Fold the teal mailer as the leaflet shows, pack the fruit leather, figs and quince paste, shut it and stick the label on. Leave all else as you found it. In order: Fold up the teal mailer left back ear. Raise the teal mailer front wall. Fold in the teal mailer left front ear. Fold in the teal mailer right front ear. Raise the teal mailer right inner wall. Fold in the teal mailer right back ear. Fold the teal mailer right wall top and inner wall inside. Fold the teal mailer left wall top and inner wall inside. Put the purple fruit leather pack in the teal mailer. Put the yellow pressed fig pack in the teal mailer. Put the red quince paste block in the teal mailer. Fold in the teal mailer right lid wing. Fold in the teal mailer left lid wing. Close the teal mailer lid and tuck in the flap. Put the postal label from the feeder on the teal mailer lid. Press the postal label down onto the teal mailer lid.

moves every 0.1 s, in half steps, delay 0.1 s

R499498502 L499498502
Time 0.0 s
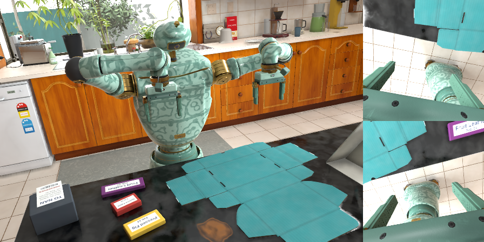C522 R475599502500600500403500474110e402547504 L584604539500600499403500475110e618567601

R499494502 L499494502
R499486502e499490504 L499486502e499492502
R499474504498500499500e499478508 L499474502498500499500e499480504
R499462504e500466513 L499462504e496468505
R499454504e501460515 L498454506e495462503
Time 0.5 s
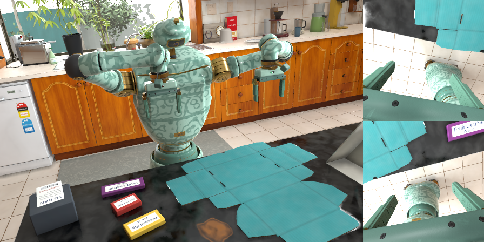C522 R475595502500600500403500474110e402544505 L584599539500600498403500475110e618564602

R499450502e501458515 L499450502e495460503
R499450502e501456517 L500452500e494456504
R499462502e502464513 L499462502e496462505
R499466502e501466511 L499464502e496464505
R500462500e501460515 L500462500e496458505
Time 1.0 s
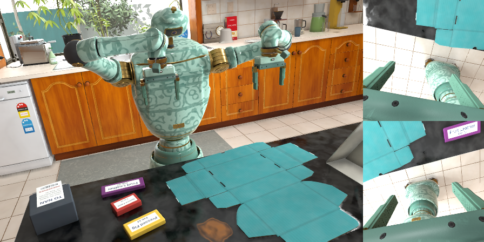C522 R475582503500600500403500474110e403533510 L584587540500600498403500475110e616553603

R499462502e501460515 L499460502e494460504
R499466502e501468511 L499466502e496468505
R500466500e501468511 L500468500e496466505
R500468500e501466511 L500468500e496466505
R500466500e502464511 L499464502e496462505
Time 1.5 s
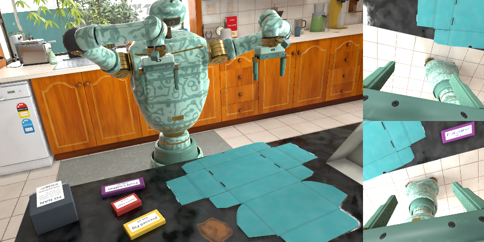C522 R475572503500600500403500474110e403523513 L584577540500600498403500475110e615542604

R498462499e502460513 L499462502e494460504
R497464501e501464511 L500464500e495462503
R500462500e502462511 L500462500e495460503
R500462500e504460512 L500462500e495460503
R500464500e503462510 L500464500e495462503
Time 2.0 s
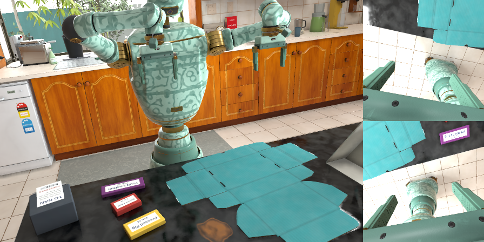C522 R475562502500600500403500474110e403512517 L584567540500600498403500475110e614531604

R500462500e503460510 L500462500e495458503
R500462500e505458510 L500462500e495458503
R500470500e504464508 L500470500500500500500e495462503
R500484500e503478505 L500482500e497476501
R499494497502500501500
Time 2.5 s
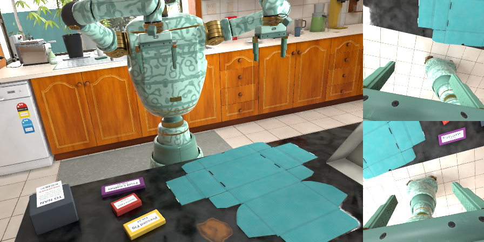C522 R475553502500600500403500474110e404501519 L584558539500600499403500475110e612520605

hold
R500498500
hold
L499498502
hold
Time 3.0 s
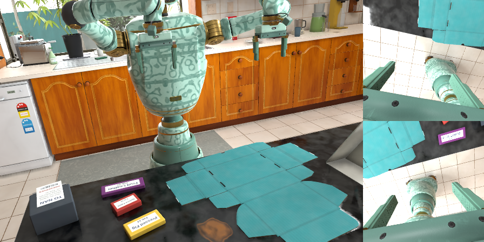C522 R475553502500600501403500474110e405500520 L584558539500600499403500475110e612519605

B502500501
B505501503
R500498500 B508503504
B511504505
B514504507
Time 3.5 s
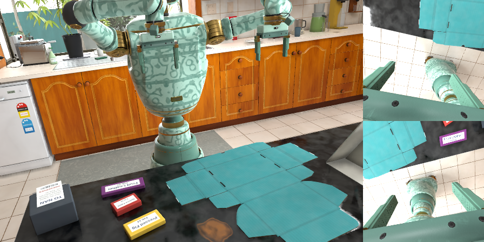C522 R477553500500600501404500473110e407500517 L586558538500600499403500474110e613519604

B517504509
B520505511
B522506512
B523507512
B524507512
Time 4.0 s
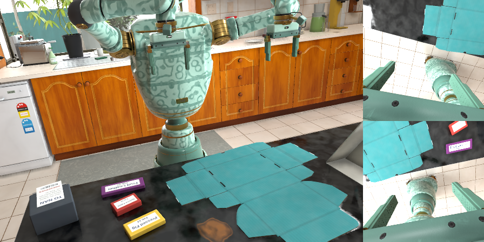C522 R488553490500600501405500469110e415500506 L595558533500600499404500471110e619519600

B525507513
B526508513
B526508513
B525507513
B524507513
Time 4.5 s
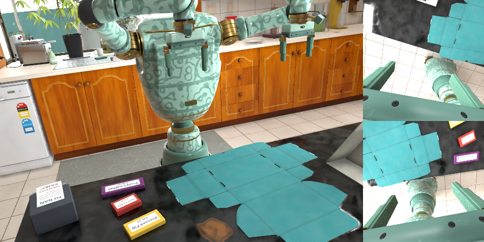C522 R502553479499600501406500465110e429500491 L607558526500600499406500466110e628519595

B522506512
B520505510
B518505509
B516505508
L499498502 B513504507
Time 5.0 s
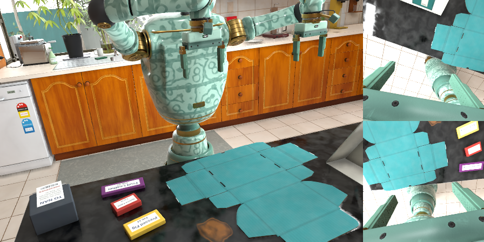C522 R514553470499600501408500461110e441500479 L617558522501600499407500462110e635519591

B509503505
B506502503
hold
hold
hold
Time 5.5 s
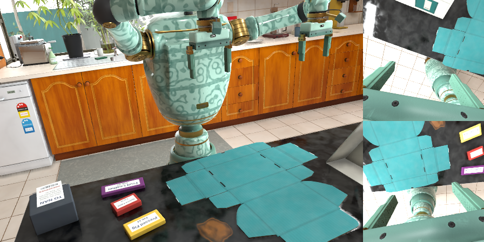C522 R518553467499600501409500460110e446500474 L620558520500600499408500461110e638519590

E498505
E491521
E482539
E479546
E484535
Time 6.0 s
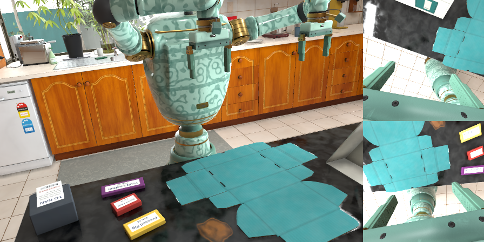C522 R518553467499600501409500460110e446500474 L620558521501600499408500461110e638519590

hold
hold
hold
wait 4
R501500503
R505504509505504498500
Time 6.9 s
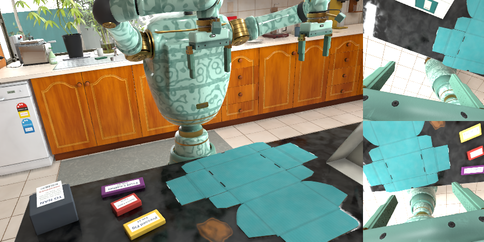C522 R518553467499600501409500460110e446500474 L620558521501600499408500461110e638519590

R511508515510508496500
R517510522514510493500e502508496
R525512530519514491500e504510495
R532514539524520488500e504520491
R537514546531524487500e506522490
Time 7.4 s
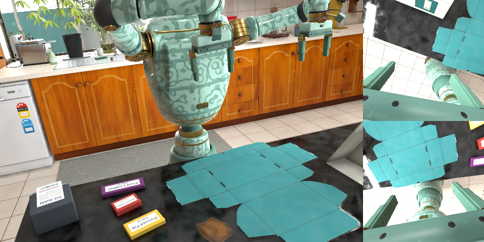C522 R522556472505599511406508468110e447503473 L620558521501600499408500461110e638519590

R541510552538530487500e506524490
R547506558544536488500e505534487
R553500561550540488500e508538486
R559490561558546490500e505540487
R564480561567552495500e505542487
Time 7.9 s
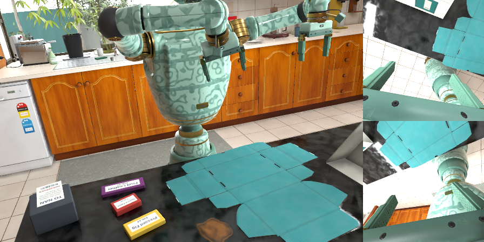C522 R534558487523587543403523504110e449510470 L620558521501600499408500461110e638519590

R565470553575554501500e505550487
R569460542585558505500e503552488
R571452527590560511500e506554490
R570448509598560519500e504560491
R570448488609560525500e500562494
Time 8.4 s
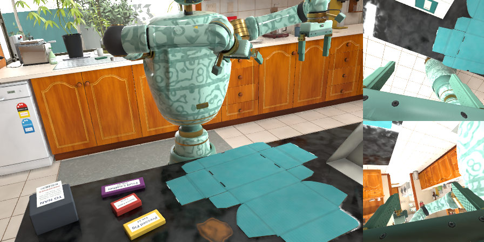C522 R552549500552545573422491562110e452523467 L620558521501600499408500461110e638519590

R567456463617558531500e502564496
R563468442624554536500
R558490422630552541500
R552514407636548543500
R541542400640542543500
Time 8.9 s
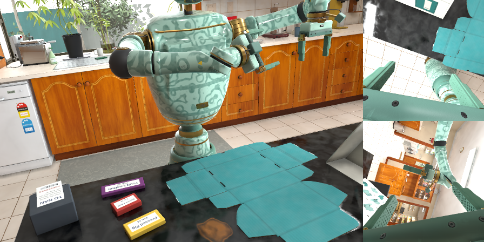C522 R571540488584493554473409530110e453539466 L620558521501600499408500461110e638519590

R530572400644538544500
R518600408647536543500
R507626425647534543500
R497644449645532542500
R488654471643530542500
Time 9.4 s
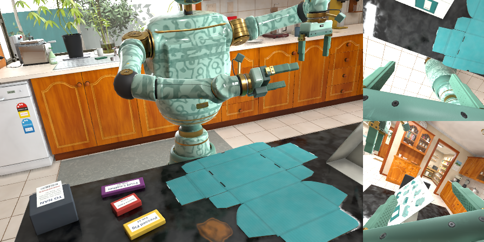C522 R579562464600495506503448415110e453556469 L620558521501600499408500461110e638519590

R480658492633532544500
R473642497605530550500
R469618496574524552500
R465596496553522550500e513500499
R459582500545520549500e511502500
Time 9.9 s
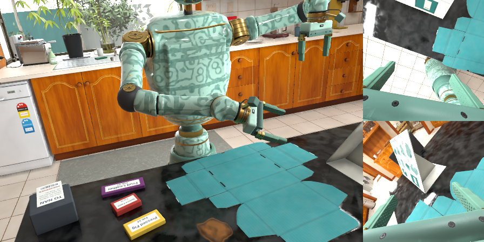C522 R574601460590543496474548416110e453568473 L620558521501600499408500461110e638519590

R455570505539518546500e511500500
R453558509536518543500e511496500
R453548513533516540500e511496500
R455538514527514535500e511498500
R459530516524512531500e509498499
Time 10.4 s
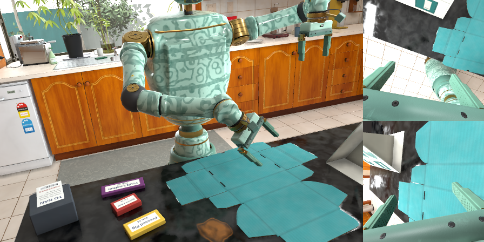C522 R561620461564576505438556445110e456568473 L620558521501600499408500461110e638519590

R462524513520510530500e509498499
R468518510515508526500e509498499
R474512511511506520500e507498499
R477510508509506515500e504498500
R482506506506504511500e504498500
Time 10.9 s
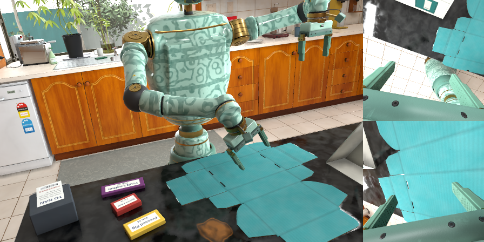C522 R552627465544589514420546461110e457568473 L620558521501600499408500461110e638519590

R490502504506502507500
hold
hold
hold
L485532474
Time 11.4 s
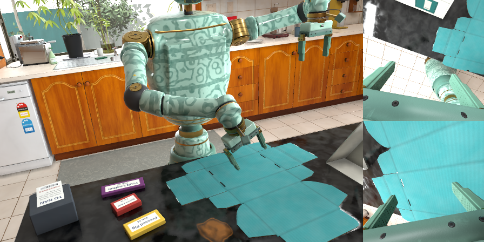C522 R549628465539590517417543465110e458568473 L620558521501600499408500461110e638519590

L470566447
L466578436499500502500
L466576436499500502500
L465576438
R499500502 L465576438497500501500
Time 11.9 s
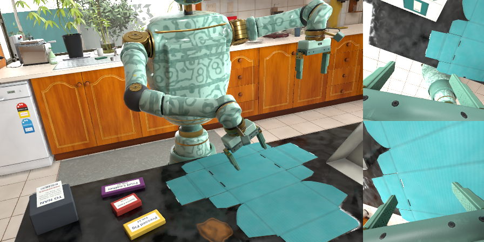C522 R549628465539590517417543465110e458568473 L613574507500600499408499461110e637523577

L466576436
L466578436497500501500
L465578438
L465576438499500502500
L466576436
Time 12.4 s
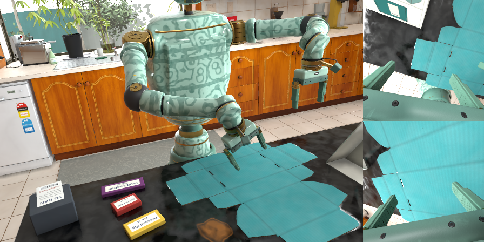C522 R549628465539590517417543465110e458568473 L604595490499600499408498461110e632533558

L466576436497500501500
L464576435
L466576436497500501500
L466578436
L468572441497500501500
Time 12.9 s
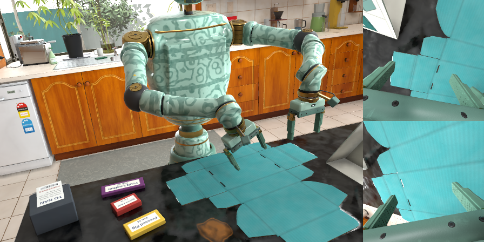C522 R549628465539590517417543465110e458568473 L595616472497600500408497460110e618546540

L480544466
L491512490
L500500500
hold
R500502500500500500463 L498504499498500499500
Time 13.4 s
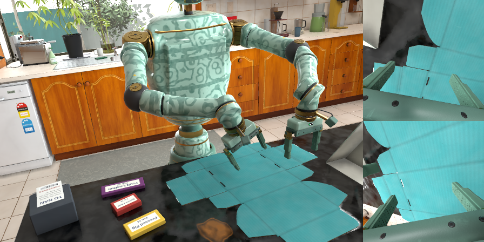C522 R549628465539590517417543465110e458568473 L591626464496600499408496461110e609553533

R499518502 L496530498
R500536504499500502460 L496558500
R500546504497500501464 L494570498498500499500
R501546503498500499460 L494566498
R501544503500500500463 L496550500
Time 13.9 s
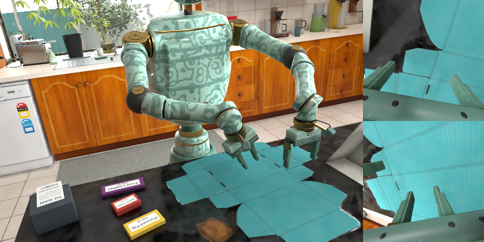C522 R549635466538591516416542464037e459571475 L590638463496600498408496460110e605559532

R500542504 L497532501
R500534504
R499524502 L500502500
R500518500
R500518500 L498500499
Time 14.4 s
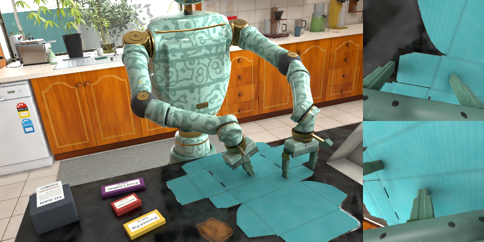C522 R550645466538591517417542464000e462576478 L589645463497600498408496460110e601564531

R500518500 L494500498
R502516501 L492500494
L490500494
L492500494
L492500494
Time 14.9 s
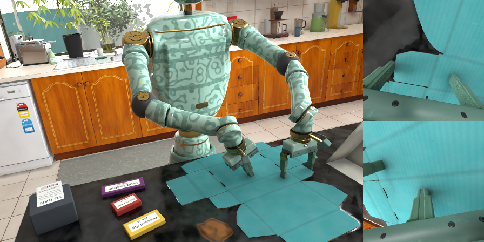C522 R550645466539591517417542464000e462576479 L588645462497600498408496460110e600564530

hold
hold
L493496495
L493492495
L491482496
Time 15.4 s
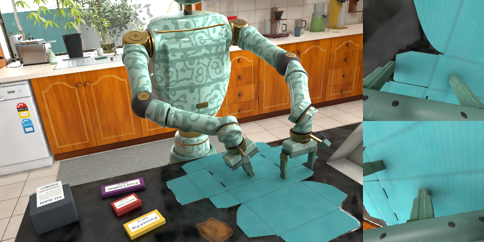C522 R550645466539591516416542464000e462576478 L588645462498600498408497460110e599564530

L489470495e513478499
L485466494e512474496
L485472494
L498502499
L514530503
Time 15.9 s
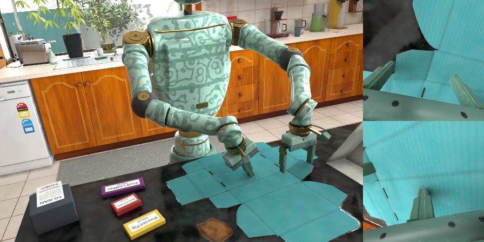C522 R550645466539591516417542464000e462576478 L587638462498600498408497461110e602559530

L514536503
L506526502499500502500
L496512498
L492502494
L492486494
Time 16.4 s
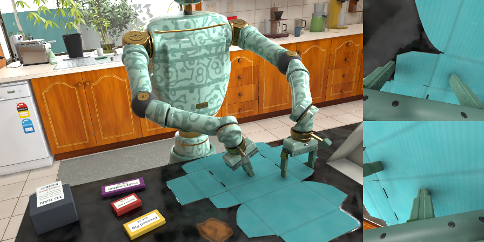C522 R550645466539591516417542464000e462577478 L588645463496600498408496461110e601563530

R501516503 L490470494
L486462492
L479462489
L469464487
L461466484499500502480
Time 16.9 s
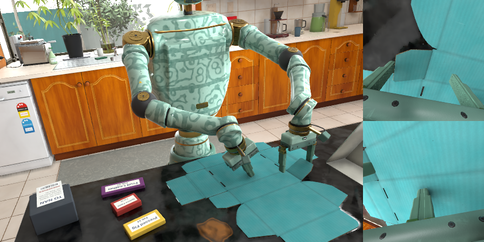C522 R550645466539591516417542464000e462576478 L586637461497600498408497460110e602559530

L457474482496500505500
R503516503500498500500 L460484481491502507460
R501516503 L476488486488500504500
L482494491485500505470
L480508492484500507500
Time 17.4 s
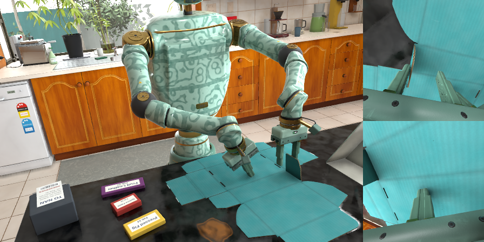C522 R550645466539591516417542464000e462577478 L576631457496600492408493461053e601556528

L472524489484500507500
L467536484482500506500
L467544486485500505500
L476544490488500504500e488522502
L486538492488500504500
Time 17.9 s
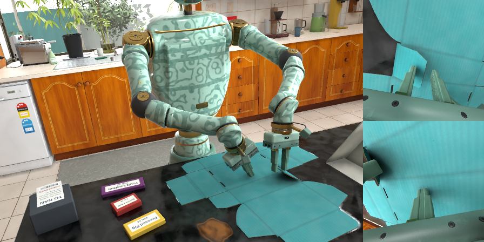C522 R550645466539591516417542464000e462577478 L569637454491597477409483463030e601562530

L495524496
hold
hold
L504500502
L515476506509500499500
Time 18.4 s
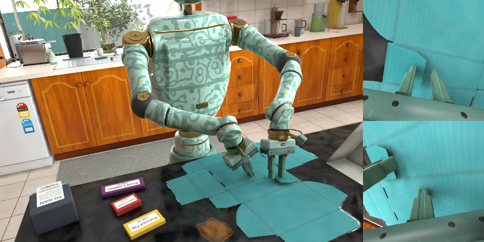C522 R550645466539591516417542464000e462577478 L567642453490595472409480464030e600564531

L528450510517500496500
L543444516519500495500
L554448520522500494504
L554440520524500495500
L545436521524504495508
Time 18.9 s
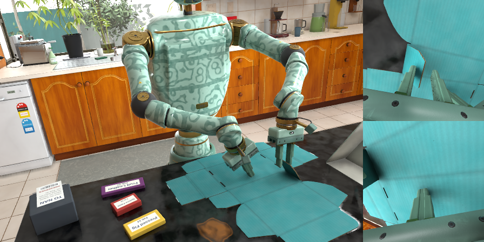C522 R550645466539591516417542464000e462577478 L575631457493599485409488461034e605556530

L525456528515516495500
L503482536508528497509
L490494541503534497500
L485498541502536496509
L483500541502538496500
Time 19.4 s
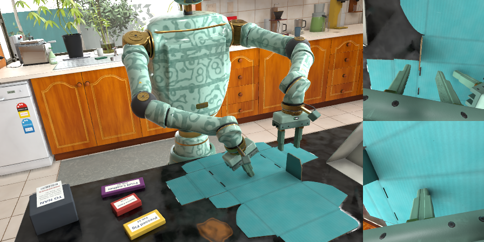C522 R550645466539591516417542464000e462577478 L580621466496600497403496478051e610550533

L483500541503538497509
L485500541503536497500
L485500541501536498509e516492513
L483500541501538498500
L481500540501538498507
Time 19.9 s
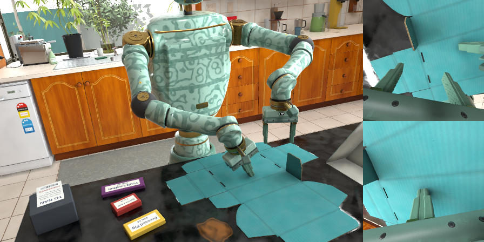C522 R550645466539591516417542464000e462577478 L575621478499600498401499514078e615550537

L475506535503536499500
L467512532503536499506
L462518530502536501500
L460520529500536500507
L457518530500538500500
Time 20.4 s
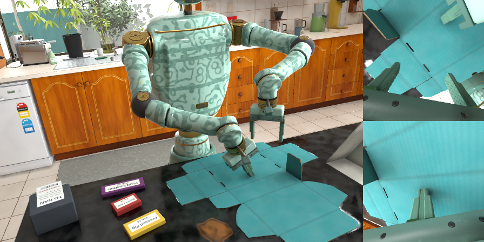C522 R550645466539591516417542464000e462577478 L566623488500600499412501548091e616551539

L458518528502538501506
L458518528502536501500
L458518528500536500506
L460518529500536500500
L461522532500536500500
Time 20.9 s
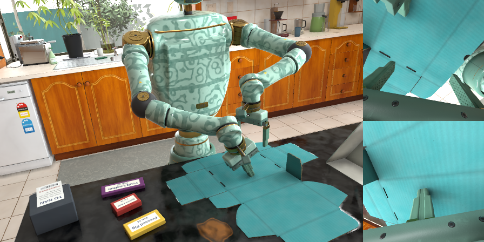C522 R550645466539591516417542464000e462577478 L554628496500600499435501576110e612556536

L463536537496536498500
L468546541493534497500
L482530527494520498500
L495510507498506499500
hold
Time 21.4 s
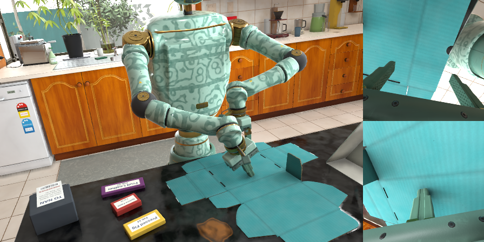C522 R550645466539591516417542464000e462577478 L545637505502600495460506592110e609563536

hold
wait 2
L503500499
L505500498
hold
hold
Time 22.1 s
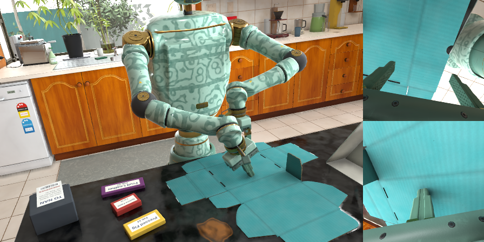C522 R550645466539591516417542464000e462577479 L545637505502600495461506592110e609563536

hold
R498522504 L498520499489500495500
R497526503 L497538501480500490500
L498542499485502494500
L502536496494502498500
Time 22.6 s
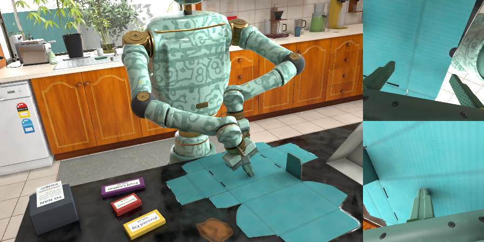C522 R550645466540590516417543464000e462577479 L545642505506599486461515591110e607566537

R496526505 L504522491498500499500
R495524507 L506508485
L506500485
L505500487
L506498485
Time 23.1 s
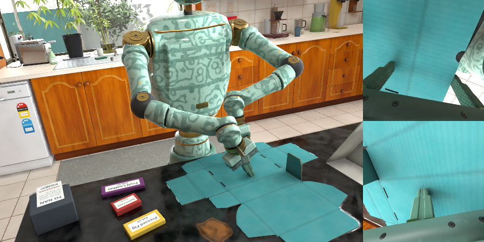C522 R550645466540590516417543463000e461577479 L546646503506599485462516591110e606569538

hold
hold
R494528508 L506486485
R494530508 L506474485
L507468483
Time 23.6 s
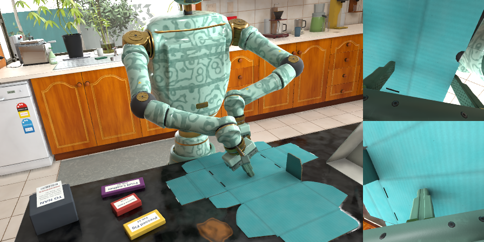C522 R550645466540590515418543463000e461577479 L546644503506599486462515591110e606569537

L508466480
L511464474500498500500
L513462469502498501500
L516466461501498503500
L518474456501498503480
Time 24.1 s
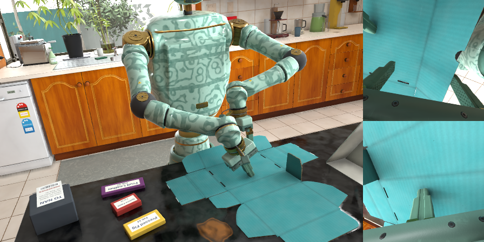C522 R550645466540590515418543463000e461577479 L547635500505599489462512592110e608562535

L519480454500498500500
L517486459498500499460
L513490469493500497466
L512496477483498493464
L513506475478500491500
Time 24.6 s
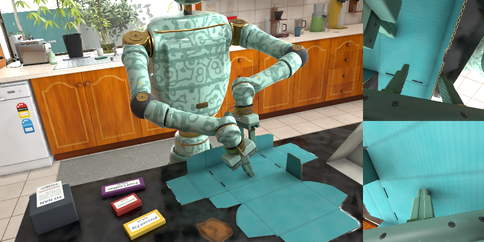C522 R550645466540590516418543464000e461577479 L551630491505599488462513591042e609558534

L512516470476500490500
L516526467478500491500
L516528467482500492500
L511520479489500495500
L505506493496500498500
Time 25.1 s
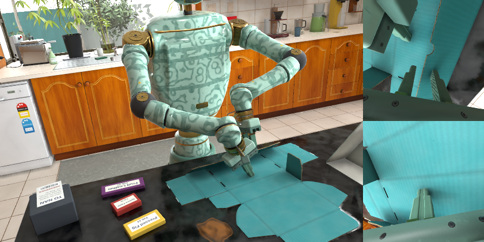C522 R550645466540590515418543464000e461577479 L553635485512595470463532587030e608562535

L496488516510498502500
L486468540523498507500
L479454550528500511500
L483452551525500513493
L498462558521500513500
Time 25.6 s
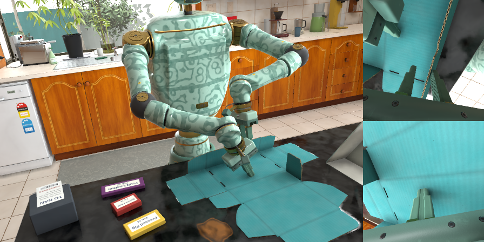C522 R550645466540590516418543464000e461577479 L550627493506599485462516591029e609558534

L516474567515500515488
L534490579508500516500
L547502584503500519489
L550508588502500520500
L546506582501502518500
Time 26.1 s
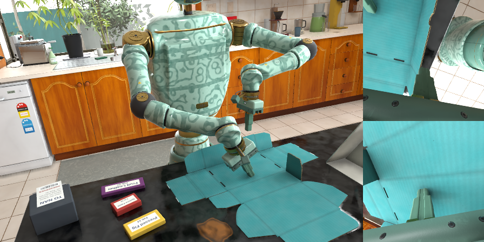C522 R550645466540590516418543464000e461577479 L557623514491599493461503592000e623555549

L530504549502502512500
L509502515
L500500500
hold
L501506498
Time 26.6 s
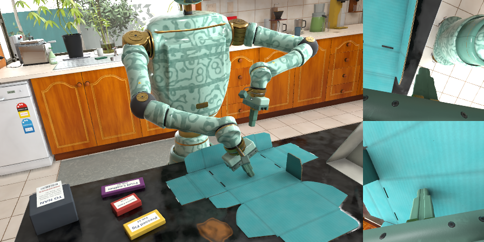C522 R550645466540590516418543464000e461577479 L562624523484598494461500592000e632556565

R496526505 L501532498
R495522502 L502556501
L502566501501498498500
L506564496
L525548480
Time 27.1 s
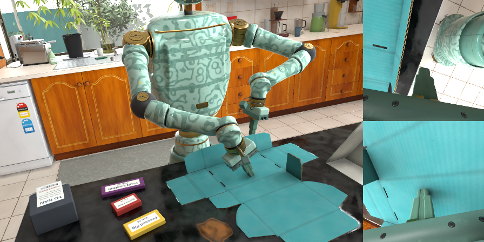C522 R550645466540590516417543464000e461577479 L563636523484599494461499592000e630562565

L548530462
L557516450
L553508446
L540502439
L525500430
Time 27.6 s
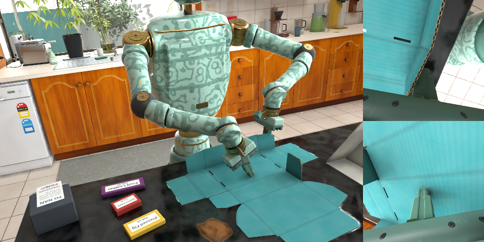C522 R550645466540590516417543464000e461577479 L575642512484599494461499592000e630563566

L501500425
L478500428
L457502441
L442502457
L433500479
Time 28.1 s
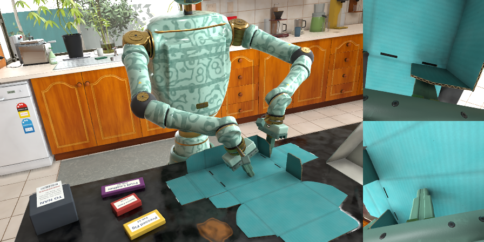C522 R550645466540590516417543464000e461577479 L570642494484599494461499592000e622564552

L428500501
L439500518
L459500522
L497500503
L532498481
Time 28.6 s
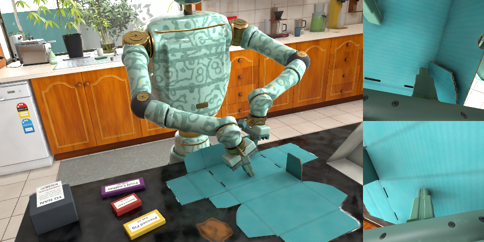C522 R550645466540590516417543464000e461577479 L555642496485599494461500592000e616567545

L551498476
L554498485
L533500494
L512500496
hold
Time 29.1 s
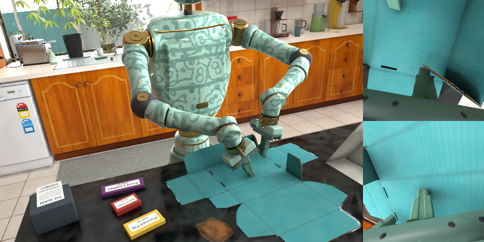C522 R550645466540590516417543464000e461577479 L566642492484599494461499592000e619565548

hold
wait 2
L498502499
hold
L498500499
hold
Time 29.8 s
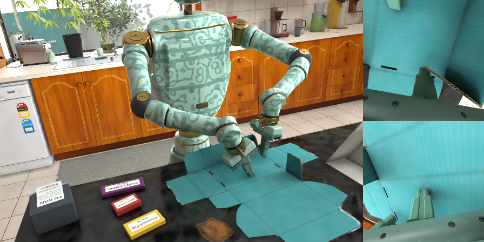C522 R550645466540590516417543464000e461577479 L566642492485599494461500592000e619565548

hold
R497496501 L513496499499500502500
R493470501500502504500 L523490497498502504500
R468444504497502507500 L508488482496502505500
R436430508495500511500 L481488466496500505500
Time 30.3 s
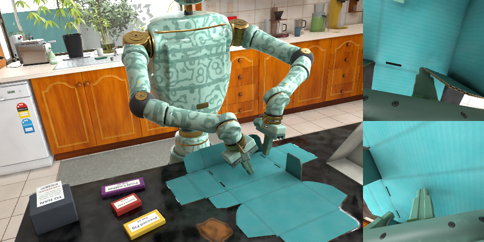C522 R548641466538591516416541464000e460575477 L569640491483598493461500592000e621564550

R419428508497500514500 L467492460498500506500
R416432511496500516500 L460496460498500506500
R411446526496500516500 L447506465498498506500
R406462544496500516500 L434516471e453512461
R404470549496498516500 L427520472498500504500
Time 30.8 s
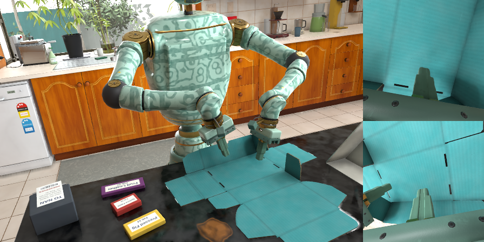C522 R525624471526596510412528463000e441563471 L557640480478597491461500592000e613566542

R407476552496498516500 L432518472
R419490564497500512500 L457520482497500503500
R433504578499500508500 L486522497497500501500
R444518589 L501522503
R455526588 L501524503
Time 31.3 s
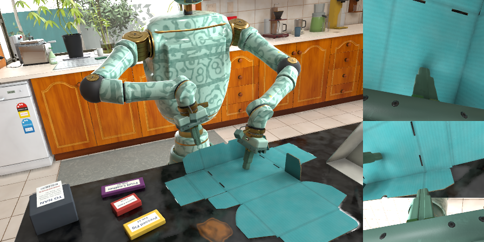C522 R503621488517598505410518461000e424557474 L546645475476596490461500592000e602570535

R476518553 L503526503
R494506515
hold
R501500498
R501504498
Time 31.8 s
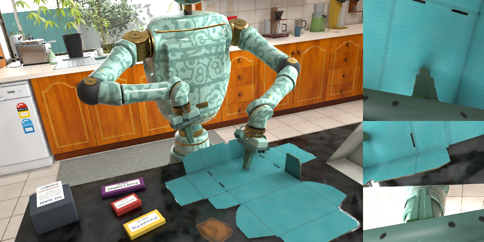C522 R498624498516598506409518461000e420560476 L546645475476596489461500592000e602570535

R499530497501500503500 L501524503
R500556496 L501520503
R502568496502500501500
R499564493
R494548467
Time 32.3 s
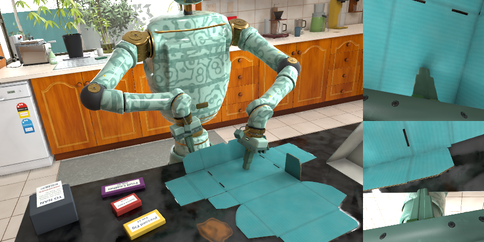C522 R498636497515599507409517462000e421566478 L546645475476596490461500592000e602570535

R493528439
R495514424
R500508422
R513504427e519488484
R532500433
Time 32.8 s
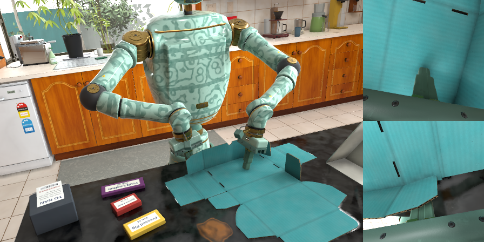C522 R498643480515599507409517462000e420566479 L546645475476596489461500592000e602570535

R551500445
R565500462
R572500489
R573500511
R564500533
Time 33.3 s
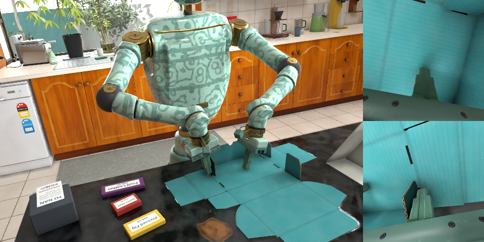C522 R514643472515599508409517462000e435567474 L546645475476596489461500592000e603570535

R551500549
R532500554
R512500544
R493498495
R477496445
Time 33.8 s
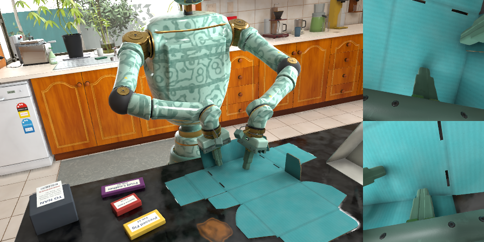C522 R523642483515599507409517461000e445570474 L546645475476596489461500592000e603570535

R453494431
R435492438499500502500
R428486440497500507500
R428482440497500512500
R425488441498500510500
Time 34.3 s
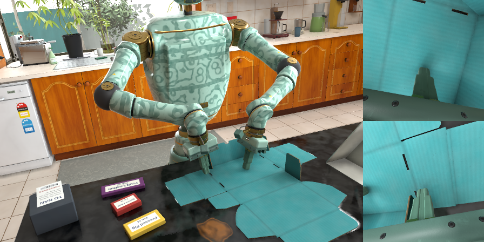C522 R508639465512599505409513461000e434565473 L546645475476596489461500592000e603570535

R419500445497500507500
R416504448497500507500
R417504450497500507500
R416504448497500507500
R422504453497500507500
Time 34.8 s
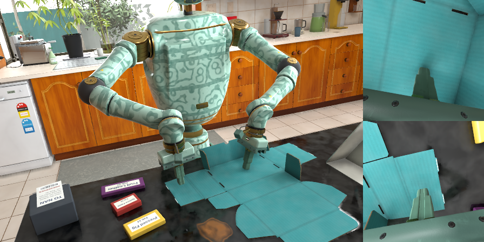C522 R485639450505600503408506461000e421560475 L546645475476596489461500592000e603570535

R453502472
R485500489
hold
hold
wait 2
R503502497
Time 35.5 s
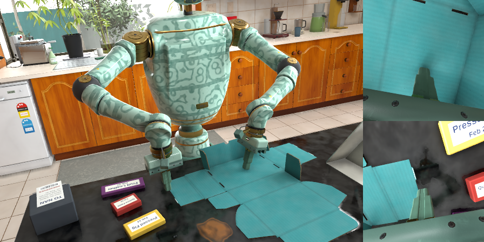C522 R477639445503600501408503461000e416559477 L546645475476596489461500592000e603570535

hold
hold
hold
R498520495499500502500 L502520505
R495540491499498502500
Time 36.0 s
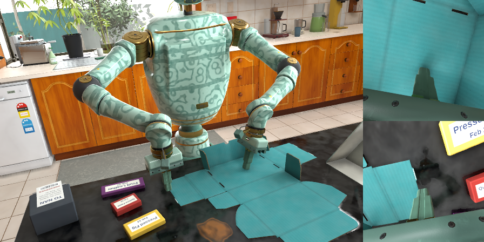C522 R477640445503600501408503461000e417559477 L546645475476596489461500592000e603570535

R499540493
R501528498
R507514503
R511506505 L500520504
R515506506
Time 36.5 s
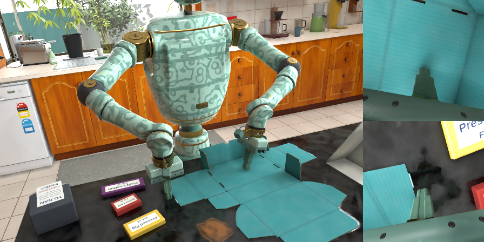C522 R477647444501600501408501460000e419562477 L546645475476596489461501592000e603570535

R518506508
hold
R510506502501500498500
hold
hold
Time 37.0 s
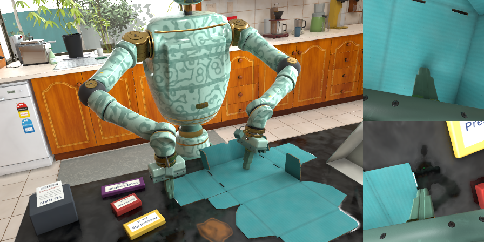C522 R478647445501600501408501460000e420563477 L546645475476596489461501592000e603570535

R507504503
R509498504502500496500
R511484505506500485500
R515466506511500474500
R520458508513500469500
R528458510514500467500
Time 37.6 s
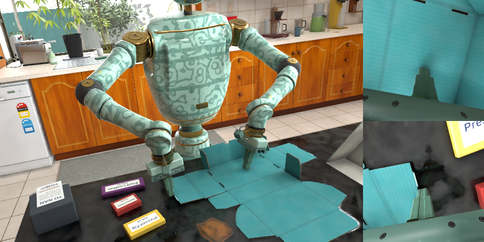C522 R479643445509599504409510460000e417561478 L546645475476597489461501592000e603570535

R534462512514500467500
R538466513513500469500e484492507
R528480510508500480500
R517496505504500491500
hold
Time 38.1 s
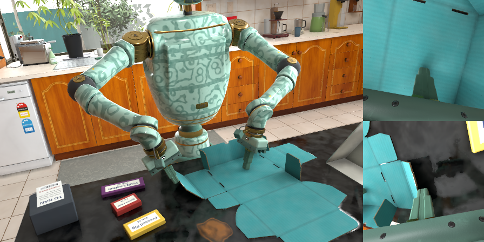C522 R484633447534593515415537463000e411559480 L546645475476597489461501592000e603570535

hold
R532506511502500496500
R556508521
R564510524
R557502524499502502500
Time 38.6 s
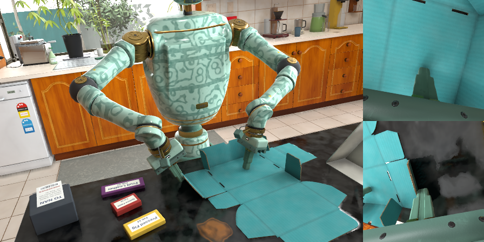C522 R490634450536592516416539463000e414560479 L546645475476596489461501592000e603570535

R561498525
R555494523498500504500
R528462511496500514500
R504434495493500523527
R516448472491498522500
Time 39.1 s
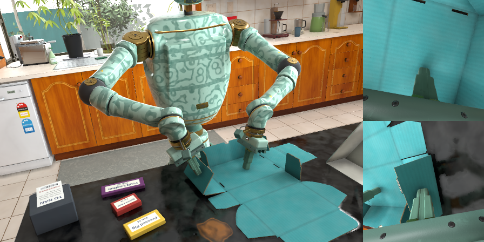C522 R503630455530594513413533463000e422560475 L546645475476596489461501592000e603570535

R539478453492498518540
R552496442493500517532
R555504440493500517539
R551522445494500515500
R544542451495500513525
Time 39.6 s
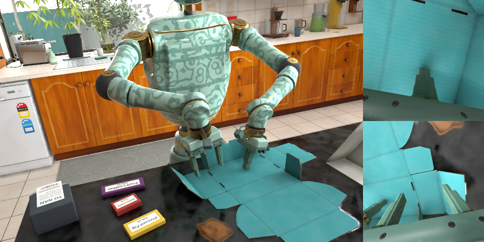C522 R513624443513599506409514460085e441555469 L546645475476596489461501592000e603570535

R539562458494500510500
R534568464494500508500
R520544478
R506514492
hold
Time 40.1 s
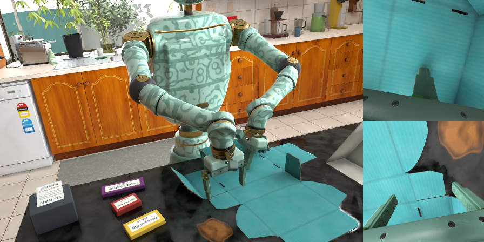C522 R523638434504600503409505460110e464562471 L546645475476596489461501592000e603570535

R499502497
hold
R501506498
R501526498499502502500 L502518505
R503544499
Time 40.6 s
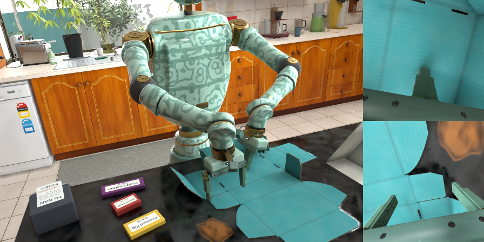C522 R523638433504600502409505460110e464562472 L546645475476596489461501592000e603570535

R503542499497500501500
R503530499
R508516501
R510506502 L500518504
R513506505
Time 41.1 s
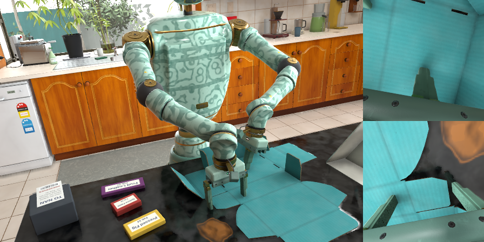C522 R524646433503600501408503461109e469566474 L546645475476596489461501592000e603570535

R515506506
hold
hold
hold
R506504502
R507498503
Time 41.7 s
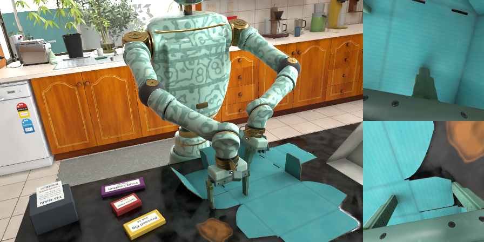C522 R525646434503600501408503460110e470566475 L546645475476596489461501592000e603570535

R509486504
R511472505
R515464506e495476491
R515470506e497478492
R502500501
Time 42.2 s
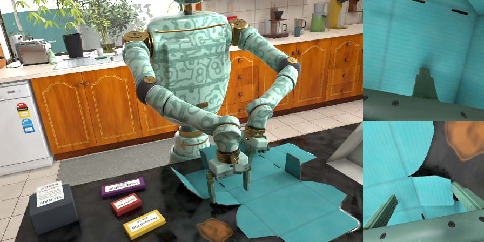C522 R526640434502600500408502460110e469563473 L546645475476597489461501592000e603570535

R487532495
R487536495
R494524498501500498500
R504514502
R510502502
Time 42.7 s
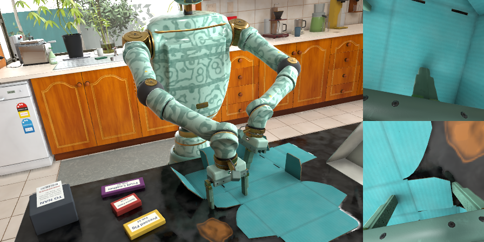C522 R525646434503600501408503460110e469565474 L546645475476596489461501592000e603570535

R512486503
R510470502
R516462504
R522462509
R531464513
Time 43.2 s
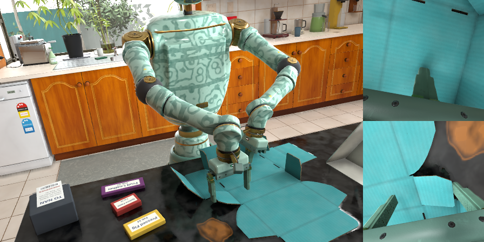C522 R527640435503600501408503461110e469563473 L546645475476596489461501592000e603570535

R541468517501500498480
R544474518500500494500
R538482513498498490460
R525490508495500487462
R517496505493500486460
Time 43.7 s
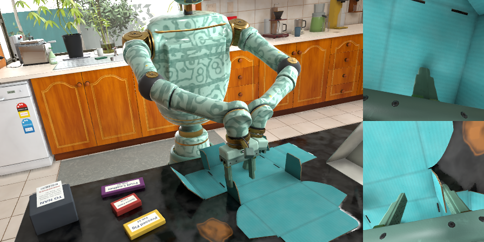C522 R536632439507600499409506460056e471560472 L546645475476596489461501592000e603570535

R522508509493500486500
R530522512493500484500
R533534514493500484500
R533542514493500486500
R524544510493500486500e502522510
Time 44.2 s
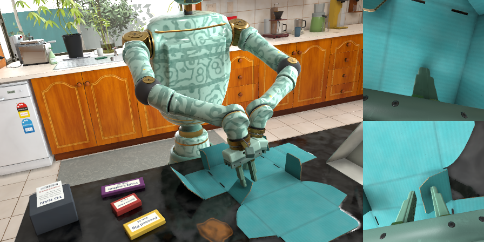C522 R543638442520598492410516460030e468563473 L546645475476596489461501592000e603570535

R513540505494500489500e499518508
R506522500e498514506
Re499508502
hold
R500506500
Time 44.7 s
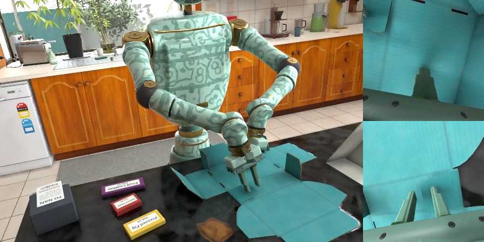C522 R546643443526596489411519459030e468567475 L546645475476596489461501592000e603570535

R492486494505500504500
R480462490508500512500
R467450484509500515500
R457456482509500515497
R455472477507500516500
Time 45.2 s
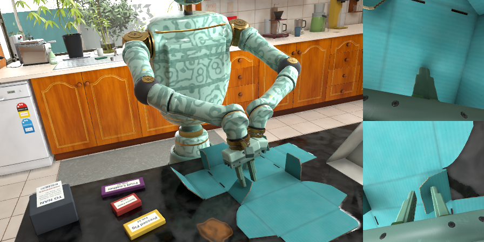C522 R541635441518598494409514460030e467563473 L546645475476596489461501592000e603570535

R456486475506500518492
R461502473504500521500
R469512476501500520500
R482508486500500511500
hold
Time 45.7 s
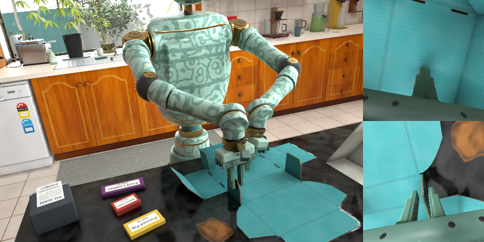C522 R531634434502600496408500460020e469559472 L546645475476596489461501592000e603570535

R499500497
R501502498499500502490
hold
R500500500
hold
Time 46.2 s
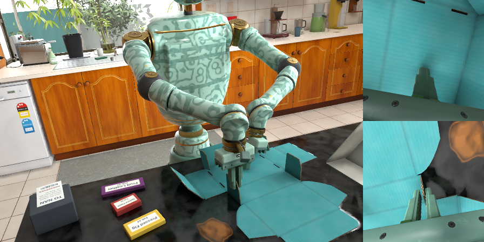C522 R530634434501600496408499460010e470560472 L546645475476596489461501592000e603570535

hold
R501500498500500500490
hold
hold
hold
R495496502485502494500
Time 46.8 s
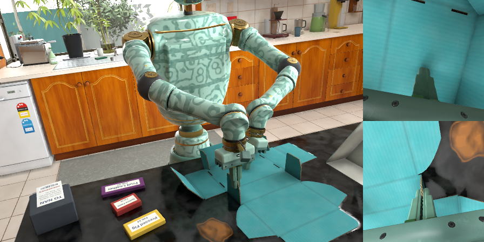C522 R531634434501600496409500460002e470559472 L546645475476596489461501592000e603570535

R492490510470502488505 L502516505
R490488513467502486500e430486486
R491490516468500489500e443488492
R488490523466500488500e448496496
R485490531470500488500
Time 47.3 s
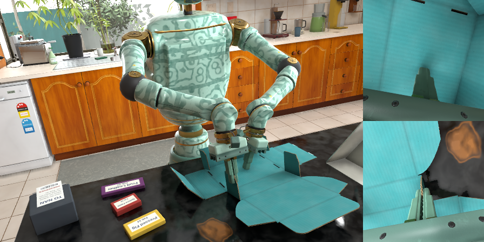C522 R529631437511596473408499460002e456557469 L546645475476596489461501592000e603570535

R482494543486500492500
R482500555
R481510561504496500505
R480522563506496502505
R481534561509496504500
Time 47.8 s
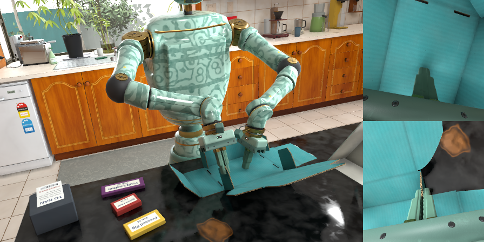C522 R524629447518588456408500462003e445558469 L545645476475596490461500592000e603570535

R484544554
R487552542512496503500e498518506
R491554533515496506500
R496552520515498506500
R501548509511498505500
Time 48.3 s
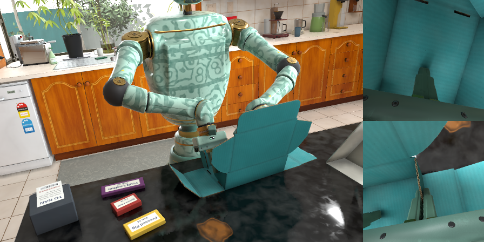C522 R519636459516590460408499461003e443562471 L545645476475596490461500592000e603570535

R502536501
hold
hold
R499514497504498502490 L501492503501502498510
R496514500 L500462506503502497531
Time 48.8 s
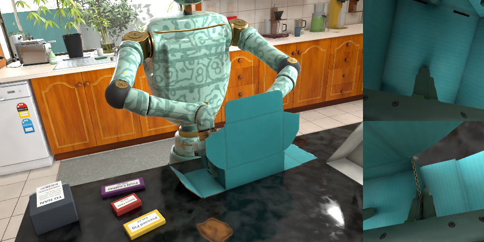C522 R519641461515592464408499461002e444564471 L546645476476596489461501592000e603570535

R495514502 L511428520505500489500
L527416539508500482525
L540418551508502480500
L551430556511502479516
L567452558511500479500
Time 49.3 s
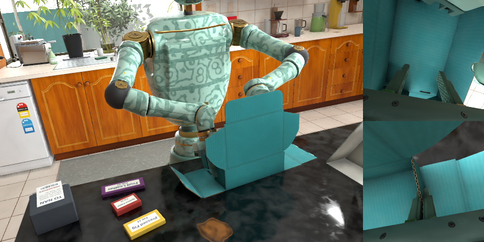C522 R519641461515592464408500460002e443564471 L551627484487599493462501593056e610558535

L577478560509500482500
L568508545506500490500
L548528524
L528528501
L515516485
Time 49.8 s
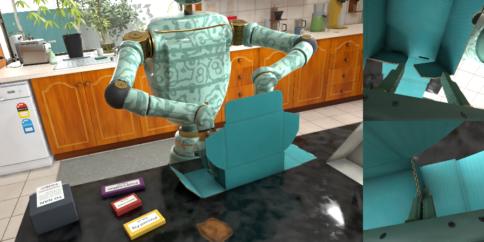C522 R519641461515592464408500461002e443564471 L567624496499600499462501593072e621551543

L511512479
L509514478
L509518478
L507520479502498501500
L501520487502494501500
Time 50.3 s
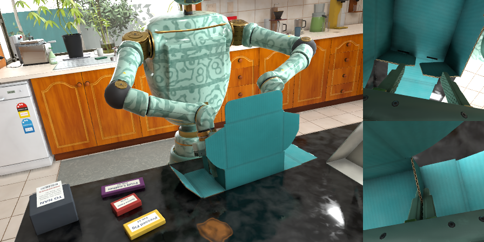C522 R518641461515592464408500460002e443564471 L571626491499600500462500593072e619553542

L494520493503488499500
L488520497503482499500
L486524496500480500500
hold
L494524500501498503500
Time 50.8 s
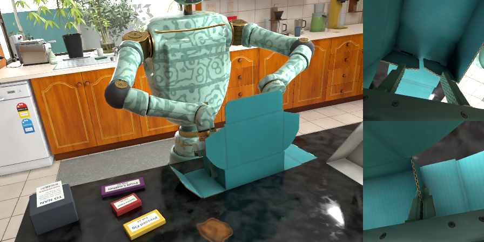C522 R518641461515592464408500460002e443564471 L570627488499600502451498587071e616553539

hold
hold
hold
R500506504502500501512 L498522506
R502494505504500502500 L501522509
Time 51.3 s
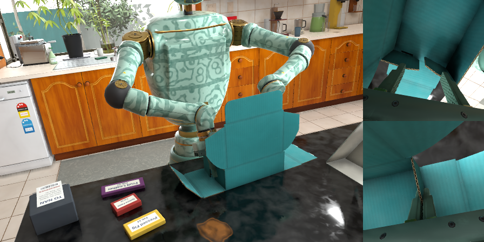C522 R518641461515592465408500460007e443564471 L570628488499600502449498586071e616553539

R506456502511500505500
R504420500518502508500
R490420494524500505500
R471438486527500498494
R446464480530498491500
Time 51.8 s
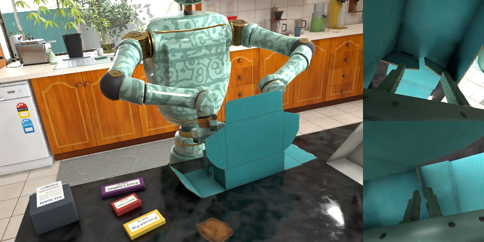C522 R517626460512597479408502461013e442555469 L570628488498600501450498586071e617553540

R426486474533496488494
R419492471535496484500
R417494470533498483500
R413504469524498479500
R412516466515498478500
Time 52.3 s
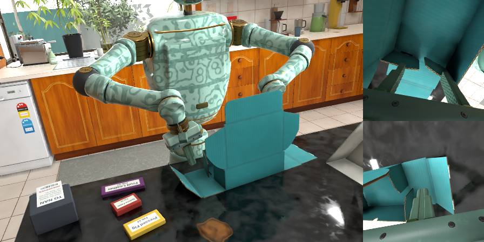C522 R496622453526596508411527463000e419551474 L570628488498600501450498586072e617553540

R417534466510500480500
R428552470507500483500
R454572481505500489500
R482584492502500494500
R519568506e527528492
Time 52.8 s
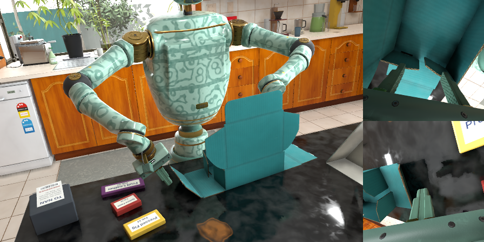C522 R478636445540590517417544466000e407557482 L570628488498600501450498586072e617553540

R547542517498500506500
R556522521494500515500
R554512522492498518500
R551508519492498520500
R545508516492500520500
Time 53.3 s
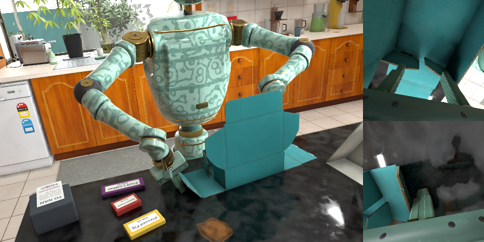C522 R490645450531594513413534464000e416561478 L570628488498600501450498586071e617553540

R538504513495500513500
R528502510498500506500
R517500505
hold
R509500504
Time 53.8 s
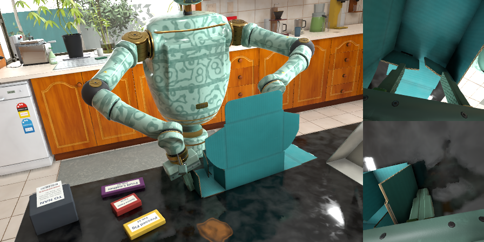C522 R496646453523597509411525463000e424562475 L570628488499600502450498586071e617553540

hold
R509498504502500496500
R511488505506500485500
R511478505511500472500
R515472506513500464500
R517472505513500462500
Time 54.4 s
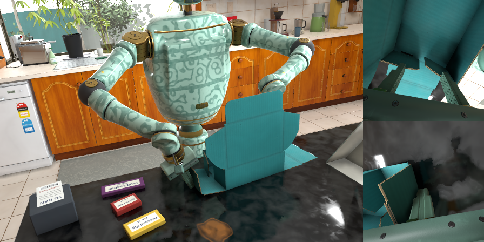C522 R497643453535593515415538464000e421562476 L570628488499600502450498586071e617553540

R521474507515500463500
R524474510515500465500
R528474511513500464500
R531474513513500464500
R536474513513500469500
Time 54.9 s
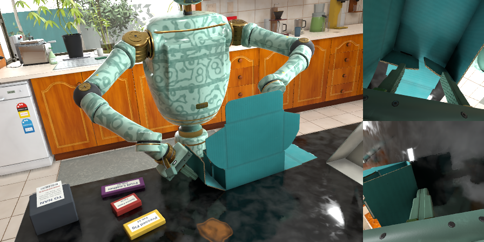C522 R501635455562574525432567471000e414565481 L570627488498600502450497587071e617553540

R541474515511500474534
R543484516506500485500
R543494516502500494539
R543490516
R545486517
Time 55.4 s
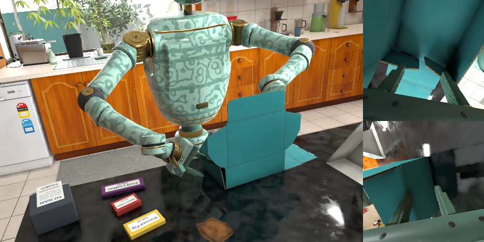C522 R511630459572562530443578476045e416569482 L570627488498600502450498586071e617553540

R545486516498500504500e522488483
R541488515495500511500
R537496515492498520503
R519502506488500530506
R508504501486500533500
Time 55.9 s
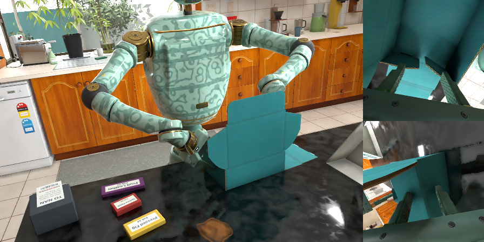C522 R521627463564571527434570472051e422566477 L570627488498600501450498587072e617553540

R508506501487500536503
R508510501487500536500
R508514501485500535500
R504516500484502533500
R504516500481502531500
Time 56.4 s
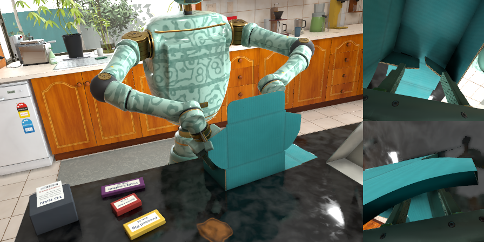C522 R522630464538591515416541464054e433557471 L570628488498600501450498587071e617553540

R503518497474502526500
R502522496472504521493
R497524497469504517500
R497522497465504511489
R498524495465504507500
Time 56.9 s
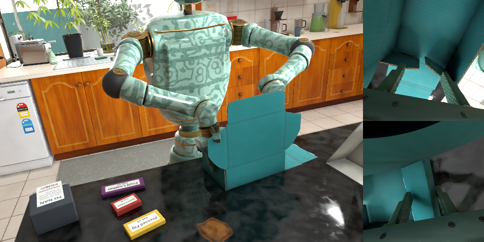C522 R522635464519597489409513460043e444554468 L570628488498600501450498587071e617553540

R496526494465504505497
R495528496464504503500
R495526496466502499482
R492514494479500498500
R489508495494500498490
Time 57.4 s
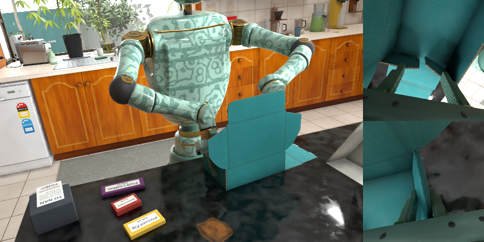C522 R521640462518588457408500461024e448560470 L570627488498600501450498587072e617553540

R485506494
R489504495e494494498
R489504495501500503492
R489504495500500504492
R493502497501502503494
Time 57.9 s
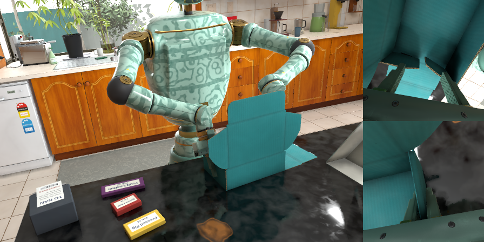C522 R519641462519588456408501461011e446560470 L570627488498600501450498587072e617553540

R494502498501502503495
R494502498501500503495
hold
hold
hold
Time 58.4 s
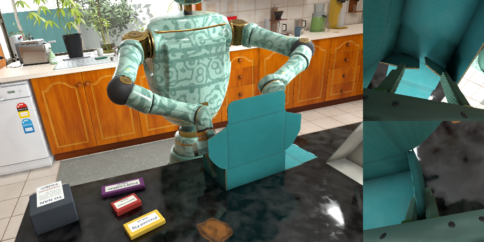C522 R519641461519588456408500461008e446560470 L570627488498600501450498587072e617553540

hold
R496500498502502501500
hold
hold
R496510498502502501508
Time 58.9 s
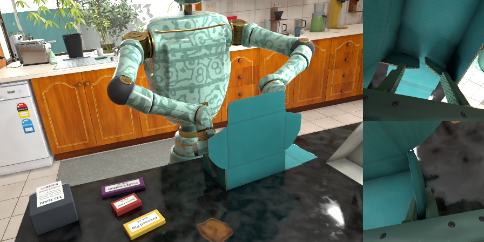C522 R519641461518588456408500461008e446560470 L570628488498600501450498587072e617553540

R496520498
R496530498
R496536498502500501508
R498534495498500499500
R499528491491500496500
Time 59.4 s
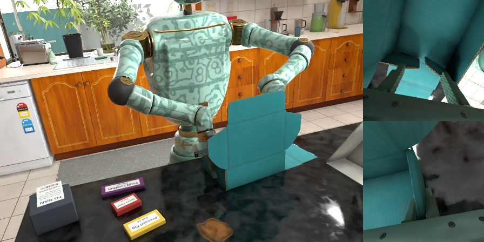C522 R519642462518588456408500461009e447561470 L570627488498600501450498587072e617553540

R500524489484500496500
R501522487481500494500
R501522487
hold
hold
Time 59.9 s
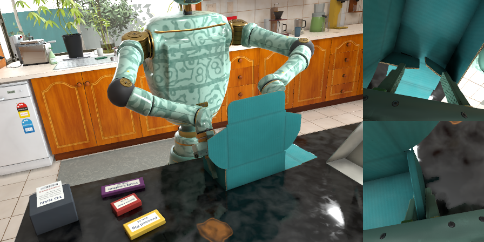C522 R519642461520586453408500461009e446562471 L570627488499600501450498587072e617553540

R498524490484500496500
R498524488483500495500
R498526490481500494500
R496526490481500494500
hold
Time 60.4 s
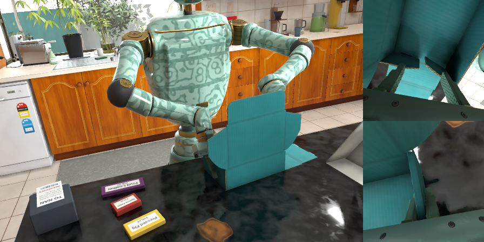C522 R520642460521584450408500461009e446563471 L570627488498600501450498587072e617553540

hold
hold
hold
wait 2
R498530490484500496509
R498528488481500494500e504526510
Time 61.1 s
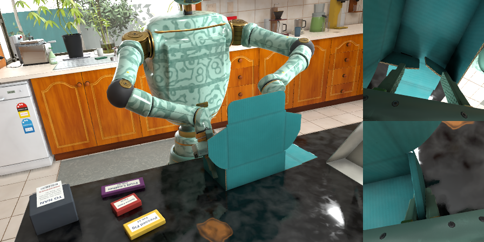C522 R520641460522583449408500461009e445563471 L570627488498600501450498587072e617553540

R501528487481502494500
R501528487483502495500
hold
hold
R500532489
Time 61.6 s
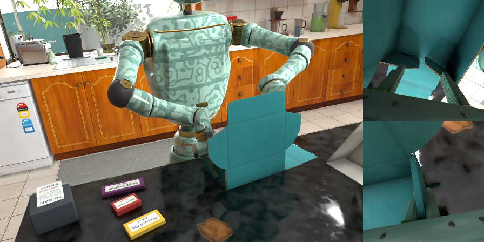C522 R520641460523580445408500461010e446563471 L570627488499600501450498587072e617553540

hold
hold
R496528490487502495509
R493524491
R493524491486500497509
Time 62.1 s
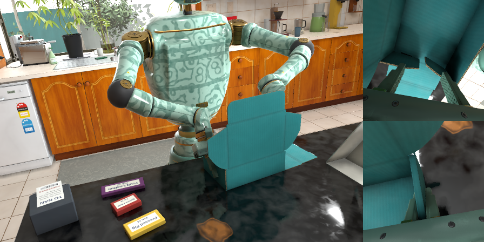C522 R520641460523580445408500461010e446563471 L570627488498600501450498587072e617553540

R493526491488500497509
hold
hold
R496526494493502497490 L509512510
R498524495494502500500 L518498514
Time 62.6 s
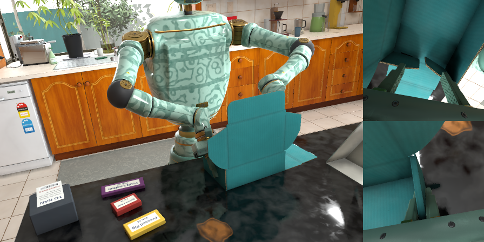C522 R520640459524579444408500461010e445564471 L570627488498600501450498587072e617553540

R499522497496500500500 L523474514504498500500
R501520498498500499500 L526452511502494501493
L528464511500482500500
R501520498500502500500 L529488514501470498493
L531500515501464498500
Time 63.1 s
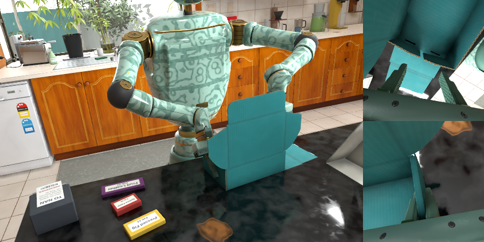C522 R520640459523579444408499461009e445564471 L577620492499600502441498581058e622548545

L531502515500462500494
L530502517500462500500
L530500517501464498493
L531500515499464497500e515486521
L529502514498464499494
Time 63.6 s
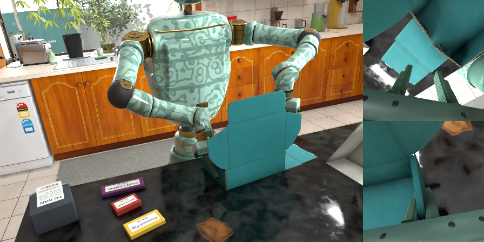C522 R520640459523580444408499461009e446564471 L585620497499600501417499555045e628546552

L531504515500464500500
L531506513500464500492
L534518512500464500500
L537530511502464501492
L537534509502464501500
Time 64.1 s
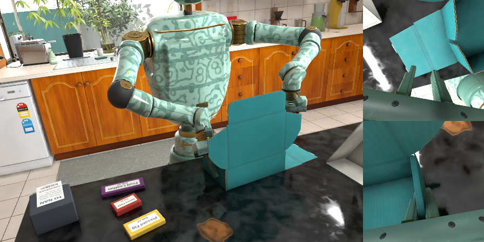C522 R520640459523580444408499461009e446564471 L594622501499600499403499523023e632544559

L538536507500464500492
L538536507499464502500
L537534509499462502494
L537532509499462502500
L537534509501464503492
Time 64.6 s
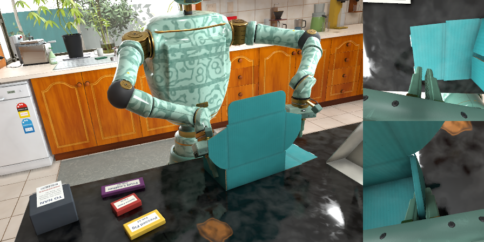C522 R520640459523580444408499461009e446564471 L604632504498600499401498487008e633548565

L537534509501464503500
L534532507500466500500
L522520505500480500500
hold
hold
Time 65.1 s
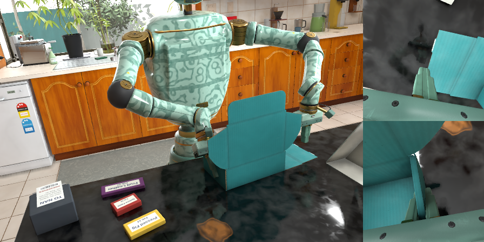C522 R520640459523580444408499461009e446564471 L612639506496600499408496461000e634551569

hold
R496518498496500505500 L506518496501500498500
R494516498494500508500 L510534496502500496500
L505534498502500496500
L498526499
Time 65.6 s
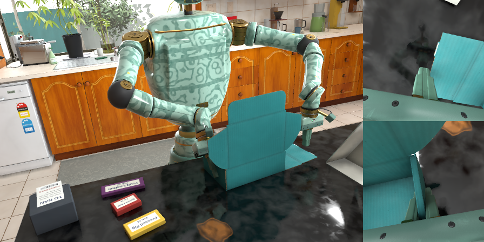C522 R520640459523580444408498460009e446564471 L613643506498600499408498461000e633553568

R496516498495502507500 L494516498
R498516499 L492506494
L490500494
L489498495
hold
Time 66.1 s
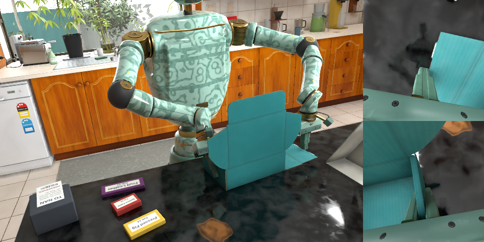C522 R520640459523580444408498460009e446564471 L611646505499600500408499461000e632555565

L493500497
hold
L493500497
hold
L491498496
L491494496498500504500
L487480495494500515500
L483464493489500526500
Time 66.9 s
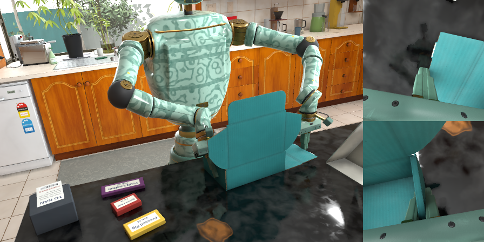C522 R520640459523580444408498460009e446564471 L611645505499600500408499461000e632555565

L478458491487500531500
L472460489486500533500
L467462486485500535500
L463466485486500533500
L474482489492500520500
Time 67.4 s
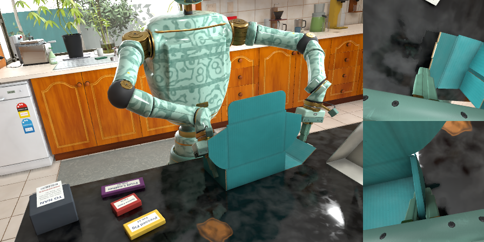C522 R520640459523580444408498460009e446564471 L608635503474596488412471462000e636552575

L487498495
hold
hold
L470506488498500504500e496500483
L448508479
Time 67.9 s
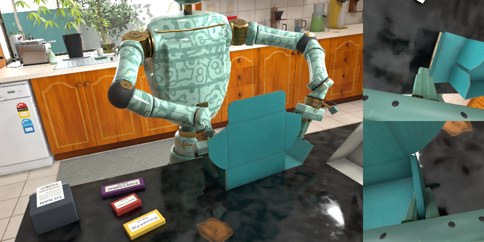C522 R520640459523580444408498460009e446564471 L605632502466593485415463464000e636552576

L439510475502500501500
L451504478503500499500
L474522489501500498500
L500546500501500498500
L511554505505500489500
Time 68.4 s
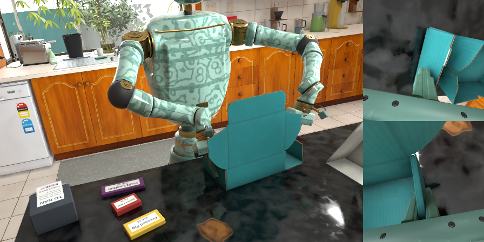C522 R520640459523580444408498460009e446564471 L593634497466593485415463464000e633554569

L509552504509500478500
L494532498507500483500
L483512493
L485502494
L487502495
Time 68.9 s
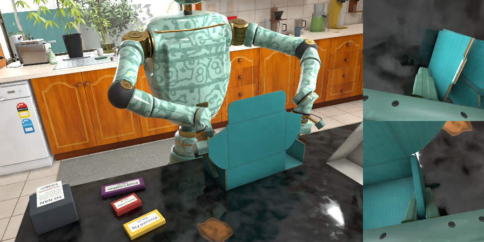C522 R520640459523580444408498460009e446564471 L594644498477597490411474462000e631558563

hold
hold
hold
L489490495494500515500
L487478495489500528500
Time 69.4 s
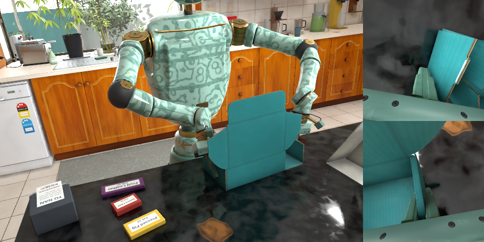C522 R520640459523580444408498460009e446564471 L594644498477597490411475462000e630557563

L485472494485500535500
L482472492485500537500
L480474492485500537500
L479474489485500537500
L476474486485500537500
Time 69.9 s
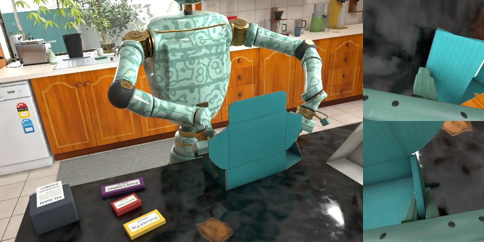C522 R520640459522580444408498460009e446564471 L592637496451584479422447467000e633560572

L473472480486500535500
L470472473487500531500
L468474467490500524532
R500516500 L464484466494500515500
L463492463497498507529
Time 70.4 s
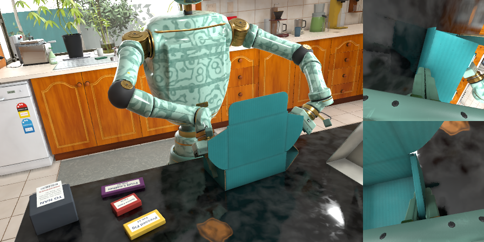C522 R520640459521580444407498462009e446564471 L585629492429564470441423475015e631565574

L463494470e494500474
L460492477e495492476
L459490479500500494500e495490476
L460490481503500488503
L474496489508498480500
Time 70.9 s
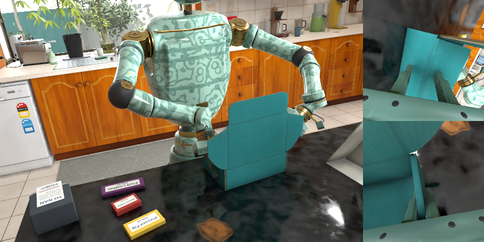C522 R520640459521580444407498462009e446564471 L574626484428563470442422476044e629565567

L487498495514500471504
L493504495514500467500
L495508496514500465503
L497512497514500465500
L495514496514500465500
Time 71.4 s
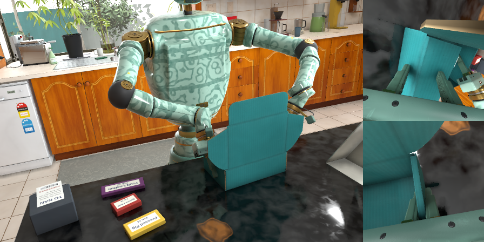C522 R520640459521580444407498462009e446564471 L570626483448582477424443468054e628556557

L497516497513500464500
L499516497508500464500
L501518498500498463500e473472456
L504522500494496463493e473476461
L506522500489496465500
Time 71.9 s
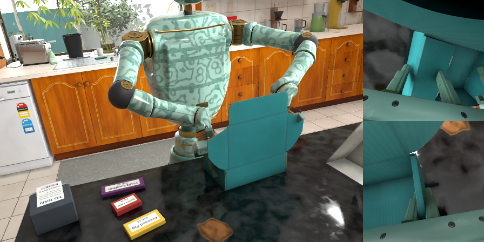C522 R520640460521580444408498462009e446564471 L569630482478596484411474463054e621548543

L509522499485496468494
L509524499480496470500
L507526499477496473497
L505526498474496474500
L507526499475498477481
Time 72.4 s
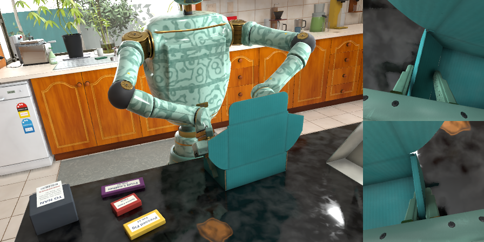C522 R520640460521580444408498462009e446564471 L570636482508594468408495462040e616548537

L510516502484500487500
L507510505494500498490
L510508506501498498500
L508506506503496497491
L508506506503498499491
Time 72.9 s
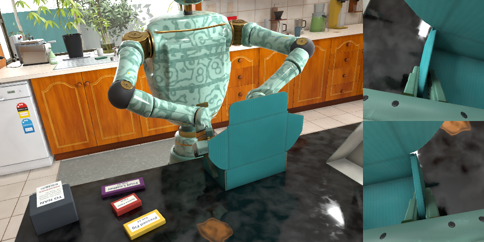C522 R520640460521580444408498461009e446564471 L573639482517588455408499462017e616552539

L504506502501498498494
L504504502502498496494
L502504501503496499495
hold
hold
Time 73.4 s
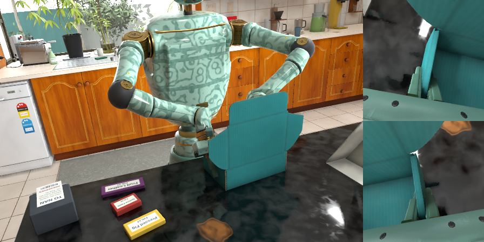C522 R520640460522580444408498461009e446564471 L574639483517588456407499462008e617552539

hold
L502504501501496498500
hold
L502504501501496498508
L502512501
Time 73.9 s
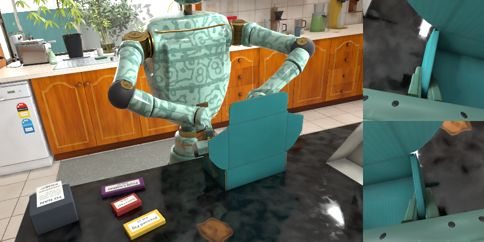C522 R520640460522580444408498461009e446564471 L574639483517588456407500462008e617552539

L502522501
L502532501503498499508
L502536501503496499500
L503526497497496497500
L505520493492498494500
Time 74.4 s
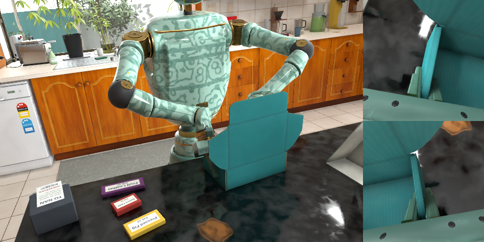C522 R520640460522580444408498461009e446564471 L574641483517588456408499462009e616554539

L506518492486498492500
L506516490482498491500
L506516492486498492500
hold
hold
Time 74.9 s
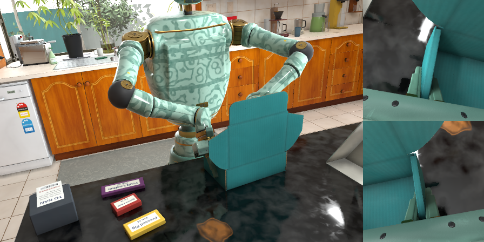C522 R520640460522580444408498461009e446564471 L574641482520585451408499462010e616556540

R495522496494500504509 L507520499493498495509
R494528493 L510524502
R494530493494500504509 Le495516502
R492530492494502504509 L510524502493498495509
R492530492494502504509 L508524501493498495509
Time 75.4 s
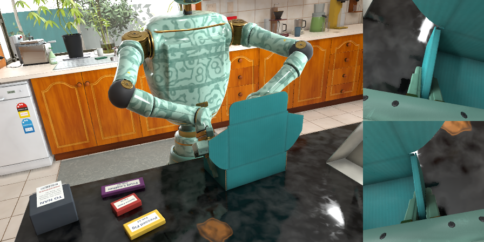C522 R520640460521580444408497461010e446564471 L574641482520585450408499462010e616555540

R495530491495502502509
R495528491495502502509
R495528491493502501509
hold
hold
R497520492495502502510 L506518500495498496510
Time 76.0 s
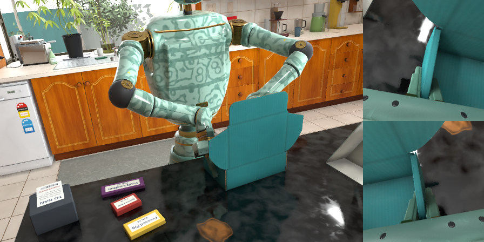C522 R520641460521581445408497460010e447564471 L574641482520585450408499462010e616555540

R498514495496502500516 L504512500497498497516
R502506496496500498500e504502500 L503504497496500498500
R501496498498500499500 L499492497498500499500
R498476506507500503500 L497460507512502503500
R496454516520498508500 L492424518527506507500e513422495
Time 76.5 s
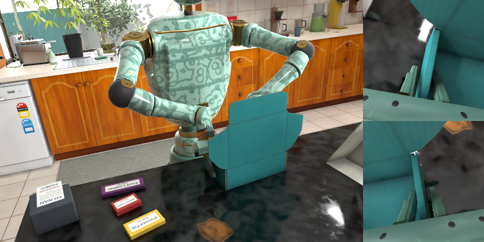C522 R520640460520582447408497460026e447563470 L574640483519586453407500462026e616555540

R493444521526496511500 L490408528533508509500e510406496
R492446520528496511500 L491412531535508510508e513416505
R493446521530496512500 L509436530528516511500
R491448522528494511509 L528460527519526512505
R475466518515482511500 L538472529514530512500
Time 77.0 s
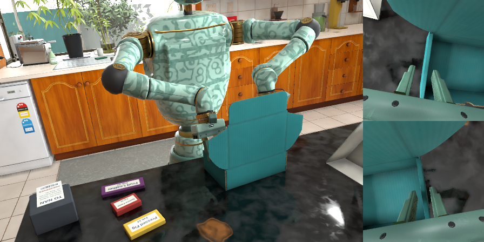C522 R518625465512594469410497456026e445549467 L574619490507597476404500474039e621535542

R460486512503470508511 L539472527512530514506
R451496508498464506500 L537472526512530514500
R451496508496462505507 L539472527512530514505
R453496509496464505500 L541472528512530512500
R453498509496464505508 L536474528513528512500
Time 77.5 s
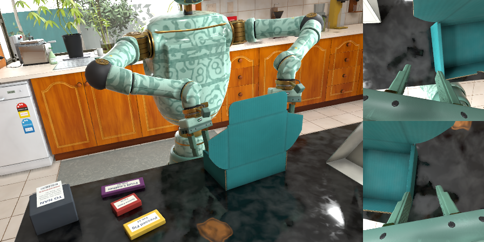C522 R506621468515595474428492431050e432545468 L585611497489599487401490502050e632531558

R451498508496464505500 L521484517508518508500
R453498509496464505507
R453498509496464505500 L500500500
R449500507498464506504
R434508499501466509500
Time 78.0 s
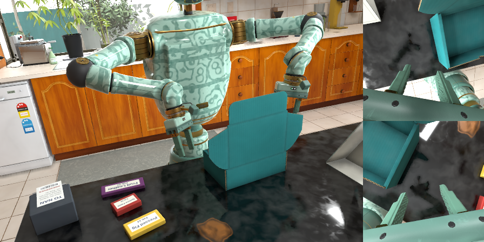C522 R493620470520595476457487411069e416544474 L589608500484598493402485513050e634531563

R417518492504468512500
R406524487507468514500
R400528485509466515505
R401528483509466515500e452488543
R401528483508468516503
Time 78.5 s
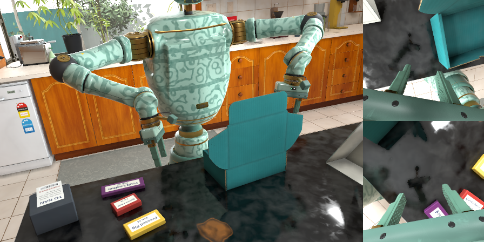C522 R469626467515598487489489401074e398542486 L589608500484598493402485512050e634531563

R401526483508468516500
R400528485508468516500
R398528484508466516500
R407524485508468516500
R444514490504482510500
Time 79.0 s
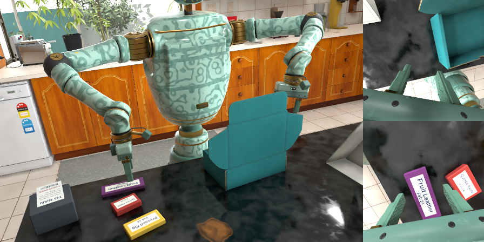C522 R441634461503600498521498402077e389540496 L589608500484598493402485512050e634531563

R482504497500494504503
hold
R502498501500500500500
hold
hold
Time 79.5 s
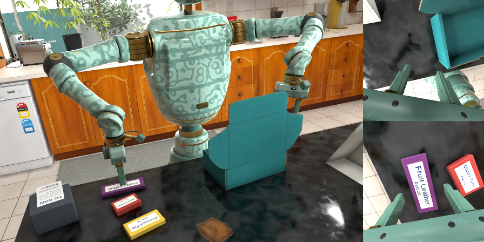C522 R437635460500600500527500404080e388541497 L589608500484598493402485512050e634531563

hold
hold
R499500502 L501500503
R499498502
R499498502
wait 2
R498522506500500500497
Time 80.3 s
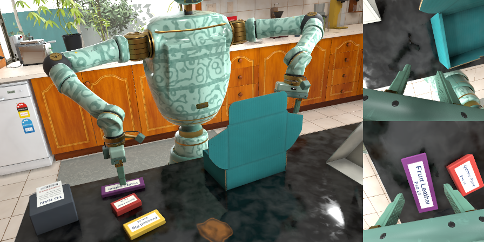C522 R437635460500600500527500404080e388541497 L590608500484598493402485512050e634531564

R497544507500498500500
R496542505
R497530501500500500496
R499524502500500500500
R502520501
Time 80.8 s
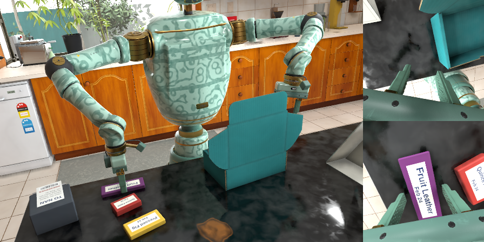C522 R436644461500600500527500404073e390543494 L590608500484598493402485512050e634531563

R502512501
hold
hold
R499498502500500500487
hold
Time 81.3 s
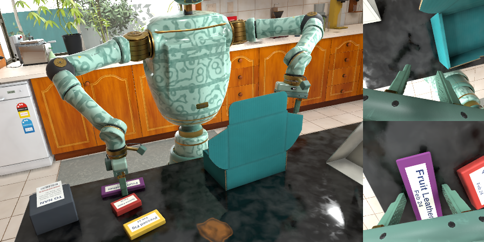C522 R436646462500600500527500404073e391544493 L590608500484598493402485512050e634531563

hold
hold
R500500500500500500486
hold
hold
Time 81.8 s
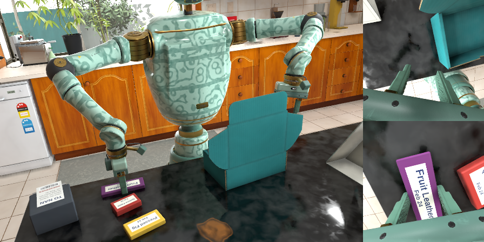C522 R436646462500600500527500404054e391544493 L590608500484598493402485512050e634531563

hold
R498468499
R504438500
R538440507501498498500e498480499
R575454512501496498500
R594462513500494500500
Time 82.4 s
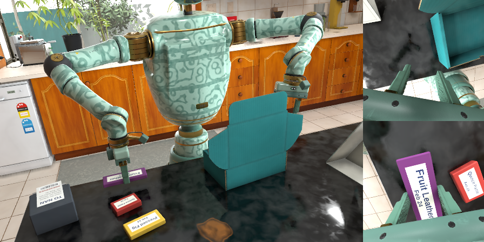C522 R442635462501600500528500404054e389541495 L589608501484598493402485512050e634531563

R598466514500494500500
R598466514500496500500
R597466516500496500500
R600466515501494498500
R600466515501494498500
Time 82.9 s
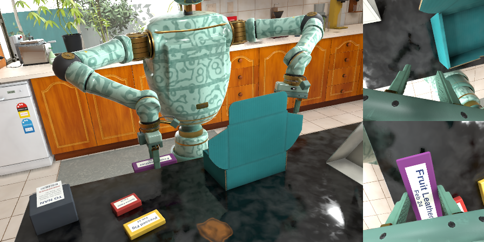C522 R469626467500600500533500406054e403539482 L589608500484599493402485512050e634531563

R599472517501496498500e587486452
R599478517500496500500e594484455
R602486516
R603494517501498498500
R603496517
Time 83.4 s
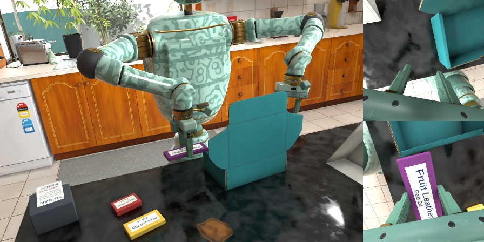C522 R496621471499600500536500407054e428536469 L590608500484599493402485512050e634531563

R603496517501498498500
R603496517499496497500
R602496514
R602496514500498500500
R600500515500498500500
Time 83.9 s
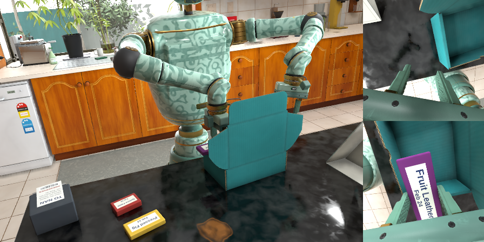C522 R525620476500600500538500408054e456538466 L590608500484599493402485512050e634531563

R585514514499498497500
R563526509
R533520503
hold
hold
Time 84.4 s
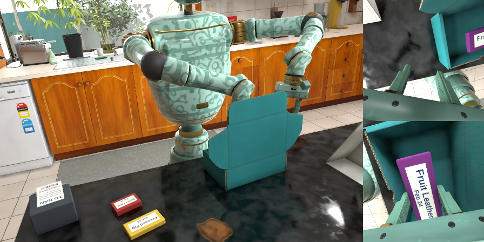C522 R543624479500600500539500408054e476543470 L590608500484598493402485512050e634531563

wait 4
R498500499
hold
hold
hold
R499534502
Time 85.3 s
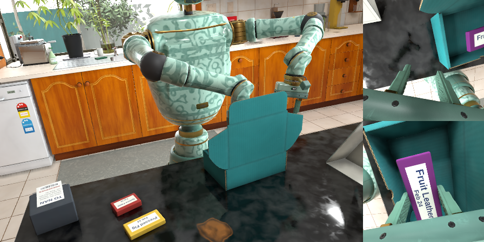C522 R542624479500600500539500408054e475543470 L590608500484598493402485512050e634531563

R498572504
R499584502499500502500
R502578501
R499558502e510534513
R499534502e506518507
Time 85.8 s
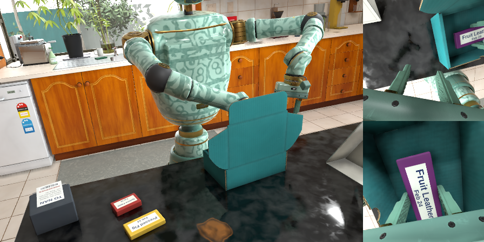C522 R543641479499600500539501408054e478555473 L590608500484598493402485512050e634531563

R500514500e501508503
Re499502502
hold
hold
R498502499501500498511
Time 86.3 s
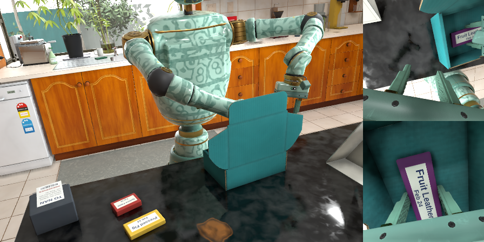C522 R543646479500600500539500408054e479557474 L590608500484598493402485512050e634531563

R498494499
R500464500
R500428500
R494414498
R486414497
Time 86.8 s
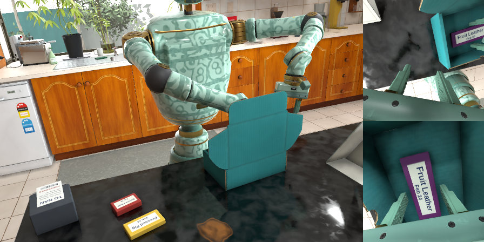C522 R542638479500600500539500408065e477552472 L590608500484598493402485512050e634531563

R466426488
R445440477502498501500
R424466469502496501500
R411490465500494500500e415482486
R403498462499494502500
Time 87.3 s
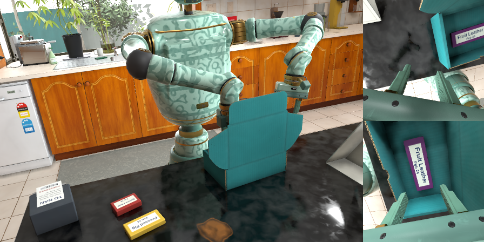C522 R531620474501600500541500409065e463540467 L590608500484598493402485512050e634531564

R404498460501494503500
R403500462501494503500
R403502462499494502500
R407502457500494500500
R413504453500494500505
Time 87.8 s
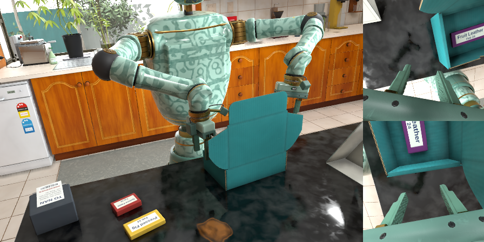C522 R504620463500600500546500411065e437538467 L590608500484598493402485512050e634531564

R422508442499494502500
R429512430499494502503
R434514423500492500500
R437514422500492500503
R436520424499494502500
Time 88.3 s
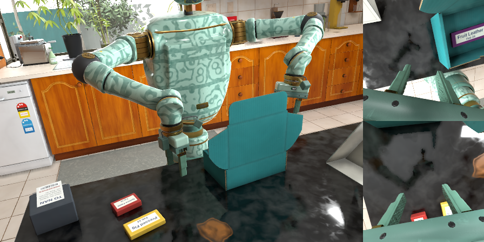C522 R484623445501600501552500415073e422541471 L590608500484598493402485512050e634531564

R439524423497496501503
R443530424e510516498
R445534423497500501503
R445536423
R449534429
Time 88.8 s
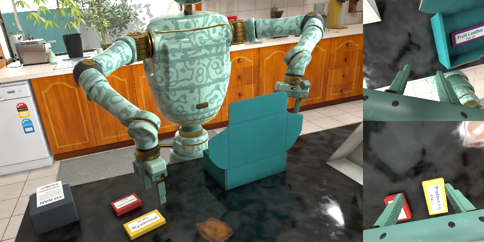C522 R467631423500600501555501416082e423546471 L590608500484598493402485512050e634531564

R470520457
R493506486
hold
hold
hold
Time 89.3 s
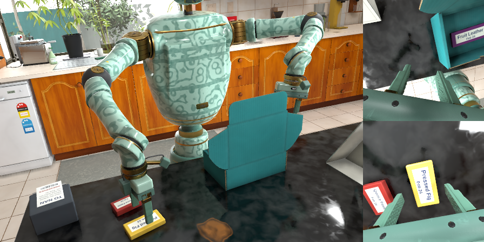C522 R461636413500600500555500416082e428551471 L590608500484598493402485512050e634531563

hold
hold
R502498501
hold
hold
hold
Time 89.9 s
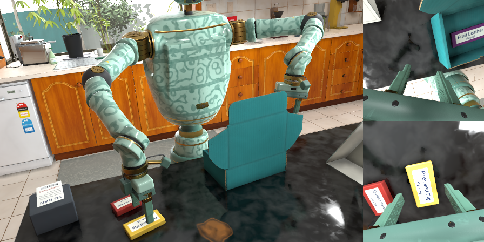C522 R461636413500600500555500416082e428551471 L590608500484598493402485512050e634531563

R501526503500502500497
R504552502502504501500
R503552499500502500497
R500536500
R499518502
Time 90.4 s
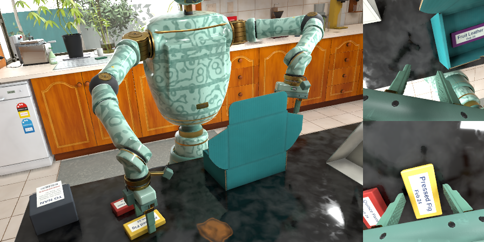C522 R462645413500600501553501415076e432556471 L590608500484598493402485512050e634531563

hold
hold
R500498500500502500486
hold
R500498500500500500500
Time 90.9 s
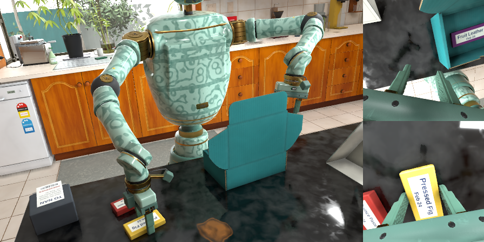C522 R461647413500600500553500415062e433558471 L590608500484598493402485512050e634531563

R500498500500500500487
hold
hold
hold
R502466501500498500500
R503436508498498499500e462454497
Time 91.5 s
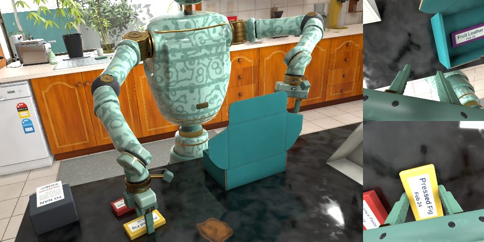C522 R462646413500600501553501415057e433558471 L590608500484598493402485512050e634531563

R514442540e446448504
R524462577
R529472597
R535474599
R549472592503502499500
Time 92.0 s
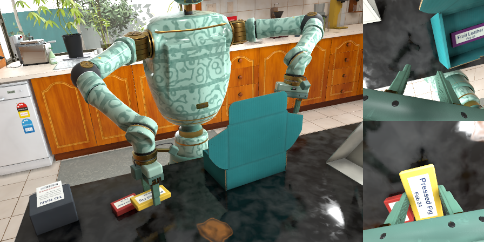C522 R467633430500600499553499415057e419547473 L590608500484598493402485512050e634531563

R561472582503506499500
R574472572502508501500
R583472567502508501500e541480480
R584472565503508499500e550480478
R584470563503508499500
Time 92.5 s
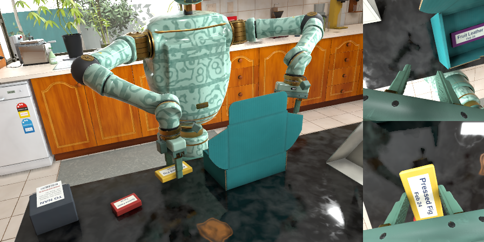C522 R486626451500600499548499412057e421542472 L590608500484598493402485512050e634531563

R585474561500508500500
R588478558500508500500
R594486550501506498500
R597494542
R600498541501502498500
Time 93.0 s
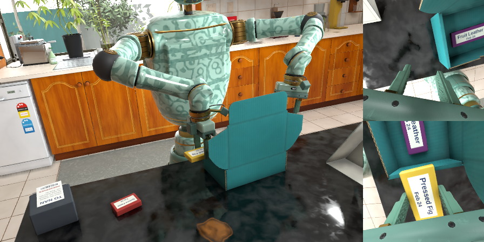C522 R510621466500600500542500409057e440538466 L590608500484599493402485512050e634531563

R600496541500504500500
R600496541
R600496541501502498500
R599496539501504498500
R595498537
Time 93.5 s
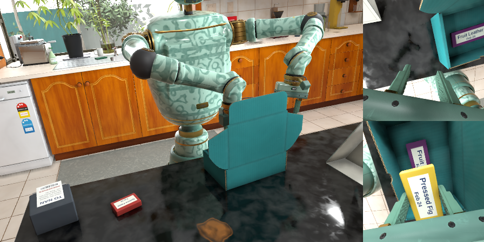C522 R538620478499600500539501408057e468540468 L590608500484599493402485512050e634531563

R581514534e580512531
R563526526
R535518515
R509506504
hold
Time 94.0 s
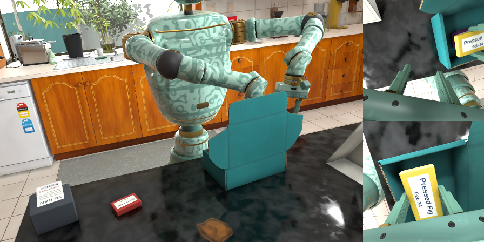C522 R555624485500600500538500408057e487544476 L590608500484598493402485512050e634531563

hold
hold
hold
R500528496498502499500
R500558494
R501568498
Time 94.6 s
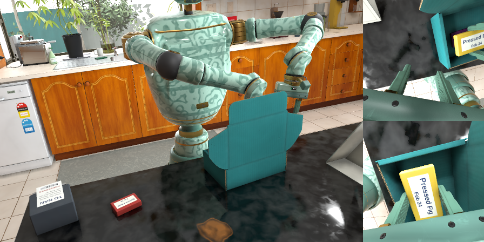C522 R554627484500600500538500407057e487546476 L590608500484598493402485512050e634531563

R500566500
R498550499
R498530499
R500514500
hold
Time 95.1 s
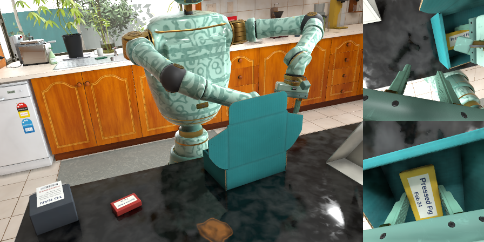C522 R555642484500600500538500407057e489556479 L590608500484598493402485512050e634531563

hold
R499500502500500500511
R499492502
R500458500
R496424498
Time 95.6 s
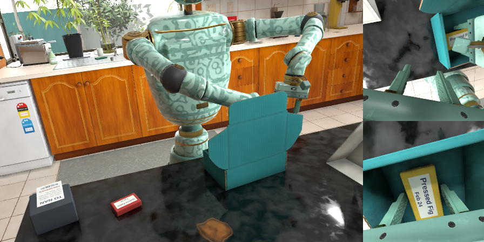C522 R555642484500600500538500407068e489556479 L590608500484598493402485512050e634531563

R484410496
R468412489e465432470
R442438478500498500500
R418470468500496500500
R403490462502494501500
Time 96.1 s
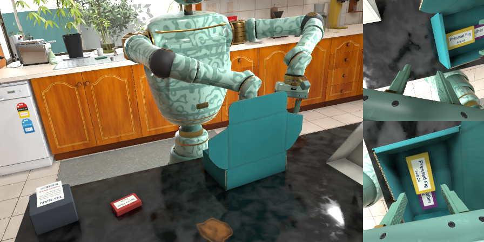C522 R548621481501600499538499408068e480541472 L590608500484598493402485512050e634531563

R398496460501494503500
R397498462501494503500
R397500462501494503500
R397500462499494502500
R397500462500494500500
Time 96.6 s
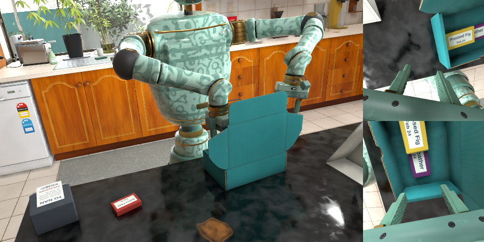C522 R521620470500600499543499410068e453539466 L590608500484598493402485512050e634531564

R398500460502494501500
R399502461501494503500
R401510461499494502500
R401520461499494502503e424504527
R402524460499494502500
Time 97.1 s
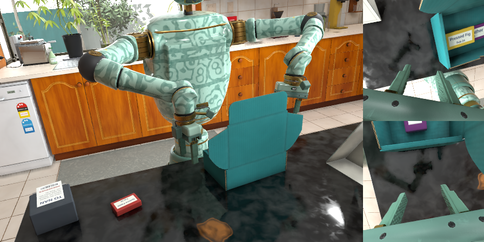C522 R493621458501600500549499413068e426539470 L590608500484598493402485512050e634531564

R404526460499496502500
R404528460500496500500
R402526460500494500505
R402526460499494502500
R404526460499496502503
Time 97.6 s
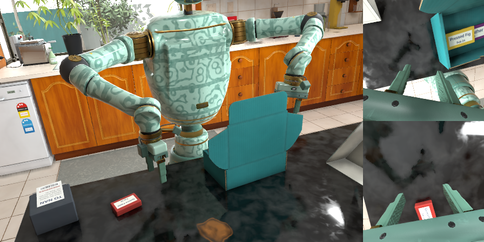C522 R466628446501600500554500416076e408542478 L590608500484598493402485512050e634531563

R404526460499496502500
R411524463497494501500
R446514478498496499500
R483502493
R500498500
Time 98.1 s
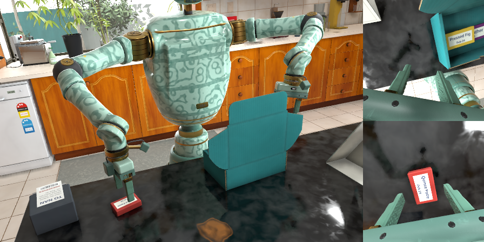C522 R443635436501600500557499418079e401545484 L589608500484598493402485512050e634531563

hold
R499504502500500500497
R502522501500502500500e510502491
R504540502
R504540502499502502500
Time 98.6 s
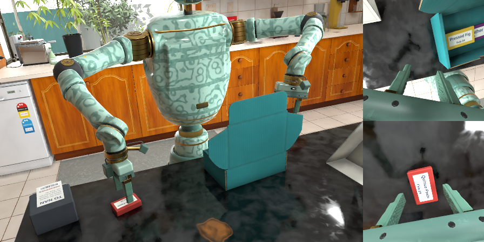C522 R443637436500600500557500418076e402545483 L589608500484598493402485512050e634531563

R499530502499502502497
R500524500500500500500
R500520500
R502512501
hold
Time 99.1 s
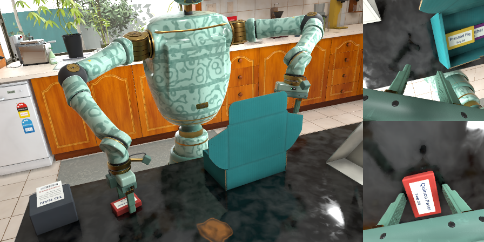C522 R444646436500600500556500417073e405549481 L590608500484598493402485512050e634531564

hold
R499498502500500500486
hold
hold
hold
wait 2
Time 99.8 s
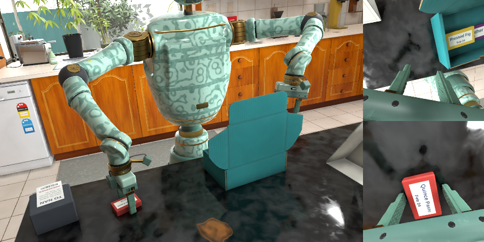C522 R444646436500600500556500417062e405549481 L590608500484598493402485512050e634531563

R500500500500500500487
hold
hold
hold
R500468500
R504438502
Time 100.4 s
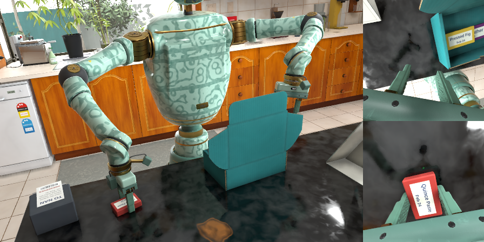C522 R444646436500600500556500417054e406549481 L590608500484598493402485512050e634531563

R533436516501504498500
R563448530501508498500
R580454537500510500500
R585456540500510500500e526480478
R587458540500510500500
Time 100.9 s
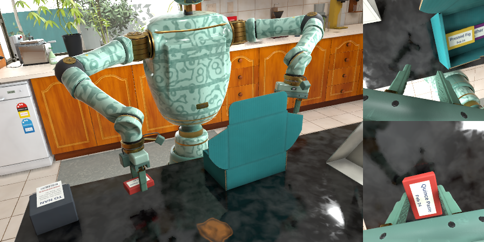C522 R458630443500600499551499414054e404543481 L590608500484598493402485512050e634531563

R587458540502510501500
R590462539503510499500
R590468539501508498500
R592482540500506500500
R595492537500504500500e577492467
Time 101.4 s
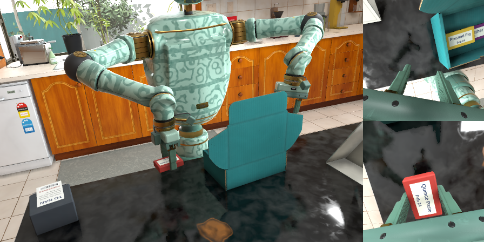C522 R482621454500600500543500410054e415539474 L590608500484599493402485512050e634531563

R597496538501504498500e584496470
R597498538e586498475
R597498538501502498500
R594496539501504498500
R594496539500504500500
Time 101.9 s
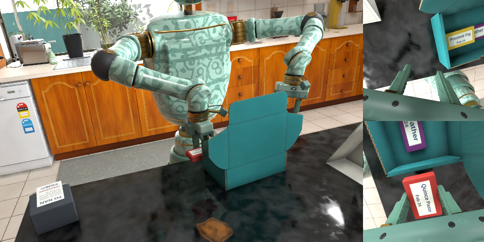C522 R509620465500600500540500408054e439538466 L590608500484599493402485512050e634531563

R593498536498504499500
R579514533
R559526524501500498500
R531520513
hold
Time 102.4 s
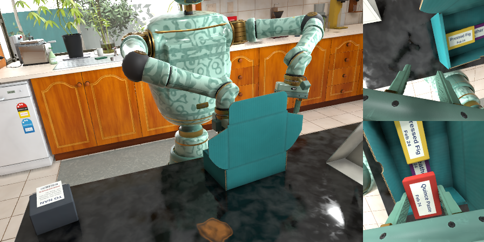C522 R529624474499600500538500407054e462541467 L590608500484598493402485512050e634531563

hold
hold
hold
hold
R500528500
R500558500
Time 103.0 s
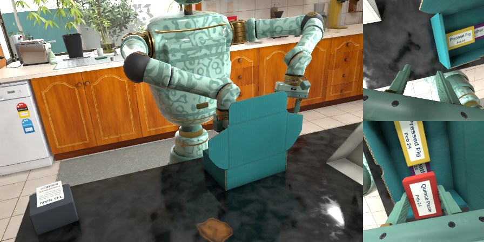C522 R530625474500600500538500407054e463542467 L590608500484598493402485512050e634531563

R500568500
R497564501
R497548501498500499500
R497530501
R499514502
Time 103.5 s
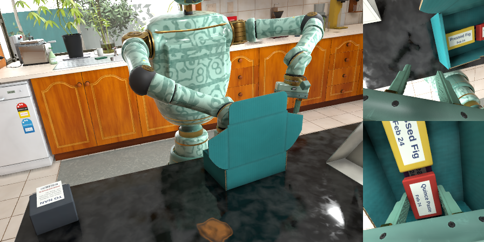C522 R530641474500600500538500407054e465553469 L590608500484598493402485512050e634531563

hold
hold
R500500500500500500511
R500490500
R501454503
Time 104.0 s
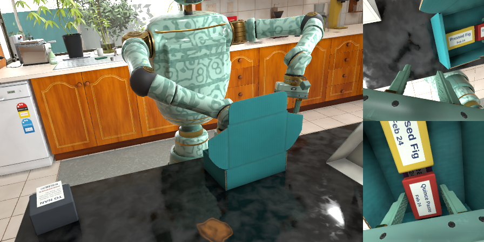C522 R530642474499600500538500407065e465554469 L590608500484598493402485512050e634531563

R497418501
R481402494
R468406489
R475440492e473454493
Re492480499
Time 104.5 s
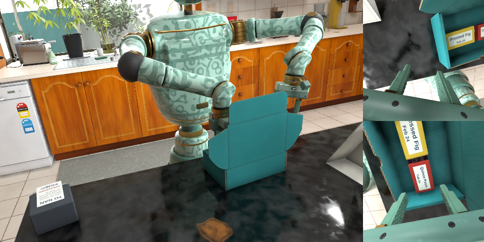C522 R526621472500600499538499407065e459541466 L589608500484598493402485512050e634531564

hold
hold
R517456505494500498485 L503490488495514502500
R537414511491500496470 L506478474490530504503
R542400513489500495500 L510476472487534505500
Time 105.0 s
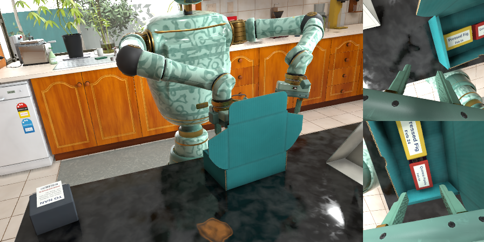C522 R528613472501600497538497407047e459536466 L590606498483598491403485520050e634531564

R542400513489498495486 L510478472485532505503
R540400512489500495500 L508476471485532505500
R540402512489500495487 L509476469485532505500
R542402513489500495500 L508476471485532505500
R543404511491500496494 L508476471487532505503
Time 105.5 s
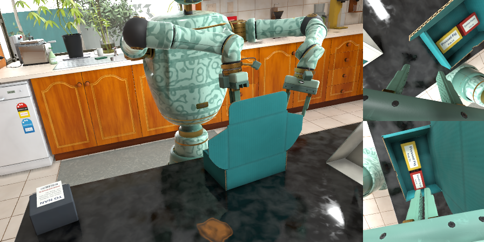C522 R539586476506599486538485409006e466517469 L593600490475596485416486552054e634533564

R553416498493500497500 L508476471487534505500
R567432484494500498500 L506476470485534505500
R579446472 L508476471485532505500
R580456468 L508476471485532505503
R550476479 L508476471485532505500
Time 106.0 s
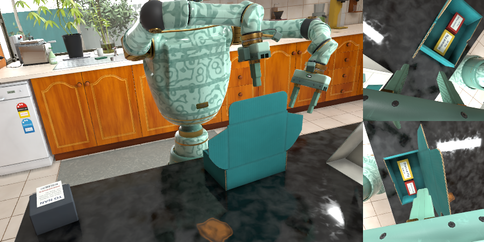C522 R557566473508598481537480409000e479507477 L595593482465592483437491577060e633535562

L507476473485532505500
L503480473488530504500
L500490474488526504500
R500500500 L491516481492516503500e491510481
L477544488497506501497
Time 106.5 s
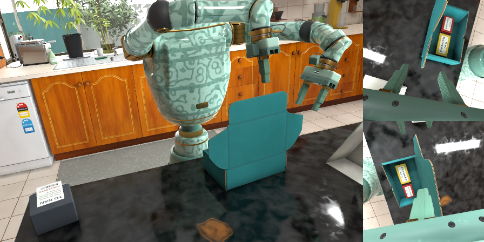C522 R561564471508598481537479410000e485508479 L596589474456588482461499592060e631537556

L472556490
L472552490
L483530495
hold
hold
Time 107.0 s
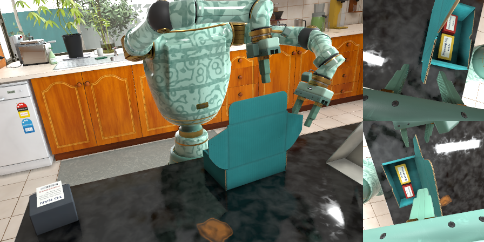C522 R562564471508598481537479410000e485508479 L590601471456588483463499593057e628543552

L502498501501498498471
hold
L499500502500500500500
L499500502
hold
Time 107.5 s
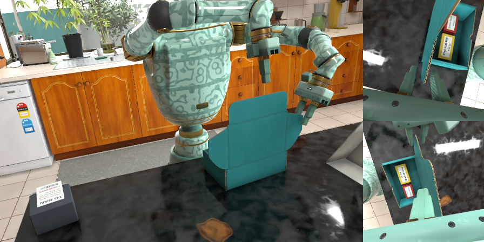C522 R562564471508598481537479410000e485508479 L590601472456588483462499593028e628543552

L500498500500500500471
hold
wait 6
L498498499
hold
hold
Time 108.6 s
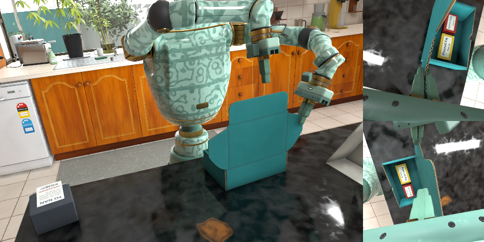C522 R562564471508598481537479410000e485508479 L590601471456588483462499593002e628543552

L499498502
hold
R502500494
R522502463
R540510434
R534526443
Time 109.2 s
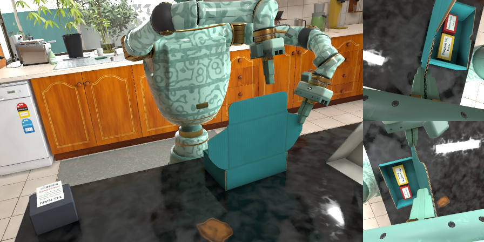C522 R565565465508598481537480409000e487510480 L590601471457588483462499593002e628543552

R519540465500500500500
R508550482500500500500
R502552496
R493532521500500500500e492504492
R485512541502500501518e480486492
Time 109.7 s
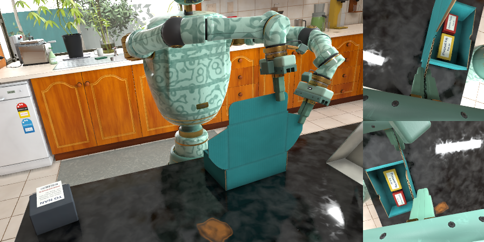C522 R569577459507598482537481409000e494520481 L590601471456588483462499593002e628543552

R479510550506500502500e480488492
R481520546511500505540
R488536530518500508532
R495548513522500509507
R497556501518498508500
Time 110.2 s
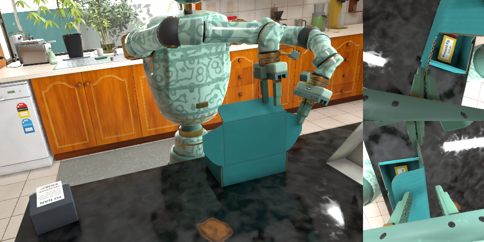C522 R565583468504600492537491408052e491520479 L590601472456588482464501593002e628543552

R498558499513498505485
R499554497507500505500
R500552496501500503460
R503550488500500500472
R504552491
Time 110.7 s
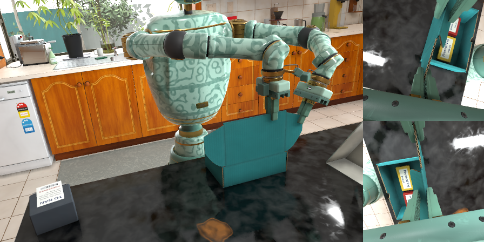C522 R566595467501600499537499407010e494530480 L590601472457588482464501593002e628543552

R502536494
R501518498499498502500
R500514500
R499510502497498501531
R496498505
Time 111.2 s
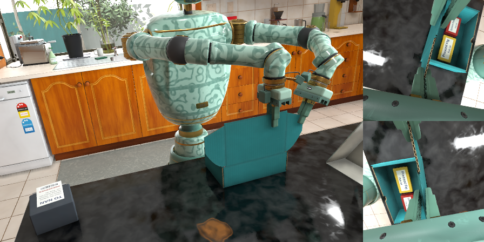C522 R566599466500600500537500407010e496534481 L590601472457588482463500593002e628543552

R492478508498498499533
R479452504
R465436496498500499500e459448479
R453434487499500497500
R443440481500500494500
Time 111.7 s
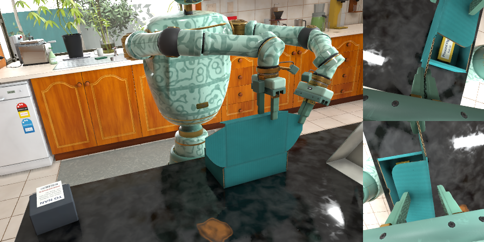C522 R561589466501600499538499407055e490527477 L590601471457588483462499593002e628543552

R429456473505500489500
R418470468509500484500
R412478466510500480500
R411482465510500480503
R412494461510498480500
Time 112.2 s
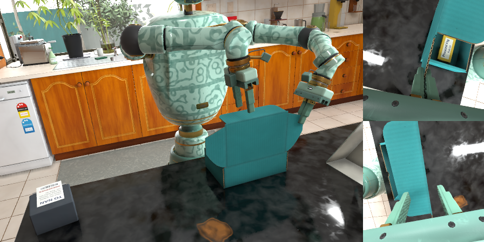C522 R540580458515599504538498407055e463522468 L590601471456588483462499593002e628543552

R414506458509498478500
R414512456507500477500
R414512458507500479500e401530515
R413510460507500479500
R421512461507500479500
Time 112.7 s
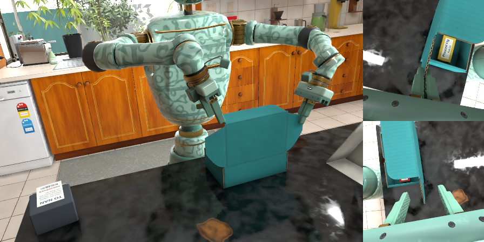C522 R516582446535593512538498408058e433531468 L590601471457588483462499593002e628543552

R452528474504500484500
R487544490501500492500
R514554503
R527558509500500500497
R532560511
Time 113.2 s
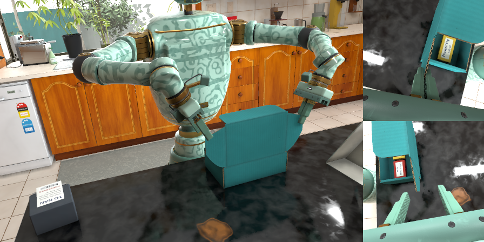C522 R510593441544588515538497408058e423540471 L590601471456588483462499593002e628543552

R530558510
R517536507
hold
hold
R499498502500500500473
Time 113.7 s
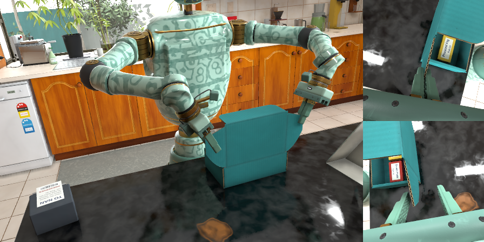C522 R515603443544588515538497408055e428546470 L590601471457588483462499593002e628543552

hold
hold
hold
R502498501498500499472
hold
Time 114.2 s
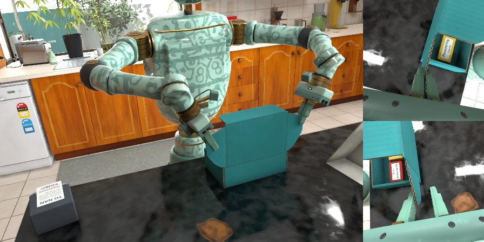C522 R515603443544588515538497408013e428546470 L590601471456588483462499593002e628543552

hold
R500498500
hold
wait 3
L496498505
hold
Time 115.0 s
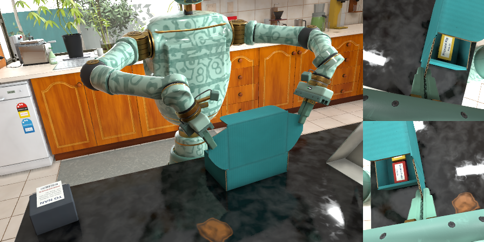C522 R515603443544588516538498408002e428546470 L590601471457588481462501593002e628543552

L497498503
hold
hold
R500500504494516498500 L493498512498486499500
R497500512495532496500 L489498521494470498500
R497500518495536496500e465490511 L488498523496466498500
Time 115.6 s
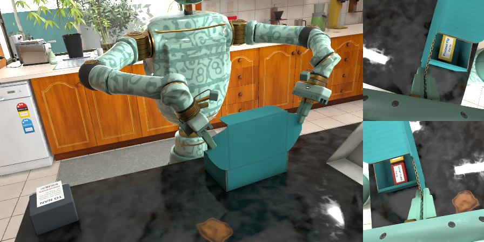C522 R515603444546588511530497405002e427546470 L590601473460588476455503589002e630542555

R499500517497534497500e473486508 L489500517499466502500
R499500517499534497500 L490502513501464503500
R501500518499534497500 L488500514501464503500
R501500520500534496500 L487498516501466503500
R501500520500534496500 L486500514501466503500e502486505
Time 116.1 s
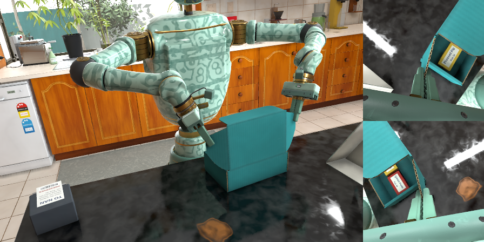C522 R514603448549587494497495400002e419543472 L587601477470587461428506569002e634540563

R503502519499534497500 L486502512499464502500
R505502519497534497500 L486502512499464502500
R504502521498534495500 L485502511499466502500
R505502519498534495500 L485502511499466502500
R508504518498534495500 L483502510499466502500
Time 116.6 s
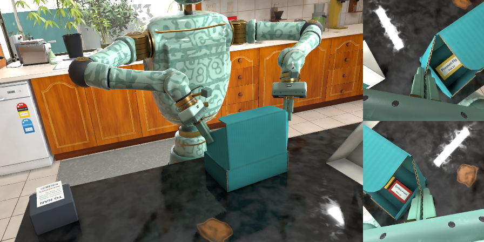C522 R515603453546585476463494407002e418543473 L583601480483585450409506541002e634538565

R508504518498532495500 L484502508499466502500
R508502518498532495500 L484502508499466502500
R508504518498532495500 L484502508497466501500
R510504517496532494500 L482502506497466503500
R511504515496534494500 L483502504497466503500
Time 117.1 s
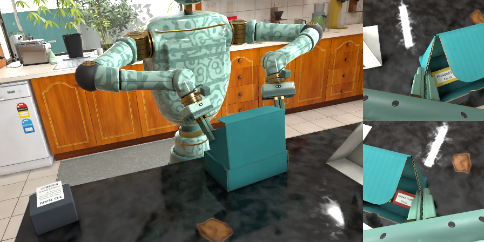C522 R517604458540583460435495425002e423547471 L578602482500583444400506508002e633540560

R511504515496534494500e541512489 L483504504497468503500
R511504515496532494500e543510490 L484504502495468502500
R512504514496532494500 L482502501495466502500
R512506514495532491500 L482500501492466503500e472504458
R512506512495532491500 L483502499492468503500
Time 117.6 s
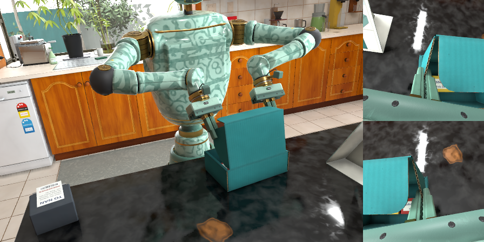C522 R520605461529579446413498451002e435550469 L574603483517579442403502474002e627544551

R512506514495530491500 L485502500490470502500
R504514517485520489500 L488510508484480498500
R498520521474508489500 L489516515475492492500
R493524521472504490500e515544511 L490520520472496489500
R492526520472502490500 L491520518472500489500
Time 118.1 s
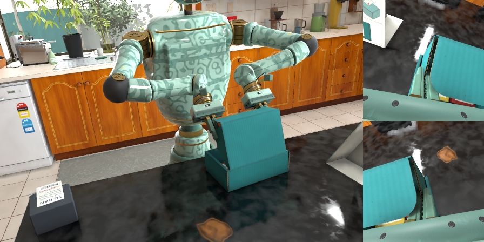C522 R521608465526567431405502467002e443558469 L570606485530568433410498457002e621550544

R492528520470500490500e501560524 L491522516472500489500
R492528518470500490500e495568533 L493522517472500489500e486570523
R492530518472500490500e494568536 L493524517472502489500e487578531
R493530517469500491500e493566538 L494526515472502489500e484572533
R495532513469500491500e495560539 L495526513472500489500e481566531
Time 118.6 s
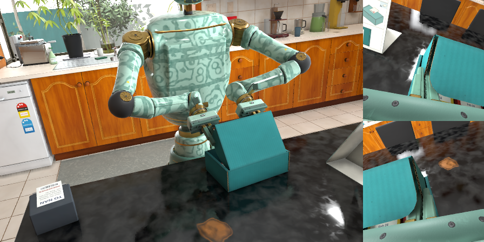C522 R519614470532542415406505467002e443573476 L569613489537543417409496458002e617567548

R495532513472500490500e495552537 L493526512472500489500e479558530
R495532511472500490500e497550538 L494526510472500489500e478552528
R496530509473500493500e500544537 L496526509474502489500e479544526
R497520507482500497500 L498516506485502494500e487526516
L497504503
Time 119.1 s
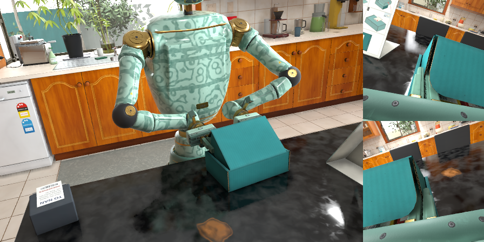C522 R519622472535515408406506465002e442587486 L568621492540516410409495459002e611583556

R498504504499502502500
hold
hold
R492504499499500502518
R483504499e482504508
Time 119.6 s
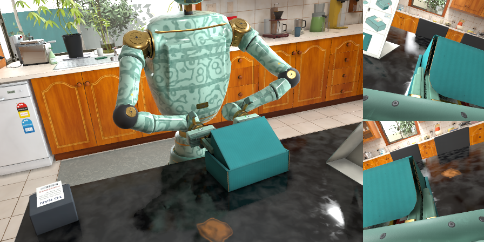C522 R518622472535514407406506465003e442588487 L567621492540515410409494459002e611585557

R479498519e471518523 L500498500501500498500
R480494544e469532539
R480492553e469536548
R476492547499500502493e471526540 L500498500
R453494520e455498516
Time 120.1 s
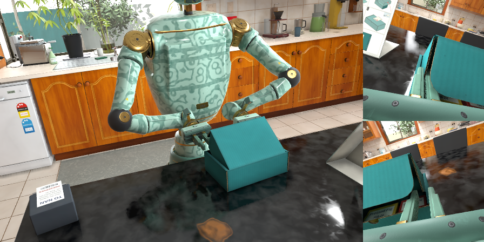C522 R513621481535515407406505466020e435594494 L567621492540516410409495459002e611584556

R432496491e438470494
R447494476507496509500e448454474
R476490475514490519500
R493488475518488525500
R500486474519486527504
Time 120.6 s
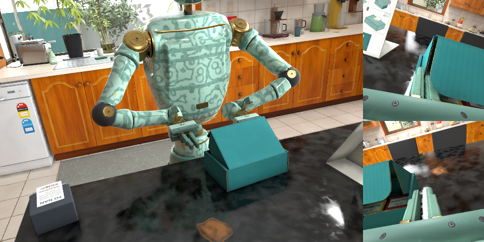C522 R502619477538525411408498461013e422586491 L567621492540516410409495459002e611584556

R500486474521486528500
R499486476521486528506e487438462
R499484476519486527500e490436466
R498484478519486527500e490438472
R499482480522486526500e491440475
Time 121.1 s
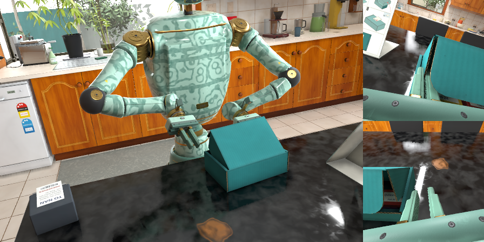C522 R501615470539551423417483447019e418570481 L567621492540516410409495459002e611584556

R501480483520486525508e497442477
R509476493518482525500
R516470504515478526505
R518468509515478526500
R518468509516478524506
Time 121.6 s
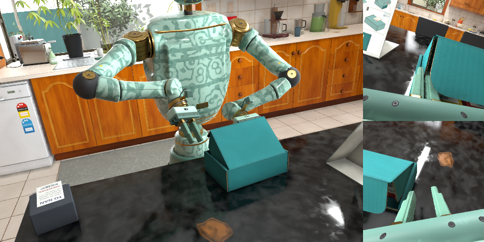C522 R504609469536572440434474429032e418554475 L567621492540516410409495459002e611584556

R518468509514476523500
R518468509514476523505
R518468509516478524500
R515468511515478526506
R515466511515478526500
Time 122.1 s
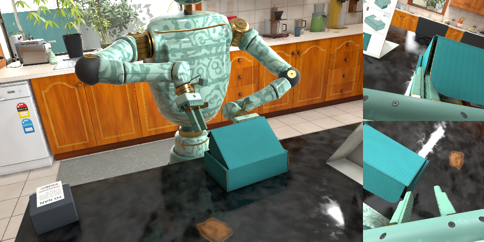C522 R508600471529586458459472413049e425541470 L567621492540516410409495459002e611584556

R519470512516476524500
R531486515513474521500
R544500518510472517505
R553510524511470515500
R557514526511468515500
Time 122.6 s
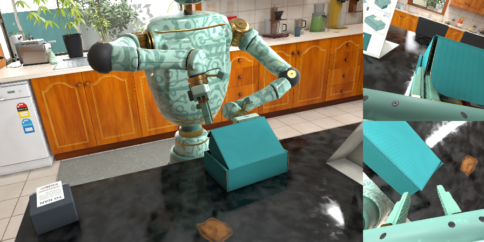C522 R517596475518595475488477403054e437532467 L567621492540516410409495459002e611584556

R558516526511468515500
R557516524509470515503
R557516524509468515500
R557514526510468513500
R557514526510470513500
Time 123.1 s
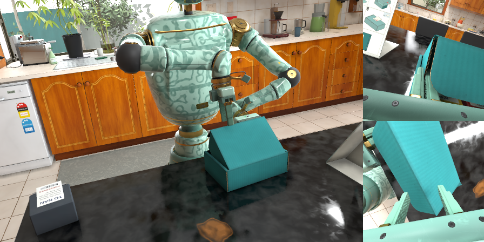C522 R533601482508599489521488403057e458534466 L567621492540516410409495459002e611584556

R552514521510472513500
R531508513506482507500
R510502506501494503503
R499498502
hold
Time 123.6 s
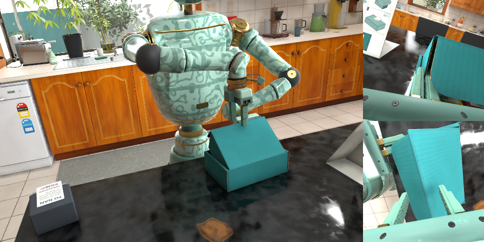C522 R542603486501600496538496408060e472537469 L567621492540516410409495459002e611584556

hold
hold
R498510499499500497500
R498522499497498497497
R498526499496498498500
R498524499 L502498501498500499518
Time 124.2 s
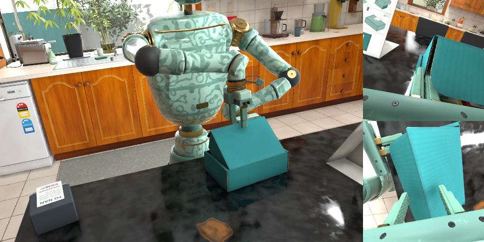C522 R542606486503600495538494408057e472539469 L567621492540516410409495459002e611584556

R497514501498500499500 L507498503
L511496509e508504516
L497496527e504520536
L484492543e498532551
L479490552e494536556
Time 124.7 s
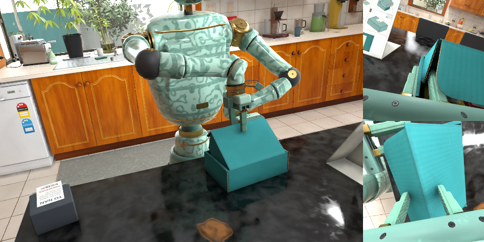C522 R542609486503600493538492408057e472540469 L568620494540516410409495459020e612586560

L485492552498500499492e497528549
L525494549e525496545
R500502500498500499495 L562494543502500501500e555462544
R502508501485500494500 L559494520511504509500e559444524
R500514500472500489495 L536492497521510517496
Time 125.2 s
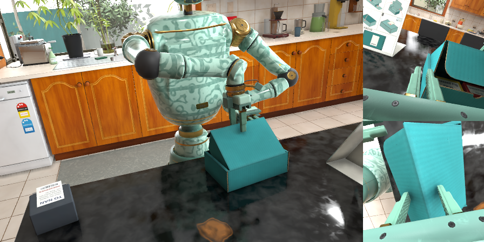C522 R542609486504600492538491408052e471541469 L572618508540516410409495459012e617587574

R501516498467500486500 L522490488525512519500
R500518500467500486497 L521490487527512520500
R498522504466500488500 L522492488526512521500
R498524506470502490500 L522490489526512521494e539418510
R496526509480500492500 L520490489527512520500e534418512
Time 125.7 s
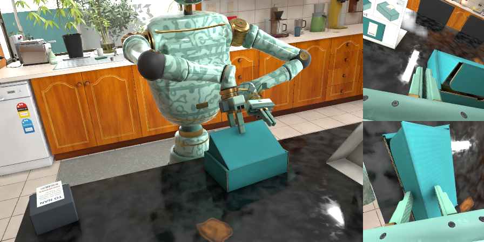C522 R542614486516592463535460415045e474542470 L580616506524542413406486468006e631568576

R495524511491500496504 L518490488527512520500e529424519
R495518513509500504500 L514492488528512522500
R495510513528500511504 L506494490527510524500
R495506513536500513500 L501494487525510523500
R495508513538500513504 L497494486526510521500
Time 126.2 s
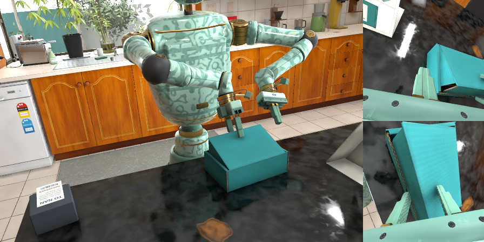C522 R541619489516591462535459416053e475545471 L584614503504566425407474473000e637549581

R493512512535500515500 L496494488528510522500
R494514510533500514500 L496496488528510522500
R496524509527500509500 L496496488528510522500
R497534507519500506500 L496494488526510521500e495460474
R498530504511500505500 L496492488526510521500e494468474
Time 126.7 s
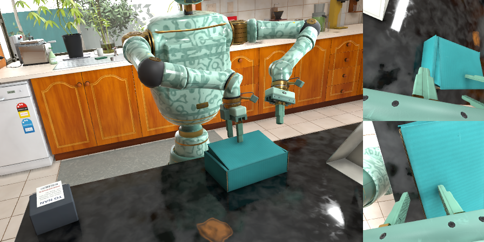C522 R539623492504600492538491408057e472548470 L584613499481581444411462474000e638537578

R499520502506500502500 L496492488526508521500e495476476
R500510500 L496494494516506513500e495492485
hold
L499500502
hold
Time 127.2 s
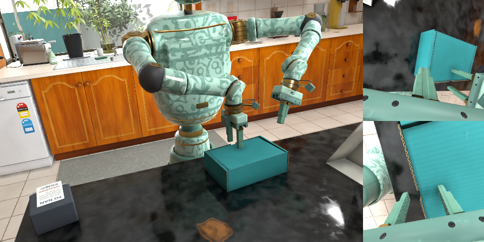C522 R539628492502600498538498408057e472552471 L583611496467585459416454472000e637532573

hold
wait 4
L502500501
hold
hold
hold
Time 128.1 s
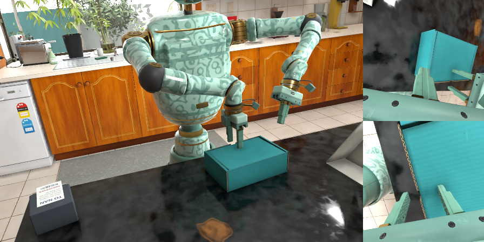C522 R539628492502600498538497408057e472552471 L583612496467585459416454472000e637532573

R499504502
R500508500
hold
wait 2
R488488493502500501497 L489506491510498491500
R473472480502500501479 L477512482519498480500
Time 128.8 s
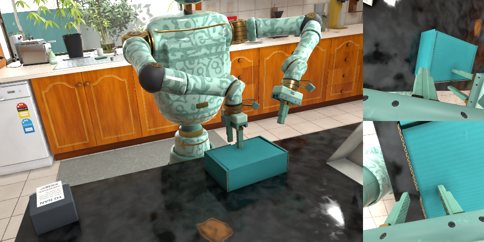C522 R539628492502600497538497408057e473552471 L583612496467585459416454472000e637532573

R457476456498500499500 L472510478523498475500
R445492438496500498482 L472510480523498475500
R441500432496500498500 L475512481523498475500
R443502433494500498482 L475516481523500475500
R444502431494500498500 L475530481521500474500
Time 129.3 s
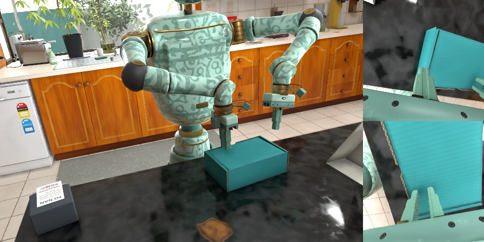C522 R528624479503600496538495408018e458549467 L576615491487597478409479463000e626526549

R445502434494500500500 L477540482519498475500
R467506460 L485534489511498485500e456522454
R489512489 L494522498e490526487
R502516501 L502516501e506522502
R502516501 L502516501e504524502
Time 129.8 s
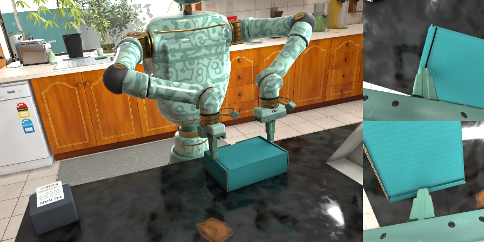C522 R517626466504600492538491408000e446550467 L572624487503600492408500461000e613529534

R500522500 L500518500e504520502
R500528500 L500518500e502516501
R500530500 L502518501
hold
hold
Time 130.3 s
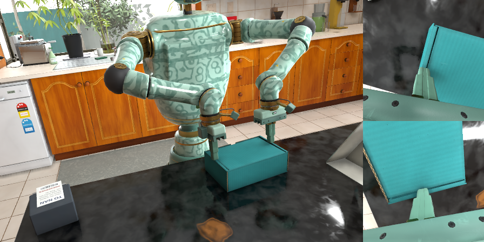C522 R518627466504599491538490408000e447550467 L572625487503600491408499461000e614532534

hold
hold
R498500499 L502492501
R495468502 L504468502
R473436517 L510458506492502510500
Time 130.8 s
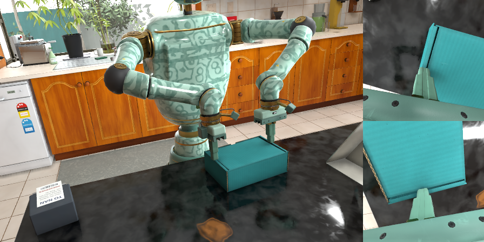C522 R517626466504600492538491408000e446550467 L572625487503600492408499461000e614532535

R452424532 L517466518481502520500
R466452525 L523476523477500523500
L525480519479500526500
R500500500502500501500 L525482517479502526500
L526480521476502527500
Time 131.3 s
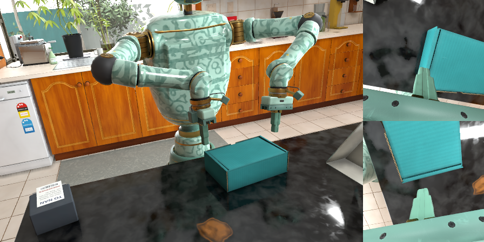C522 R511614470504600491538490408000e438542467 L577617491486596477409478464000e628531552

L525478523476502527500
R499500502 L522480520479500524500
L512488512488500514500
hold
L500500500
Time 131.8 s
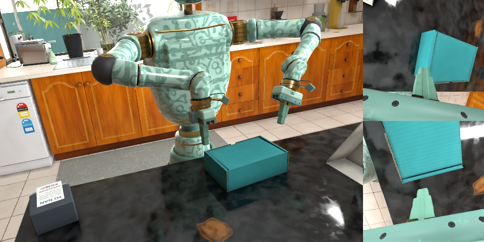C522 R511614470504600492538491408000e438542467 L583611496467585459416454471000e637536574

hold
hold
hold
B492496500
B480490499
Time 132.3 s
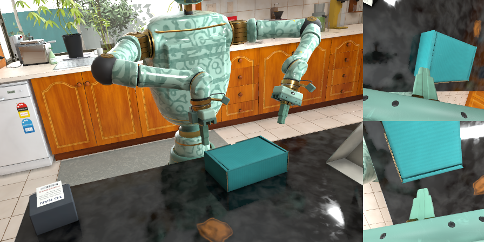C522 R511614470504600492538491408000e438542467 L583611496467585459416453471000e637536575

B468485499
B459481498
B456479498
B459480498
B466483499
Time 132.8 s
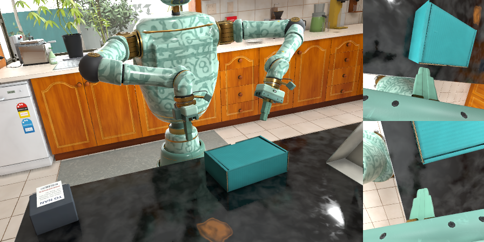C522 R495614483504600492538491408000e423541480 L568611509467585459416453472000e622536587

B477489499
hold
hold
hold
hold
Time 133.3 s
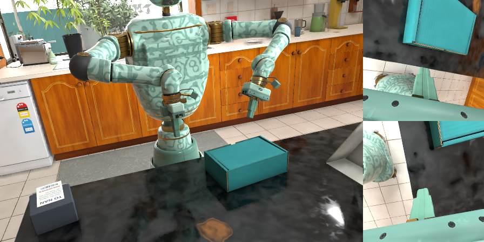C522 R486614490504600492537491408000e414542488 L559612516466585459416453472000e614536594

hold
hold
hold
hold
hold
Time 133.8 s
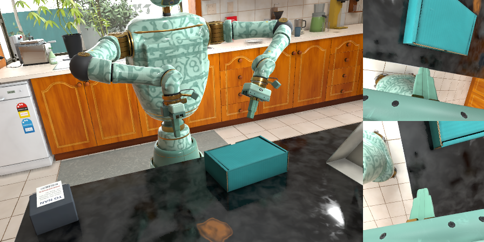C522 R486614490504600492537491408000e414542488 L559612516466585459416453472000e614536594

R456498487487500495510
R412498471472498489512
R394498468468498487500
R396498469468498487506
R399498468468498489500
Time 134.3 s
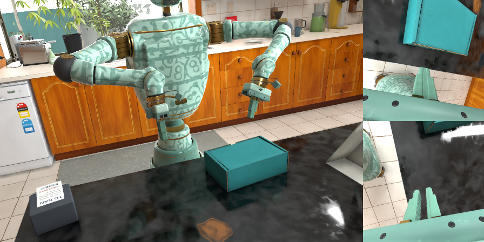C522 R471614485511596476537474411012e395543494 L559611516466585459416453472000e614536594

R399496468468498489507
R399496468468498489500
R399496468467498487505
R396496469467498487500
R397498471468498489500
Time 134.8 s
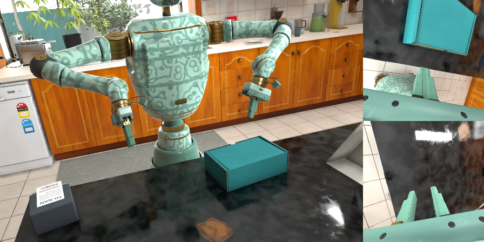C522 R443613475523583449533444424030e364542518 L559611516466585459416453472000e614536594

R398506474468498487500
R399514477468498487500
R408516482472498489500e477494562 Le500500500
R418514484474498490500
R424512485476498490497
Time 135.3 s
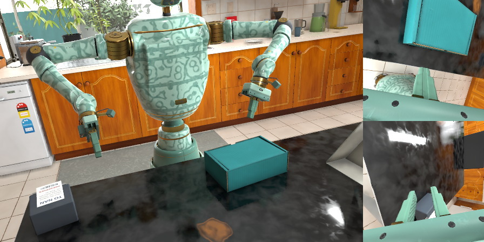C522 R416615468533561428525421444030e352536541 L559611516466585459416453472000e614536594

R427514488478498491500
R430514487480498492500
R424514486478498491500e500516511
R409516485472500489500e509494456
R403516483471498486500e523488406
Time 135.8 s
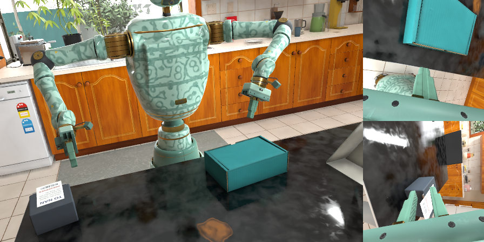C522 R394619463539541417518409463027e350542550 L559611516466585459416453472000e614536594

R402514482470496484500e540508385
R430510487475496488500
R474502494487498495500
R496498499
hold
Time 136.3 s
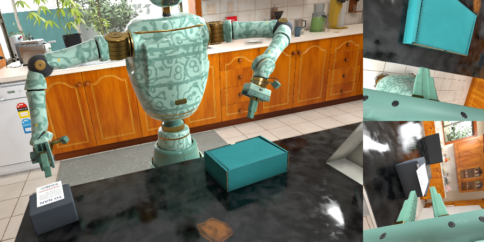C522 R374623459545518412508402484027e357544529 L559612515466585459416454472000e614536594

hold
R511508472500500500497
R518514449500498500495e522522466
R520514450e519524475
R518510462e513520484
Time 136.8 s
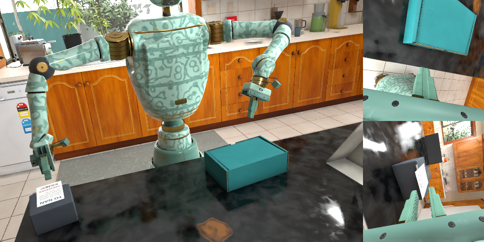C522 R376624454545517412508402485022e360547525 L559611516466585459416453472000e614536594

R515506469e509518489
R510504474e507512492
R506502485e504506495
R504500495500500500497
hold
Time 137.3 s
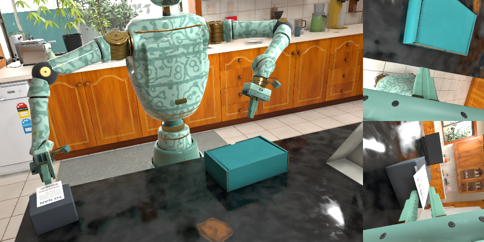C522 R380626446545517412508402484022e363550522 L559611516466585459416453472000e614536594

R499498502500500500491
hold
hold
R500500500500500500490
hold
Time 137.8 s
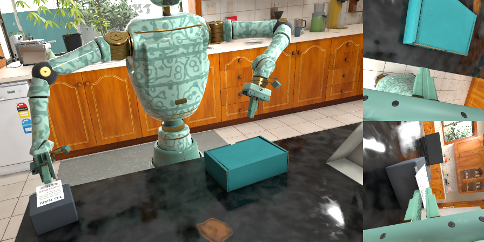C522 R380626446545518412508402484010e363550522 L559611516466585459416453472000e614536594

hold
hold
R497496507 L500502457500502506500
R491492516 L500506414500504515500
R488486523 L500508399501504518500
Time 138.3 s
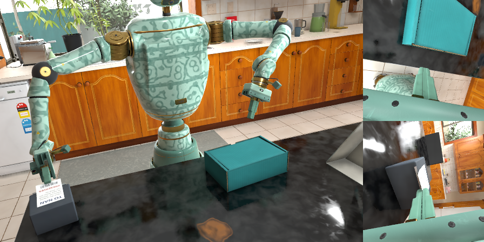C522 R380626446545517412508402484000e362550522 L559612512464584459417452473000e613536591

R486478529498500499500 L500506399500504517500
R482464538 L500506399500504517500
R482454545 L501506397500502517500
R496456542 L501506397500502515500
R519464533500500500500 L501506406498504514500
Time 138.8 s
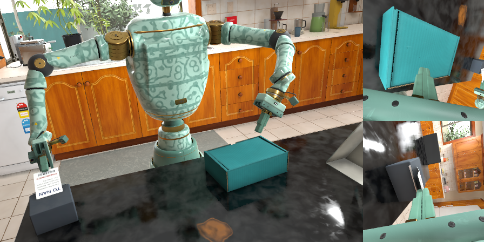C522 R375618455545517412508401485000e356542532 L559614483449577462425439475000e603547571

R556474521 L499504444498502510500
R591484511 L499500482
R603488507498500499500
R605492508
R603494507500502500500 L500500500
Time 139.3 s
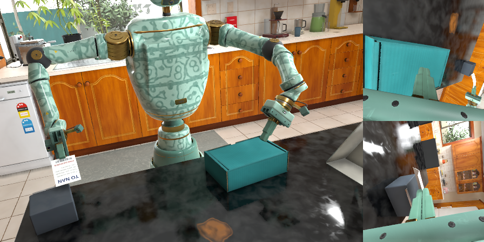C522 R393612461544517412508401485000e353538538 L560614470443573463429433476000e594554561

R603492507
R605490508
R605490508500500500500
R604492505
R604496505500502500500
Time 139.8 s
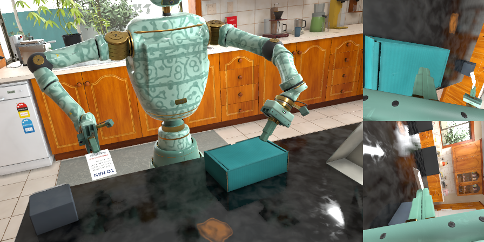C522 R421610463542517411508401485000e357543529 L559615470443573463429433476000e594554561

R603496507
R603496507
R603496507498502499500
R603496507
R603496507500502500500
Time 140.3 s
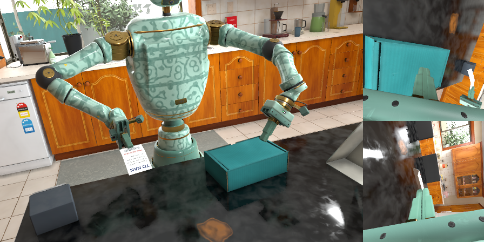C522 R450609465541517410508401485000e371555514 L559615470443573463429433476000e594554561

R603494507
R602496509
R603498507501502498500e589546467
R603500507e594544471
R603500507500502500500e594542480
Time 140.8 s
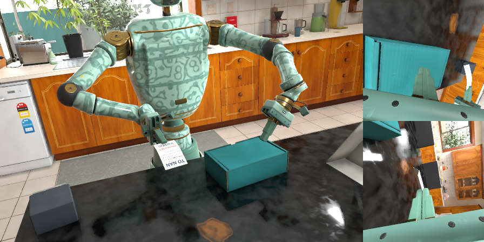C522 R479609467540517410507401484000e392569503 L559615470443574463429433476000e594554561

R603500507e597540489
R602500509e597534496
R602502509500502500500e599528501
R603502507e599522505
R603500507e600516510
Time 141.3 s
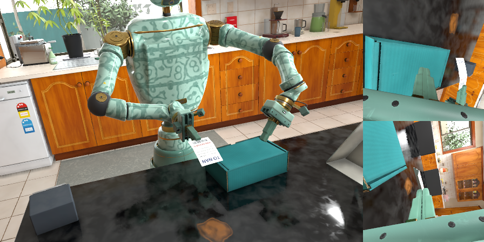C522 R508609469538517409507401485000e420580501 L560615470443573463429433476000e594554561

R600502510500500500500e595512515
R585502519e584510521
R570504530500500500500e570512524
R553506541e554514526
R540506544e541516527
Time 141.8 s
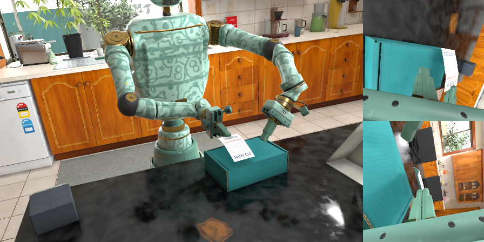C522 R533610474537517408507401485000e445584506 L560615470443573463429433476000e594554561

R522504531e523508518
hold
hold
hold
hold
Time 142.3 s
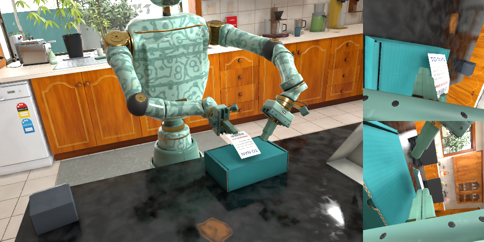C522 R539611480537517409507401485000e451586511 L560615470443573463429433476000e594554561

hold
hold
R497498501
hold
hold
hold
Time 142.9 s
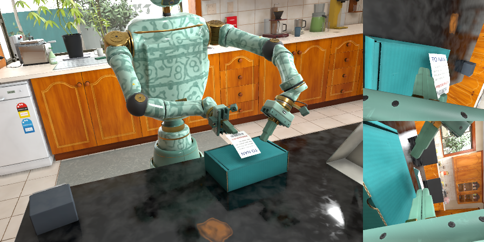C522 R538611480537517409507401485000e450586510 L560615470443573463429433476000e594554561

R495512513 L479508494
R492524525 L460516486
R493528519500498500500 L470510488
R496530509 L489500496
R497530507 L500498500
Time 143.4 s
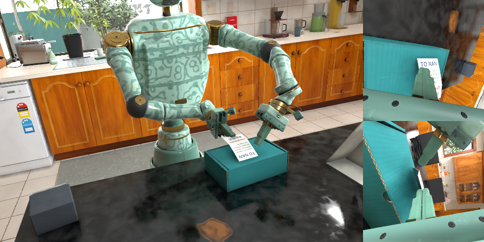C522 R537616484538517409507401485000e449588512 L554617468443573463429433476000e591555558

R497528507 L497502501
R498516506 L477516493
L459530484e467514476
L468530487e471512480
L488524497
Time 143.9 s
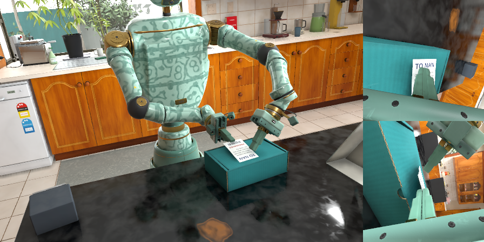C522 R537621485538517409507401485000e450590515 L548621466443573463429433476000e587557555

L499520502
L502516501
R499500502 L500512500
hold
hold
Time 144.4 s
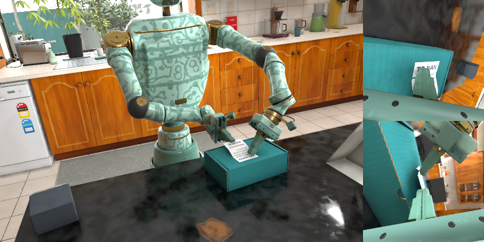C522 R537621485538517409507401484000e450590515 L548624466443573463430433477000e584560554

hold
L502514501
L500516500
hold
hold
R499496502500500500510 L500516504
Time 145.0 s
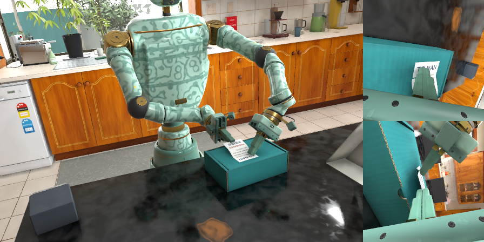C522 R537621485538517409507401484000e450590515 L548625466442573463430432477000e584560554

R499494502500500500514 L500518506
R500494500 L500518506
R499494502
R493492517
R490490526500500500494
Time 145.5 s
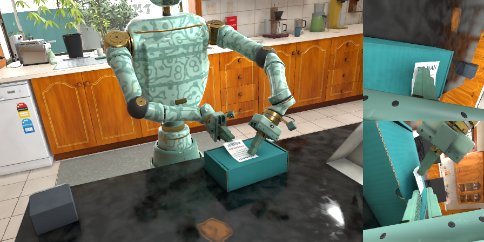C522 R536620486538517409507401484014e449590515 L548625466442572462430432477000e585560555

R499480493508500501500e495488485
R512472455519502506494e503466465
R517476442527502509500e507460462
R515490446532500513495
R511496451535500514500
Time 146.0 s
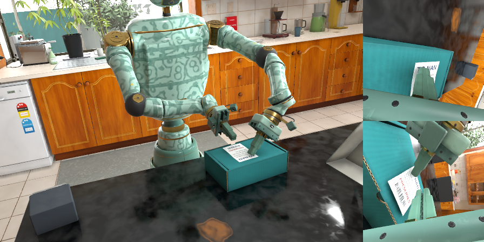C522 R538615479536533413512406469000e449586510 L548625466442572462430432477000e585560555

R511500452536500512500
R513506458534500512500
R512510460533500513500
R511512461535500514500
R512514464534500512500
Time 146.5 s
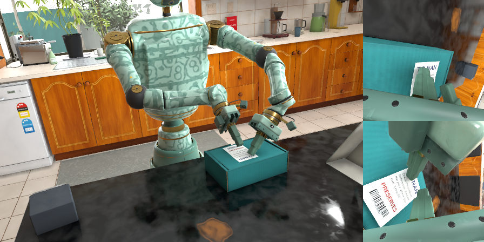C522 R541617467529564429524423441000e452576504 L548625466443572462430432477000e585560555

R513522462525500508500
R512528464515498506500
R508530475507498503500
R505524487
R501514496
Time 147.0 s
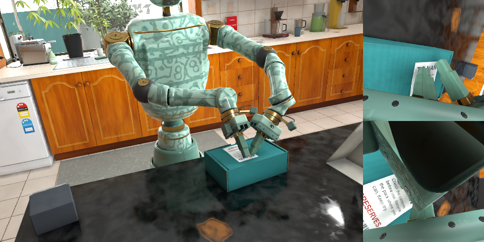C522 R544623459525577441529436429000e460571504 L548625466442572462430432477000e585560555

hold
hold
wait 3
R501502498
hold
hold
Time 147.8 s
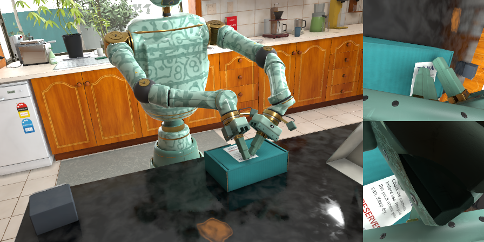C522 R544625458525577441529436429000e460572505 L548625466443572462430432477000e585560555

hold
R500502500
R500506500500502500500
R501510498
R503510499
R500510506
R495508517
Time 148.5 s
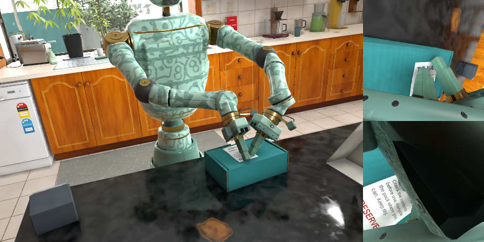C522 R544625458524576440528435429000e461572505 L548624466443572461430432477000e585560555

R491508529
R488510536
R489512539
R490510530
R488510530
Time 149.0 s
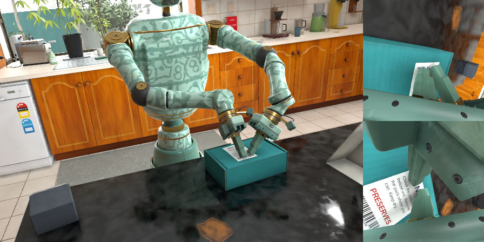C522 R542625464525575439528434430000e457575505 L548625467442572463430432477000e585560555

R487510532
R487510532
R488510530
R489510532
R489512532
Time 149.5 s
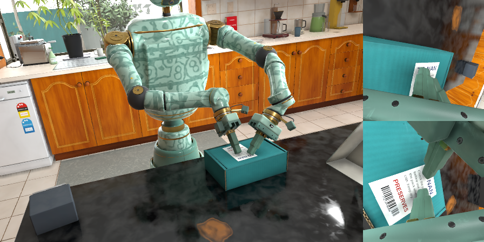C522 R539625472525575439528434430000e453578505 L548625467442572463430432477000e585560555

R487510532
R487510532
R488510530
R487510532
R490508526
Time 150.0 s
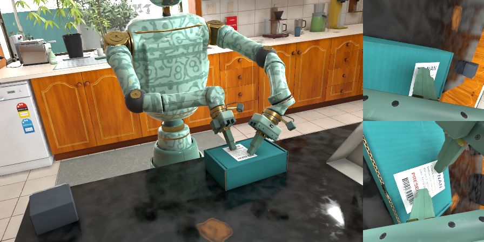C522 R536625479525575439528434430000e450582507 L548625467442572463430432477000e585560555

hold
R499508504
hold
hold
R498508506
R496508509
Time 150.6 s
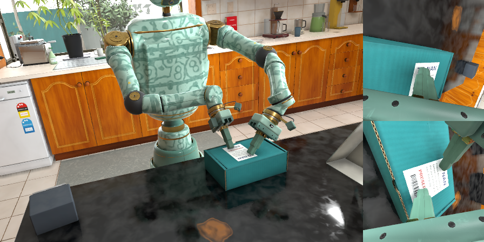C522 R535626482525576440528435430000e449583507 L548625467442573463430432477000e585560555

R497508514
R496508516
R495508517
R494506515
R496506511
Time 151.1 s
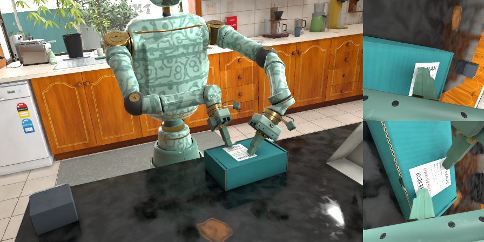C522 R534626485525576439528435430000e449584508 L548625467442573463430432477000e585560555

R498506506
hold
hold
R499478502 L503488499
R496454499504502501511 L507462503501500496514
R479448487508508497500 L530448521499500487500
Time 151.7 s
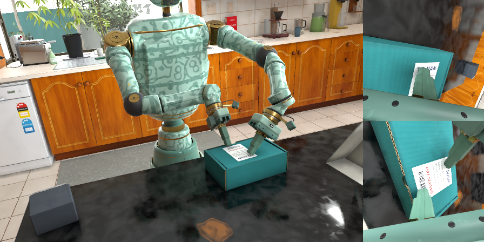C522 R533624487524576440528436429000e448585508 L548624467443573463430433476000e586559555

R458458481515514491525 L556452544499500476516e559432537
R446466474520518489500 L572458557500500472500e560426548
R440470467524522488513 L581462561500500468517e556428553
R436474466525524486500 L585464562500500468500e549432556
R436472466523524486514 L586462565500500468516
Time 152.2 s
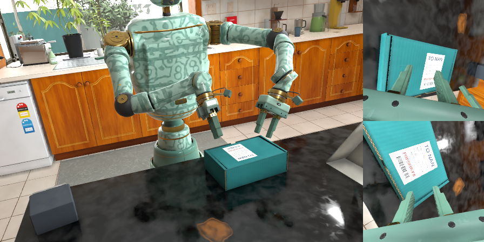C522 R522613480523583449513446417038e439583505 L563611478460583462417449476047e601542566

R436470466524522488500 L586462565501500466500
R437472468524522488514 L584462564503500467517
R438472466524522488500 L585462562503500467500
R438472466524522488514 L580464558502500468500
R438470466522524487500 L550478537501500481500
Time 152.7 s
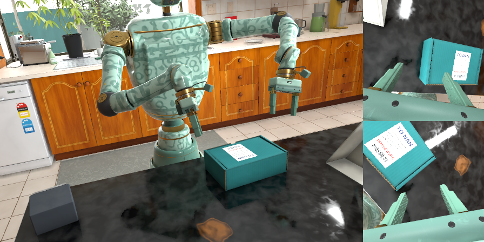C522 R505605470524590465488467406066e424580501 L587601495488592462406477476080e610528583

R442472468522522487500
R463484479514512493500
L500500500
hold
hold
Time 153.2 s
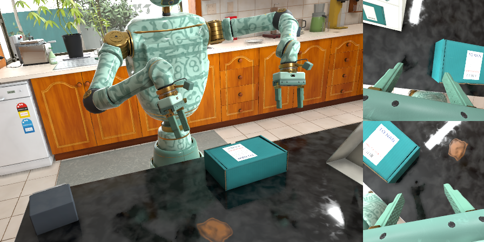C522 R493599464528593475473483405080e414575499 L593598500496592462404485476080e612526588

hold
hold
R499500502
R497500501
R497500501
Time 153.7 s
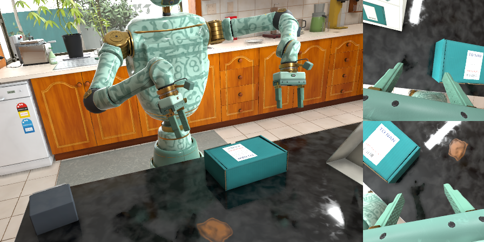C522 R493599464527593475473482405080e415575499 L593598500496593462404485476080e612526588

hold
hold
hold
hold
hold
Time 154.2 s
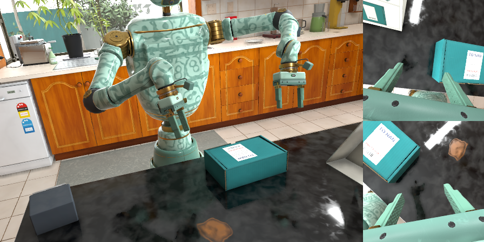C522 R493599464527593475473482405080e414575499 L593598500496593462404485476080e612526588

hold
hold
hold
hold
hold
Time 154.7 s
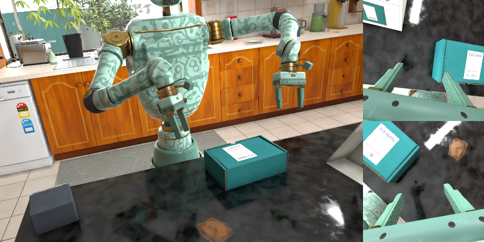C522 R493599464527593475473482405080e414575499 L593598500495593462404485476080e612526588

done
